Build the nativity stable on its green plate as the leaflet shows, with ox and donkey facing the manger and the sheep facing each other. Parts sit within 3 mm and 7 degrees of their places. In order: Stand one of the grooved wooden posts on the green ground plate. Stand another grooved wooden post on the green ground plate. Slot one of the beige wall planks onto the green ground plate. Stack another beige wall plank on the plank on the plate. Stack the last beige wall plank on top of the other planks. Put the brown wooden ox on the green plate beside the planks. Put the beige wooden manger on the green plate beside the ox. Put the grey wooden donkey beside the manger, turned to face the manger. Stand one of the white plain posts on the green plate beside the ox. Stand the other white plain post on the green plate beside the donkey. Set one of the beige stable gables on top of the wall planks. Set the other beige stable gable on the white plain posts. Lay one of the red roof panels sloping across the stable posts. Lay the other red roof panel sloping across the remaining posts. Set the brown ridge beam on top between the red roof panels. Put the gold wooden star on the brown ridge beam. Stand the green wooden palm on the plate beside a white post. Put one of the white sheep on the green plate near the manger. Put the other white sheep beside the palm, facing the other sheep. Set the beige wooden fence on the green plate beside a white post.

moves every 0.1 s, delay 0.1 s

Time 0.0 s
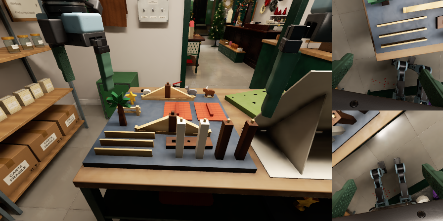C533 R544525277499600501590501456110e597499229 L457531322500600501590500457110e393492281 E526532

hold
R500498500e500502503 L500498500
R500493500e501505508 L500493500e501491497
R500486499e500503511 L500486499e501483495
R499480499501500500500e498498511 L500479499e501477494
R499475499e496489507 L500475499e502475494
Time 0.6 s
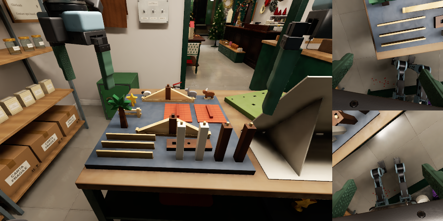C533 R544524278499600501590501456110e598504232 L457530323500600501590500457110e394492281 E526532

R500473500e495481501 L500473500501500500500e503474494
R500476500e496478498 L500476500e502476495
R500479500e497479497 L500479500e501478496
R500480500e497479497 L499480500e501479497
R500480500e497479497 L500479500e501479497
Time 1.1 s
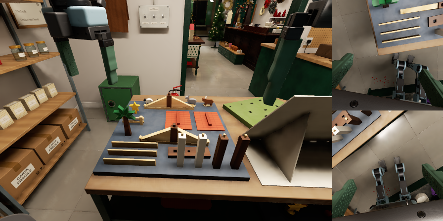C533 R546523280499600502590501456110e597507236 L458529326500600502590501457110e397490281 E526532

R500479500e497479498 L500479500e502478497
R500480500e497480498 L500480500e501478497
R500479500e497479497 L500480500e501478497
R500480500e497479497 L500480500e501478497
R500480500e497480497 L500480500e501478497
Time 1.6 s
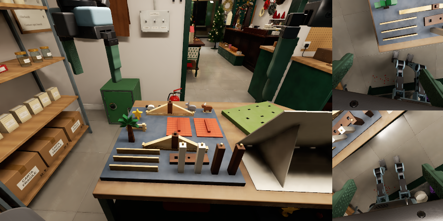C533 R547523284499600502590501456110e597506237 L460529329500600502590501457110e399489283 E526532

R500481500e497480498 L500481500e502478498
R500485501e499482498 L500485501e501479499
R501491501e500486498 L501491502499500500500e501481500
R501498502499500500500 L501498502
hold
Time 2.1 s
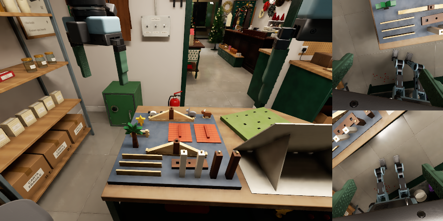C533 R549527288499600501590501456110e599509240 L462533333500600501590500457110e402490286 E526532

R500501500 L500501500
hold
hold
R500499500
B500502500
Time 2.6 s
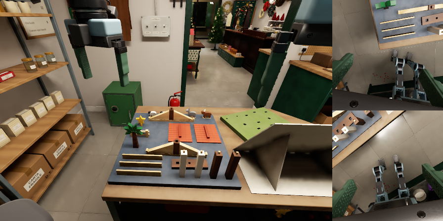C533 R549527288499600501590501456110e599509240 L462533333500600501590500457110e402490286 E526532

B499505500
B498509500
B498513500
B497516500
B496519500
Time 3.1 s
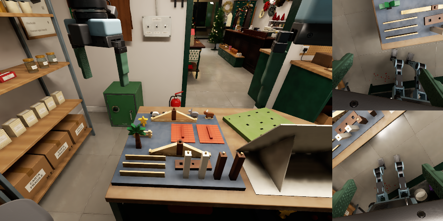C533 R549527288499600501590501456110e598509240 L462533333500600501590500457110e402490286 E526532

B496523500
B496526501
B495528501
B494531500
B494533500
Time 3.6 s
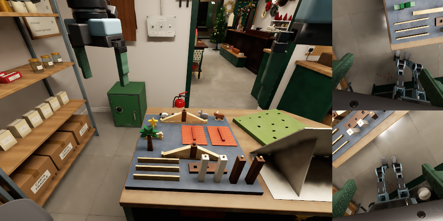C533 R549527288499600501590501456110e600509240 L462533333500600501590500457110e403490285 E526532

B494534500
B493536501
B493538501
B493538500
B493538500
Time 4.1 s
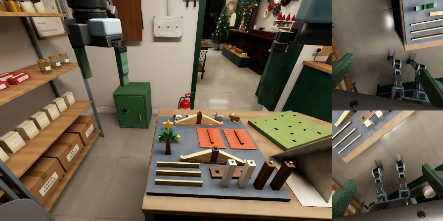C533 R549527288499600501590501456110e599509240 L462533333500600501590500457110e402490286 E526532

B493539500
B493539501
B493538501
B493537500
B494535500
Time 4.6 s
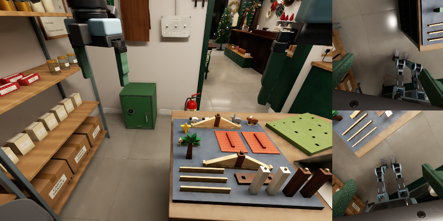C533 R549527288499600501590501456110e601509240 L462533333500600501590500457110e404490285 E526532

B494533500
B494532501
B494530500
B495527500
B496524500
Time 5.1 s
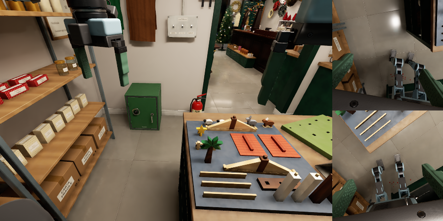C533 R549527288500600501590501456110e599509240 L462533333500600501590500457110e402490286 E526532

B496521501
B497518500
B497515500
B498511500
B499507500
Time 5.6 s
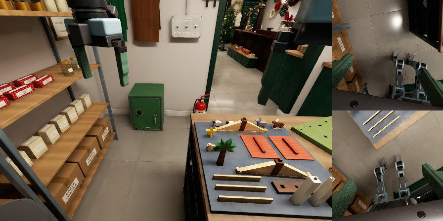C533 R549527288500600501590501456110e599509240 L462533333500600501590500457110e402490286 E526532

B500504500
B500502499
B500503496
B500506491
B500510487
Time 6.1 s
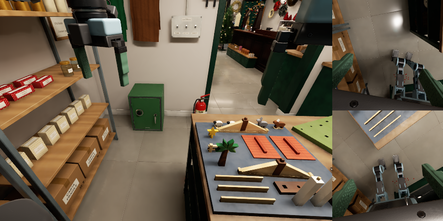C533 R549527288499600501590501456110e598509241 L462533333500600501590500457110e402490286 E526532

B501514482
B502517478
B502520474
B502523471
B502525467
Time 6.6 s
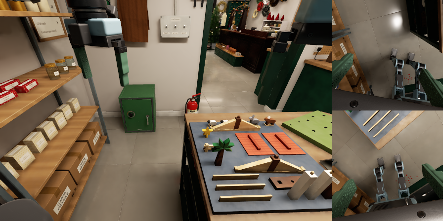C533 R549527288499600501590501456110e598509240 L462533333500600501590500457110e402490286 E526532

B502528464
B503530460
B503532457
B503534455
B504535454
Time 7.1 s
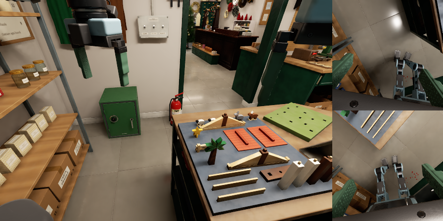C533 R549527288499600501590501456110e599509241 L462533333500600501590500457110e402490284 E526532

B504537452
B504538450
B504538449
B504538449
B504539448
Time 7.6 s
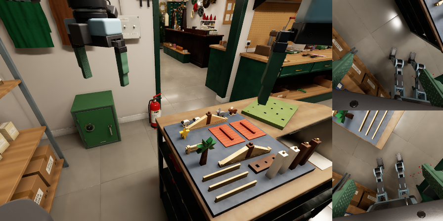C533 R549527288499600501590501456110e600509241 L462533333500600501590500457110e402490283 E526532

B504539448
B504539449
B504538450
B504537452
B504535453
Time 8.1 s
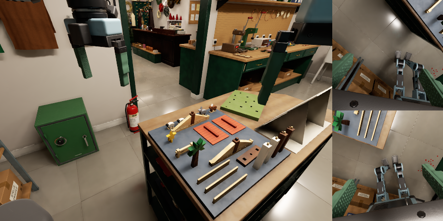C533 R549527288499600501590501456110e600509241 L462533333500600501590500457110e402490283 E526532

B504534455
B503532457
B503530461
B503528464
B502525467
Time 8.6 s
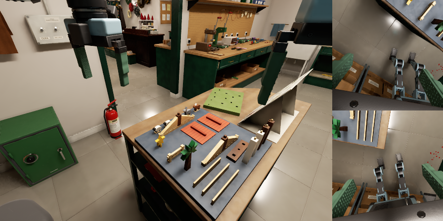C533 R549527288499600501590501456110e599509241 L462533333500600501590500457110e402490284 E526532

B502522470
B502520473
B501517477
B501514482
B501510487
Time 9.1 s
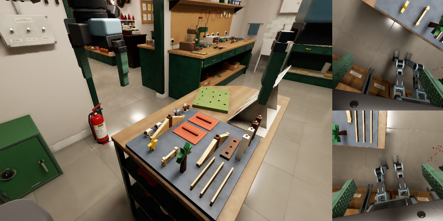C533 R549527288499600501590501456110e599509240 L462533333500600501590500457110e402490285 E526532

B500507491
B500504495
hold
B501502500
B501504500
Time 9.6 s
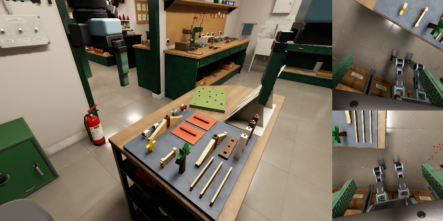C533 R549527288499600501590501456110e599509240 L462533333500600501590500457110e402490286 E526532

B501506500
B502508500
B503510500
B503512500
B504514500
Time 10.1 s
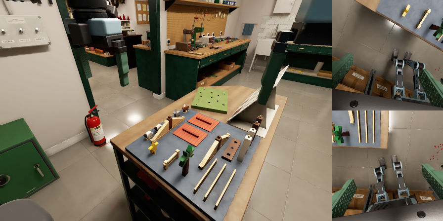C533 R549527288499600501590501456110e598509240 L462533333500600501590500457110e402490286 E526532

B504516500
B505518500
B505520500
B506522500
B506523499
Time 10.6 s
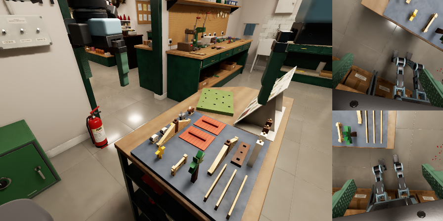C533 R549527288499600501590501456110e598509240 L462533333500600501590500457110e402490286 E526532

B507525499
B507526500
B507528500
B507530500
B508531500
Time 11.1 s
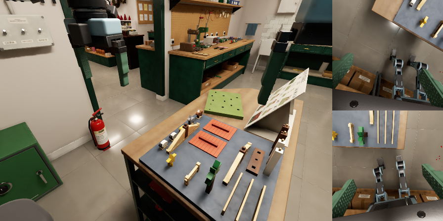C533 R549527288499600501590501456110e600509239 L462533333500600501590500457110e403490285 E526532

B509532500
B509533499
B509535499
B509536500
B510536500
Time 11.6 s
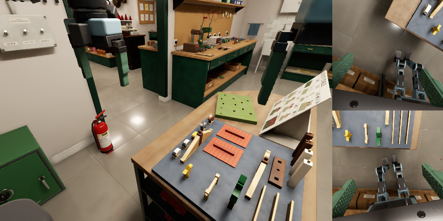C533 R549527288499600501590501456110e600509239 L462533333500600501590500457110e403490285 E526532

B510537500
B510538500
B510539500
B510540499
B511540499
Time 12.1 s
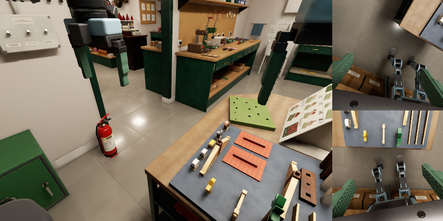C533 R549527288499600501590501456110e600509239 L462533333500600501590500457110e403490285 E526532

B511540500
B511540500
B511541500
B511541500
B510541500
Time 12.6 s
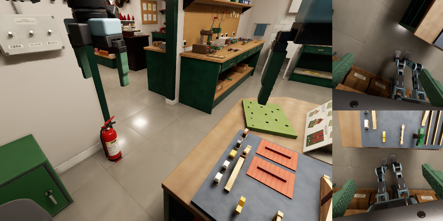C533 R549527288499600501590501456110e600509239 L462533333500600501590500457110e404490285 E526532

B510541499
B511540499
B511540500
B510539500
B510539499
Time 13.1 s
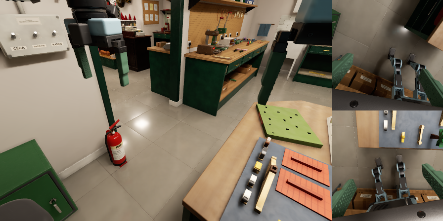C533 R549527288499600501590501456110e600509239 L462533333500600501590500457110e403490284 E526532

B510538499
B510537500
B510536500
B509536500
B509535500
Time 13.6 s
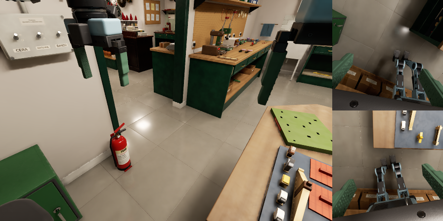C533 R549527288499600501590501456110e600509239 L462533333500600501590500457110e403490285 E526532

B509533500
B508532500
B508531499
B508529499
B507528500
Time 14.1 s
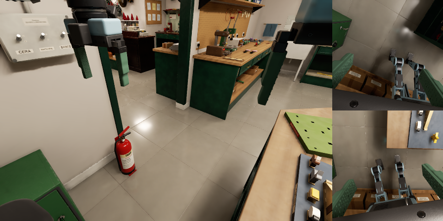C533 R549527288499600501590501456110e600509239 L462533333500600501590500457110e403490285 E526532

B507526500
B507525500
B506523500
B505521500
B505519500
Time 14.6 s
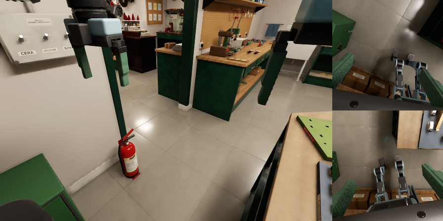C533 R549527288499600501590501456110e599509239 L462533333500600501590500457110e403490285 E526532

B505518500
B504516500
B504514500
B503512500
B503510499
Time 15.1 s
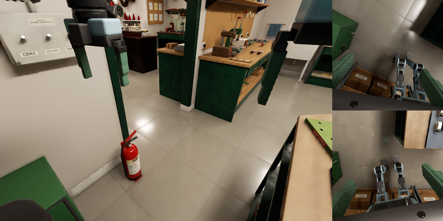C533 R549527288499600501590501456110e599509240 L462533333500600501590500457110e403490285 E526532

B502508499
B501506500
B501503501
hold
B501502498
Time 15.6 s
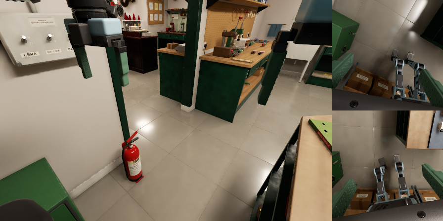C533 R549527288499600501590501456110e599509240 L462533333500600501590500457110e402490286 E526532

B502504494
B504507489
B506510485
B508514480
B510517476
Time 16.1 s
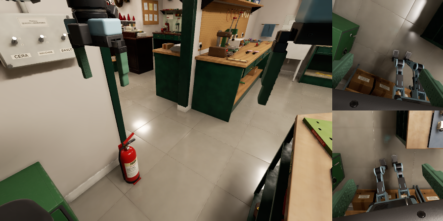C533 R549527288499600501590501456110e599509241 L462533333500600501590500457110e402490285 E526532

B511520471
B513522467
B515524464
B517527460
B518529456
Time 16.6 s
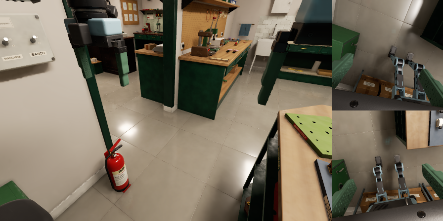C533 R549527288499600501590501456110e598509241 L462533333500600501590500457110e402490286 E526532

B519531453
B520533451
B521534449
B522535447
B523536445
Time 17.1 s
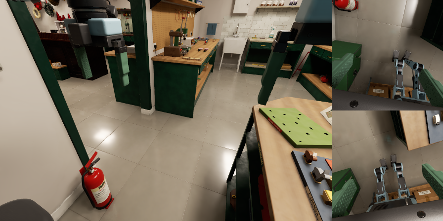C533 R549527288499600501590501456110e599509241 L462533333500600501590500457110e402490283 E526532

B524537444
B524538443
B524538442
B524538442
B524538443
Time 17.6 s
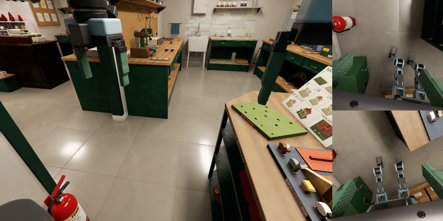C533 R549527288499600501590501456110e599509240 L462533333500600501590500457110e402490286 E526532

B524538444
B523537445
B522536446
B521534448
B521533450
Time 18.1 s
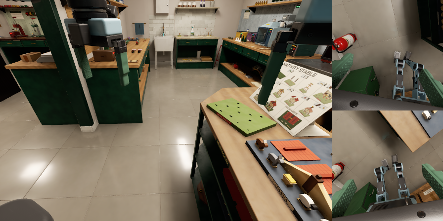C533 R549527288499600501590501456110e599509241 L462533333500600501590500457110e402490282 E526532

B520531453
B518529456
B516527460
B515525463
B514522466
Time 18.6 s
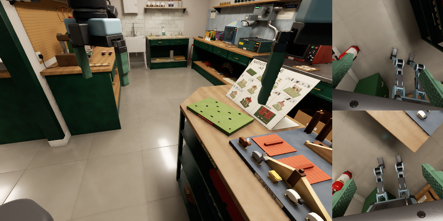C533 R549527288499600501590501456110e599509240 L462533333500600501590500457110e402490283 E526532

B512520470
B510517475
B508514480
B506511484
B504508488
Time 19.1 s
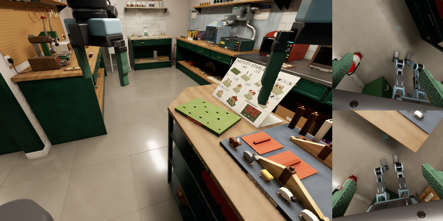C533 R549527288499600501590501456110e599509240 L462533333500600501590500457110e402490286 E526532

B503504493
B502502498
B503503499
B506507498
B510512497
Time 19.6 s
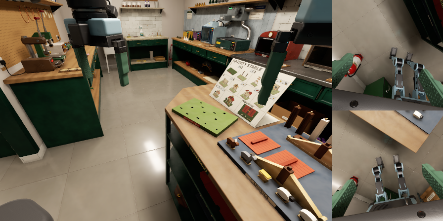C532 R549527288499600501590501456110e598509241 L462533333500600501590500457110e402490286 E526532

B515517496
B519521495
B523525493
B526528492
B528531492
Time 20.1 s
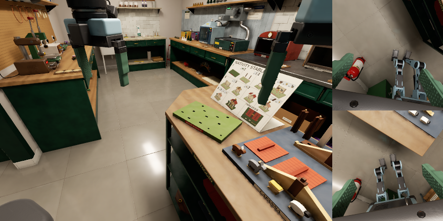C533 R549527288499600501590501456110e598509241 L462533333500600501590500457110e402490286 E526532

B530533491
B532535491
B533536490
B534537490
B534537490
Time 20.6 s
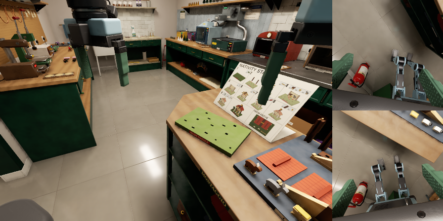C533 R549527288499600501590501456110e599509238 L462533333500600501590500457110e403490283 E526532

B534537490
B533536490
B531534491
B529532492
B527529492
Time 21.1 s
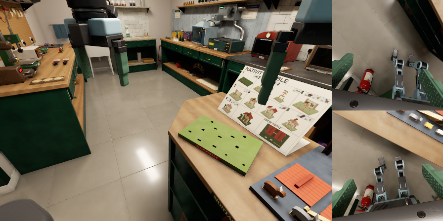C533 R549527288499600501590501456110e599509238 L462533333500600501590500457110e403490283 E526532

B524526493
B520523494
B517519495
B513515496
B509510497
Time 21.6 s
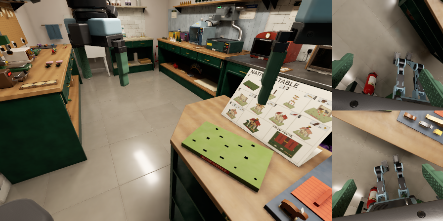C533 R549527288499600501590501456110e599509239 L462533333500600501590500457110e402490285 E526532

B505505498
hold
hold
hold
hold
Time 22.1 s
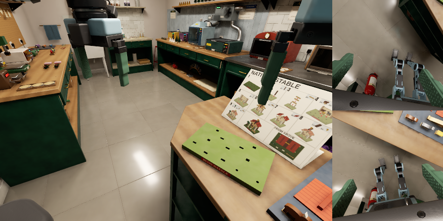C533 R549527288499600501590501456110e598509241 L462533333500600501590500457110e402490286 E526532

hold
hold
hold
E499500
E487503
E463510
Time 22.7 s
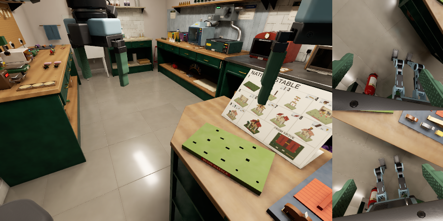C533 R549527288499600501590501457110e598509241 L461533333500600501591500458110e401490285 E525532

E432518
E400526
E373533
E355538
E347540
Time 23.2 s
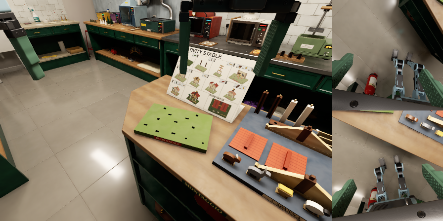C541 R509523305499600500600501509110e575505290 L410529299500600501600500509110e383486228 E495540

E349540
E362536
E385530
E415522
E450513
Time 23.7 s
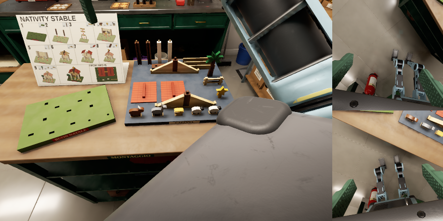C551 R453518294499600500570501571110e514500326 L382525226499600500570500572110e408481154 E454551

hold
hold
hold
hold
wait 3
B506502500
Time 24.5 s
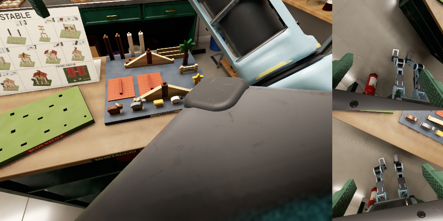C553 R448518291499600500564501577110e506500327 L383524217499600500564500577110e414481147 E449552

B518506499
B531511497
B542516496
B551519496
B556520496
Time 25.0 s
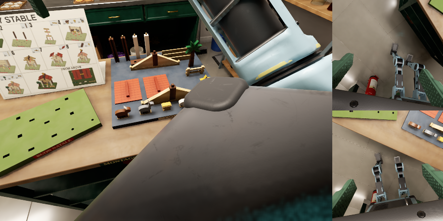C552 R448518291499600500564501577110e505500327 L383524217499600500564500577110e414481147 E449552

B558521496
B558521495
B554520495
B548517496
B539514497
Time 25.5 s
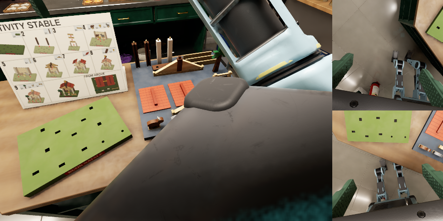C553 R448518291499600499564501577110e507500327 L383524217499600500564500577110e415481147 E449552

B528510498
B515506499
hold
hold
hold
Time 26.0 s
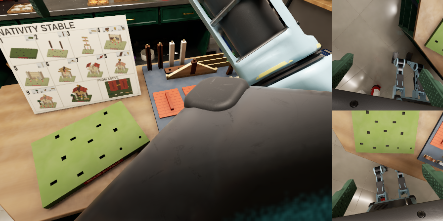C553 R448518291499600499564501577110e507500327 L383524217500600500564500577110e415481147 E449552

hold
hold
hold
hold
hold
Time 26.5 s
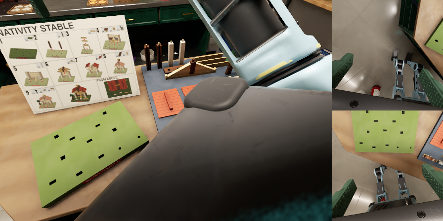C553 R448518291499600500564501577110e506500327 L383524217499600500564500577110e414481147 E449552

R501497504500504500500 L497500496
R502496509500509500497e508493501 L492500491
R505500517500517500500e520487504 L486500484
R507506526500526500485e529484507 L483500479
R509512534500533500500e530492511 L486500482
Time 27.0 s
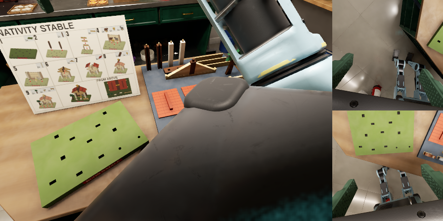C553 R450518296499600500578501563100e514495329 L379524212500600500564500577110e413483143 E449552

R511516537500537500488e527501515 L490500488
R511520539500539500500e524508516 L495501495
R510518539501539500487e523507514 L498499499
R511519539501539500500e521509513
R511518538501539500488e521508512
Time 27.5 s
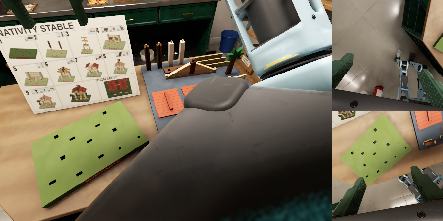C553 R455526314499600500600501505070e524497335 L375524207500600500564500577110e413485142 E449552

R511520539500539500500e520509511
R510518539500539500488e518508509
R510519539500539500500e516509508
R511518538501539500490
R511518538501539500500
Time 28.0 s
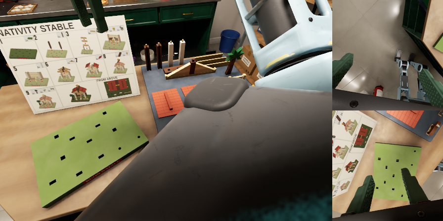C553 R461537338500600500572500431039e536503341 L375524207499600500564500577110e413485142 E449552

R511518538501538500500
R510519538500538500500
R510519538500539500500e508506504
R511519538501539500500
R511518538501539500500
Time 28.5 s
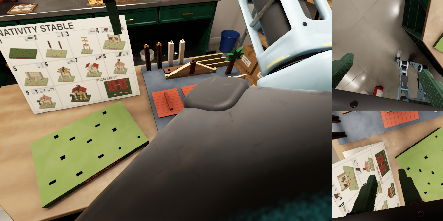C553 R467547359500600500507500400036e542507344 L375524207499600500564500577110e413484142 E449552

R511519539500539500500
R510519539500539500500
R510519538501539500500
R510519538501538499500
R510520538501538500500e492506502
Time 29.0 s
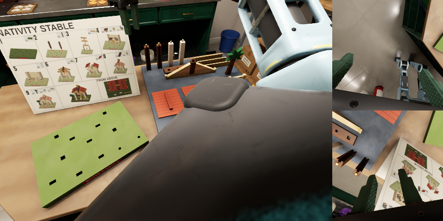C553 R472557378500600500444500417036e542512346 L375524207499600500564500577110e413485142 E449552

R510522537501538500500
R509524534501535500500
R508526529500529500500
R504523518501517500500
R502518507501507500500
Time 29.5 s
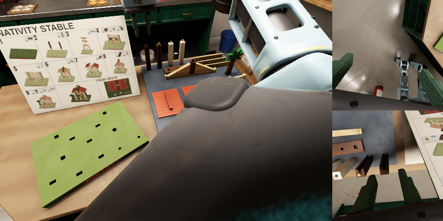C553 R478569397500600499405500469036e536518347 L375524207499600500564500577110e413485142 E449552

R500509501
hold
hold
R501507500
R502516501
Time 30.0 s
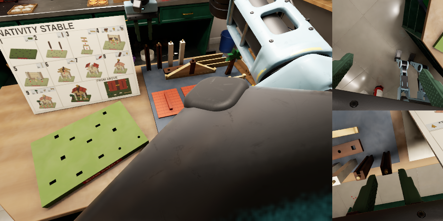C553 R478574398500600500403500476036e536520348 L375524207499600500564500577110e413485142 E449552

R502528501500500501500
R501536501
R501537501
R500531500
R499522500
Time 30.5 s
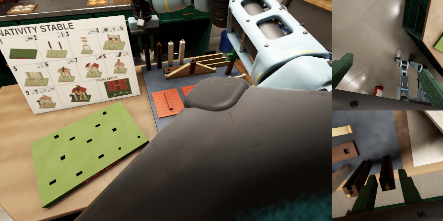C553 R479591399499600500403499475036e538528349 L375524207499600500564500577110e413485142 E449552

R499513500
R500505500
R500501500500500500464
R500500500
hold
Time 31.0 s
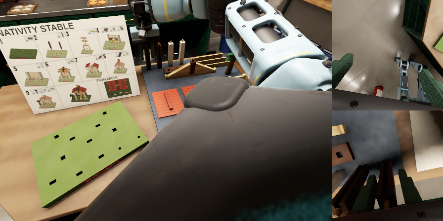C553 R479595399499600500403499475029e537530350 L375524207499600500564500577110e413485142 E449552

hold
R500499500
R500494500
R500488500
R500480500
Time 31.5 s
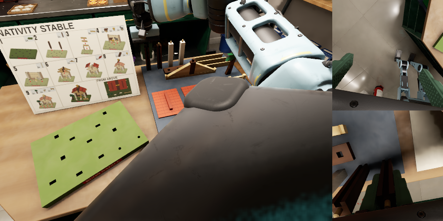C553 R479594399499600500403499475020e538529350 L375524207499600500564500577110e413485142 E449552

R499471500
R499458498500499500500e499479496 Le500500501
R498446496500498500500
R496439492500496500500
R494439487500493500500
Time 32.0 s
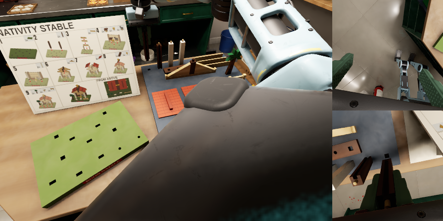C553 R478575398499600500403499474020e538520348 L375524207499600500564500577110e413484142 E449552

R490445478500489499500
R487454470500485499500
R482471460500479500500
R479488452499475500500e505488495
R478504447499473500500
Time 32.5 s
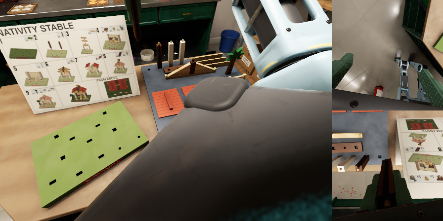C553 R472549384499600501413500451020e537509344 L375524207499600500564500577110e413484142 E449552

R476514444499472500500
R473520445499472500500
R470521446499472500500
R468522448499472500500e476502496
R465522450499471500500e469502493
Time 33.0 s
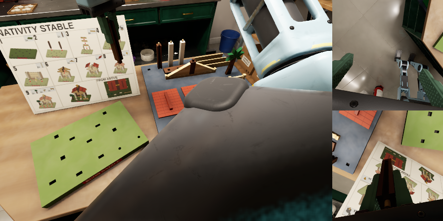C553 R458556355500600500449500414020e534508343 L375524207499600500564500577110e413484142 E449552

R461521452499471500500e463504490
R458521454499472500500
R456520458500472501500 L500500500
R454521460500472501500
R453520462500472500500
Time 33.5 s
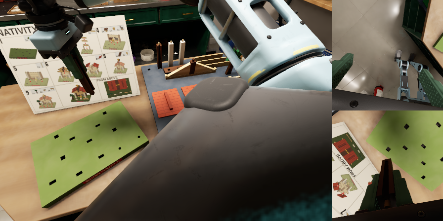C553 R434568327500600500506500400020e508513335 L375524207499600500564500577110e413484142 E449552

R452520462500472500500
R455519465500474501500
R461518469500477501500
R471518477500482501500
R480518485500488501500
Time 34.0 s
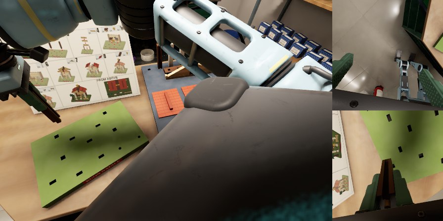C553 R410579309501600500551500414020e485522319 L375524207499600500564500577110e413484142 E449552

R490516493500494500500e490507489
R497513498
hold
R500502500
hold
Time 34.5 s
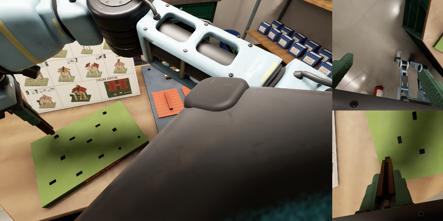C553 R406585306501600500558500419020e482525316 L375524207499600500564500577110e413484142 E449552

R500500500
hold
R500502500500500501500
R500504500
R501506500
R501506499499500501500
R500506499
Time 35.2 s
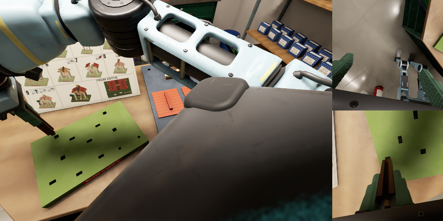C553 R406587306500600500558500419020e483526317 L375524207499600500564500577110e413484142 E449552

R500506500
R500506500
R500505500
R500505500
R500505500
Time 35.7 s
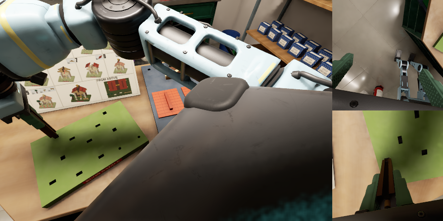C553 R407590306499600499558500419020e483527318 L375524207499600500564500577110e413484142 E449552

R500505500
R500506500
R500506500
R500506500
R500506500
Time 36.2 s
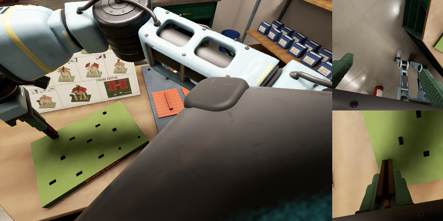C553 R407593306499600500558500419020e483529318 L375524207499600500564500577110e413484142 E449552

R500504500
hold
hold
R500500500
hold
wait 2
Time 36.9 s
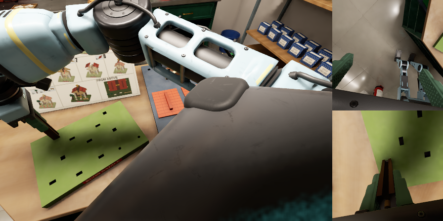C553 R407594306499600500558500419020e483529318 L375524207499600500564500577110e413484142 E449552

R500500500500500500513
hold
hold
hold
hold
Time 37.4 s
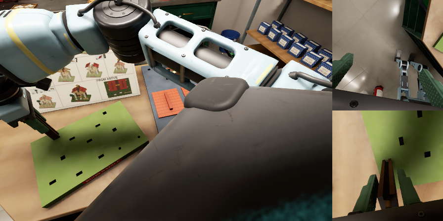C553 R407594306499600500558500419033e483529318 L375524207499600500564500577110e413484142 E449552

R500496500
R500490500
R500478500
R500468500
R502463502
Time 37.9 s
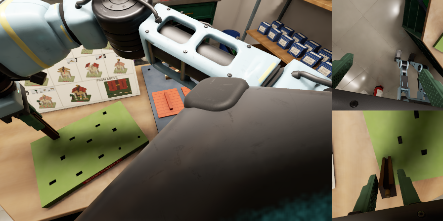C553 R407587306499600500558500419033e483527318 L375524207499600500564500577110e413484142 E449552

R504465503500499500503
R514474511500496500500
R527484519500491499500
R539493529500487499500
R548497535500485500500
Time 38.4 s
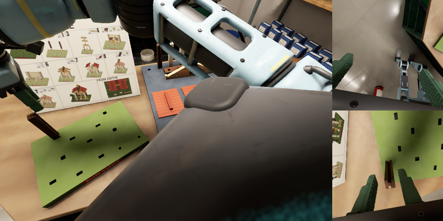C553 R418573313499600500568500426036e494518327 L375524207499600500564500577110e413484142 E449552

R552500537500484500500e550495537
R552500537500483499500
R551500538500483499500
R550500540500483499500
R548499543500483499500
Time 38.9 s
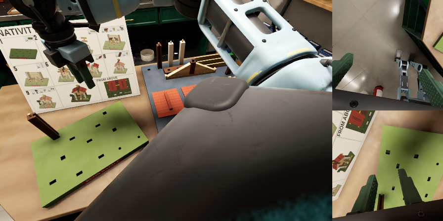C553 R443573332499600500586501448036e517518341 L375524207499600500564500577110e413485142 E449552

R545500545500484500500e548505514
R543500547500484500500e544505510
R540499549500483499500e538507507
R538500552500483499500e532509505
R535500554500483500500e527507503
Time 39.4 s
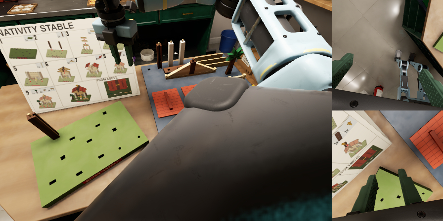C553 R467573357499600500597501477036e542521349 L375524207499600500564500577110e413485142 E449552

R533501555500483499500
R531500556500483500500
R530501555500483500500
R529500555501483500500
R524501548501485500500
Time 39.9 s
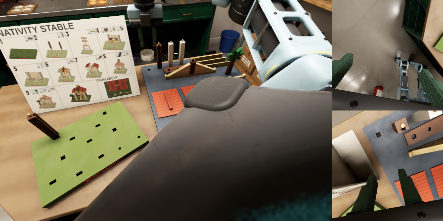C553 R486573390499600500599501512036e552526350 L375524207499600500564500577110e413485142 E449552

R519503538501488500500
R512506524501492500500
R506510512
R501508504
hold
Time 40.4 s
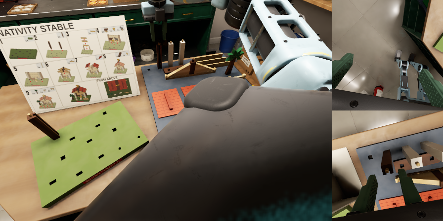C553 R493577402499600501597501524036e550528350 L375524207499600500564500577110e413485142 E449552

hold
hold
R499506501500499500500
R499514501
R500525501e499506502
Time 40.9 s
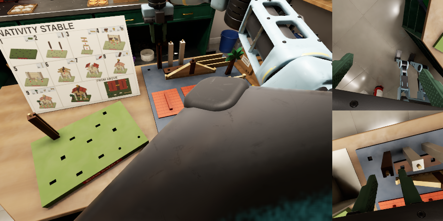C553 R492580402499600501597501524036e550530350 L375524207499600500564500577110e413484142 E449552

R500532501
R500532500
R499527500500500500500
R500519500
R500511500
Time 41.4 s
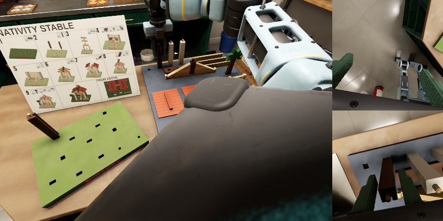C553 R492594402499600501597500524036e550534351 L375524207499600500564500577110e413484142 E449552

R500505500
R500501500500500500464
hold
hold
hold
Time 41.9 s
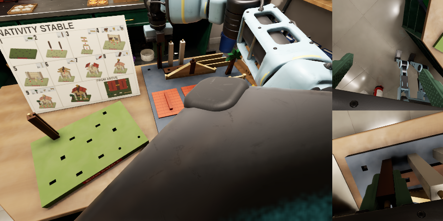C553 R492595402499600501597500524020e550535351 L375524207499600500564500577110e413484142 E449552

R500499500
R500494500
R500489500
R499483497500501500500
R497480492500503500500
R494483479500508500500
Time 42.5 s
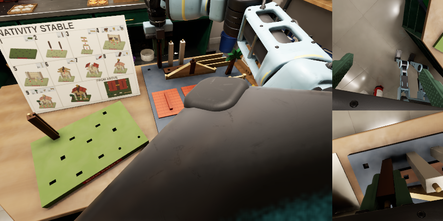C553 R492590401499600501597501523020e551532351 L375524207499600500564500577110e413484142 E449552

R490488465500514500500
R487493452500519499500e515493498
R484496444499522500500e512492498
R481498441499523500500
R478498442499523500500
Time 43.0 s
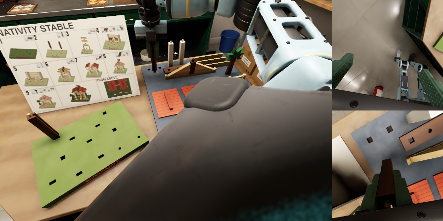C553 R485585379499600501600501492020e557529350 L375524207499600500564500577110e413484142 E449552

R473497444499523500500
R467497447499524500500
R461498452500524500500e465490500
R457498456500524500500e458488496
R454497459500524500500e453490494
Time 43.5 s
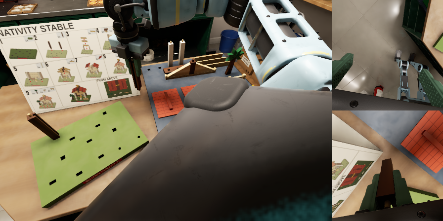C553 R467584350500600501587500451020e542525349 L375524207499600500564500577110e413484142 E449552

R453497463500523501500e452492490
R457499468500520501500
R463499473500517501500
R473505480499513500500
R482509487500509500500
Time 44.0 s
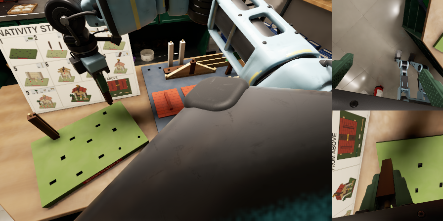C553 R445583333500600500563500422020e520523344 L375524207499600500564500577110e413484142 E449552

R492512494
R498511498
R500506500
hold
hold
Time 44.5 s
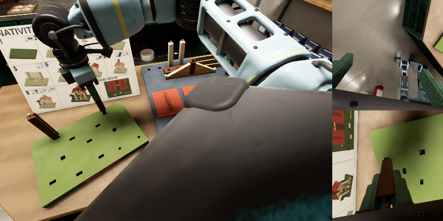C553 R441588330500600500558500419020e517525343 L375524207499600500564500577110e413484142 E449552

R500501501
R499504501500501501500
R499506501
R500506501
R500505501
R500504500
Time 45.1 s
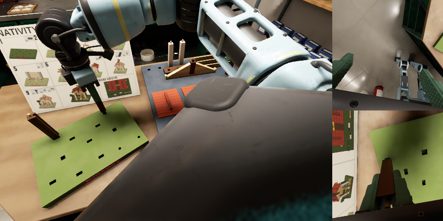C553 R441590331499600500558501418020e517526343 L375524207499600500564500577110e413484142 E449552

R500504500
R500505500
R500506500
R500506500
R500505500
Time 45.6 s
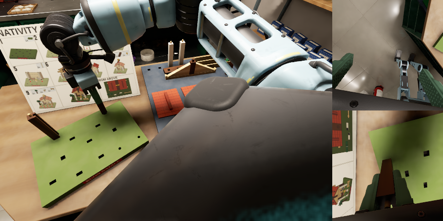C553 R441593331499600500558501418020e517527344 L375524207499600500564500577110e413484142 E449552

R500505500
R500505500
hold
R500503500
hold
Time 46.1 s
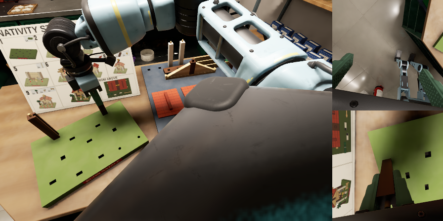C552 R441594331499600500558501418020e517528344 L375524207499600500564500577110e413484142 E449552

hold
R500500500
hold
hold
hold
R500500500500500500513
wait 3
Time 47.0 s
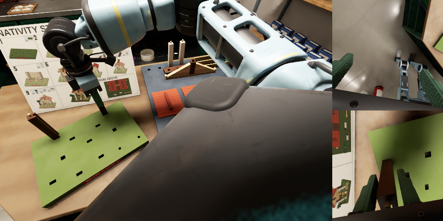C553 R441594331499600500558501418033e517528344 L375524207499600500564500577110e413484142 E449552

R500499500
R500494500
R500487500
R500476500
R500466500
R502463502
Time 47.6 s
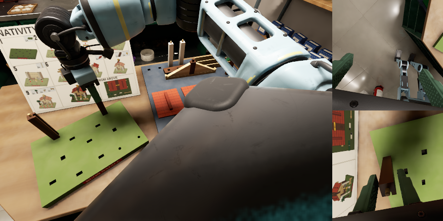C553 R441587331499600500558501418033e517526344 L375524207499600500564500577110e413484142 E449552

R507467505500501500500
R518479514501502499500
R530491524501503498497
R541500533501504497500e539500511
R548503539502504497492e546502511
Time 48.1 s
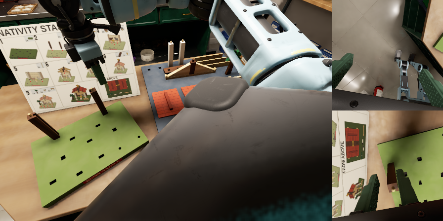C553 R453575340501600501554501416030e530520346 L375524207499600500564500577110e413484142 E449552

R552506541502505497500e546505509
R552506541502505497500e545505506
R552506541502505497500
R552504541502505497500
R552507541501505496500
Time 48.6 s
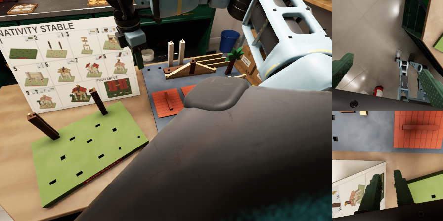C553 R482578363506600505546501411022e555524349 L375524207499600500564500577110e413485142 E449552

R551506541501505496500
R551506541502505496500
R552506541502505496500e530507494
R552506541501505497500e527506494
R551505541501504497500e523507494
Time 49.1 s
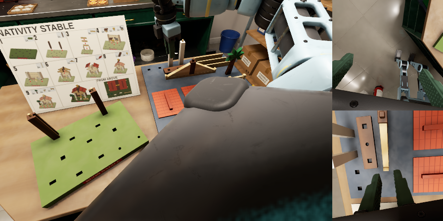C553 R510581385513599506538500407022e572529347 L375524207499600500564500577110e413484142 E449552

R551505541502504496500e518507495
R551507540502505496500e514506496
R551509540502505497500
R551512540502505497500
R549518539501505496500
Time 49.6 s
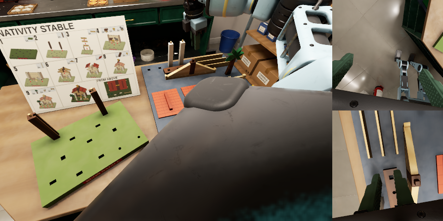C553 R536585404519598507531501405022e578532345 L375524207499600500564500577110e413485142 E449552

R545524537501504496500
R535532529501503497500
R523537520
R511531511501501500500
R503521504
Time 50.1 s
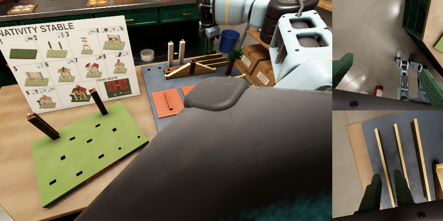C553 R556602420524597506524500403022e574538347 L375524207499600500564500577110e413485142 E449552

R499510500501500500500
hold
hold
hold
R501507502
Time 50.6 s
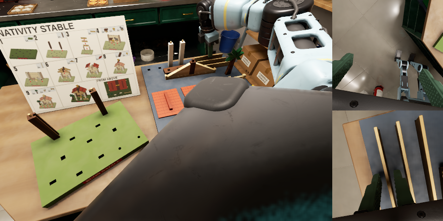C553 R556605420524597507524501403022e574539347 L375524207499600500564500577110e413485142 E449552

R502513503501500499500
R501514502
R500511500
R500506500
R500502500500500500478
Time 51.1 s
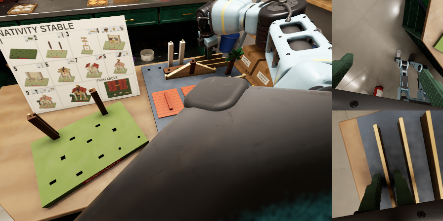C553 R556610420525597507524501403022e573540347 L375524207499600500564500577110e413485142 E449552

hold
hold
hold
R500499500
R500494500
R500488500
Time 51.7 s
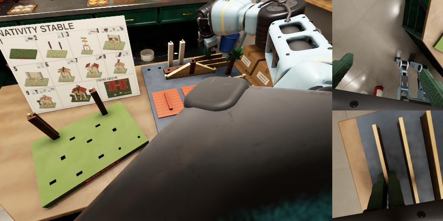C553 R556610420525597507525501403005e573540347 L375524207499600500564500577110e413485142 E449552

R500480500e503491499
R499474499e505490498
R494463493500499500500e510488497
R487455486e513487494
R478454475500498500500
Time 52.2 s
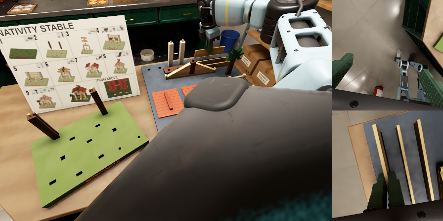C553 R555595418524597508525502403005e578534345 L375524207499600500564500577110e413484142 E449552

R470460466499497500500
R464470459499497500500
R460478456499497500500
R458486454499496500500
R457490452499496500500
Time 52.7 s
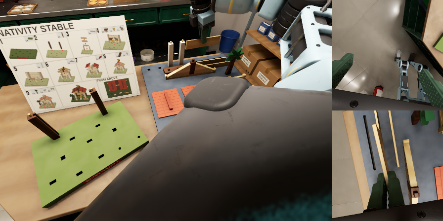C553 R536578398524597509531502405005e582532344 L375524207499600500564500577110e413485142 E449552

R456494452499496500500e488491503
R455495453499496500500e483488505
R454496454499496500500e477486506
R453496455499496500500
R451496457499496500500
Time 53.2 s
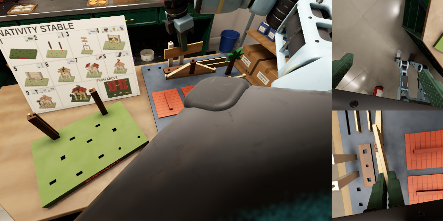C553 R515574376523597511537502407005e575528346 L375524207499600500564500577110e413484142 E449552

R450496458499496500500
R449495460500496500500
R448495462500496500500e451485501
R447495463499496500500e449483497
R446495465499496501500
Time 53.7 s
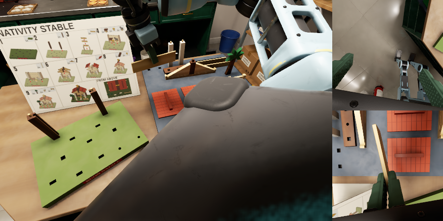C553 R484571352523596513545501411005e546518348 L375524207499600500564500577110e413484142 E449552

R445495467500496501500
R445495469500496500500
R444495470500496500500
R444495470500496500500e444494476
R444495470500496501500e447495472
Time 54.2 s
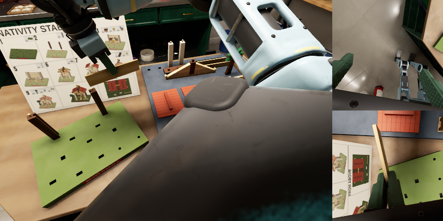C553 R457568336522597514551500414005e521515342 L375524207499600500564500577110e413484142 E449552

R445494471500496501500e448498468
R450495474500497501500
R457497478500497500500
R468504484500497500500
R479509489
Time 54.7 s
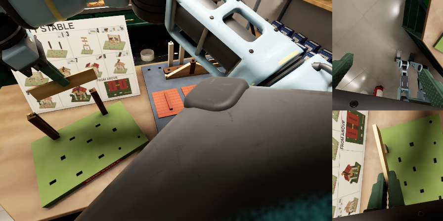C553 R429566321521597514556500417005e494515325 L375524207499600500564500577110e413484142 E449552

R490511496
R497510500
R500507500
hold
hold
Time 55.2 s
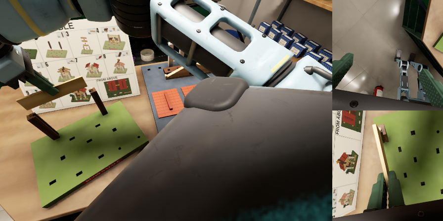C553 R423571318521597515558500418005e488518321 L375524207499600500564500577110e413484142 E449552

hold
R500501501
R500503500
R501505500500499501500
R501506499
R501506500
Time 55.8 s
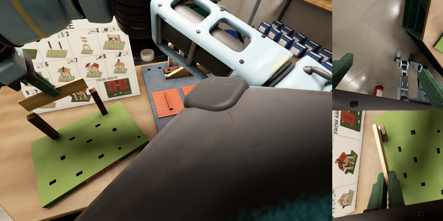C553 R424572318520597515558501418005e489518322 L375524207499600500564500577110e413484142 E449552

R500506500
R500506500
R500505500
R500504500
R500505500
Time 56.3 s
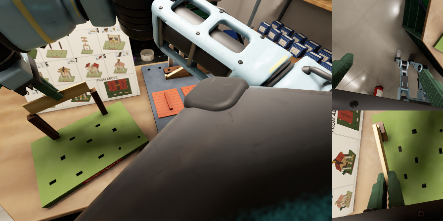C553 R424575318520597515558501419005e489520323 L375524207499600500564500577110e413484142 E449552

R500506500
R500506500
R500505500
R500503500
hold
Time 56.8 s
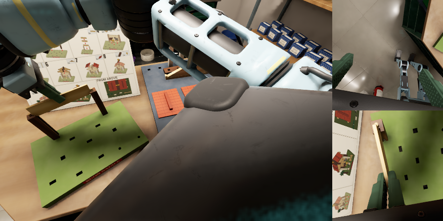C553 R424578318520597515558501419005e489521323 L375524207499600500564500577110e413484142 E449552

hold
R500507500
R499516500
R500526500
R500533500
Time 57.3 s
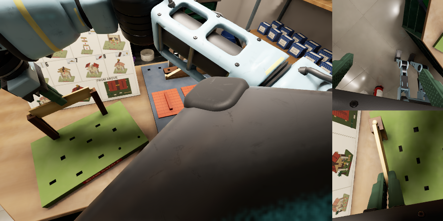C553 R424583318520597515558501419005e488525323 L375524207499600500564500577110e413484142 E449552

R500537500
R499536499
R500531499
R500526500
R500518500
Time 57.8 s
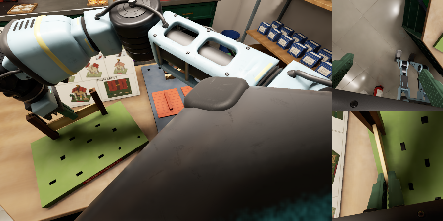C553 R424600318520597515558501419005e487533324 L375524207499600500564500577110e413484142 E449552

R500511500
hold
R500501500500500500513
hold
hold
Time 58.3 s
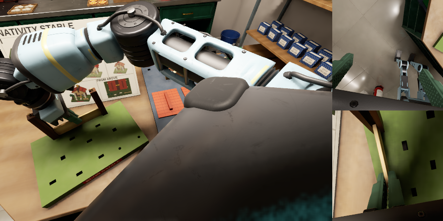C553 R424605318520597515558501419015e487536324 L375524207499600500564500577110e413484142 E449552

hold
R500499500
R500493500
R500484500
R501470501e503481501
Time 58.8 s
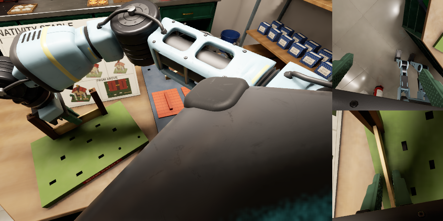C553 R424603318520597515558501419018e487535324 L375524207499600500564500577110e413484142 E449552

R504457503499501500504e506475503
R513449510e516470510
R523448517499502501500
R534456524499503501500
R543466529499503501500
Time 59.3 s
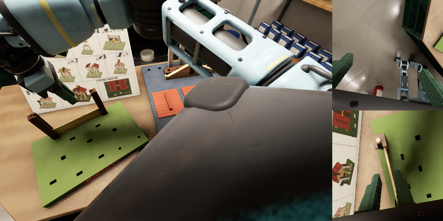C552 R431579324519597514556501417022e494522328 L375525207499600500564500577110e413485142 E449552

R549478533499504502500
R551486536498504502500
R552494537498504502500
R552499536498504502500e557503520
R552503536499504502500e557504515
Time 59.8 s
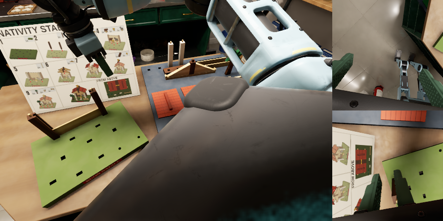C553 R458570342515598510550501414022e523517344 L375524207499600500564500577110e413485142 E449552

R552506536499504502500
R552508536499505502500
R552510536498505502500
R551511536498504502500
R551512535499504502500e549514496
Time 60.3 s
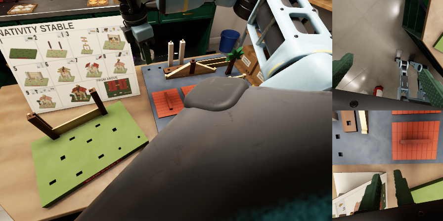C553 R486574361511599506543501410022e554523349 L375524207499600500564500577110e413484142 E449552

R551512535499504502500e546513493
R551512536499504502500e540514492
R551512536499504502500
R551512536499504502500
R551512536499504502500
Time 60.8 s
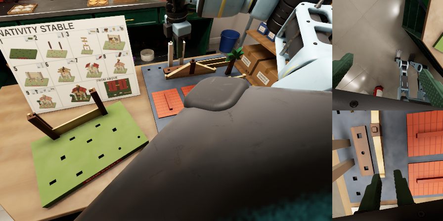C553 R514581381507600503536500407022e578531345 L375524207499600500564500577110e413485142 E449552

R551512536500504502500
R551512536500504502500
R551513536500504503500
R550516535499504503500
R548521533499504502500
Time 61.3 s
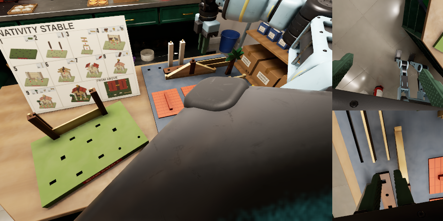C553 R545589402502600501528500404022e590538340 L375524207499600500564500577110e413485142 E449552

R538527528500504502500
R528531521
R515527511
R505519504
R500509501
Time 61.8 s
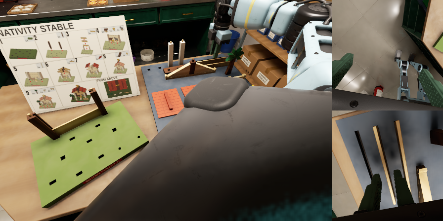C553 R559602411500600501525501403022e590540340 L375524207499600500564500577110e413485142 E449552

hold
hold
R498504500500501501500
R498509501
R498514501
R499517501
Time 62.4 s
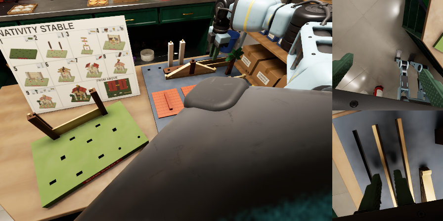C553 R558605411499600501524501403022e589540341 L375524207499600500564500577110e413485142 E449552

R500514500
R500508500
hold
R500501500500500500478
hold
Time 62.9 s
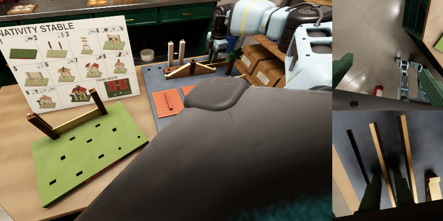C553 R558611412499600501524501403022e588541341 L375524207499600500564500577110e413484142 E449552

hold
hold
R500499500
R500494500
R500487500
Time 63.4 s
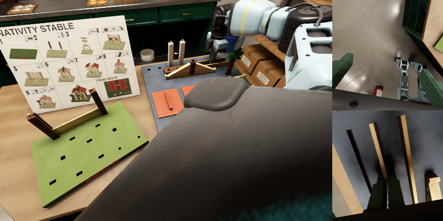C553 R558611412499600501524501403005e588541341 L375524207499600500564500577110e413484142 E449552

R499480499
R495474498
R482467492500499500500e502492499
R468464485500498500500e499491501
R454468479500497500500e494491503 Le500500500
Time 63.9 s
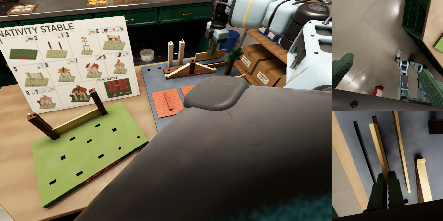C553 R550596408499600501526502403005e589539341 L374525208499600500564500577110e412485142 E449552

R446477476499496500500e488493507
R442482474499496500500e483492509
R442486473500496500500e479490510
R442487473500495500500e474489510
R441488472499495500500e471488509
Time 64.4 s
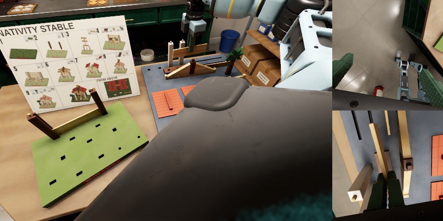C553 R523586396499600501532501405005e582534344 L375524207499600500564500577110e413485142 E449552

R442488471499496500500e469488509
R443488469500496501500e467487508
R444488467500496501500
R445488466500496500500
R446488465500496500500
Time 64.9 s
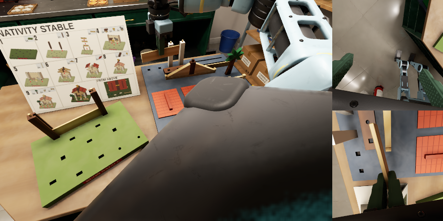C553 R489578377499600500540501408005e561527349 L375524207499600500564500577110e413484142 E449552

R448489463500496500500e459487501
R449488461500495500500e459486498
R450488459500495501500e458487496
R452488457499496501500e458490494
R452487456499496501500e456487490
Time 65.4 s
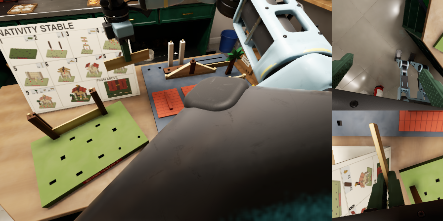C553 R464572358499600500547501412005e543521349 L375524207499600500564500577110e413485142 E449552

R453489455500496500500e456488487
R454487455500496500500
R455487454500496500500
R456490455500496500500
R459492459500496501500
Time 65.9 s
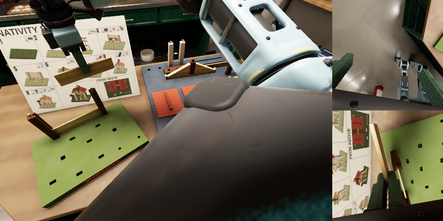C553 R438566333500600500554500416005e518515341 L375524207499600500564500577110e413484142 E449552

R464496464500497501500
R474506474500498500500
R483514483500498500500
R492516492
R498513498
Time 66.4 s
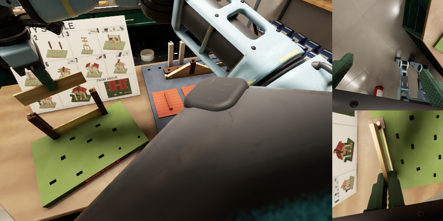C553 R423569318500600500558500418005e499517331 L375524207499600500564500577110e413484142 E449552

R501507501
hold
R500500500
hold
hold
R501502500
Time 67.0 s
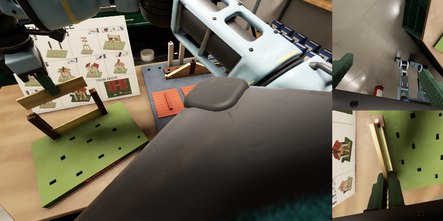C553 R423571318499600500558500418005e500518331 L375524207499600500564500577110e413484142 E449552

R501505499
R501506499
R501506499e501499500
R501505500
R501505500
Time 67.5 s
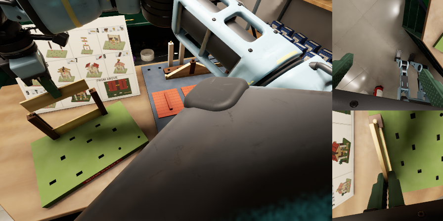C553 R424573318499600500558500418005e500518332 L375524207499600500564500577110e413484142 E449552

R500505500
R500506500
R500505500
R500505500
R500505500
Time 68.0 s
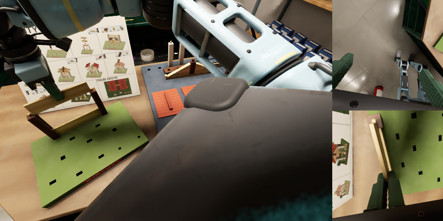C553 R424576318499600500558500418005e500519332 L375524207499600500564500577110e413484142 E449552

R500506500
R500506500
R500505500
hold
hold
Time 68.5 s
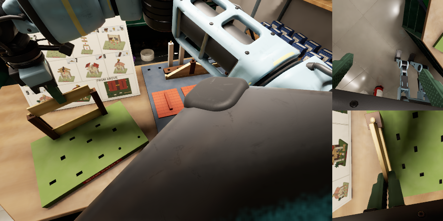C553 R424579318499600500558500418005e500520332 L375524207499600500564500577110e413484142 E449552

hold
R500506499
R500514499
R500524500
R499530500
R499529500
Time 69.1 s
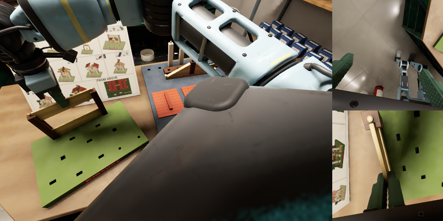C553 R424585318499600500558500418005e499523333 L375524207499600500564500577110e413484142 E449552

R500523500
R500515500
R500509500
R500505499
R500502500500500500513
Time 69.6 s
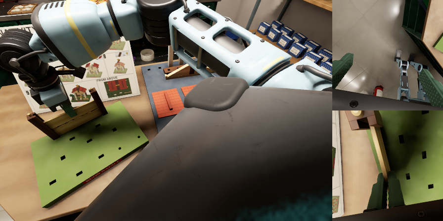C553 R423596318499600500558500418005e498529333 L375524207499600500564500577110e413484142 E449552

hold
R500500500
hold
R500498500
R500493500
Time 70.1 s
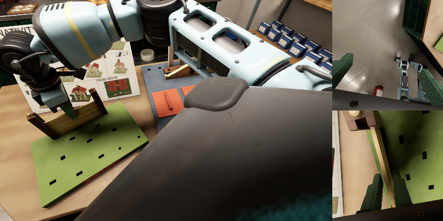C553 R423596318499600500558500418018e498529333 L375524207499600500564500577110e413484142 E449552

R500485500
R503471502
R508460505500500500497e510476502
R520458513501501499500
R533463522501503497500
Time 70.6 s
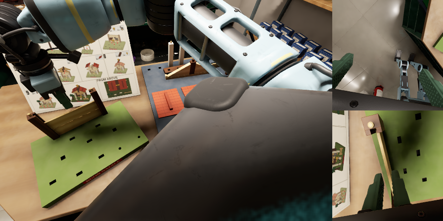C553 R426582319499600500558501418015e501523334 L375524207499600500564500577110e413484142 E449552

R545472529501504497500
R552482534502504497500
R555491536503504496500
R555497536502505495500e548497515
R556502535502505495500
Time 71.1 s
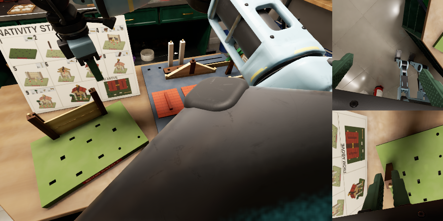C553 R452571336505600504552501414015e523516343 L375524207499600500564500577110e413484142 E449552

R556504535502504496500
R556506536502504496500
R556508536502504496500
R555509536502504496500e545511502
R554508535502505496500e544511499
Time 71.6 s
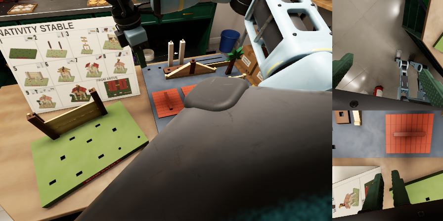C553 R483574355512599507544500410015e550520348 L375524207499600500564500577110e413484142 E449552

R555508535502505495500e541513497
R555509535502504495500e540515495
R555508535502504496500e538515493
R555507535502505496500e534514492
R555509535502505496500e531514491
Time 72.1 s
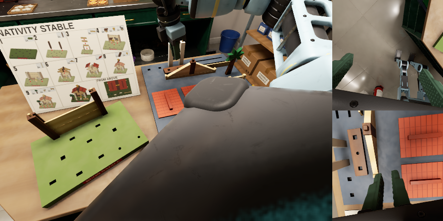C553 R516579376521597508535500407015e577529345 L375524207499600500564500577110e413484142 E449552

R555509535502504496500e526513491
R555512535502504496500
R554515534502504496500
R552521533502504496500
R548527531501504496500
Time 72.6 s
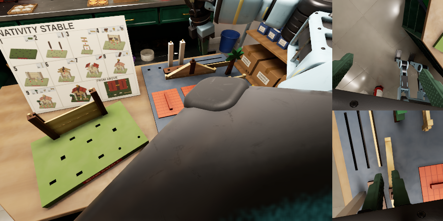C553 R543586393528596509529501404015e588535341 L375524207499600500564500577110e413485142 E449552

R537534524501503496500
R524537517501502497500
R512530509501501499500
R504520503
R500510500
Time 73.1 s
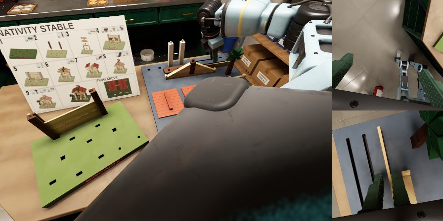C553 R558602402532594508525500403015e590539340 L375524207499600500564500577110e413484142 E449552

hold
hold
hold
R500508500
R501515500
R501516499
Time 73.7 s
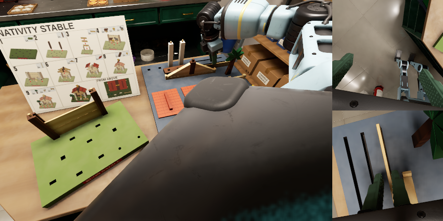C553 R558605403532594509525501403015e590539340 L375524207499600500564500577110e413484142 E449552

R500512500
R500507500
R499502500500500500485
hold
hold
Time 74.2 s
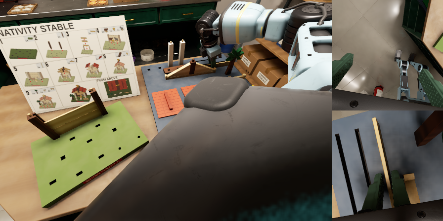C553 R558610402533594509525501403006e589540341 L375524207499600500564500577110e413484142 E449552

hold
R500499500
R500494500
R500488500
R500481500
R499474500
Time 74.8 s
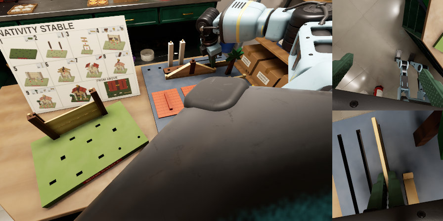C553 R558607402532594509525501403005e590540340 L375524207499600500564500577110e413484142 E449552

R495462498
R489451496500499500500
R479448491500498500500
R468450487500498499500
R457459483500497499500e478483510
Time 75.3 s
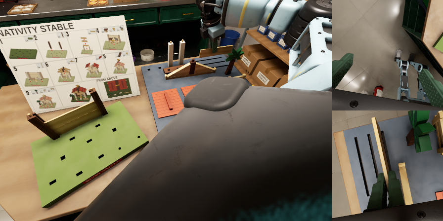C553 R551584400532594510527501404005e588536341 L375524207499600500564500577110e413484142 E449552

R450468480500497500500e473480510
R445478478500496500500
R443486477500496500500
R442492476499496500500
R441495475499496500500
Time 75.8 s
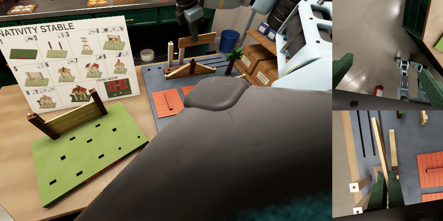C553 R522570388532594512533501406005e571527347 L375524207499600500564500577110e413485142 E449552

R442496474500496500500e457485506
R442496473500496501500e456479502
R444496471500496501500e456480499
R445496469500496500500e453484497
R446497466499496500500e454483493
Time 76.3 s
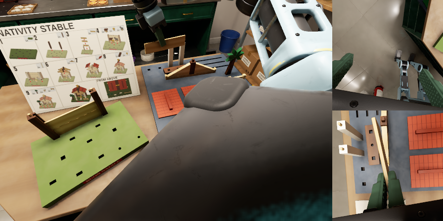C553 R491567373531594514540501408005e547517348 L375524207499600500564500577110e413484142 E449552

R446495465500496501500e453481489
R449496464500496500500
R450496462500495500500
R451496460500495500500
R451496458500496501500e454489477
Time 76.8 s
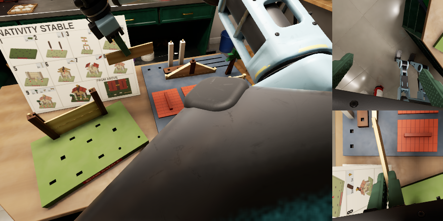C553 R463565354530594517548500412005e521512341 L375524207499600500564500577110e413484142 E449552

R452496457500496501500e454487472
R453495457500496500500e454494470
R454497457499496500500e454500468
R455497458499496500500
R458499461500496500500
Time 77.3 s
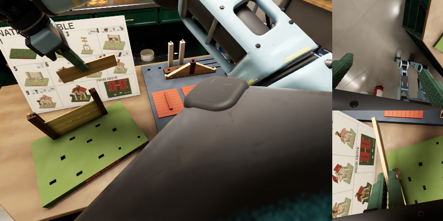C553 R437563330529594518554500416005e495509324 L375524207499600500564500577110e413484142 E449552

R464503466500496501500
R474511476
R484517485500499500500
R493517494
R498513499
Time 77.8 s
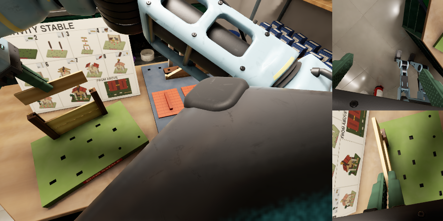C552 R422567317528594519558500418005e484514313 L375524207499600500564500577110e413484142 E449552

R500507500
hold
hold
hold
R501502501
R501504501500500501500
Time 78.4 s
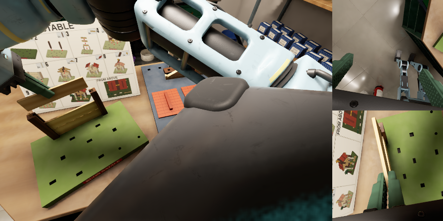C553 R422570316528594519558500418005e483516313 L375524207499600500564500577110e413484142 E449552

R501506501
R501506500
R500506500
R500506500
R500506500
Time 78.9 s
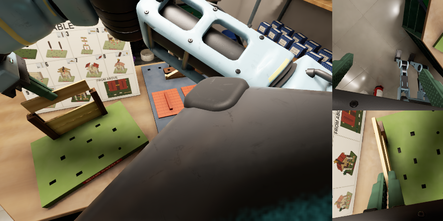C553 R422573317527594519558500418005e484517315 L375524207499600500564500577110e413484142 E449552

R500505500
R500504500
R500505500
R500506500
R500506500
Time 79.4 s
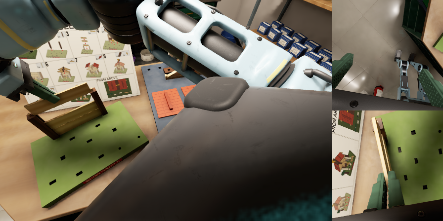C553 R422576317527594519558500418005e483518315 L375524207499600500564500577110e413484142 E449552

R500505500
R500506500
R500506500
R500506500
R500505500
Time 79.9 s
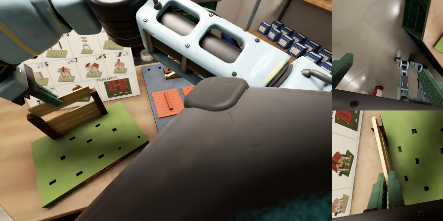C553 R422579317527594519558500418005e483520315 L375524207499600500564500577110e413484142 E449552

R500505500
R500505500
R500506500
R500506500
R500506500
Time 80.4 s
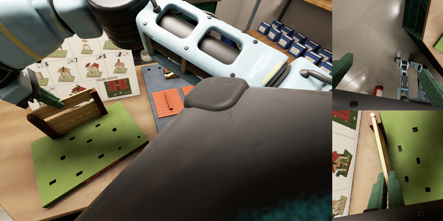C553 R422583317527594519558500418005e483521316 L375524207499600500564500577110e413484142 E449552

R500506500
R500506500
R499505500
R499504500
hold
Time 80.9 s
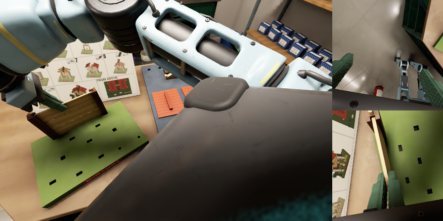C553 R422585317527594519558500418005e482523316 L375524207499600500564500577110e413484142 E449552

R500502500
hold
hold
R500500500
hold
hold
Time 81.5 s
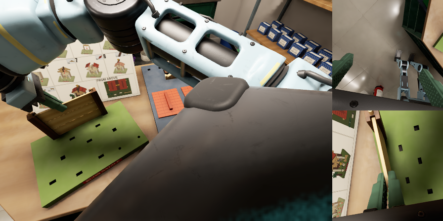C553 R422585317527594519558500418005e482523316 L375524207499600500564500577110e413484142 E449552

hold
R500500500500500500513
hold
hold
hold
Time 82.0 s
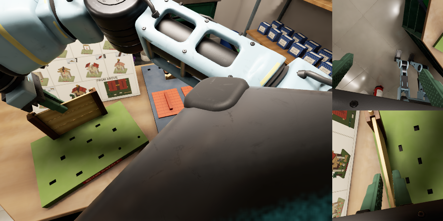C553 R422585317527594519558500418018e482523316 L375524207499600500564500577110e413484142 E449552

R500499500
R500495500
R500488500
R500477500
R500472500
R500477500
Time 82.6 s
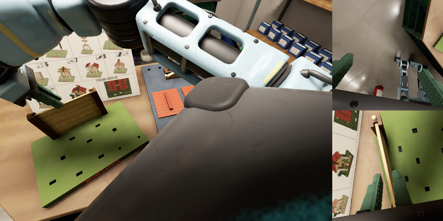C553 R422578317527594519558500418018e483520315 L375524207499600500564500577110e413484142 E449552

R500486500
R500494500
R500498500
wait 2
B499501499
B495505496
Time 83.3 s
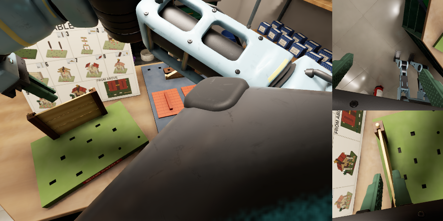C553 R422573317527594519558500418018e483517314 L375524207499600500564500577110e413484142 E449552

B488512491
B481519486
B475525482
B470530478
B467533476
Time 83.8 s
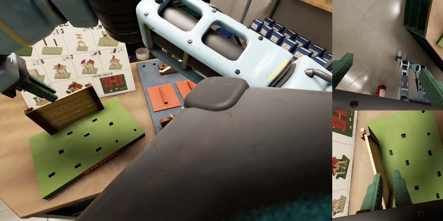C553 R422573317527594519558500418018e483517314 L375524207499600500564500577110e413484142 E449552

B467534475
B468533476
B470531477
B474526480
B480520485
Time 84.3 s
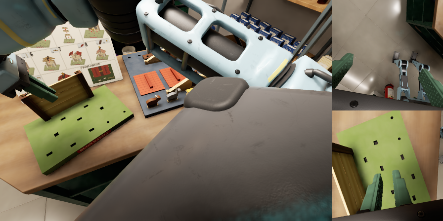C552 R422573317527594520558500418018e483517315 L375524207499600500564500577110e413484142 E449552

B487513490
B494506495
hold
hold
hold
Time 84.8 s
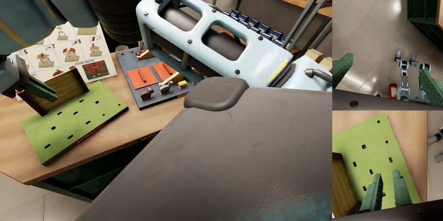C552 R422573317527594520558500418018e483517315 L375524207499600500564500577110e413484142 E449552

hold
hold
hold
hold
R505497503500497500500
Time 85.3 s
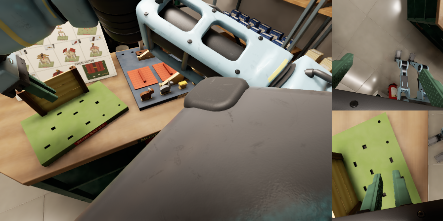C552 R422573317527594519558500418018e483517315 L375524207499600500564500577110e413484142 E449552

R513494506499492499515
R527498513498482499500
R540507520497474498531
R550513525497468497500
R554517527497464497527
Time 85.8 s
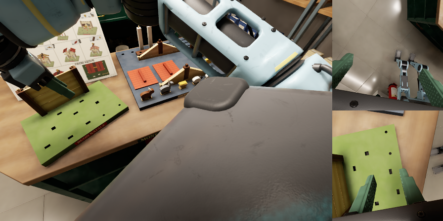C552 R433573322523594524576498435047e495513326 L375524207499600500564500577110e413484142 E449552

R556518527497462496500
R557518526498462495500e563502531
R557518526498462495500
R555518525499463495500
R549519522500467496500
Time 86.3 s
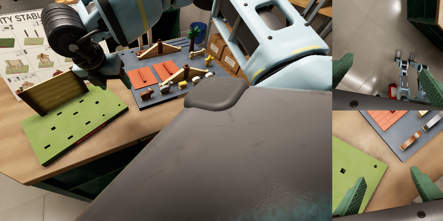C553 R463583337510594532599490500074e528515345 L375524207499600500564500577110e413484142 E449552

R539517518500474497500
R524515512500484497500
R510514507500493498500
R503509503500498499500
hold
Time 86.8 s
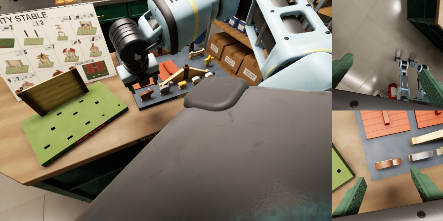C553 R480592345501594535591485539074e552523349 L375524207499600500564500577110e413485142 E449552

hold
hold
R499504503
R499510505
R500519508e498505501
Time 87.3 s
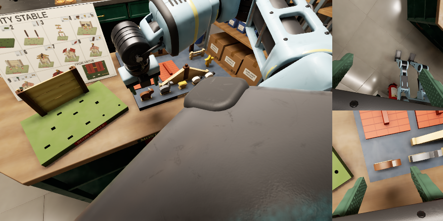C553 R480593346501594535591485539074e551523349 L375524207499600500564500577110e413484142 E449552

R500524510
R499524510
R500521508
R500514505500500501500
R500508503
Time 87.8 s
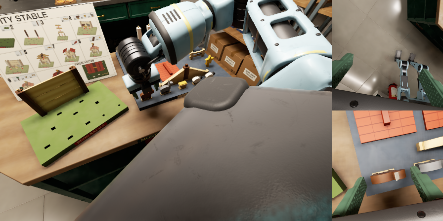C553 R480604350501594535591485539074e550527350 L375524207499600500564500577110e413484142 E449552

R500504501
R500502500500500500460
R500500500500500500460
R500500500500500500460
R500500500500500500460
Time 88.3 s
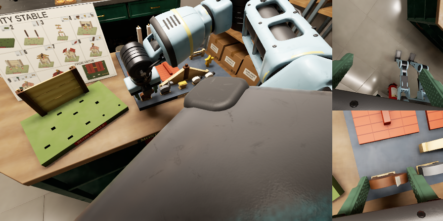C553 R480607351500594535591485539057e550529350 L375524207499600500564500577110e413484142 E449552

R500499500500500500490
R500494500500500500490
R499488500500499500490
R496482499
R490479497500499500500
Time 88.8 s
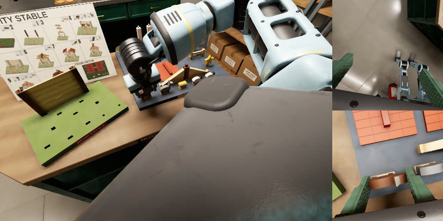C553 R480603351500594535591485540057e551528350 L375524207499600500564500577110e413484142 E449552

R475483494500497500500e477487497
R459488490500495500500
R446492487500493500500
R439494485500492500500
R437496484500492500500
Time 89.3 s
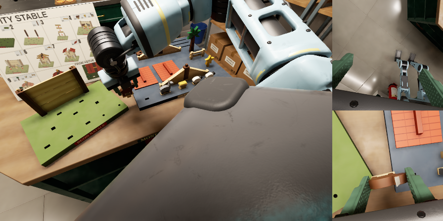C553 R457595346497594535586485549057e530522347 L375524207499600500564500577110e413484142 E449552

R437496483500492500500
R437495484500491501500e448501478
R437495484500491501500e449503474
R437495484500492501500e450506470
R438496485500492501500
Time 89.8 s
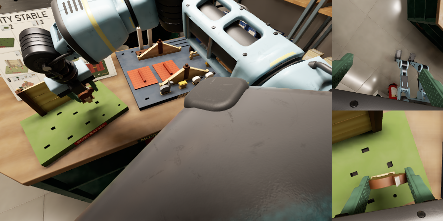C553 R426593338492594533578485560057e506523337 L375524207499600500564500577110e413484142 E449552

R444496487500493500500
R452498488500494500500
R464503491501495501500
R476509495501496501500
R488511499
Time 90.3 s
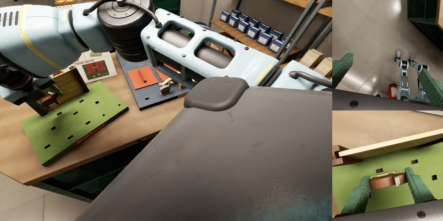C552 R400593331488594532571485569057e484530320 L375524207499600500564500577110e413484142 E449552

R496510501
R500507501
hold
hold
hold
R500501500
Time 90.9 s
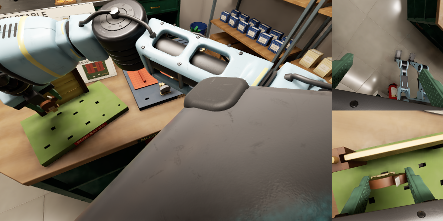C553 R398596331488594532570485569057e481533317 L375524207499600500564500577110e413484142 E449552

R500503501
R500505502
R501506502499500501500
R501506501
R500506501
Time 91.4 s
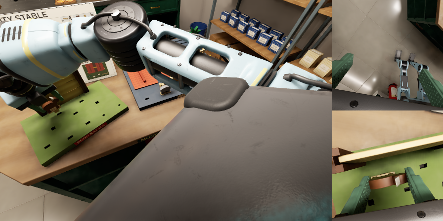C553 R399599332487594532571486569057e482534317 L375524207499600500564500577110e413484142 E449552

R499506500
R500505499
R500504500
R500503500
R500503500
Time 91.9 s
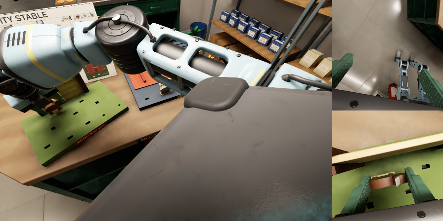C553 R398601332487594532571486570057e482536317 L375524207499600500564500577110e413484142 E449552

R500503500
R500503500
R500503500
R500505500
R500506500
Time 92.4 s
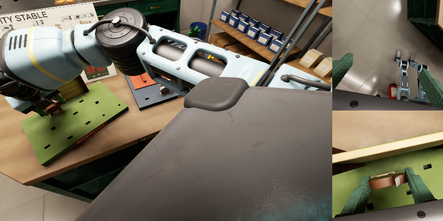C553 R398603332487594532571486570057e481537317 L375524207499600500564500577110e413484142 E449552

R500506500
R500504500
R500502500
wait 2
R500502500500500500513
hold
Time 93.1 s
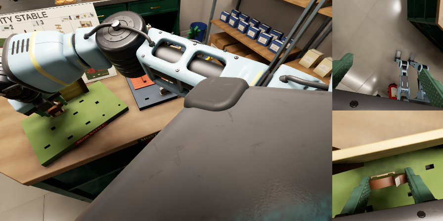C553 R398605332487594532571486569057e481538317 L375524207499600500564500577110e413484142 E449552

hold
hold
R500497499
R501492498
R502484495
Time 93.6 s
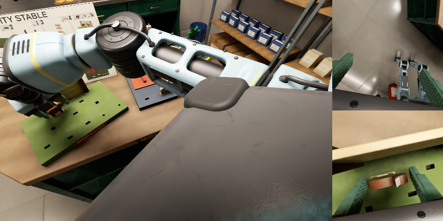C553 R399605331487594532571486569070e481537317 L375524207499600500564500577110e413484142 E449552

R504474492
R509469492
R518474499499501500500
R530482508499502500495
R544490516498504500500
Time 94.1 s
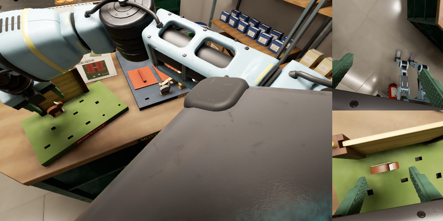C552 R403593329487594532571487569070e486529322 L375524207499600500564500577110e413484142 E449552

R555494519497505500495
R561496520497506500500e553486536
R562496520497506500490e555487531
R563497520497506500500
R563497520497506500500
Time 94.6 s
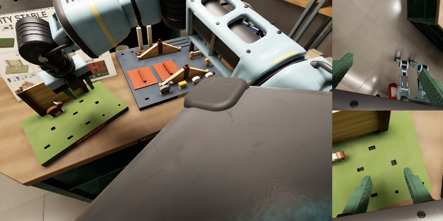C553 R435589339489595529578491562050e518521343 L375524207499600500564500577110e413484142 E449552

R563497521498506500500
R562497521498506501500
R562497520497506501500
R562497521497505500500e566506503
R562497521498505500500
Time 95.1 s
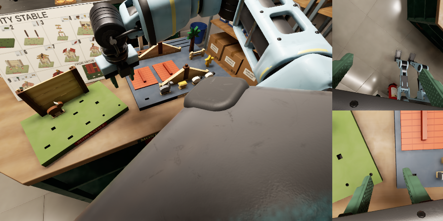C553 R465587349489596526584495555050e546523349 L375524207499600500564500577110e413485142 E449552

R561498520498506500500
R561500520497506501500
R561505520497506501500
R560511520498506500500
R553518518498505500500
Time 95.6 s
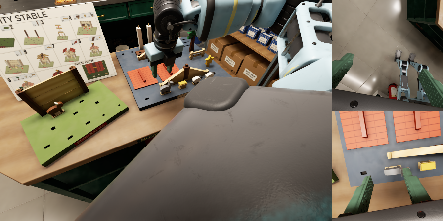C553 R499587360490597522589499546050e582532344 L375524207499600500564500577110e413484142 E449552

R540528513499504500500
R526532508499502500500
R511526504
R503517503
R500508501
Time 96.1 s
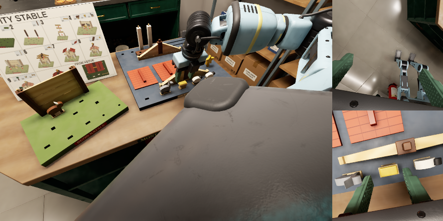C553 R518600366490597520591501541050e598542335 L375524207499600500564500577110e413484142 E449552

hold
hold
hold
R499507502501501501500
R498514503
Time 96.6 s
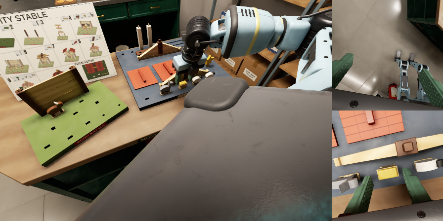C553 R518602366490597521591500541050e597542335 L375524207499600500564500577110e413484142 E449552

R499515503
R499511502500501500500
R500507501
R499502501500500500460
R500500500500500500460
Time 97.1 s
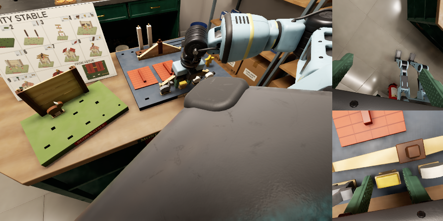C553 R517608367490597521592501539050e596542336 L375524207499600500564500577110e413484142 E449552

R500499500500500500460
R500500500500500500463
R500499500
R500494500
R500488500
R500480500
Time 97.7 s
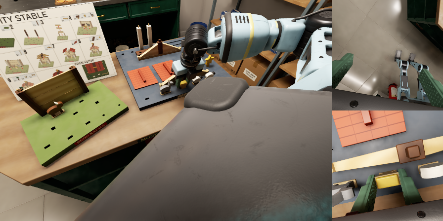C553 R517607367490597521592501540036e596542336 L375524207499600500564500577110e413484142 E449552

R499473499
R493462495500499500500
R486455490500498500500
R474459482500497500500
R462469475500496500500e469476517 Le500500500
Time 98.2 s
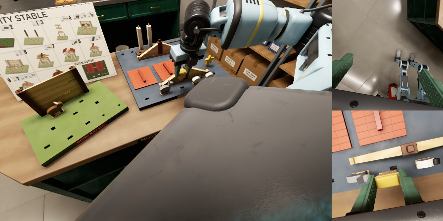C553 R514590365489597521591501541036e595540337 L375524207499600500564500577110e413484142 E449552

R453484469500495500500
R449495467500494500500
R447506465499494500500
R446508467500494500500e442479513
R444510470500494500500e438482509
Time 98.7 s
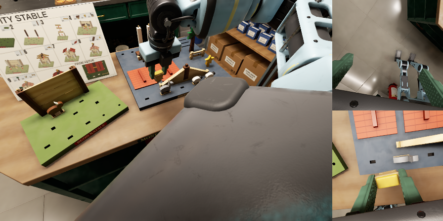C553 R486583347488597520587500550036e566524348 L375524207499600500564500577110e413484142 E449552

R442509474499494501500e437487504
R441509478499494501500e438493500
R440510483500494501500e438495495
R438509487500494501500
R437509491500493500500
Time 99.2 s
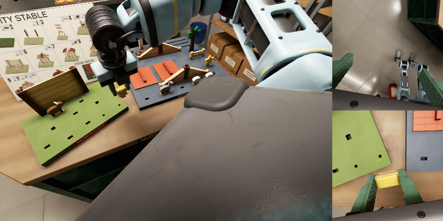C553 R458587335486597518581501559036e538520348 L375524207499600500564500577110e413484142 E449552

R436509494500493500500
R437509496500494501500
R443508497500495501500
R450508498500495501500
R463511499500496501500
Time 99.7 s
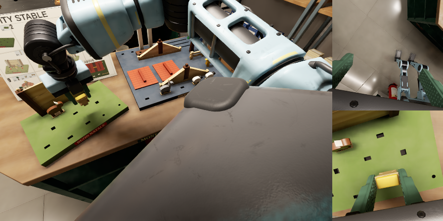C553 R425592331485597516574500567036e507525338 L375524207499600500564500577110e413484142 E449552

R476514501
R488514502501499501500
R496511502
R500506502
hold
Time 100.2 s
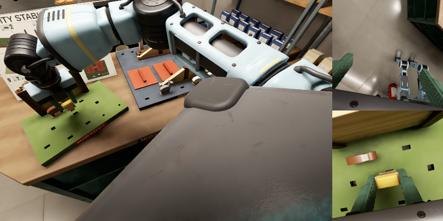C553 R413599331483597516571501570036e497531333 L375524207499600500564500577110e413484142 E449552

hold
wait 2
R500502500
R500504500499500500500
R501505499499500501500
R501505499499500501500
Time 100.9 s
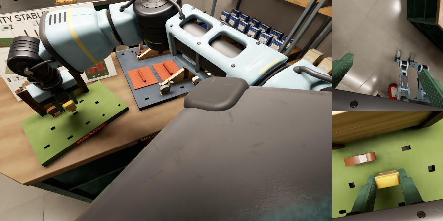C553 R413600331483597515571501570036e497532333 L375524207499600500564500577110e413484142 E449552

R501506500
R500506500
R500505500
R500504500
R500505500
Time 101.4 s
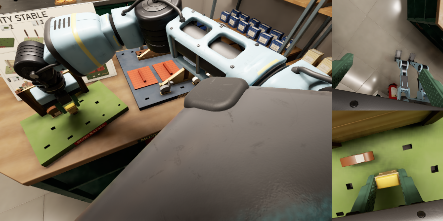C553 R413603331482597515571502570036e497533333 L375524207499600500564500577110e413484142 E449552

R500506500
R500507499
R500506499
R500506500
R501505500
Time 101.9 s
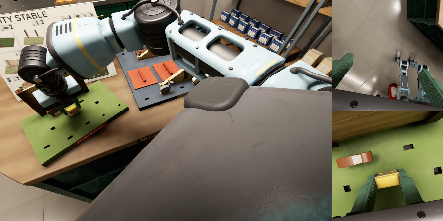C553 R413606331482597515571502570036e497535333 L375524207499600500564500577110e413484142 E449552

hold
hold
R500500500500500500500
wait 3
R500500500500500500513
hold
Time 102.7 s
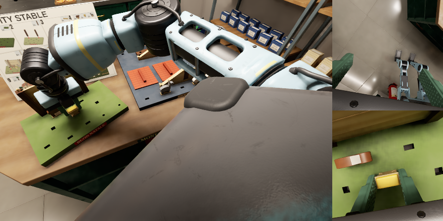C553 R413607331482597515571503570036e497535333 L375524207499600500564500577110e413484142 E449552

hold
hold
R500499500
R501494499
R504488499499501500500
R509482502499508500500
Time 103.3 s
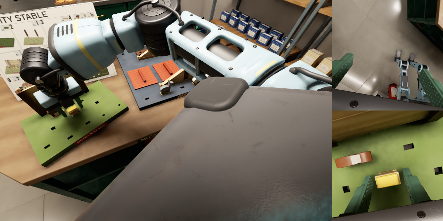C553 R413605331481597515571503570049e498534334 L375524207499600500564500577110e413484142 E449552

R515481505500516501503
R521484509500526502500
R527491513500534502504
R529494515500537502500
R530495514500538502505
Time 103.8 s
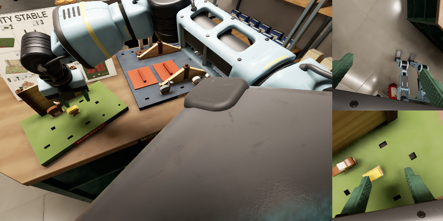C553 R424597335487597521594506533056e506528338 L375524207499600500564500577110e413484142 E449552

R530495514501538502500e516490507
R531496514501538502505e514491506
R531496514501538502500e515492506
R531496513502539502511
R531496513502539502500
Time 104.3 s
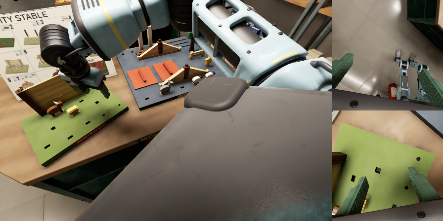C553 R439595342498596527595510470066e513524342 L375524207499600500564500577110e413484142 E449552

R531496513503538502500
R531496513503538501500
R531496512503538500500
R531496512503538500500
R531496512503538500500e515497505
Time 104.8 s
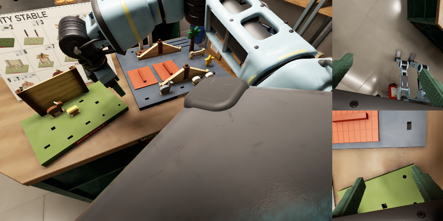C553 R456593349516595526551515415077e522523345 L375524207499600500564500577110e413484142 E449552

R531496512503538500500e516497505
R531496511503538499500e516499505
R531496511503538498500e517500505
R530496511503538498500e518500504
R530496510503538498500e519500504 Le500500500
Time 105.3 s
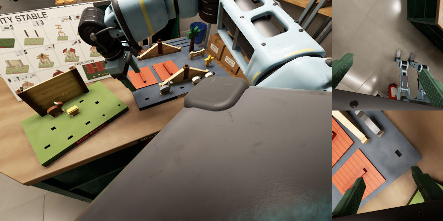C553 R474591356532594512477520405077e533523348 L375525207499600500564500577110e413484142 E449552

R530496510503538498500e520502504
R529496509502538497500e522503503
R527496509502537497500e522501502
R525500508501533497500
R519502506501526498500
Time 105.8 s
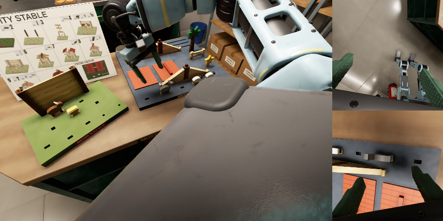C553 R489589360537592492425525439077e542523349 L375524207499600500564500577110e413484142 E449552

R513506503501516499500
R509509501500507499500
hold
hold
hold
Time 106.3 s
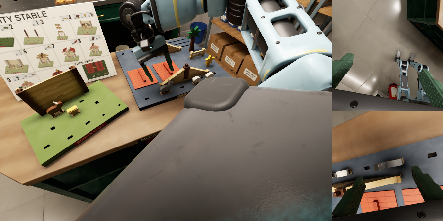C553 R496591361536592482412527461077e548525350 L375524207499600500564500577110e413484142 E449552

hold
R502505498501500500500
R504510496
R507518495500501500500
R509524494
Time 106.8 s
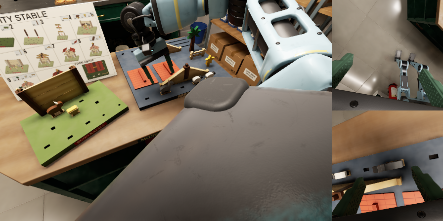C553 R497595360536592483412527462077e550526350 L375524207499600500564500577110e413484142 E449552

R509524495
R508520496
R505513498
R503508498
R502504499
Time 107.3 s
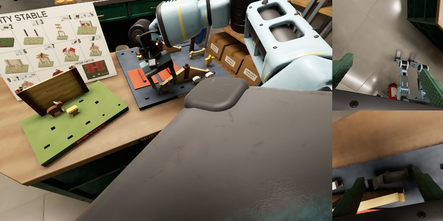C553 R501604358536592482412527462077e552530350 L375524207499600500564500577110e413484142 E449552

R501502500500500500460
R500500500500500501460
R500499500500500500460
R500500500500500500460
R499499500500500500490
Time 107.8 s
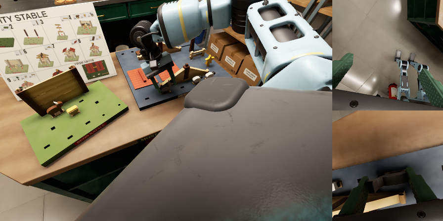C553 R501605358535592482412527462060e553530350 L375524207499600500564500577110e413484142 E449552

R500494500500500500490
R499488500500499500490e501492499
R497483500500496500500
R493481499500492500500
R485484499500482500500
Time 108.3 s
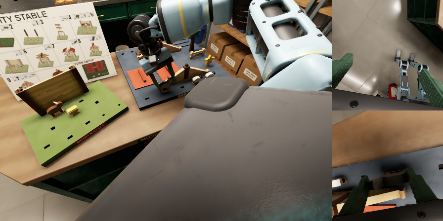C553 R500599358536592485414527457060e552527350 L375524207499600500564500577110e413484142 E449552

R477490499500472500500
R472494498500466499500
R470496498500463500500e470493497
R469498498500462500500e472493496
R468498498500462500500e475493495
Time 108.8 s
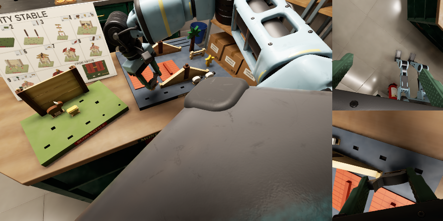C553 R485595357539592510456528414060e538524349 L375524207499600500564500577110e413484142 E449552

R467499498500463500500e477495495
R467498499500463500500e480496495
R467499498499462500500e482496495
R466498497499462500500
R465498496500462500500
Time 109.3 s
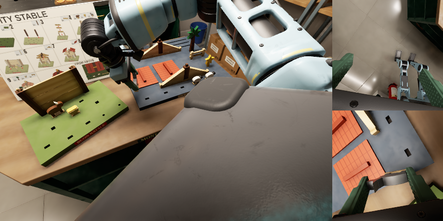C553 R469594356526591531516527405060e528522346 L375524207499600500564500577110e413484142 E449552

R466499496500462500500
R465499496500462500500
R465499495500462500500
R465499494499462500500
R465498494499462500500e496499499
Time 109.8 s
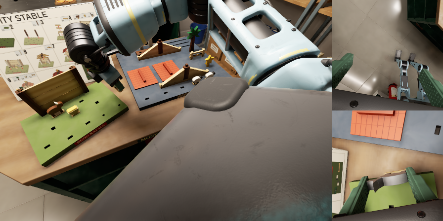C553 R450594354500591541575527440060e523522345 L375524207499600500564500577110e413484142 E449552

R465498494500462501500e496498498
R465498493500462501500
R466499492500462500500
R466499492499462500500
R466498491499462500500
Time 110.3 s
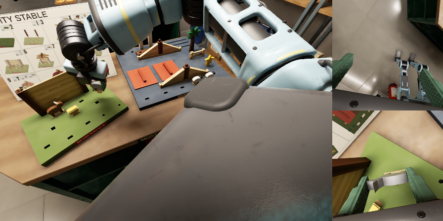C553 R431593350473591531596527503060e520523344 L375524207499600500564500577110e413484142 E449552

R467498491500462500500
R470500491500465500500
R474501492500469500500
R481505494500476501500
R487509496500483501500
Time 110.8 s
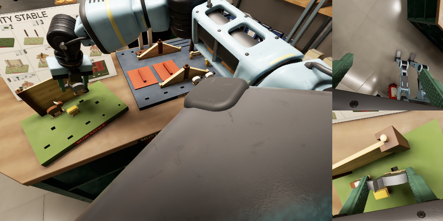C553 R414593346460591507574528562060e512531342 L375524207499600500564500577110e413484142 E449552

R493511498500491500500
R498510499
R500507500
hold
R501500500500500500500
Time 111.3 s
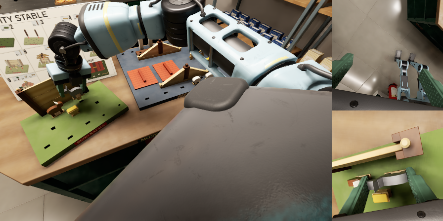C553 R412597345459591504568528568060e511534342 L375524207499600500564500577110e413484142 E449552

hold
R500500501
R500502501
R500505500500499500500
R500506499
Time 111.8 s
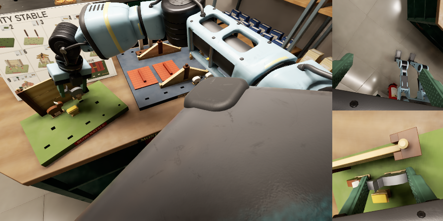C553 R412598345459591504568528568060e511535342 L375524207499600500564500577110e413484142 E449552

R500506500
R500505500
R500504500
R500503500
R500503500
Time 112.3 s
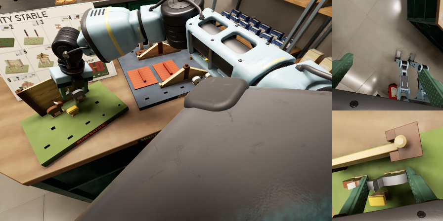C553 R412601345459591504568528568060e510536342 L375524207499600500564500577110e413484142 E449552

R500503500
R500503500
R500503500
R500504500
R500506500e499499499
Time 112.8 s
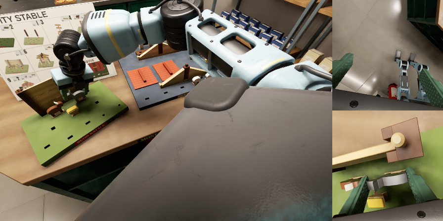C553 R412602345459591504568528568060e510537342 L375524207499600500564500577110e413484142 E449552

R500506500
R500504500
hold
hold
hold
R500502500500500500510
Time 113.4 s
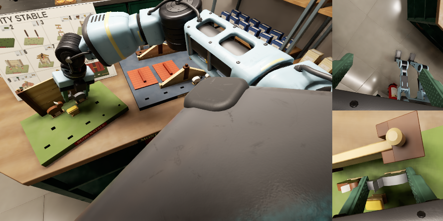C553 R412604345459591504568528568060e510537341 L375524207499600500564500577110e413484142 E449552

R500502500500500500509
hold
hold
R502497500
R505490499
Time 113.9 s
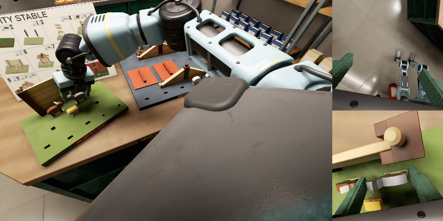C553 R412604345459591504568528568069e510537342 L375524207499600500564500577110e413484142 E449552

R509481499
R513471499
R513461499
R507452500
R502448500
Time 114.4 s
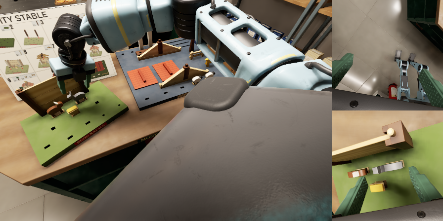C553 R417589345459591504568528568069e516530344 L375524207499600500564500577110e413484142 E449552

R500447500e502475496
R500454500e500478495
R500468500e498486496
R500483500e498491497
R500494500e499497499
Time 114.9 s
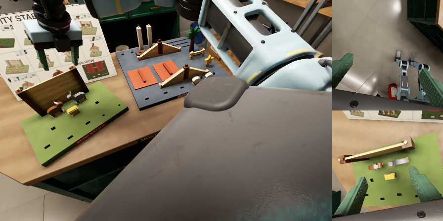C552 R418567345459591504568528568069e517519342 L375524207499600500564500577110e413484142 E449552

hold
hold
R500502501
B503500502
B513499507
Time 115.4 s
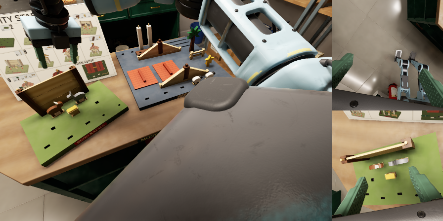C552 R418565345459591504568528568069e517518342 L375524207499600500564500577110e413484142 E449552

B527497514
B542495521
B552495527
B558495530
B558495530
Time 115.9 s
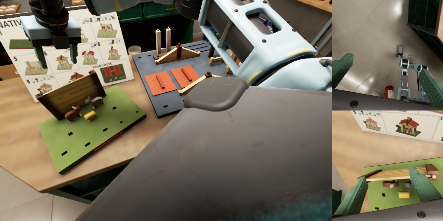C553 R418566345459591504568528568069e521518339 L375524207499600500564500577110e414484140 E449552

B553495528
B544496523
B532497517
B517498509
hold
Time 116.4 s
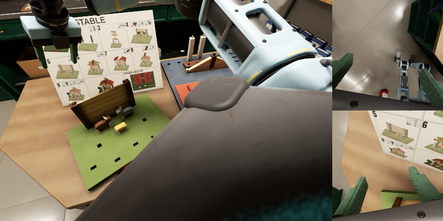C553 R418566345459591504568528568069e520518340 L375524207500600500564500577110e414484141 E449552

hold
hold
hold
hold
hold
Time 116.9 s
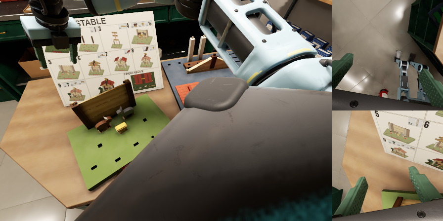C553 R418566345459591504568528568069e517518342 L375524207499600500564500577110e413484142 E449552

hold
hold
hold
hold
R504496502500502500500
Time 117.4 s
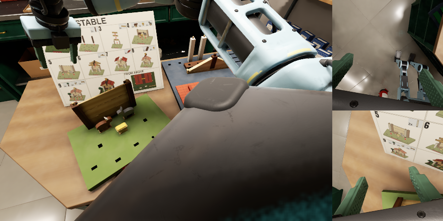C553 R418566345459591504568528568069e518518342 L375524207499600500564500577110e413484142 E449552

R512491505500505499497
R527491511500512497500
R541496516499519496492
R552500521498524495500
R560502523498527495493e543494508
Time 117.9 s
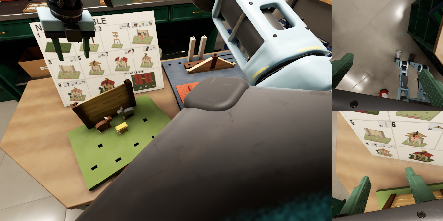C553 R431563350464593511582525552058e526516344 L375524207499600500564500577110e413484142 E449552

R563503524498528495500e545495506
R563504524497528494493e543499504
R561504526496528495500e541504503
R560504528495529495492e540508502
R559503530495529496500e537508500
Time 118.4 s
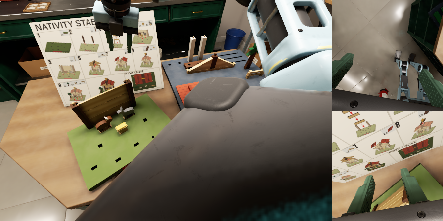C553 R465565363481596520598519502038e550515347 L375524207499600500564500577110e413484142 E449552

R558504532495528496500e534510499
R556504534495528497500e530510498
R553504537495529497500
R551504539494529498500
R548503541494528499500
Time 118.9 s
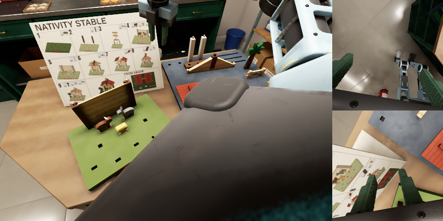C553 R498567384497599514582510444036e570522346 L375524207499600500564500577110e413484142 E449552

R546503543495528500500
R545503544495528500500e504502499
R544504544495528501500
R542503543495527501500
R536505537496523501500
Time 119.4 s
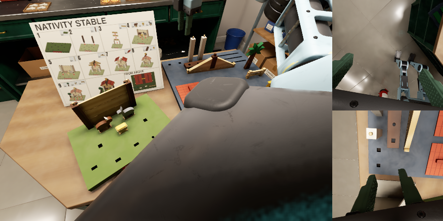C553 R521569405500600504547504412036e572524346 L375524207499600500564500577110e413484142 E449552

R527506529498518501500
R515509518499511501500
R506510508500505501500
R502507503
hold
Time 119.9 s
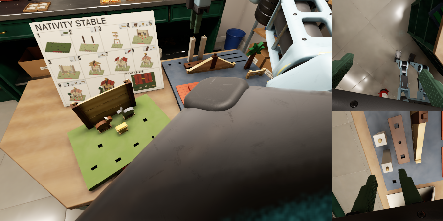C553 R532573416498600500524500403036e567525347 L375524207499600500564500577110e413484142 E449552

hold
hold
R499507500
R499516500500500499500
R499529500
R499538500
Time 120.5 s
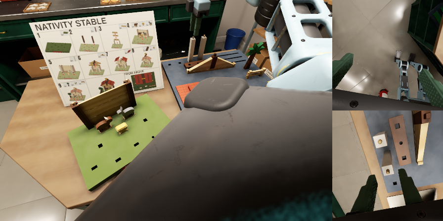C553 R531578416499600501525501403036e568528348 L375524207499600500564500577110e413484142 E449552

R500538500
R501532500
R500522500e500504500
R500513500
R499505500
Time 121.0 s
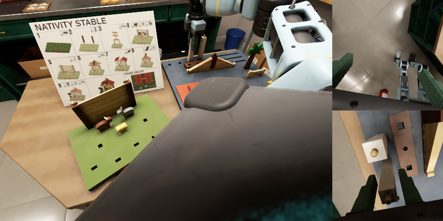C553 R531595416500600500525501403036e568533348 L375524207499600500564500577110e413484142 E449552

R500502500500500500464
R500500500
hold
hold
R500499500
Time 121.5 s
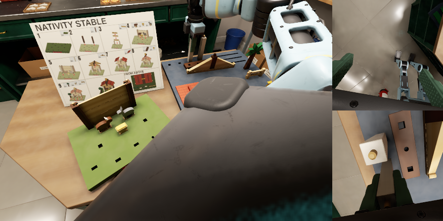C553 R531596416499600501525501403020e568533348 L375524207499600500564500577110e413484142 E449552

R500494500
R499487499
R498479497
R496474491500499500500
R489476475500498500500
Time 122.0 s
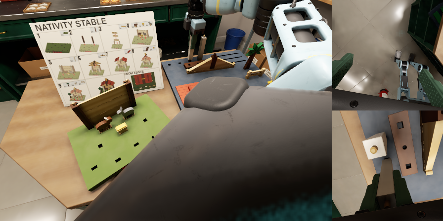C553 R531591416500600501525501403019e569531348 L375524207499600500564500577110e413484142 E449552

R482481458500496500500
R477487446500495500500
R474493440500496500500
R473497438499496500500e513501494
R472498437499495500500e506498497
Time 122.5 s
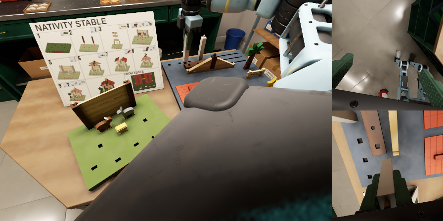C553 R519581390500600502532502405019e582531343 L375524207499600500564500577110e413485142 E449552

R470498438499495500500e499497500
R469498439499495500500e491495503
R466498440499495500500e484489505
R463498441499495500500e476485507
R461498443499495500500e467482508
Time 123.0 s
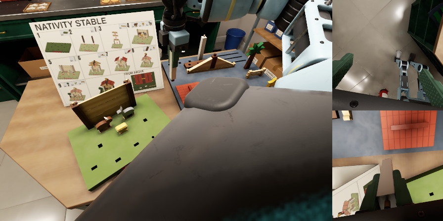C553 R504580360500600502540502408019e580528344 L375524207499600500564500577110e413484142 E449552

R459499445499495500500e459481508
R456498447499495500500e451478506
R454498448499495500500e445478503
R452499450499495500500e440480499
R450498452499495500500e437482494
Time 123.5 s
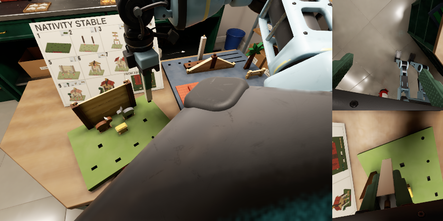C553 R479579329500600501549501413019e550515347 L375524207499600500564500577110e413484142 E449552

R449498452499495501500e435484488
R450499453499496500500
R453500456499496500500
R458503461499496501500
R469511471500497501500
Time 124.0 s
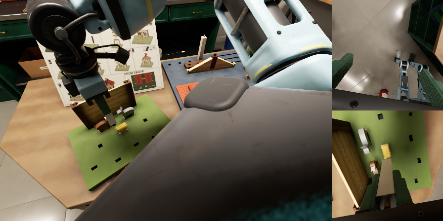C553 R453578304501600500556500417019e517510339 L375524207499600500564500577110e413484142 E449552

R481518482500498501500
R491518492e486504494
R497514498e495502498
R500507499e498503500
R501503500
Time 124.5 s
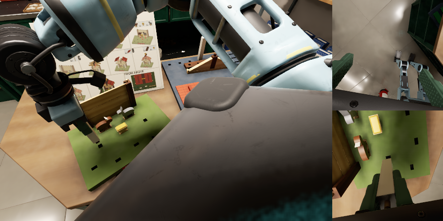C553 R445585297500600500558501419019e510512336 L375524207499600500564500577110e413484142 E449552

hold
hold
hold
R500502500
R500505499
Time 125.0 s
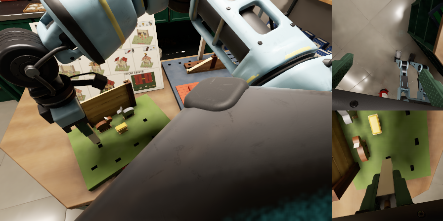C553 R446586297500600500558500419019e510513336 L375524207499600500564500577110e413484142 E449552

R500506498
R500505499
R500505500
R500506500
R500506500
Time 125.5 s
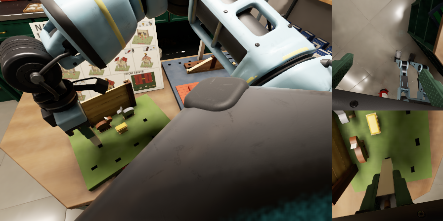C553 R446589297500600500558500419019e509514336 L375524207499600500564500577110e413484142 E449552

R500505500
R500505500
R500505500
R500505500
R500506500
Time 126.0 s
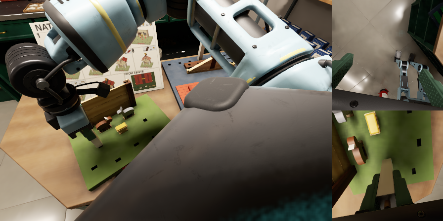C553 R445592297500600500558500419019e508516337 L375524207499600500564500577110e413484142 E449552

R500506500
R500505500
R500505500
R500504500
R500503500
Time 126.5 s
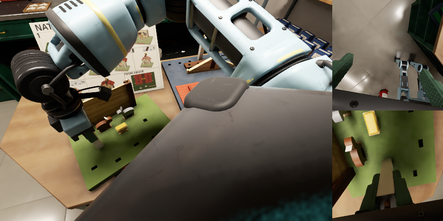C553 R445594297500600500558501419019e508517337 L375524207499600500564500577110e413484142 E449552

hold
hold
R500500500
hold
hold
hold
R500500500500500500513
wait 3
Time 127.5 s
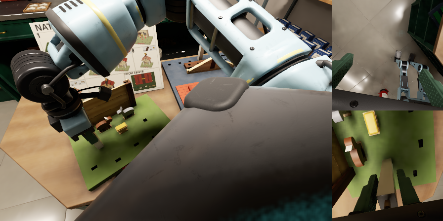C553 R445594297500600500558500419032e508517337 L375524207499600500564500577110e413484142 E449552

R500498500
R500493500
R500485500
R500474500
R500466501
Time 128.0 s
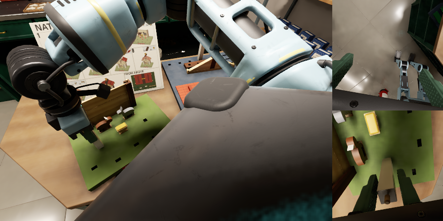C553 R446591297500600500558500419032e508516337 L375524207499600500564500577110e413484142 E449552

R501464502
R506468507500500499504
R515479519500501499500e524490508
R525489531500503500500e535496514
R533495542500504500500e545502518
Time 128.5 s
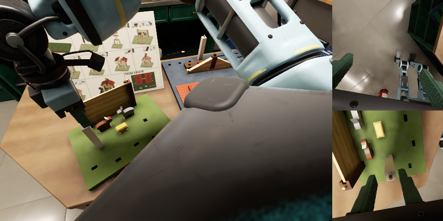C552 R449575301500600500558500418036e516509338 L375524207499600500564500577110e413484142 E449552

R538499548500504500500e551506518
R540500549500504500500
R540500549500504500500
R539500550500504499500
R539500550500504499500
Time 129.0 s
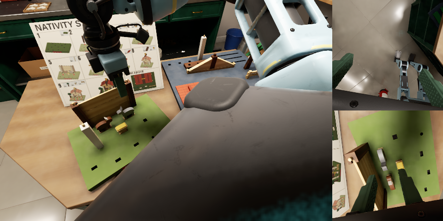C553 R469573326499600500551501414036e543513346 L375524207499600500564500577110e413484142 E449552

R539500550500505500500e546514501
R539500549501505500500e544513498
R539499549501504499500e539512496
R539500550500504499500
R539499550500504500500
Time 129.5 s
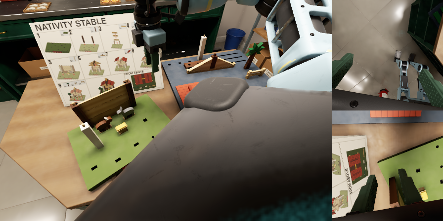C553 R493573355500600500543500410036e571523346 L375524207499600500564500577110e413484142 E449552

R539500550500504500500
R539500550501505500500
R539500549501505499500
R539499550501504499500e510503496
R539499550501504500500e505499498
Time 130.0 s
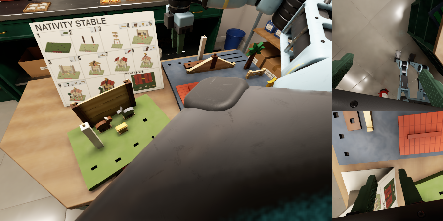C553 R515573382500600500536500407036e581529344 L375524207499600500564500577110e413484142 E449552

R538499550500504500500
R538500550500504500500
R538500550501504500500
R535500547501504500500
R528501539501504499500
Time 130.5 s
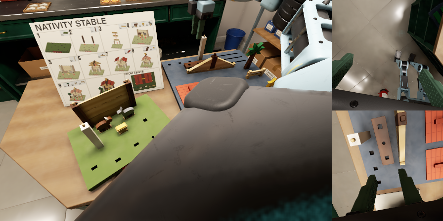C553 R534573406499600500529500404036e579529344 L375524207499600500564500577110e413484142 E449552

R520504528
R510508517
R503509508501501500500
R500506503
R500502501501500500500
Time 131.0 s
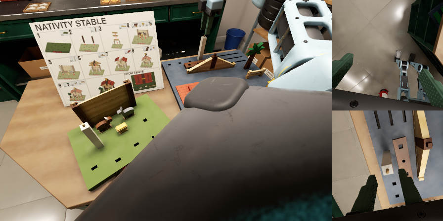C553 R544576419500600500525500403036e571528347 L375524207499600500564500577110e413484142 E449552

hold
hold
R500506500
R500513499
R501524499
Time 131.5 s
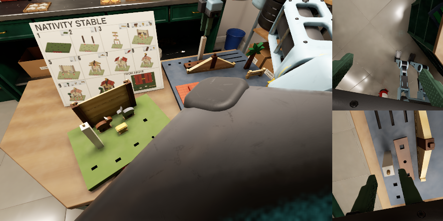C553 R544578420500600501525501403036e571529347 L375524207499600500564500577110e413484142 E449552

R500532500
R500533500
R500527500
R500518500
R500511500
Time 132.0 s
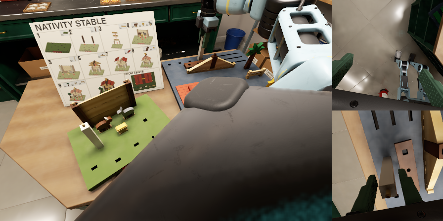C553 R545594419500600501525501403036e573535347 L375524207499600500564500577110e413484142 E449552

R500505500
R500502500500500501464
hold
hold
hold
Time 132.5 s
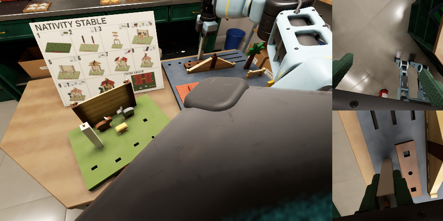C553 R545596420499600501525501403020e573535347 L375524207499600500564500577110e413484142 E449552

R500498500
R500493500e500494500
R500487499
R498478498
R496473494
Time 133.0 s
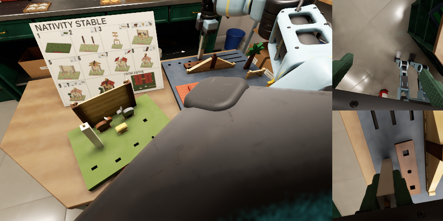C553 R544593419499600501525501403019e573534347 L375524207499600500564500577110e413484142 E449552

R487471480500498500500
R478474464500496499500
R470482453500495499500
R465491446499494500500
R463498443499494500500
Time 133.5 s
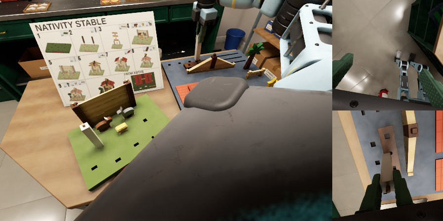C553 R535580406500600502530502405019e582532344 L375524207499600500564500577110e413484142 E449552

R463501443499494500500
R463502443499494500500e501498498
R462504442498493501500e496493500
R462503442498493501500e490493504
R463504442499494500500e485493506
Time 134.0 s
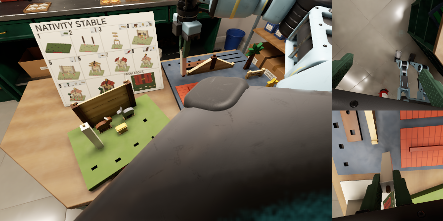C553 R515580376499600502541502409019e585532342 L375524207499600500564500577110e413484142 E449552

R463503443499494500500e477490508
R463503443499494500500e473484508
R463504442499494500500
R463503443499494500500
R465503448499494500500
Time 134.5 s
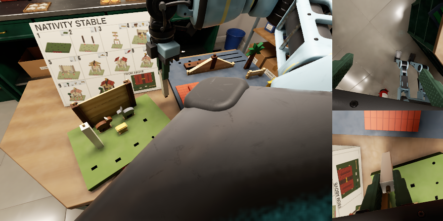C553 R495581345500600501551501414019e572525346 L375524207499600500564500577110e413484142 E449552

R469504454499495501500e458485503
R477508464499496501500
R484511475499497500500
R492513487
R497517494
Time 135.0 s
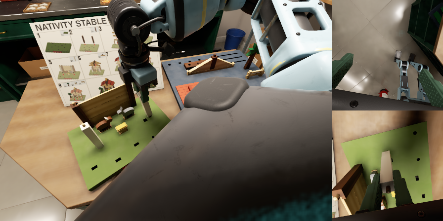C552 R481583323500600502558502419019e553519348 L375524207499600500564500577110e413484142 E449552

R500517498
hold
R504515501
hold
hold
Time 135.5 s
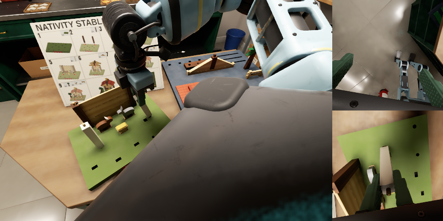C552 R479584322498600501559502419019e551519349 L375524207499600500564500577110e413484142 E449552

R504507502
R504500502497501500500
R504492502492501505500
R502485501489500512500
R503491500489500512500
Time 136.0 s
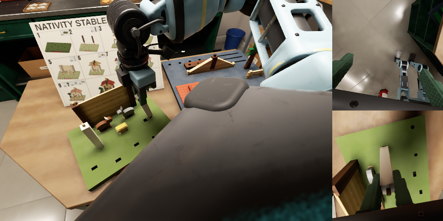C553 R480582322492600494558499419019e560522348 L375524207499600500564500577110e413484142 E449552

R503501500492501509500
R501508501
R500510501499500501500
R500507500
hold
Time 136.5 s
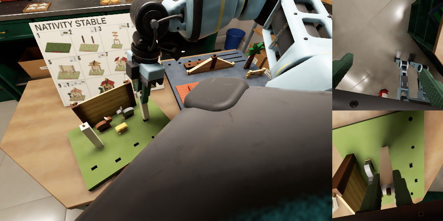C553 R481583322481597485558498418019e566526348 L375524207499600500564500577110e413484142 E449552

hold
hold
hold
R500498500
R500496500e501494499
R499496500500500501500e501495499
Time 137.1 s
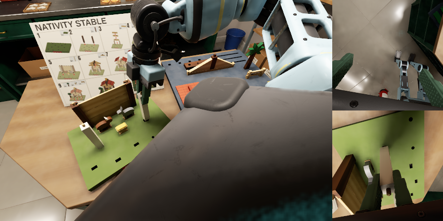C553 R481583322481597485558498418019e566525348 L375524207499600500564500577110e413484142 E449552

R497497499501500502500
R497500499
R498504500
R499505500
R500505500
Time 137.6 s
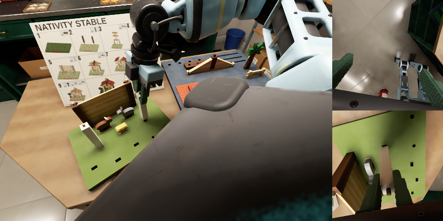C553 R480583322480597485558500418019e566525348 L375524207499600500564500577110e413484142 E449552

R501505500
R500505500
R500505500
R500506500
R500506500
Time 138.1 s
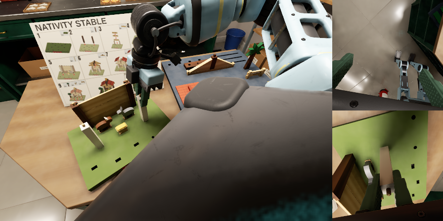C553 R480586322480597485558500418019e566526348 L375524207499600500564500577110e413484142 E449552

R500505500
R500503500
hold
hold
R500500500
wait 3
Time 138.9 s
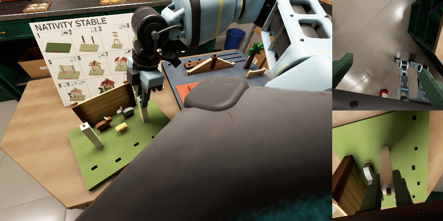C553 R480587322480597485558500418019e566527348 L375524207499600500564500577110e413484142 E449552

R500500500500500500513
hold
hold
hold
R500498501
R502492502
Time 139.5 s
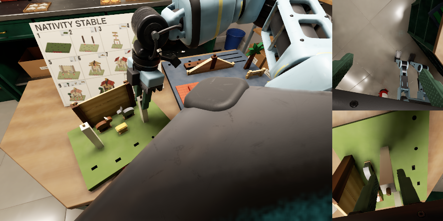C553 R480587322480597485558500418032e566527348 L375524207499600500564500577110e413484142 E449552

R505484503
R508474504
R514471505501500500503
R527480507501502499500
R541492509502505497500
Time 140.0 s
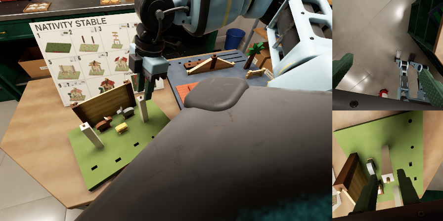C553 R485576324479597486557501418035e574526346 L375524207499600500564500577110e413484142 E449552

R555502512502506496500
R563507514503507496500
R567508514503507495500
R567508513503508495500
R567508513502508495500
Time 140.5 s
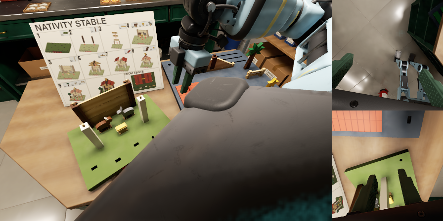C553 R517578330485599493547501412035e603543331 L375524207499600500564500577110e413484142 E449552

R567509514502507494500
R567509514502507494500e541514448
R568509514502508494500e540496443
R568508514502508494500e534481442
R564508513502507495500e527472445
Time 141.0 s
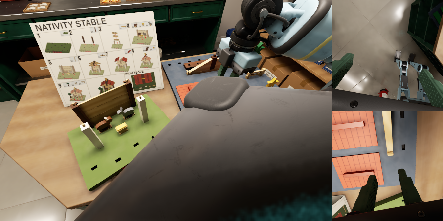C553 R549583337492600498535500406035e621551308 L375524207499600500564500577110e413485142 E449552

R555508512502506495500e518478456
R542508509502504496500
R524512506501502498500
R510511503501501499500
R503506501
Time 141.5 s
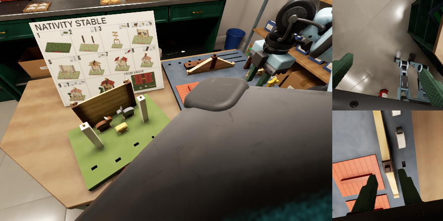C553 R575587342498600501526501403035e630542287 L375524207499600500564500577110e413484142 E449552

R500502500
hold
hold
R500506499499501500500
R500513498
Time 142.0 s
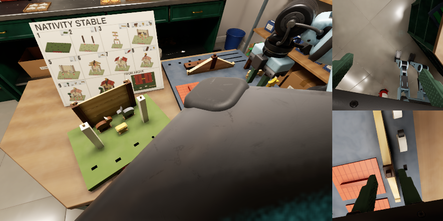C553 R576589342499600501525501403035e630542286 L375524207499600500564500577110e413484142 E449552

R500519498
R499522499e501504498
R500518500e499505501
R500511501
R500505500
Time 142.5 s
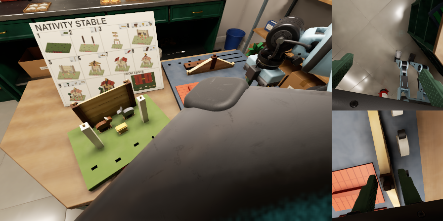C553 R576599342499600500525500403035e630543286 L375524207499600500564500577110e413484142 E449552

hold
hold
R500500500500500500465
hold
hold
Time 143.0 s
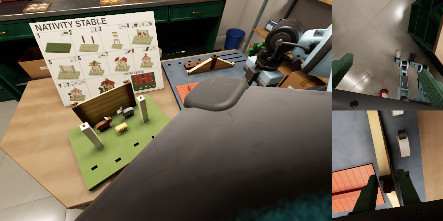C553 R576599342499600500525501403018e630543286 L375524207499600500564500577110e413484142 E449552

hold
R500499500
R500494500
R500488500
R500485500
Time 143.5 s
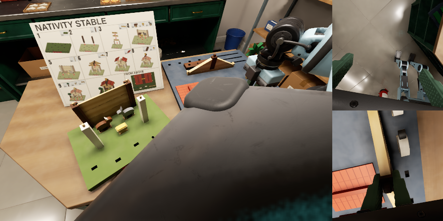C553 R576597342499600500525501403017e630543286 L375524207499600500564500577110e413484142 E449552

R500486500
R500491500
hold
hold
hold
R498494501e499503503
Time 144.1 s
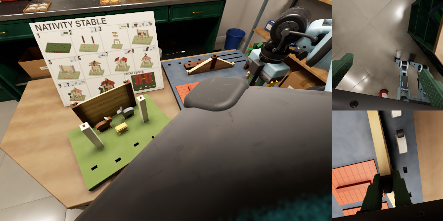C553 R576593342499600500525501403017e630542286 L375524207499600500564500577110e413484142 E449552

R493487501
R481480502500499500500
R467477504500497499500
R454479506500496499500e482497549
R444482507500495500500e474498557
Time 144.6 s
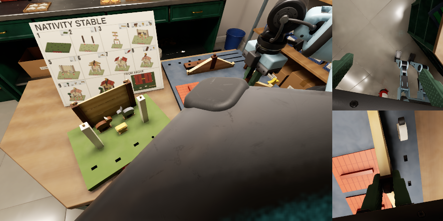C552 R568585343500600501527501404017e627541295 L375524207499600500564500577110e413484142 E449552

R440484508500495501500e465497560
R439486507499495500500
R439486506500495500500
R438487504500495500500
R438487501500495501500
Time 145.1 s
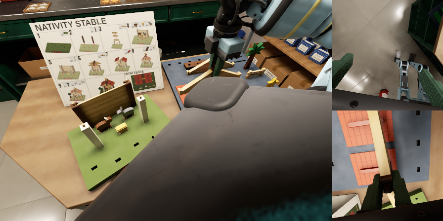C553 R536577347500600500535500406017e608539326 L375524207499600500564500577110e413484142 E449552

R438486498500495501500
R439486495500495500500
R439486492501495500500
R440486489501494501500e439491520
R441486486500494501500e440489514
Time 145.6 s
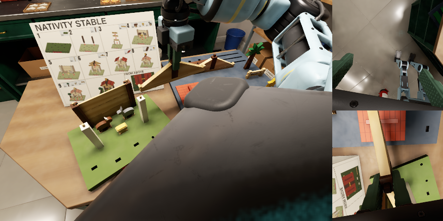C553 R503569345500600500544499410017e576537346 L375524207499600500564500577110e413484142 E449552

R441486482500495500500e439488509
R441486480500495500500e440482503
R443486480500495500500e444476497
R445486480500495501500e447474492
R451489482500496501500e453482490
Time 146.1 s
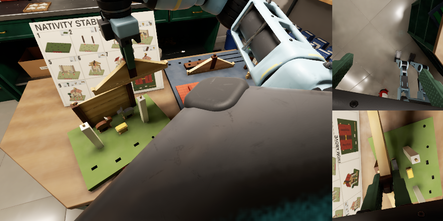C553 R471561336501600499553499415017e543528350 L375524207499600500564500577110e413484142 E449552

R458492485500496501500e458489489
R469499490
R480505493500498500500
R491510496
R497510499
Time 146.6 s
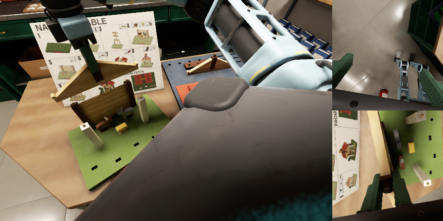C553 R450559329500600499558499418017e523523345 L375524207499600500564500577110e413484142 E449552

R500507500
hold
hold
hold
R500500499500500501500
R501502498
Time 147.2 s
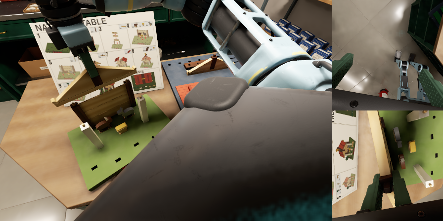C553 R449562328500600499558499419017e523524345 L375524207499600500564500577110e413484142 E449552

R501503497
R500504498
R500505499
R500505500
R500504500
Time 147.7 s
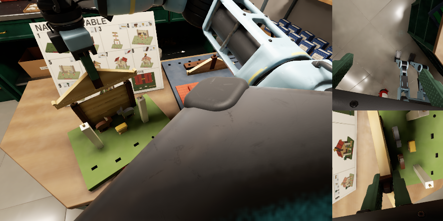C553 R450565327499600499558500419017e523526346 L375524207499600500564500577110e413484142 E449552

R500505500
R500505500
R500505500501500501500
R500505500
R500503500500500500500
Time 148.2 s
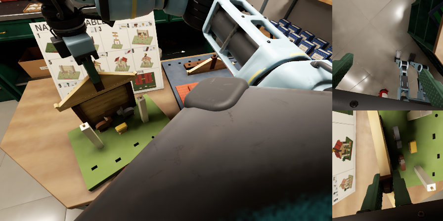C553 R449567327499600500558501419017e524527346 L375524207499600500564500577110e413484142 E449552

hold
hold
R500501499500500500513
hold
hold
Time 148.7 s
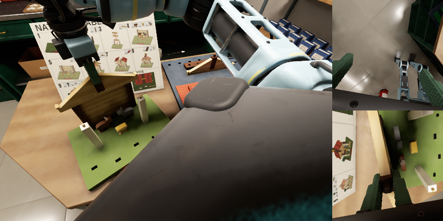C553 R449568327499600500558501418024e524527346 L375524207499600500564500577110e413484142 E449552

hold
R500496501
R500489501
R501480500
R502472501
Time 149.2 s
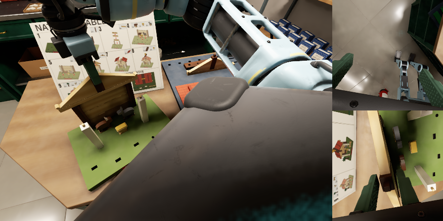C553 R450565327499600500558501418030e523525346 L375524207499600500564500577110e413484142 E449552

R508474505500500500504
R517484512500502500500e517491504
R530497521500504500500e534491507 Le500500500
R542506529500505500500e547497509
R550512533500505500500
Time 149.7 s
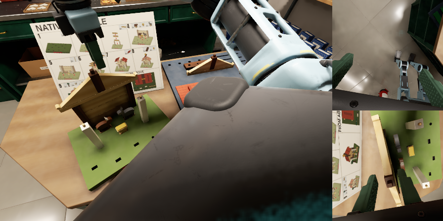C552 R457556333499600500556501417034e531521347 L375524207499600500564500577110e413485142 E449552

R552514535500505500500
R552515535500506499500
R552515535500506499500
R552514535500506499500
R552514536500506500500
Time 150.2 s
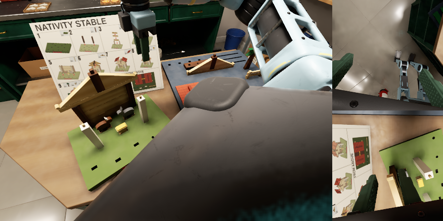C553 R485564351499600500547501412034e560528349 L375524207499600500564500577110e413484142 E449552

R552515536500506500500
R552515535500506499500
R552514535500506499500
R552514535500506500500
R552515535500506500500
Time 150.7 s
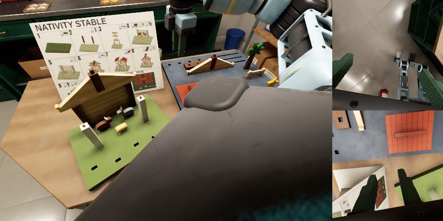C553 R516572372499600500535500406034e587537341 L375524207499600500564500577110e413484142 E449552

R552515536500505499500
R552514536500505499500
R551514535501506500500
R547514532501506500500
R540514527501505500500
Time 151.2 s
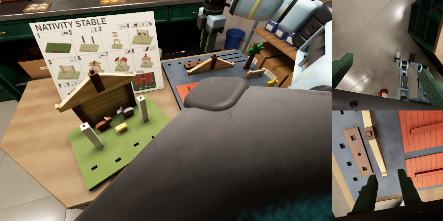C553 R542580389499600500526500403034e596539336 L375524207499600500564500577110e413484142 E449552

R528514519500503500500
R514514510
R504510504
R501505501
hold
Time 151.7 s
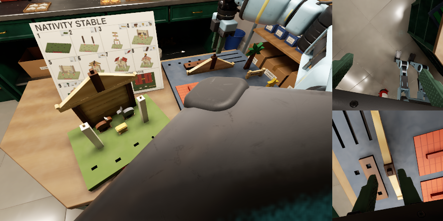C553 R555587398499600500521500402034e598540334 L375524207499600500564500577110e413484142 E449552

hold
hold
R499507498501498500500
R499514496501496500500
R500521496
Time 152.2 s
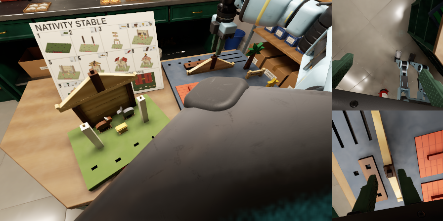C553 R555589398499600501523501403034e599540334 L375524207499600500564500577110e413484142 E449552

R500524498500499500500
R499521500
R499514500
R500506500
hold
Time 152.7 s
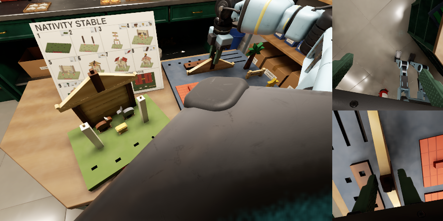C553 R555599397500600501525501403034e600540333 L375524207499600500564500577110e413484142 E449552

R500500500
R500500500500500500466
hold
R500500500
hold
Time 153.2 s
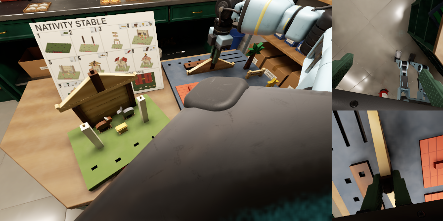C553 R555599397499600501525501403017e600540333 L375524207499600500564500577110e413484142 E449552

R500499500
R500494500
R499488500
R499485500
R500485500
R500491500
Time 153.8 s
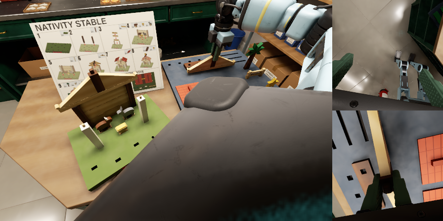C553 R555594397499600501525501403017e600540333 L375524207499600500564500577110e413484142 E449552

hold
hold
R499493499
R497485497500499500500
R489476490500498500500
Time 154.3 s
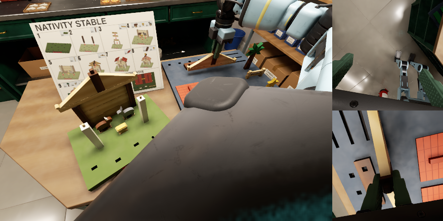C553 R555592397499600501525501403017e600540333 L375524207499600500564500577110e413484142 E449552

R480470481500498499500
R470470471500497499500
R462474463500496500500
R458479459500495500500
R457483458499495500500
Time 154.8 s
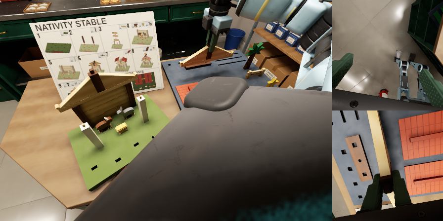C553 R540577383500600502531502405017e598539335 L375524207499600500564500577110e413484142 E449552

R456485457499495500500
R455487457499495500500
R455487457499494500500e475495516
R455487457500494500500e470492516
R455487457500495501500e467491516
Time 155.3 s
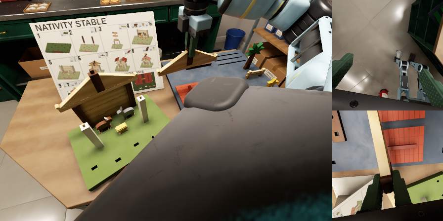C553 R518570362500600501539501408017e589538341 L375524207499600500564500577110e413484142 E449552

R455488456499495500500e461490516
R455487457499495500500e455489515
R455486457500495500500e450487512
R456487457500495500500e448487509
R456487457499495501500e447487505
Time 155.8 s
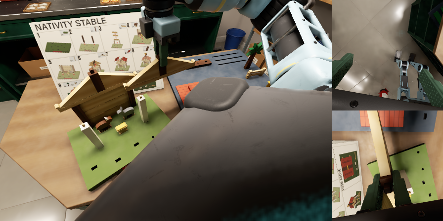C553 R491562336500600501549501413017e560530349 L375524207499600500564500577110e413484142 E449552

R456488457499495501500e446480500
R456487459500495500500e448475494 Le500500499
R461491463500495500500e452480492
R467497468499496500500e460490492
R476505477
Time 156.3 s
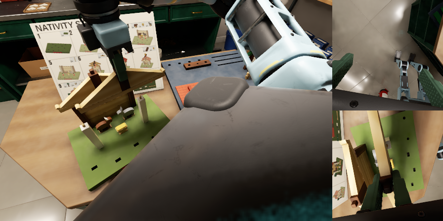C552 R468557314501600500557500418017e533521347 L375525207499600500564500577110e413485142 E449552

R486514486500499501500
R494515494500499501500
R499512498
R500507500
hold
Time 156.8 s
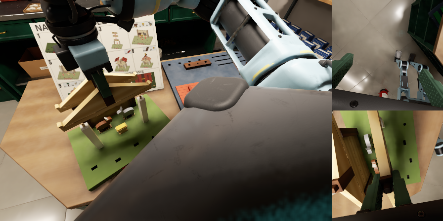C553 R463562309500600500558500419017e528523347 L375524207499600500564500577110e413484142 E449552

hold
hold
R500500501
R500502501
R500504501
R500505501
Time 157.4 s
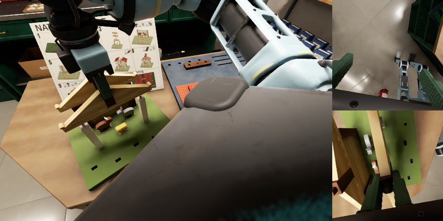C553 R463563309500600500558500419017e529523347 L375524207499600500564500577110e413485142 E449552

R500505500
R500505500
R500505500
R500505500
R500505500
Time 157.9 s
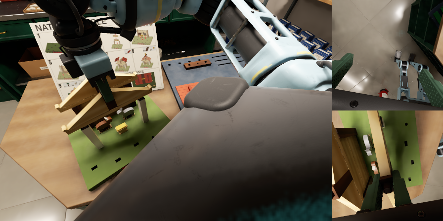C553 R463566309500600500558500419017e529525347 L375524207499600500564500577110e413485142 E449552

R500505500
R500504500
hold
hold
hold
R500501500500500499513
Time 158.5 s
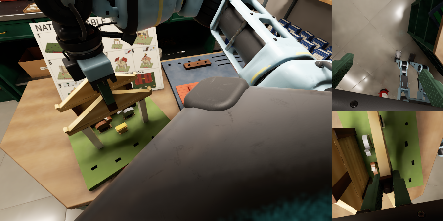C553 R463568309500600500558500419017e529526347 L375524207499600500564500577110e413485142 E449552

hold
hold
hold
R500497500
R500491500
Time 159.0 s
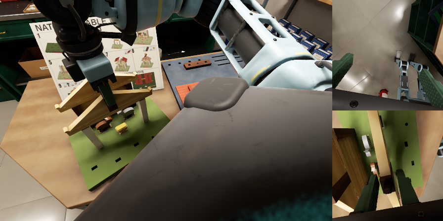C553 R463568309500600500558500419030e529526347 L375524207499600500564500577110e413485142 E449552

R500482500
R500473501
R505474504500497500500
R513485509500493500500
R524498517500488500497e527502506
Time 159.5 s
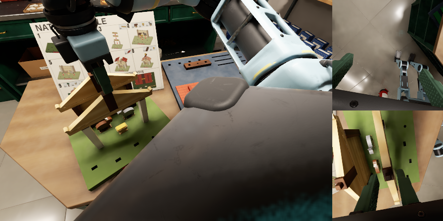C552 R465557311500600500562500422030e531522347 L375524207499600500564500577110e413485142 E449552

R535511524500482500500e541511509
R542519529500478500500e551517509
R546523531499476499500
R547522532500475499500
R547523533500475500500
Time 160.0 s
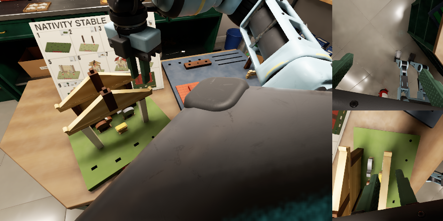C553 R488566326500600500588500452027e559530350 L375524207499600500564500577110e413484142 E449552

R547524533500475500500
R547524532500474499500
R546526531500475499500
R544528531500476500500
R542533529500477500500
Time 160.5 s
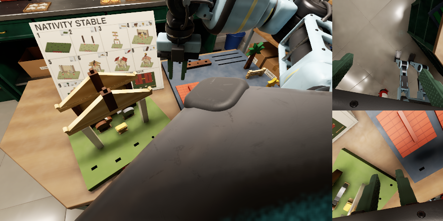C553 R511578342500600500600500492027e584538343 L375524207499600500564500577110e413484142 E449552

R539538527500478500500
R532541522500482500500
R522541515500488500500
R512535508500493500500
R504524503
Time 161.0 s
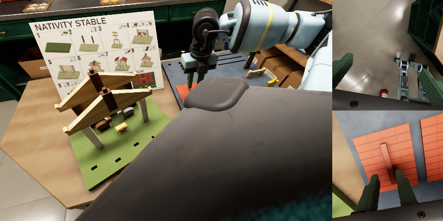C553 R528599354500600500597500523027e601540332 L375524207499600500564500577110e413484142 E449552

R501513501
R500505500
hold
hold
R498506500
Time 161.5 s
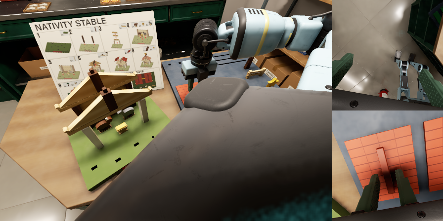C553 R528604354500600501597500525027e602540332 L375524207499600500564500577110e413484142 E449552

R497512500
R498513500
R500510500
R500506500
R500502500500500500473
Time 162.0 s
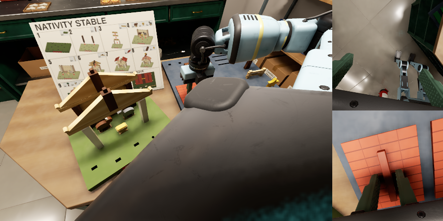C553 R528610354500600500597500525027e601541333 L375524207499600500564500577110e413484142 E449552

hold
R500500500
hold
R500499500
R500494500
R499486500
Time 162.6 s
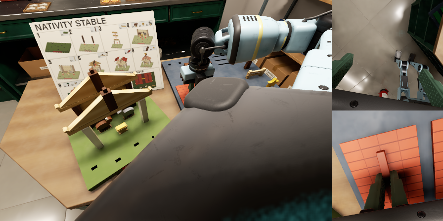C553 R528610354500600500597500525011e601540333 L375524207499600500564500577110e413484142 E449552

R498473499
R497461499
R493449496501499499500
R487442493501498498500
R479442488501497496500
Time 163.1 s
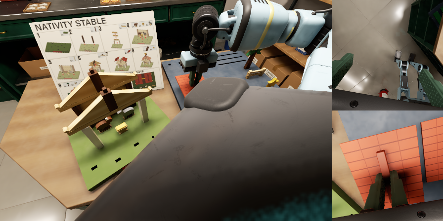C553 R526593353500600501597500525011e600539333 L375524207499600500564500577110e413484142 E449552

R472446485501497495500e461491525 Le500499500
R464451481501496494500
R458453478502495493500
R453463475502494493500e434476522
R451471473502494493500e436465512 Le500499499
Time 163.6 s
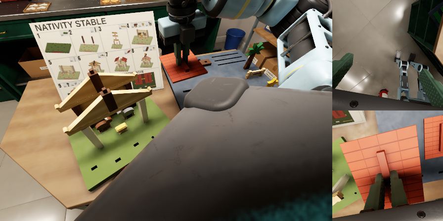C553 R510565345509600504594490532011e578534345 L375524207499600500564500577110e413484142 E449552

R449475472503493493500e436452502
R448479471503493493500e437447492
R447480471504493493500e437447483
R447482471504494493500e435451474
R447486471504494493500e436461469
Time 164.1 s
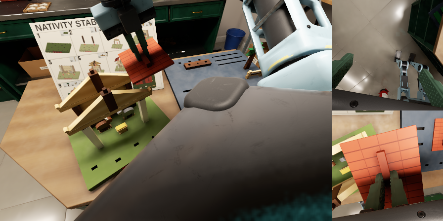C553 R482551330522597511587475542011e543510345 L375524207499600500564500577110e413484142 E449552

R446489471504493493500e435473465
R445494471504493493500e435481460
R447502471504493493500e438489457
R454514475504493494500e447496459
R464527481503495496500e458506469
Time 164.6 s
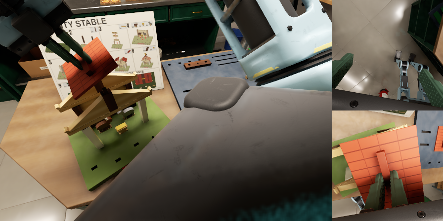C553 R453547314534592521577460549011e508495325 L375524207499600500564500577110e413484142 E449552

R479534489502497498500
R491534495501498499500
R497526499
R500516500
R500507500
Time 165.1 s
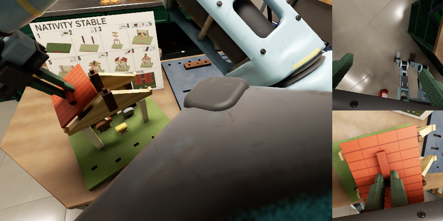C553 R442562308537589527572455552011e494501317 L375524207499600500564500577110e413484142 E449552

hold
hold
hold
R501502500
R502504500499500500500
R502505500
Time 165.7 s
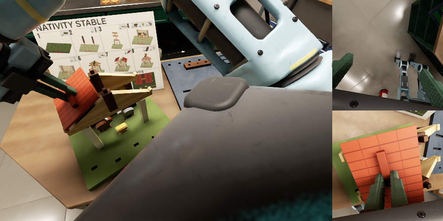C553 R442564308537589527573455552011e494502318 L375524207499600500564500577110e413484142 E449552

R501505500
R500505500
R500504500
R500504500
R500505500
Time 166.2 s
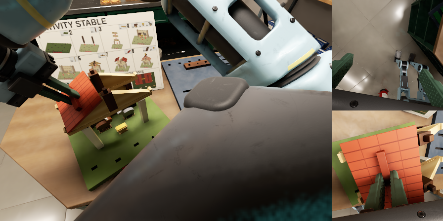C553 R442567308537589526573455552011e494503319 L375524207499600500564500577110e413485142 E449552

R500506500
R500505500
hold
hold
R500502500500500500513
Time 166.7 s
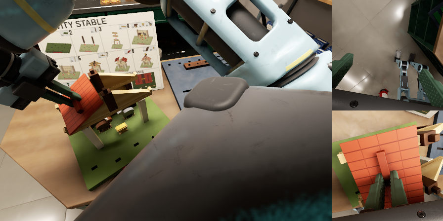C553 R442569308536589526573455552011e493504319 L375524207499600500564500577110e413485142 E449552

hold
hold
R500501500499500500500
hold
R499497499
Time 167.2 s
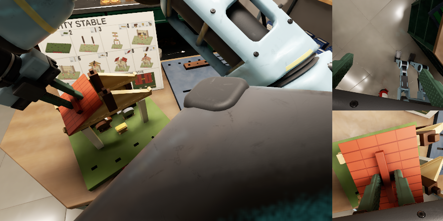C553 R442569308536590526573455552024e494504319 L375524207499600500564500577110e413485142 E449552

R497491498
R497480499
R501470502500501501503e508484496
R512469509499502502500
R525476519498503502500
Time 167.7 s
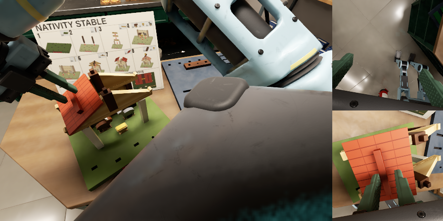C553 R442561308536590526573456552027e495501318 L375524207499600500564500577110e413484142 E449552

R536490528497503503500
R543503534497504505500e551497534
R546514536497505505500e555503534
R546520535497505505500e555510532
R546523534497505505500e556514528
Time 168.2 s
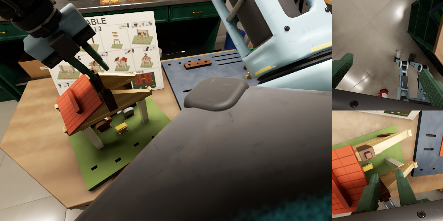C553 R464559325530594518580465548027e524499336 L375524207499600500564500577110e413484142 E449552

R546524534497505505500
R548524532497504505500
R549524529497504505500e561533518
R550524527497505505500e562537512
R551524525498505504500e562538505
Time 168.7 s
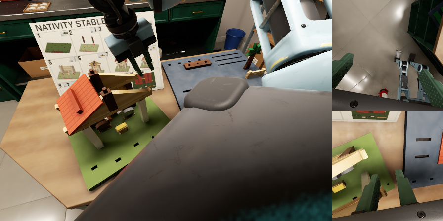C553 R487571341522597511587475543027e551510345 L375524207499600500564500577110e413485142 E449552

R552524522498504505500e563543498
R553523520498505505500
R555524518498505505500
R555524515498505505500
R555524513498505505500
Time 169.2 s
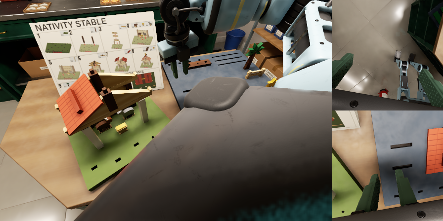C553 R516584352513599506592486536027e585532342 L375524207499600500564500577110e413485142 E449552

R555523513498505505500
R556523513498504505500
R556524512498504505500
R550523511499504505500
R541520509499504504500
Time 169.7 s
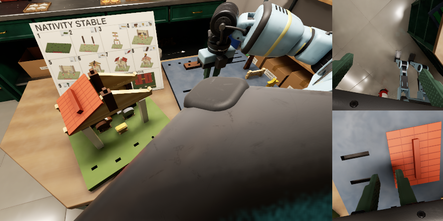C553 R546597359503600501596497529027e611552321 L375524207499600500564500577110e413485142 E449552

R528518506499503502500e512513479
R514516503
R504511501
hold
hold
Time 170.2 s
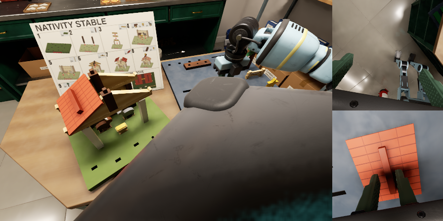C553 R559606362499600500597501525027e617558311 L375524207499600500564500577110e413485142 E449552

R500500500
R500504501501500500500
R500509502
R500510502
R500508501
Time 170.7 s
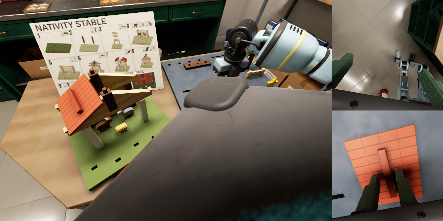C553 R559608363499600501597501525027e618557311 L375524207499600500564500577110e413485142 E449552

hold
R500501500500500500473
hold
hold
hold
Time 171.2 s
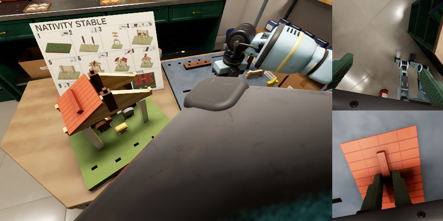C553 R559610363499600501597501525012e618557311 L375524207499600500564500577110e413485142 E449552

R500499500
R500494500
R498487499
R492477497500499502500e498500503
R482468493500498503500e495498508
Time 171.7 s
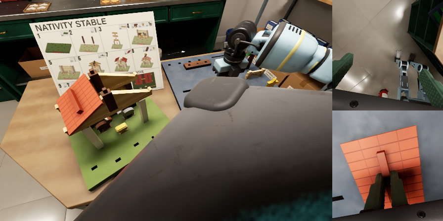C553 R559607362499600501597501525011e617557312 L375524207499600500564500577110e413485142 E449552

R467465488499496504500e492488516
R454467483497494506500
R446471479496494508500
R444473479497494508500
R444474478497493508500
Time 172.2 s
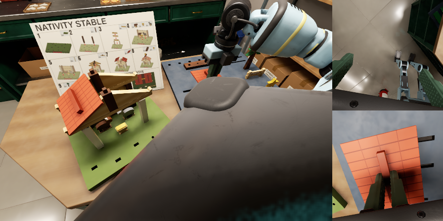C553 R537589354488599497594512533011e610549324 L375524207499600500564500577110e413484142 E449552

R443474478496493509500
R443474478496493509500
R443474478496493508500
R443474478496493508500
R443474478496494508500e462474520
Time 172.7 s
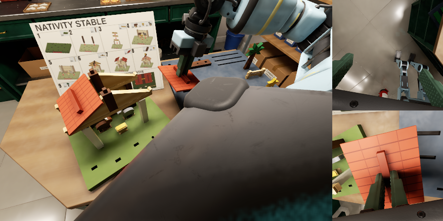C553 R509576344476597489586526543011e596539336 L375524207499600500564500577110e413484142 E449552

R444474478495494508500e460473518
R446475480495494508500e460473514
R452478482496494507500
R460482485497495506500
R470492489497497504500
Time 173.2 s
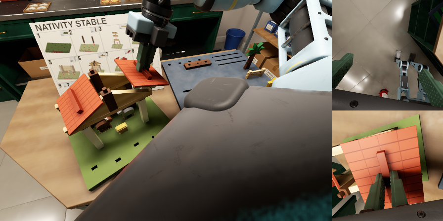C553 R480562332466591478576541550011e575525345 L375524207499600500564500577110e413484142 E449552

R479501492498498503500
R489507496
R497509499
R501506500
hold
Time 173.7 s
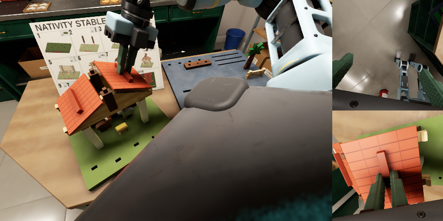C553 R470563328463589474573545552011e567523347 L375524207499600500564500577110e413484142 E449552

hold
hold
R499501501
R499504501499499500500
R499505501
R499505501
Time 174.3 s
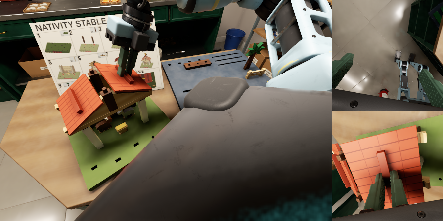C553 R470564329463589473572546552011e567524347 L375524207499600500564500577110e413484142 E449552

R499505501500500501500
R500505500
R500504500
R500505500
R500506500
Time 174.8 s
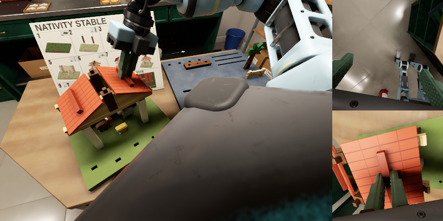C553 R470567329462589473572546552011e567525347 L375524207499600500564500577110e413484142 E449552

R500505500
R500503500
hold
R500500500
hold
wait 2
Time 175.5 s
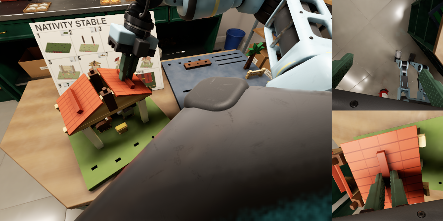C553 R470568329462589473572546552011e567525347 L375524207499600500564500577110e413484142 E449552

hold
hold
R500500500500500500513
hold
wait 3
R502495501
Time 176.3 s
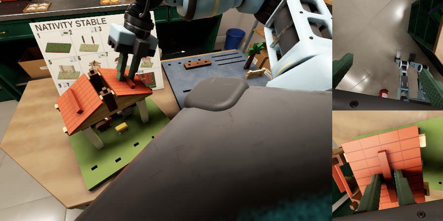C553 R470568329462589473572546552024e567525347 L375524207499600500564500577110e413484142 E449552

R505489504
R509488510501504499500
R514491517501510498506
R522501527502518496500
R529511536503524494512
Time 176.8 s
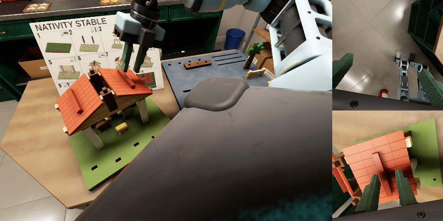C553 R476564336461590481580543541030e574526346 L375524207499600500564500577110e413484142 E449552

R535520543503528493500
R538523546502531492508
R539524546501532492500
R539524546500532492508
R540524546500532492500
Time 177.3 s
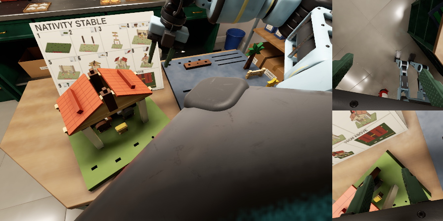C553 R497576361470595502595530491054e587535341 L375524207499600500564500577110e413484142 E449552

R541523546499532492500
R541523545498532492500
R540524544497532492500
R539524543496532493500
R539523543495532494500e496499503
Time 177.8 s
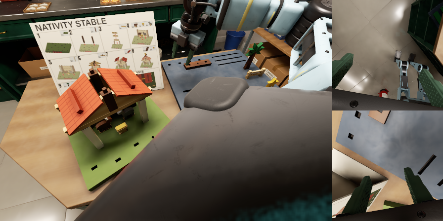C553 R517588382487599509579516441054e591538339 L375524207499600500564500577110e413484142 E449552

R539523543494531495500e492497505
R538523542494530495500e487497508
R533522536495527496500e486498509
R525519528496522498500e485498508
R515516518498513499500
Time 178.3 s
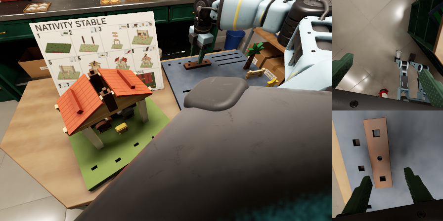C553 R538601405499600501533502406054e585537343 L375524207499600500564500577110e413484142 E449552

R507514508499506499500
R502509502
hold
hold
hold
R499506500
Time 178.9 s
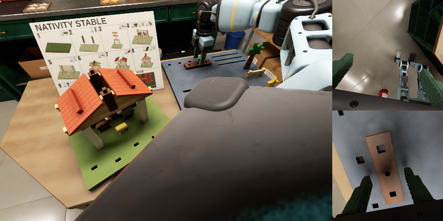C553 R540605407500600500528500404054e583537344 L375524207499600500564500577110e413484142 E449552

R498512501
R499514500
R500511500501500501500
R500506500
R500502500500500500500
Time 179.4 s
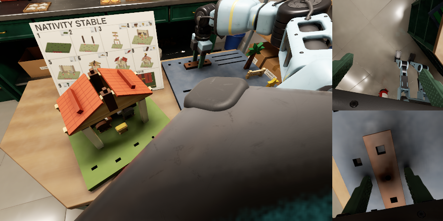C553 R540611407499600501528501404054e582538344 L375524207499600500564500577110e413484142 E449552

hold
hold
R500499500500500500460
R500499500500500500460
R500500500500500500460
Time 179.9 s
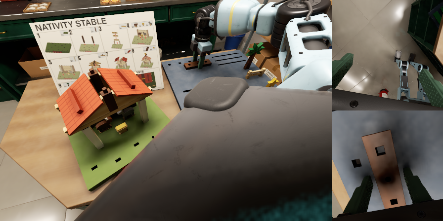C553 R540611407499600501528501404045e582538344 L375524207499600500564500577110e413484142 E449552

R500500500500500500490
R500499500500500500490
R500494500500500500490
R500488500
R500486500
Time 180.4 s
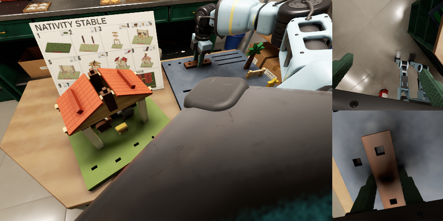C553 R540609407499600501528501404037e582538344 L375524207499600500564500577110e413484142 E449552

R500487500
R500492500
R500497500
hold
hold
R498493499
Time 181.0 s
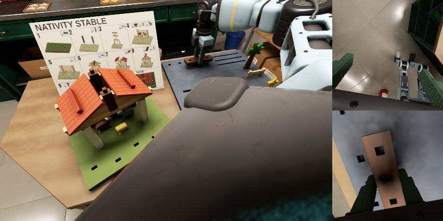C553 R540605407499600501528501404037e583537344 L375524207499600500564500577110e413484142 E449552

R496486496500502500500
R488478487500505500500
R480473478500509500500
R471471469500513500500
R465472463500515500500
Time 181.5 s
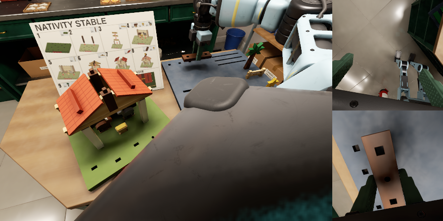C553 R535596402499600501521501402037e585536342 L375524207499600500564500577110e413484142 E449552

R461474459500516500500e496492501
R460476457499517500500e491489502
R459477457499517500500e486487504
R460478457499517499500e482487506
R460477458500517500500e479484506
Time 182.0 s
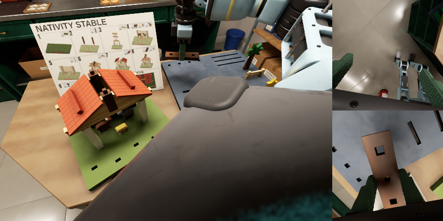C552 R514583380499600501491501400037e582532344 L375525207499600500564500577110e413485142 E449552

R460476458500518500500
R460477458499518500500
R460477458499517500500
R460477458500517500500
R460477458500517501500e464475500
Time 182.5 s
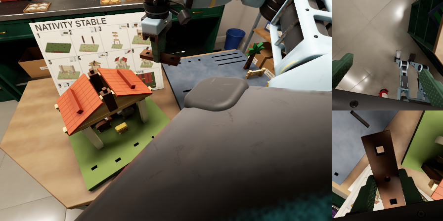C553 R492569357500600500460500408037e568522347 L375524207499600500564500577110e413484142 E449552

R460477457500517501500
R460476458500518500500
R461477459500517500500
R462478460500516501500e459475488
R466481464500515501500e464477486
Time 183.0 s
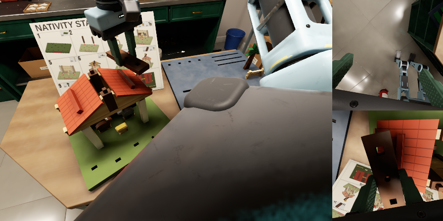C553 R470557334500600501433500426037e546509345 L375524207499600500564500577110e413484142 E449552

R472485470500513500500e469483487
R479494478499509500500e477491491
R486502486499506501500
R493509494
R498510498
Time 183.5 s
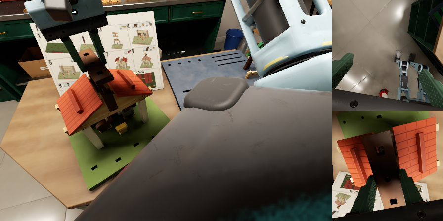C552 R456551320499600500419499441037e531501339 L375524207499600500564500577110e413484142 E449552

R500507500
hold
hold
hold
R501501500
R501503500
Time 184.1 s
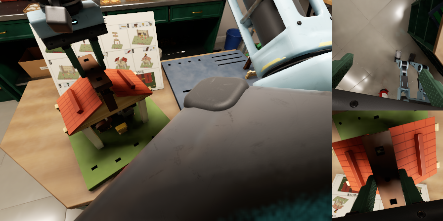C553 R456554319499600500419499442037e530503340 L375524207499600500564500577110e413485142 E449552

R501505499
R500505499
R500505500
R500505500
R500505500
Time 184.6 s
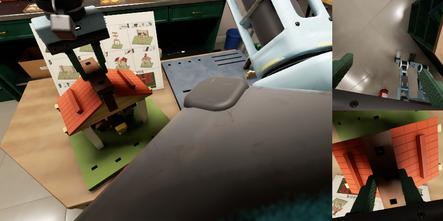C553 R456557319499600500419499442037e531504340 L375524207499600500564500577110e413484142 E449552

R500505500
R500505500
R500505500
R500506500
R500506500
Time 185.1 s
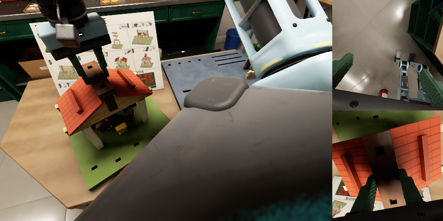C553 R456560319499600500419499442037e530505341 L375524207499600500564500577110e413485142 E449552

hold
hold
R500501500501500500513
hold
hold
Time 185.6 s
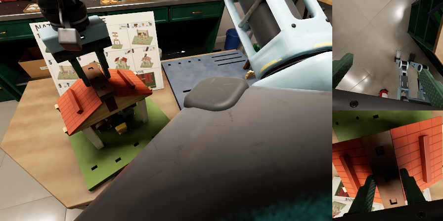C553 R456561319499600500419499442048e530505341 L375524207499600500564500577110e413485142 E449552

hold
R500497500
R500491500
R503484501500499500500
R511480503500497500500
R524483507500495500497
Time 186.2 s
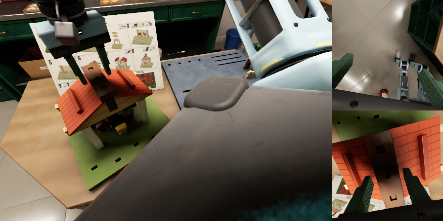C553 R457556319499600501419499441050e533503341 L375524207499600500564500577110e413484142 E449552

R540493512500492500500e540504508
R552503516500489499495e551511510
R558511517500487499500e557521510
R559515517499486499496e560527507
R560516517499487499500e561531502
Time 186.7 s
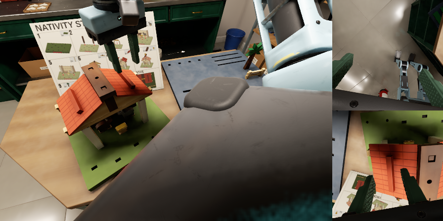C553 R478555325499600501430500428043e553508345 L375524207499600500564500577110e413485142 E449552

R559515518500487500496e561534496
R559516517500486499500e558540492
R560516517500486499493e556544486
R560515518500487499500e554544479
R560516518500487499500e551543472
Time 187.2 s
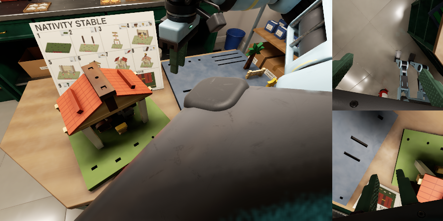C553 R511564335499600500451500413028e586529341 L375524207499600500564500577110e413484142 E449552

R559516517500487499500e548538466 Le501499500
R559516517500487499500e546530461
R560516518500487499500e544518456
R560515518500487500500e541507452
R560515517500487499500e537495449
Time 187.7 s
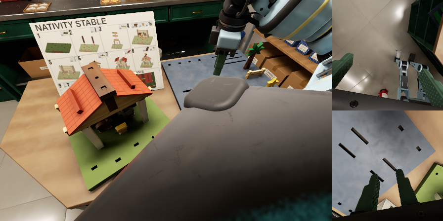C553 R547573345499600500476500403028e616547316 L375524207499600500564500577110e413484142 E449552

R559515517500486500500e531482450
R559516518500486500500e524474454
R559515518501486500500e516481462
R559514518501486500500e511494470
R559515518501486500500e508501476
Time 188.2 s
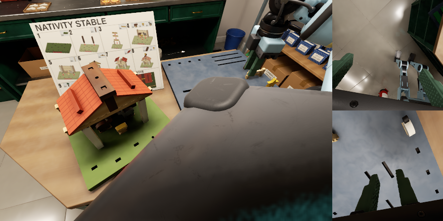C553 R576581353499600500498500400028e627539296 L375524207499600500564500577110e413484142 E449552

R559516518500487500500e505503484
R554516516500488499500e503504490
R545515513500489499500e501504496
R532515510500492500500
R517514506501495500500
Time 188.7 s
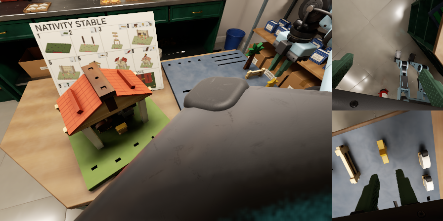C553 R606589362499600500521501402028e629540288 L375524207499600500564500577110e413484142 E449552

R506512502
hold
hold
hold
hold
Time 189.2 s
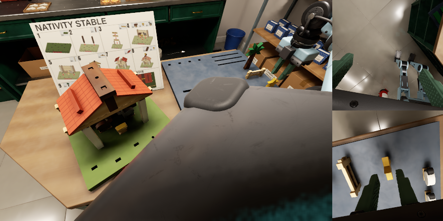C553 R611594363499600501525501403028e630541288 L375524207499600500564500577110e413484142 E449552

R500507501
R501515501499500500500
R501523500e500506500
R500526500e500509499
R500521500
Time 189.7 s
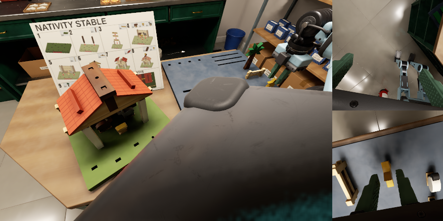C553 R611602363499600500525501403028e629542288 L375524207499600500564500577110e413484142 E449552

R500513500
R500505500
R500502500500500500472
hold
hold
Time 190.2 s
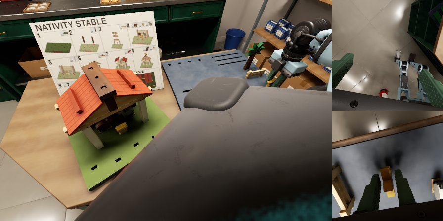C553 R611606363499600500525500403017e629544288 L375524207499600500564500577110e413484142 E449552

hold
R500498500
R500493500
R499487500
R494478501
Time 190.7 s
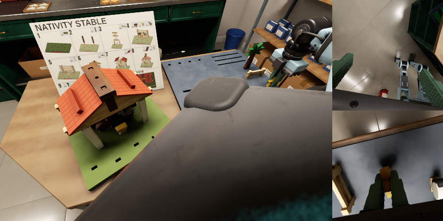C553 R611603363499600500525500403012e629543288 L375524207499600500564500577110e413484142 E449552

R486470501e499495504
R469468503500498500500e497496511
R452470504500496500500e494496520
R441475504500496500500e491495527
R438479504500496500500e487496533
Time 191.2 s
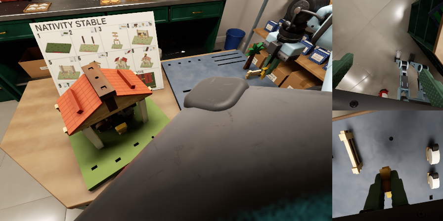C553 R595589365499600501528501404012e628541293 L375524207499600500564500577110e413484142 E449552

R437480505500496500500e482497539
R436480505500496500500e479498541
R436481504500496500500e474498543
R436481503500496501500e470498543
R437481500499496501500e467501542
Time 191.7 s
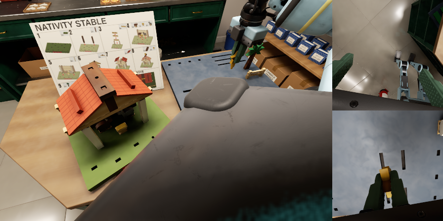C553 R560578367500600500536500407012e618538314 L375524207499600500564500577110e413484142 E449552

R437478497500496501500
R438480492500496500500
R438480488500496500500
R439479483500496500500
R440479479500496500500
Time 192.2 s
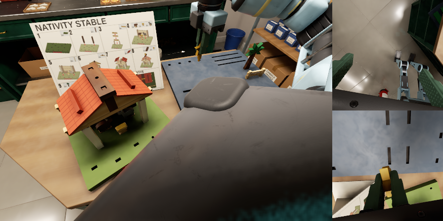C553 R523565362499600500543500410012e592537339 L375524207499600500564500577110e413484142 E449552

R442480475500496500500
R444480472500496501500
R446479468500496501500e449483515
R447480464499496500500e452470508 Le500500500
R448480463500496500500e454462502 Le500500500
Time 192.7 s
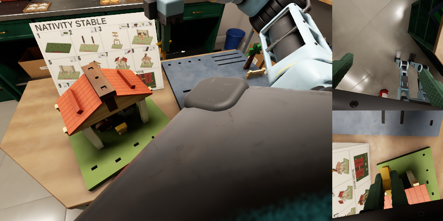C553 R495555348499600500549500413012e569533348 L375524207499600500564500577110e413484142 E449552

R449480463500496501500e453461497
R450480462500496501500e452467494
R451481463500496500500e450470490
R454483467499496500500e453474487
R461487472499497500500e460482487
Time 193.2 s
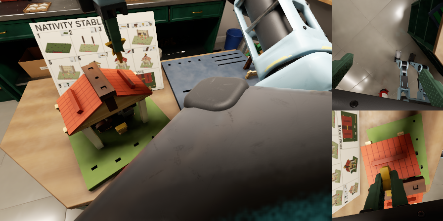C553 R468545328500600500556500417012e542514346 L375524207499600500564500577110e413484142 E449552

R471494478500498501500
R480501485
R490508493500499501500
R497510498
R500508500
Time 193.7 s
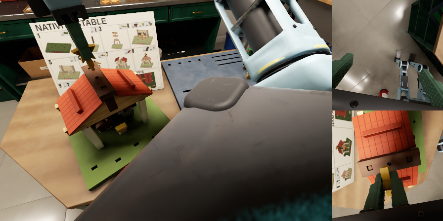C553 R456545319499600500558500419012e527510342 L375524207499600500564500577110e413484142 E449552

hold
hold
hold
R501501500
R501503499
R502505498
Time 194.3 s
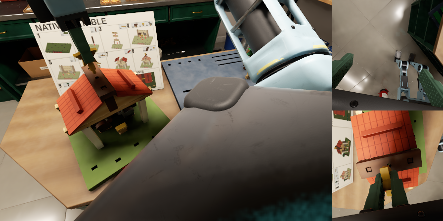C553 R456546319499600500558500419012e528510343 L375524207499600500564500577110e413484142 E449552

R502505498
R501505499
R500505500
R500505500
R500505500
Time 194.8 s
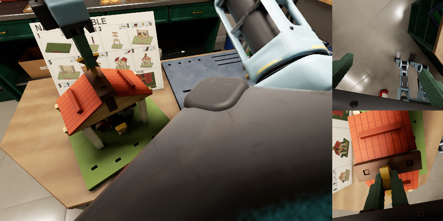C553 R456549319499600500558500419012e528512343 L375524207499600500564500577110e413484142 E449552

R500506500500500499500
R500506500
R500506500
R500506500
R500504500
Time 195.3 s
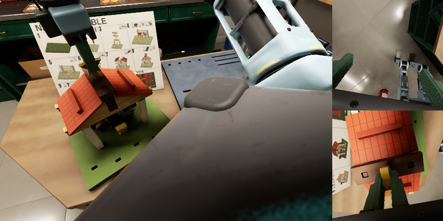C553 R456551319499600499558500419012e528513344 L375524207499600500564500577110e413484142 E449552

R500504500
hold
hold
R500500500500500500500
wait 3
R500500500500500500513
hold
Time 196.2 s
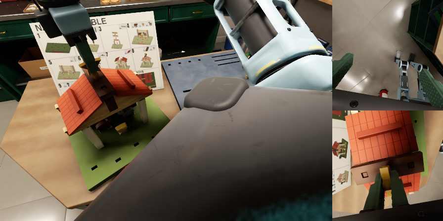C553 R456551318499600500558500419012e528513344 L375524207499600500564500577110e413484142 E449552

hold
hold
R500499500
R500494500
R500487501
R501477501
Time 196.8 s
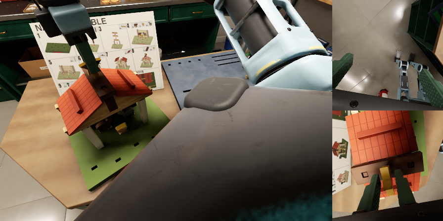C553 R456550319499600500558500419025e528513344 L375524207499600500564500577110e413484142 E449552

R503471504499500500505
R511478512500501500500e511488498
R520490523500502499500e524491502
R530502536500503500500e535500507
R537509545500504500500
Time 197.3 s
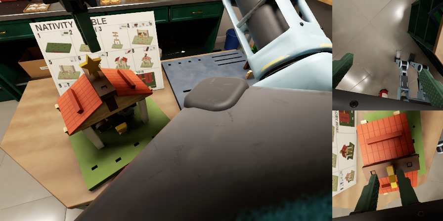C552 R463540326500600499557500418030e537508344 L375524207499600500564500577110e413484142 E449552

R542513548500504500500
R542513549500504500500
R542513549500504499500
R542513549500504499500e539516501
R543513548501504500500e539514498
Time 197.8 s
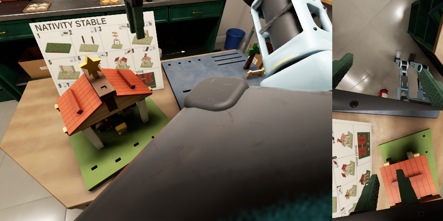C553 R485547352499600499550499414030e560518347 L375524207499600500564500577110e413484142 E449552

R545513546501504500500
R548514543500504499500
R550514540500504500500
R553513536501504500500
R555513533501504500500
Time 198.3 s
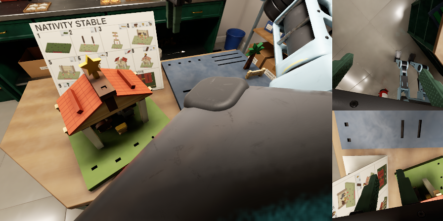C553 R508554374499600499544500410030e575526345 L375524207499600500564500577110e413484142 E449552

R557513529500504499500
R559514526500504499500
R560513522500504500500
R561513518501504500500
R563513514501504500500
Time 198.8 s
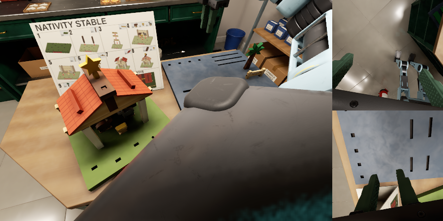C553 R540561389499600500537500407030e592535339 L375524207499600500564500577110e413484142 E449552

R563513512500504499500
R563512511500504499500
R563512511500504500500e517512485
R564512511500504500500e513511487
R561513511500504499500e508508491
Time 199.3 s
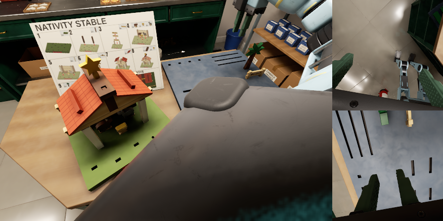C553 R579568396499600500529500404030e605543329 L375524207500600500564500577110e413484142 E449552

R552512510501504499500
R540512508
R524513505
R511512502500501500500
R503507501
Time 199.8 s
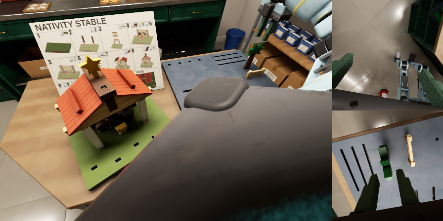C553 R600575400500600500525501403030e608544326 L375524207499600500564500577110e413484142 E449552

hold
hold
R499502500
R499508501
R498516501
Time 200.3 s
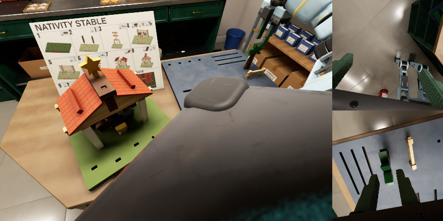C553 R601577400500600500525501403030e608545326 L375524207499600500564500577110e413484142 E449552

R498525501501500500500
R499530500e504508496
R500524500500500500500
R500515500
R500507500
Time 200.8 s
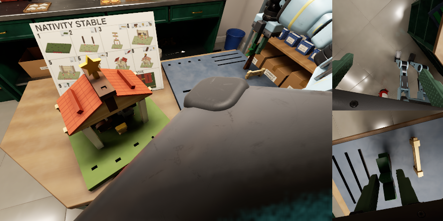C553 R600589400500600501525501403030e609547324 L375524207499600500564500577110e413484142 E449552

R500502500500500500470
hold
hold
hold
R500498500
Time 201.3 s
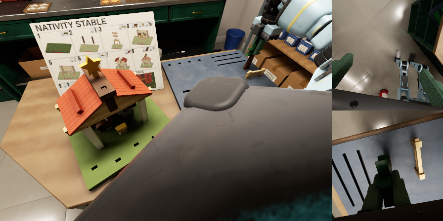C553 R600591400500600501525501403015e609548324 L375524207499600500564500577110e413484142 E449552

R500493500
R499487500
R499479499
R496471496500499500500
R487464486
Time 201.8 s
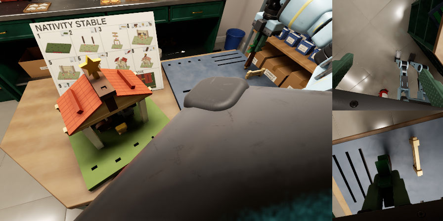C553 R600584400500600501525501403015e609546325 L375524207499600500564500577110e413484142 E449552

R476461474500498500500e509495492
R467468463500497500500e514491485 Le500499500
R459477455499497500500e516488482 Le500501500
R456486451499497500500e515485481
R454492450499496500500e514481481
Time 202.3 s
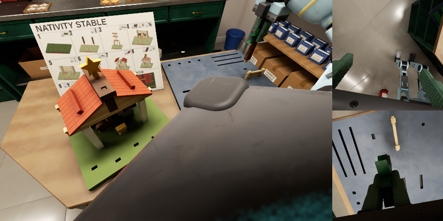C552 R586569385500600502529502404015e614543319 L375525207499600500564500577110e413484142 E449552

R454496450499496501500e511477483
R454498450499497501500e507474487
R453499450499497501500e501472493
R452499451499496501500e497474499
R451500452498496501500e490486511
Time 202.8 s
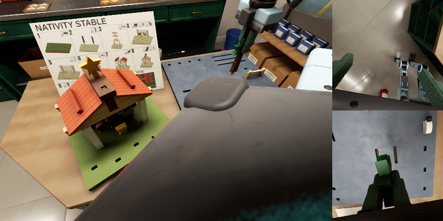C553 R561565359500600502535502406015e619530311 L375524207499600500564500577110e413484142 E449552

R449500453499497501500e483501524
R448500454499497501500e474513536
R448500456499496501500
R449500459499496500500
R450500461499497500500
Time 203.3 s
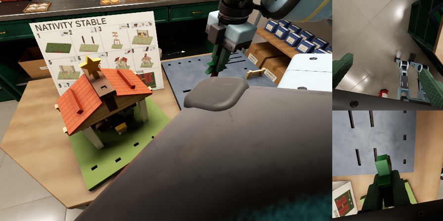C553 R531565332500600501542501409015e601534332 L375524207499600500564500577110e413484142 E449552

R448500462499497501500e426523547
R446499461499496501500e420507537
R444498462500496500500e417491527
R443499462500497500500e422480517
R442499464499497501500e427473506
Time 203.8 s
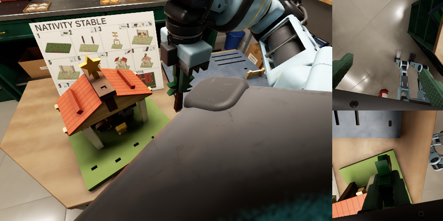C553 R505564313500600500548500412015e567539349 L375524207499600500564500577110e413484142 E449552

R442499466499496501500e429475498
R441499466499496501500e430475490
R440500466499496501500e432480484
R441504467499496501500e436489480
R442509467499497501500
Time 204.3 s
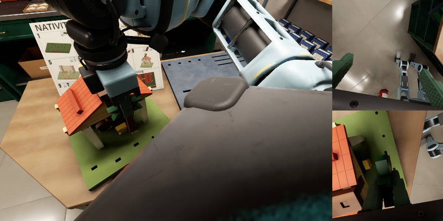C553 R474564295501600501554500416015e528525347 L375524207499600500564500577110e413484142 E449552

R446516469499497501500
R451525472499497501500
R465532481499498501500
R481535490
R492529497499499501500
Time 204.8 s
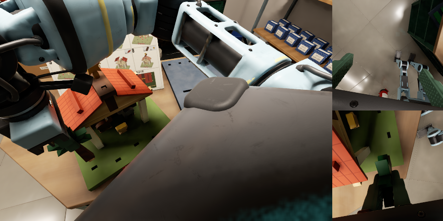C552 R448574280501600501558500419015e501528335 L375524207499600500564500577110e413484142 E449552

R498519499
R500510500
hold
hold
hold
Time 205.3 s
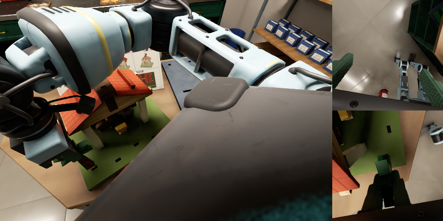C553 R446583279500600500559500419015e499534334 L375524207499600500564500577110e413484142 E449552

hold
R500502501
R500505502499501500500
R500506501
R500505500
R500504500
R500505500
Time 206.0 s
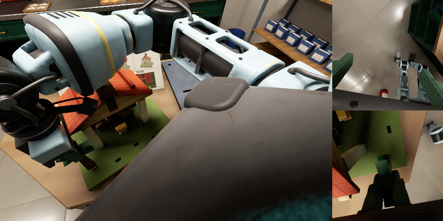C553 R446585279500600499558499418015e500536335 L375524207499600500564500577110e413484142 E449552

R500505500
R500506499
R500506500
R500506500
R500505500
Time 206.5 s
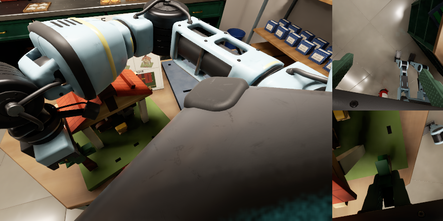C553 R446588279500600499558499419015e500537335 L375524207499600500564500577110e413484142 E449552

R500504499
hold
hold
R500500500500500500500
hold
hold
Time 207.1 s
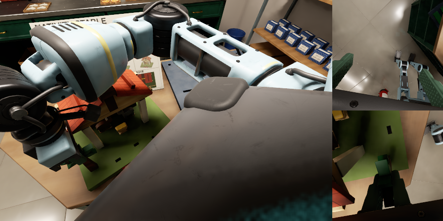C553 R446589279500600500558500419015e499537335 L375524207499600500564500577110e413484142 E449552

hold
hold
R500500500500500500513
hold
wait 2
R500497500
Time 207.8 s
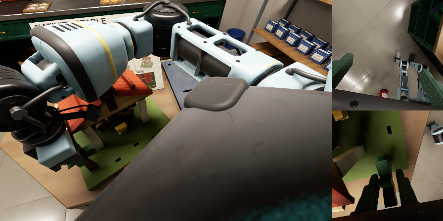C553 R446589279500600500558500418028e499537335 L375524207499600500564500577110e413484142 E449552

R499492500
R499482500
R500471500
R500463501
R500459500
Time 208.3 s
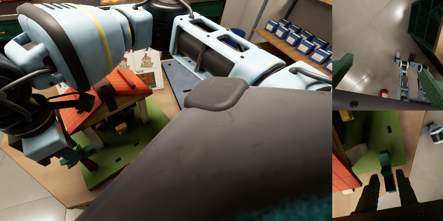C553 R446580279500600500558500418028e499534335 L375524207499600500564500577110e413484142 E449552

R500464500
R500475500
R500487500
R500495500
hold
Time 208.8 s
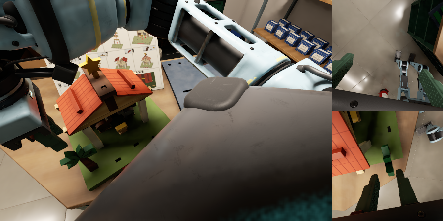C553 R446566279500600500558500419028e499525333 L375524207499600500564500577110e413484142 E449552

hold
B497500499
B488499496
B476498492
B463497488
R504498498 B453496485
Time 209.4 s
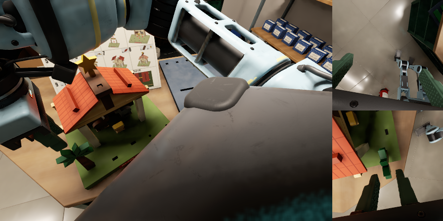C553 R446566279500600499558499418028e501525333 L375524207500600500564500577110e414484141 E449552

B445496482
B439496480
B436496479
B437495480
B440495481
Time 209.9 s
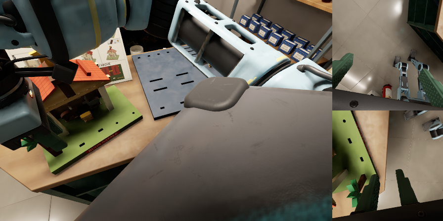C553 R446566279500600500558500419028e500525333 L375524207499600500564500577110e413484142 E449552

B445496482
B453497484
B463497487
B474498492
B487499496
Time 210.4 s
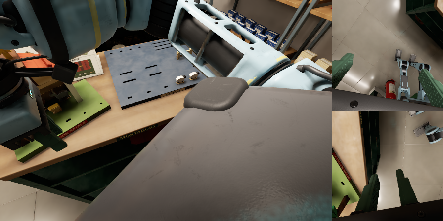C552 R446566279499600500558500419028e499525334 L375524207499600500564500577110e413484142 E449552

hold
hold
hold
hold
hold
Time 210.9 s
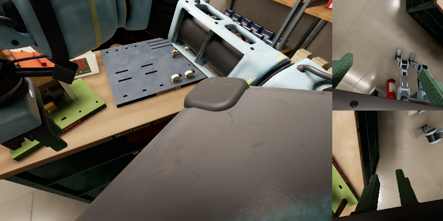C553 R446566279500600500558500418028e500525333 L375524207500600500564500577110e414484142 E449552

hold
hold
hold
hold
R501499501
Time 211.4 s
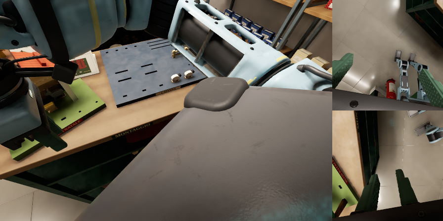C553 R446566279500600500558500419028e500525333 L375524207499600500564500577110e413484142 E449552

R503496505500502500500
R507495511501506500503
R514499524502513499500
R522505537502518498508
R529511547503523498500
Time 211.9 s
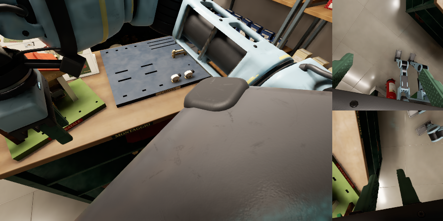C552 R450565287501600501546501411037e508525339 L375524207499600500564500577110e413484142 E449552

R533516552503526498507
R534518554503528497500
R534517553503528496511e549509517
R533516553503527496500e549506513
R534517553502527496500
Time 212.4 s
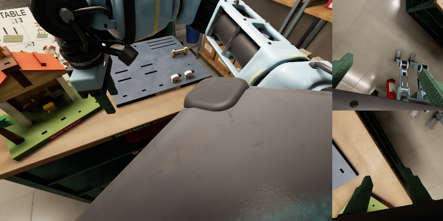C553 R468573315507600504498504400056e534530349 L375524207499600500564500577110e413484142 E449552

R534517553502527496500
R534517552502527496500
R533517552501527496500
R533517552501527496500
R533517551501528495500e528506498
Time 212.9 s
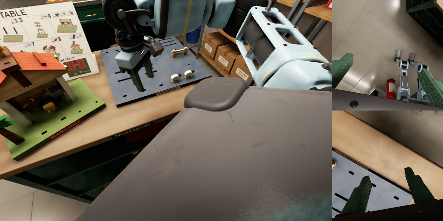C553 R485582341515599501454508411056e553535351 L375524207499600500564500577110e413484142 E449552

R533517551500527496500e524503497
R532516551499527496500
R532516550499526496500
R528517543500523496500
R521515534500518498500
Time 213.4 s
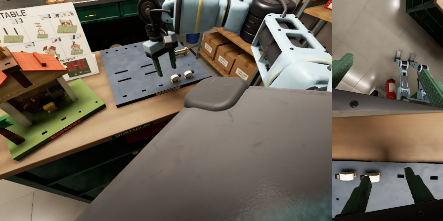C553 R505592371521597488415512449056e565540349 L375524207499600500564500577110e413484142 E449552

R512514519500511499500
R506513508
R502508502
R501503500500500500500
hold
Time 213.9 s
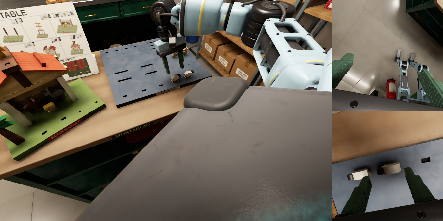C553 R510598379521597485409513461056e566541349 L375524207499600500564500577110e413484142 E449552

hold
R500506499
R500513499
R502519498
R504521497
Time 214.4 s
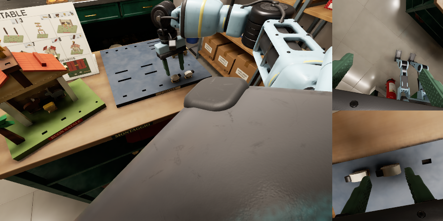C553 R510601378521597485409513461056e566542349 L375524207499600500564500577110e413484142 E449552

R504517497
R502511498
hold
R500501499500500500460
R500500500500500500460
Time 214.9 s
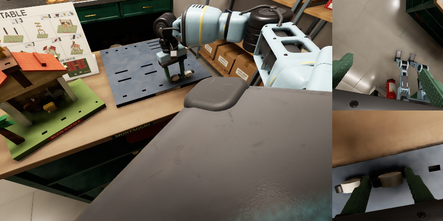C553 R511609377521597485409514461056e567544349 L375524207499600500564500577110e413484142 E449552

R500500500500500500460
R500500500500500500490
R500499500500500500490
R500494500500500500490
R499488500
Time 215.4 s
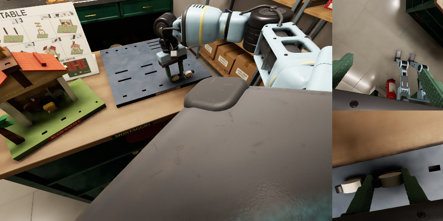C553 R512608377521597485409514461046e567544349 L375524207499600500564500577110e413484142 E449552

R497483499500497500500
R492481496500493500500
R483484491500483500500e488492503
R473489487500473500500
R466493484500467499500
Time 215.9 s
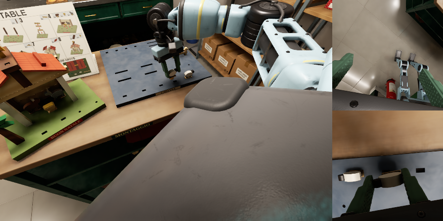C553 R504599374524597491421514440046e563541350 L375524207499600500564500577110e413484142 E449552

R463496482499464500500
R461498481499462500500
R461499481500462500500
R460498481500462500500e470496500
R460498481499462500500e470495499
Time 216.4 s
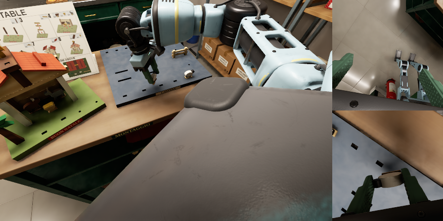C553 R483597364525596508479514403046e546540351 L375524207499600500564500577110e413484142 E449552

R460498481500462500500e471496498
R460498481500462501500e470497496
R459498481499462501500
R459498480499462500500
R459500480500462500500
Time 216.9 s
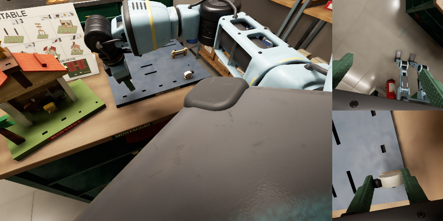C552 R461597353513597522548513413046e530539349 L375525207499600500564500577110e413484142 E449552

R457497480500462501500
R458497479500462500500
R458498479500461500500
R458498479499461500500
R459498478499462500500
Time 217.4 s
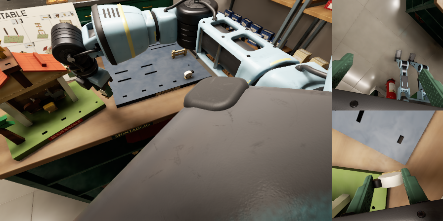C553 R440596343497596526591514460046e518539346 L375525207499600500564500577110e413484142 E449552

R459498478500462501500
R459498477500462501500
R459498477500461500500
R459498477499462500500
R463499478499465500500
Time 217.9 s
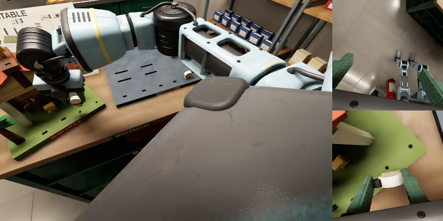C553 R418595331481597517594513530046e505539339 L375525207499600500564500577110e413484142 E449552

R468500481500469501500
R476505486500476501500
R483509490500484500500
R492511495500491500500
R497511498
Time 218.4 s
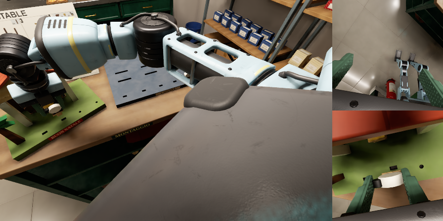C553 R404597323475597507572514568046e494542331 L375525207499600500564500577110e413484142 E449552

R500507500
hold
hold
R500500501
R500502501
R500504502
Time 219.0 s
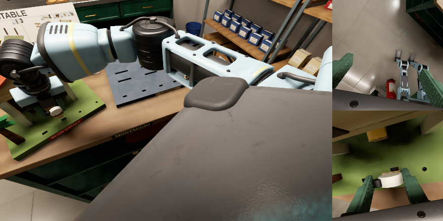C553 R404600323475596507571514569046e494544331 L375525207499600500564500577110e413484142 E449552

R500506502501500500500
R499506502
R499506501
R500505501
R500505500
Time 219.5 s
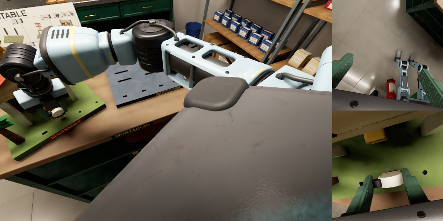C553 R403603324474596507571513569046e494545330 L375525207499600500564500577110e413484142 E449552

R500504500
R500503500
R500503500
R500503500
R500503500
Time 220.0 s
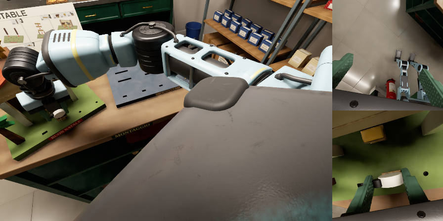C553 R403605324475596507571513569046e494546330 L375525207499600500564500577110e413484142 E449552

R500503500
R500505500
R500506500
R500506500
R500504500
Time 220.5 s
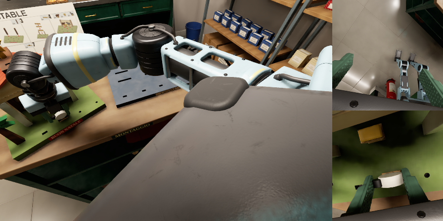C553 R403607324475596507571513569046e493547330 L375525207499600500564500577110e413484142 E449552

hold
hold
R500502499500500500513
hold
hold
R500499500
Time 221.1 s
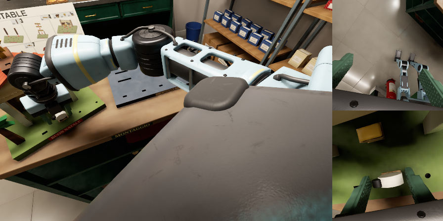C553 R403608324475596508571513569058e493548330 L375525207499600500564500577110e413484142 E449552

R501496500
R503490500
R506483501
R510477502500501500500e508484509
R521478508501502499505
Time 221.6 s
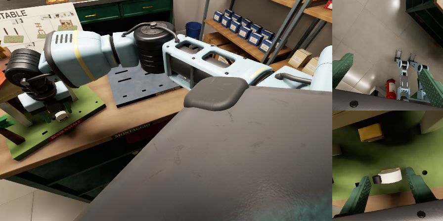C553 R405604324474596508571513569059e495546331 L375525207499600500564500577110e413484142 E449552

R534486515503503499500
R545493522504504500500
R554498526504505499500
R558500528504505498500
R558500527504505499500
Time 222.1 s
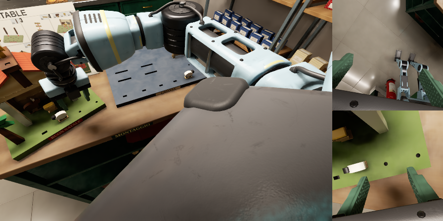C553 R425597332476596514575509565064e513539343 L375524207499600500564500577110e413484142 E449552

R558500527504505499500
R558501528505505498500
R558501528505505498500e555496508
R558500528504505498500e555496504
R558499528504505498500
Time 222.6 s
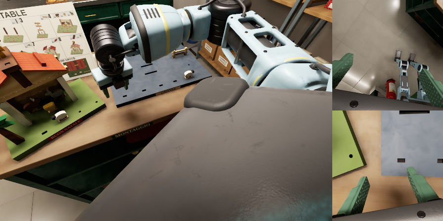C553 R456597347480595525581502558064e542538351 L375524207499600500564500577110e413484142 E449552

R559500527504506498500
R559500527504506498500
R558500527504505498500
R558500527505505498500
R558500527505505497500
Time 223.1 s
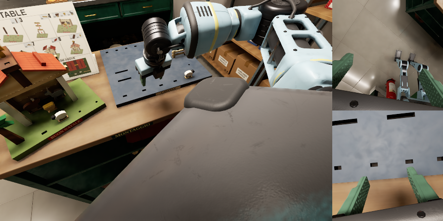C553 R488596362485593534587496550064e573539347 L375524207499600500564500577110e413484142 E449552

R558500527504505497500
R557500527504505498500
R552501524504505498500
R542503520503504498500
R528506515502503498500
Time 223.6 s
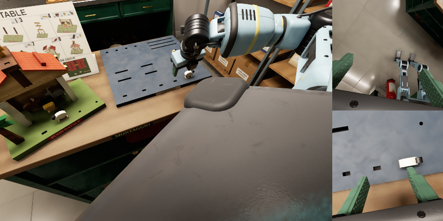C553 R519597376492590542591489541064e598541334 L375524207499600500564500577110e413484142 E449552

R514509510
R505509505
R501505502
hold
hold
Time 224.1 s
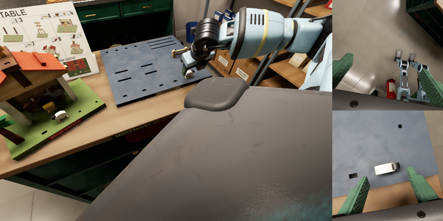C553 R528600381495590544591486538064e603541331 L375524207499600500564500577110e413484142 E449552

R499504504
R498509508501500501500
R498514510
R498516509
R499514507
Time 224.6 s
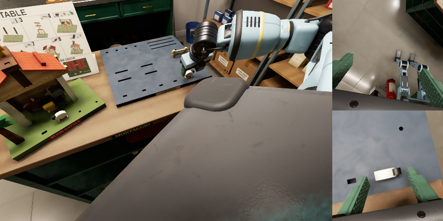C553 R527605384494589545591487538064e601542333 L375524207499600500564500577110e413484142 E449552

R499509505
hold
R500501500500499500460
R500500500500499500460
R500500500500500500460
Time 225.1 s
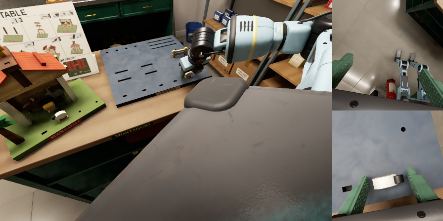C553 R527608386494589545591487539048e600542333 L375524207499600500564500577110e413484142 E449552

R500500500500500500490
R500499500500500500490
R500494500500500500490
R500488499
R497483497
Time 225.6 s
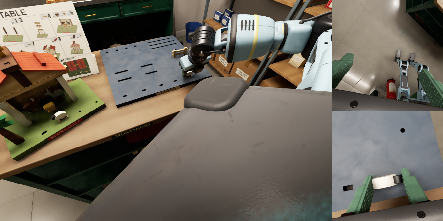C553 R527605385494589545591487539046e600542333 L375524207499600500564500577110e413484142 E449552

R492480494
R481483484500498500500
R469488474500497500500
R459493465500497500500
R453496460500496500500e465497522
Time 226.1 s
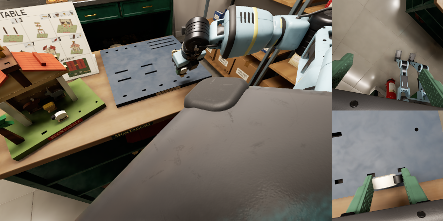C553 R516598377493589544590487542046e597541335 L375524207499600500564500577110e413484142 E449552

R452497458500495500500e457492523
R451496459500495500500e453492522
R451497459499496500500
R450497459499496500500
R449497462500495500500
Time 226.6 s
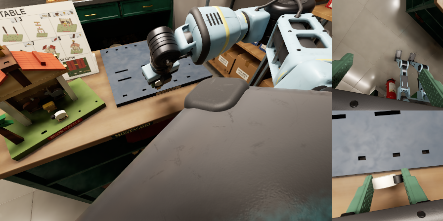C553 R487595352489589543586487549046e567537349 L375523207499600500564500577110e413484142 E449552

R447497464500495500500
R445496466500495500500
R445497467500495500500
R443497469500496501500
R442496471499496501500e439495485
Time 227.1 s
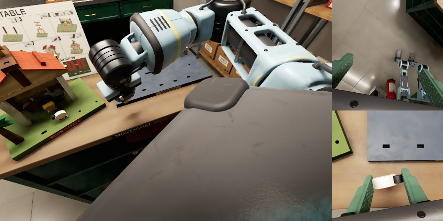C553 R460594335486589543582486556046e538536350 L375523207499600500564500577110e413484142 E449552

R441496473499495500500
R440497476500495500500
R440499478500495500500
R439496479500495501500
R439496479500495501500
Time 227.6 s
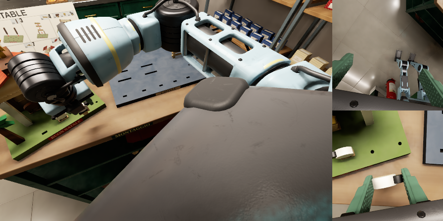C553 R424593321483590540576486563046e501537336 L375524207499600500564500577110e413484142 E449552

R440497480500495501500
R444499482500496501500
R451503485501496501500
R465511490501497501500
R479517495500498500500
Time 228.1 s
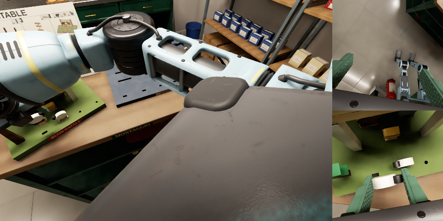C553 R398593312480590539572487568046e483538319 L375524207499600500564500577110e413484142 E449552

R490517499
R497513501
R500507501
hold
hold
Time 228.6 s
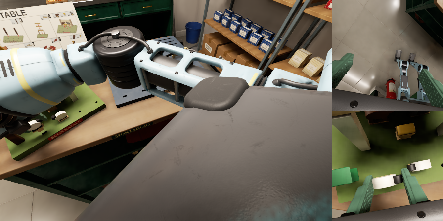C553 R394600311479590539571487569046e479542313 L375524207499600500564500577110e413484142 E449552

hold
R501501501
R501504500
R501506500500499501500
R501506500
R501505500
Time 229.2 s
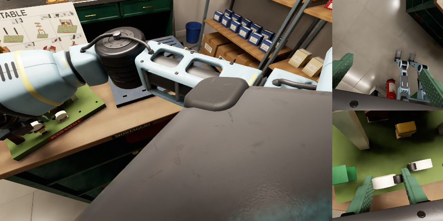C553 R395602312478590539571487570046e479543315 L375524207499600500564500577110e413484142 E449552

R500505500
R499504500
R500503500
R500503500
R500503500
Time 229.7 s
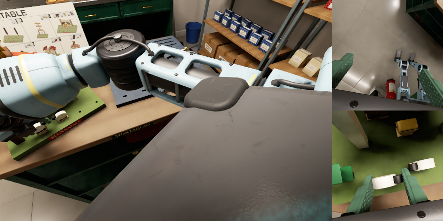C553 R395604312478590539571487570046e479544314 L375524207499600500564500577110e413484142 E449552

R500503500
R500504500
R500504500
R500505500
R500506500
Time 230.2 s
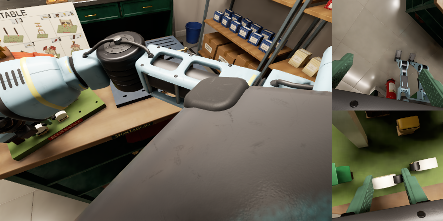C553 R395605311478590539571487570046e479545314 L375524207499600500564500577110e413484142 E449552

R500506500
hold
hold
R501502500500500500510
R501502500500500500506
hold
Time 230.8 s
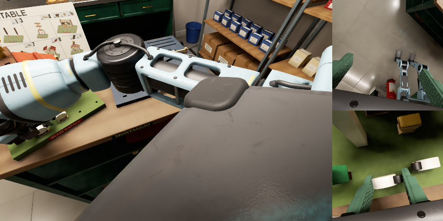C553 R394607312478589539571487570046e479546314 L375524207499600500564500577110e413484142 E449552

hold
R500498500
R501493497
R503486495
R506477496
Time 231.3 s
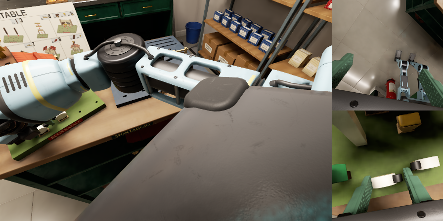C553 R395606311478589539571487570052e479546314 L375524207499600500564500577110e413484142 E449552

R511472502500501500505
R522475516500502500500
R535483531499503500511
R544491541499504501500
R547496545499504501510
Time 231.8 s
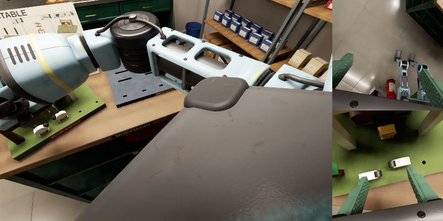C552 R405595317479590539572488568067e488538325 L375524207499600500564500577110e413484142 E449552

R548500545499505500500
R549501545498505500510
R549501546499504501500
R549500546499504501510
R549501546499504501500
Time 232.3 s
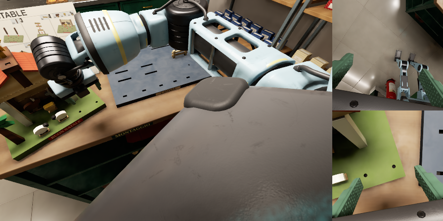C553 R431594341480590539578491562087e515537344 L375524207499600500564500577110e413484142 E449552

R548501545499505501511
R549501545499505501500
R548500546499504501500
R549500546499504500500
R548501545499505501500
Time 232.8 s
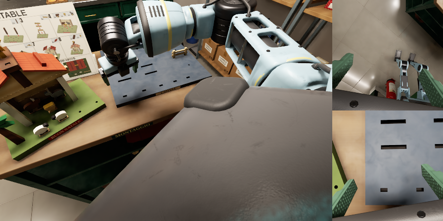C553 R458594366480590539583494556108e545539351 L375524207499600500564500577110e413484142 E449552

R548501545499505501500
R549501546499504501500e542499494
R549500546500504501500e536498493
R548500546500504501500
R548500545499504501500
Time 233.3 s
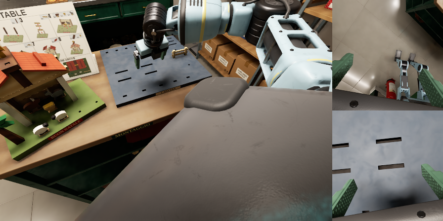C553 R485594390482590539587496549108e569539348 L375524207499600500564500577110e413484142 E449552

R549501545499505501500
R548501545500505501500
R546501544500504501500
R540502538500504501500
R531504530500503501500
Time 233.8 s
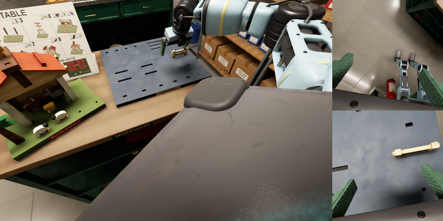C553 R511594415483590539591499542108e580541345 L375524207499600500564500577110e413484142 E449552

R519508520
R508510511500501500500
R501508505
hold
hold
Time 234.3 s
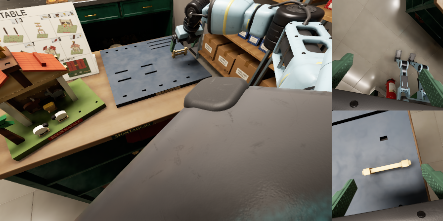C553 R521598425483590539592500539108e580542345 L375524207499600500564500577110e413484142 E449552

hold
hold
R498505502500500501500
R496512506
R495520509
R495523510e485502505
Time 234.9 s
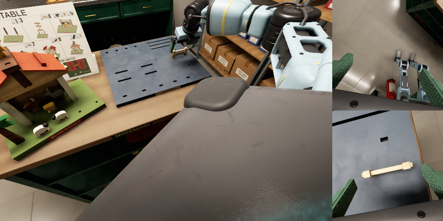C553 R520601426483590539592501539108e578542346 L375524207499600500564500577110e413484142 E449552

R496518507
R498510505
R500506502
R500502501500500500460
R499500500500500500460
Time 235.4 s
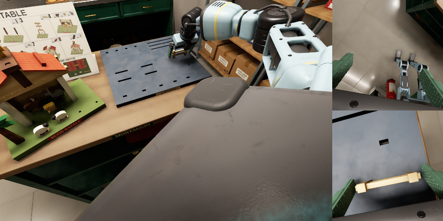C553 R518609429483590539592501539107e573544347 L375524207499600500564500577110e413484142 E449552

R500500500500500500460
R500499500500500500490
R500498500500500500490
R500494500501500500490
R499488499
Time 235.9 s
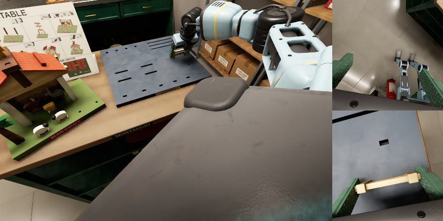C553 R518608429483590539592500539091e573544347 L375524207499600500564500577110e413484142 E449552

R497482497500499500500
R491480492
R480484481500498500500
R468489469500496500500
R459494460500495500500
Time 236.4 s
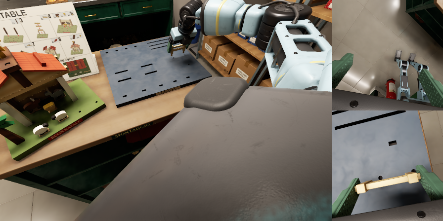C553 R512600423482590540591500541091e575541347 L375524207499600500564500577110e413484142 E449552

R454497456499495500500
R451498454499495500500
R451498454500494500500e482497505
R452498454500494500500e477495506
R452498455499495500500
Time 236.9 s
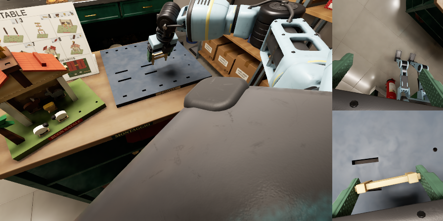C553 R489598402478590538587500549091e570541348 L375524207499600500564500577110e413484142 E449552

R452498454499495500500
R452497454500494500500
R452498454500494500500
R452499455500494500500e459496501
R452498455500494500500
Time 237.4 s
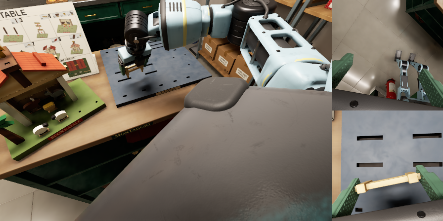C553 R462596377475590535581500558091e553540351 L375524207499600500564500577110e413484142 E449552

R452497454500495501500
R452499454499495500500
R453498455499494500500
R457498459500495500500
R462499464500496501500e460497487
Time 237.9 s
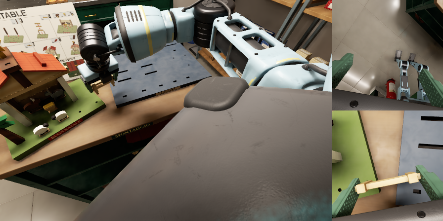C553 R436596352472591531575501566091e527539348 L375524207499600500564500577110e413484142 E449552

R471504473500497501500
R481508482500497500500
R491511491
R497512497
hold
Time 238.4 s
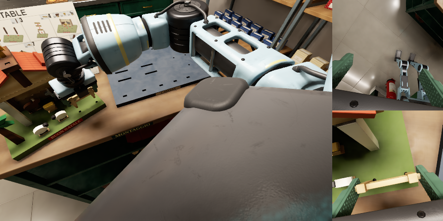C553 R422598339470591530571501570091e513540343 L375524207499600500564500577110e413484142 E449552

hold
R500500500
hold
R500501500
R501503501
R501505501
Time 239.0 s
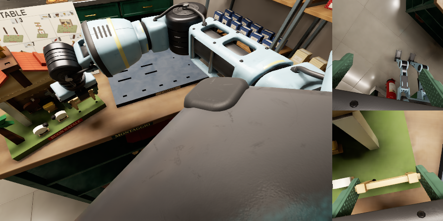C553 R422600339470590530571501570091e513541343 L375524207499600500564500577110e413484142 E449552

R500505501
R500505501
R500505500
R500505500
R499505500
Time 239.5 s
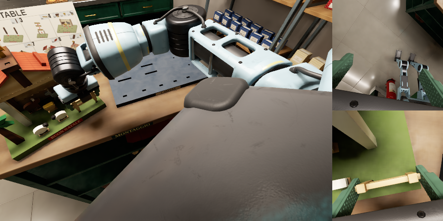C553 R422603340470591530571501570091e513542343 L375524207499600500564500577110e413484142 E449552

R500505500
R500505500
R500506500
R500506500
R500506500
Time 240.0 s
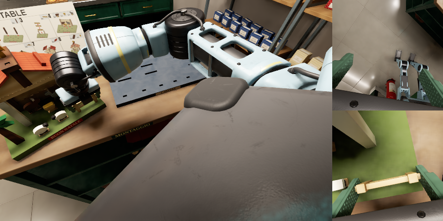C553 R422606340470591530571501570091e512544343 L375524207499600500564500577110e413484142 E449552

R500505500
R500504500
hold
hold
R500500500500500500500
hold
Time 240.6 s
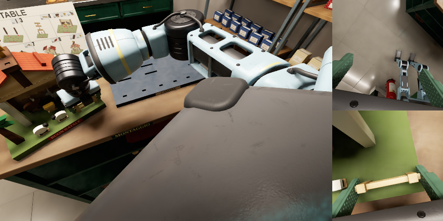C552 R422607340469590530571501570091e512544343 L375524207499600500564500577110e413484142 E449552

hold
hold
R500500500500500500513
hold
hold
hold
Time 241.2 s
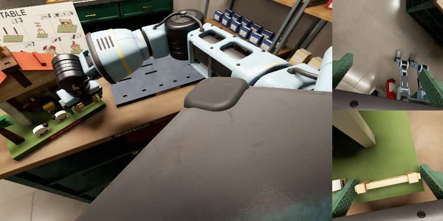C553 R422607340469590530571501570104e512544343 L375524207499600500564500577110e413484142 E449552

hold
R501496499
R504490496
R508479493
R512470492499501500500
R518464498
R525463508
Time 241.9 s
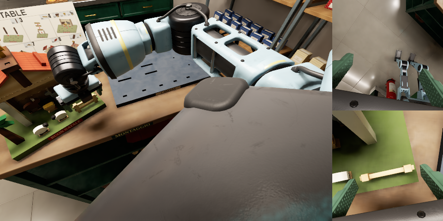C553 R426597337469590530572502570104e517538345 L375524207499600500564500577110e413484142 E449552

R531465521
R535470530
R532475531
R527479526
R519486519
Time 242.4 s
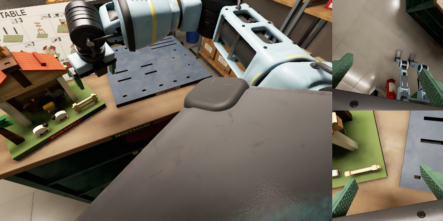C553 R441581348469590529572502570104e533533349 L375524207499600500564500577110e413484142 E449552

R511492511
R505497505
hold
hold
hold
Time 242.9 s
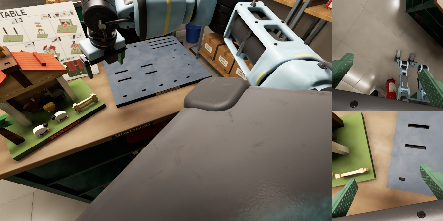C553 R448577353469591529572502570104e540532350 L375524207499600500564500577110e413484142 E449552

E508499
E532494
E564487
E592481
E603479
E593482
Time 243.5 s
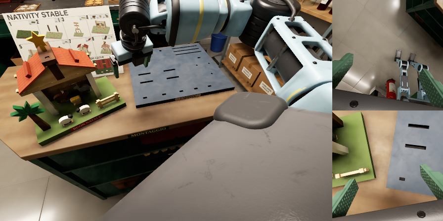C550 R476578361476591535585501553104e566533338 L374525234499600500579500562110e397485161 E462550

E564488
hold
hold
hold
hold
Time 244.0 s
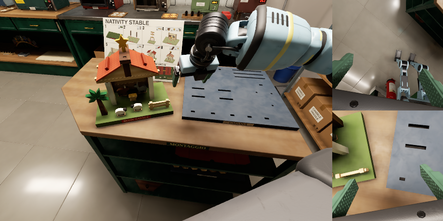C546 R522580360490591541598501522104e599535309 L383527274500600501595500532110e382487198 E481546

hold
hold
hold
hold
hold
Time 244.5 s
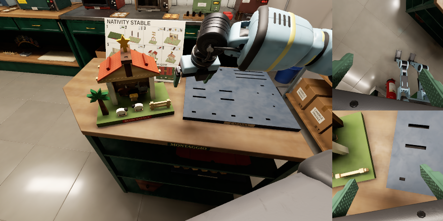C546 R522580360490591541598501521104e599535308 L383527274500600501595500532110e381487198 E481546

hold
hold
hold
hold
hold
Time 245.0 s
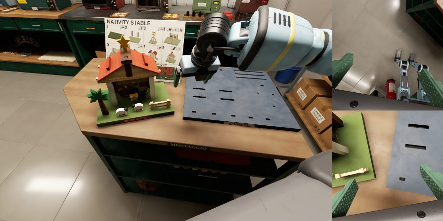C546 R522580360490591541598501521104e599535308 L383527274500600501595500532110e381487198 E481546

done
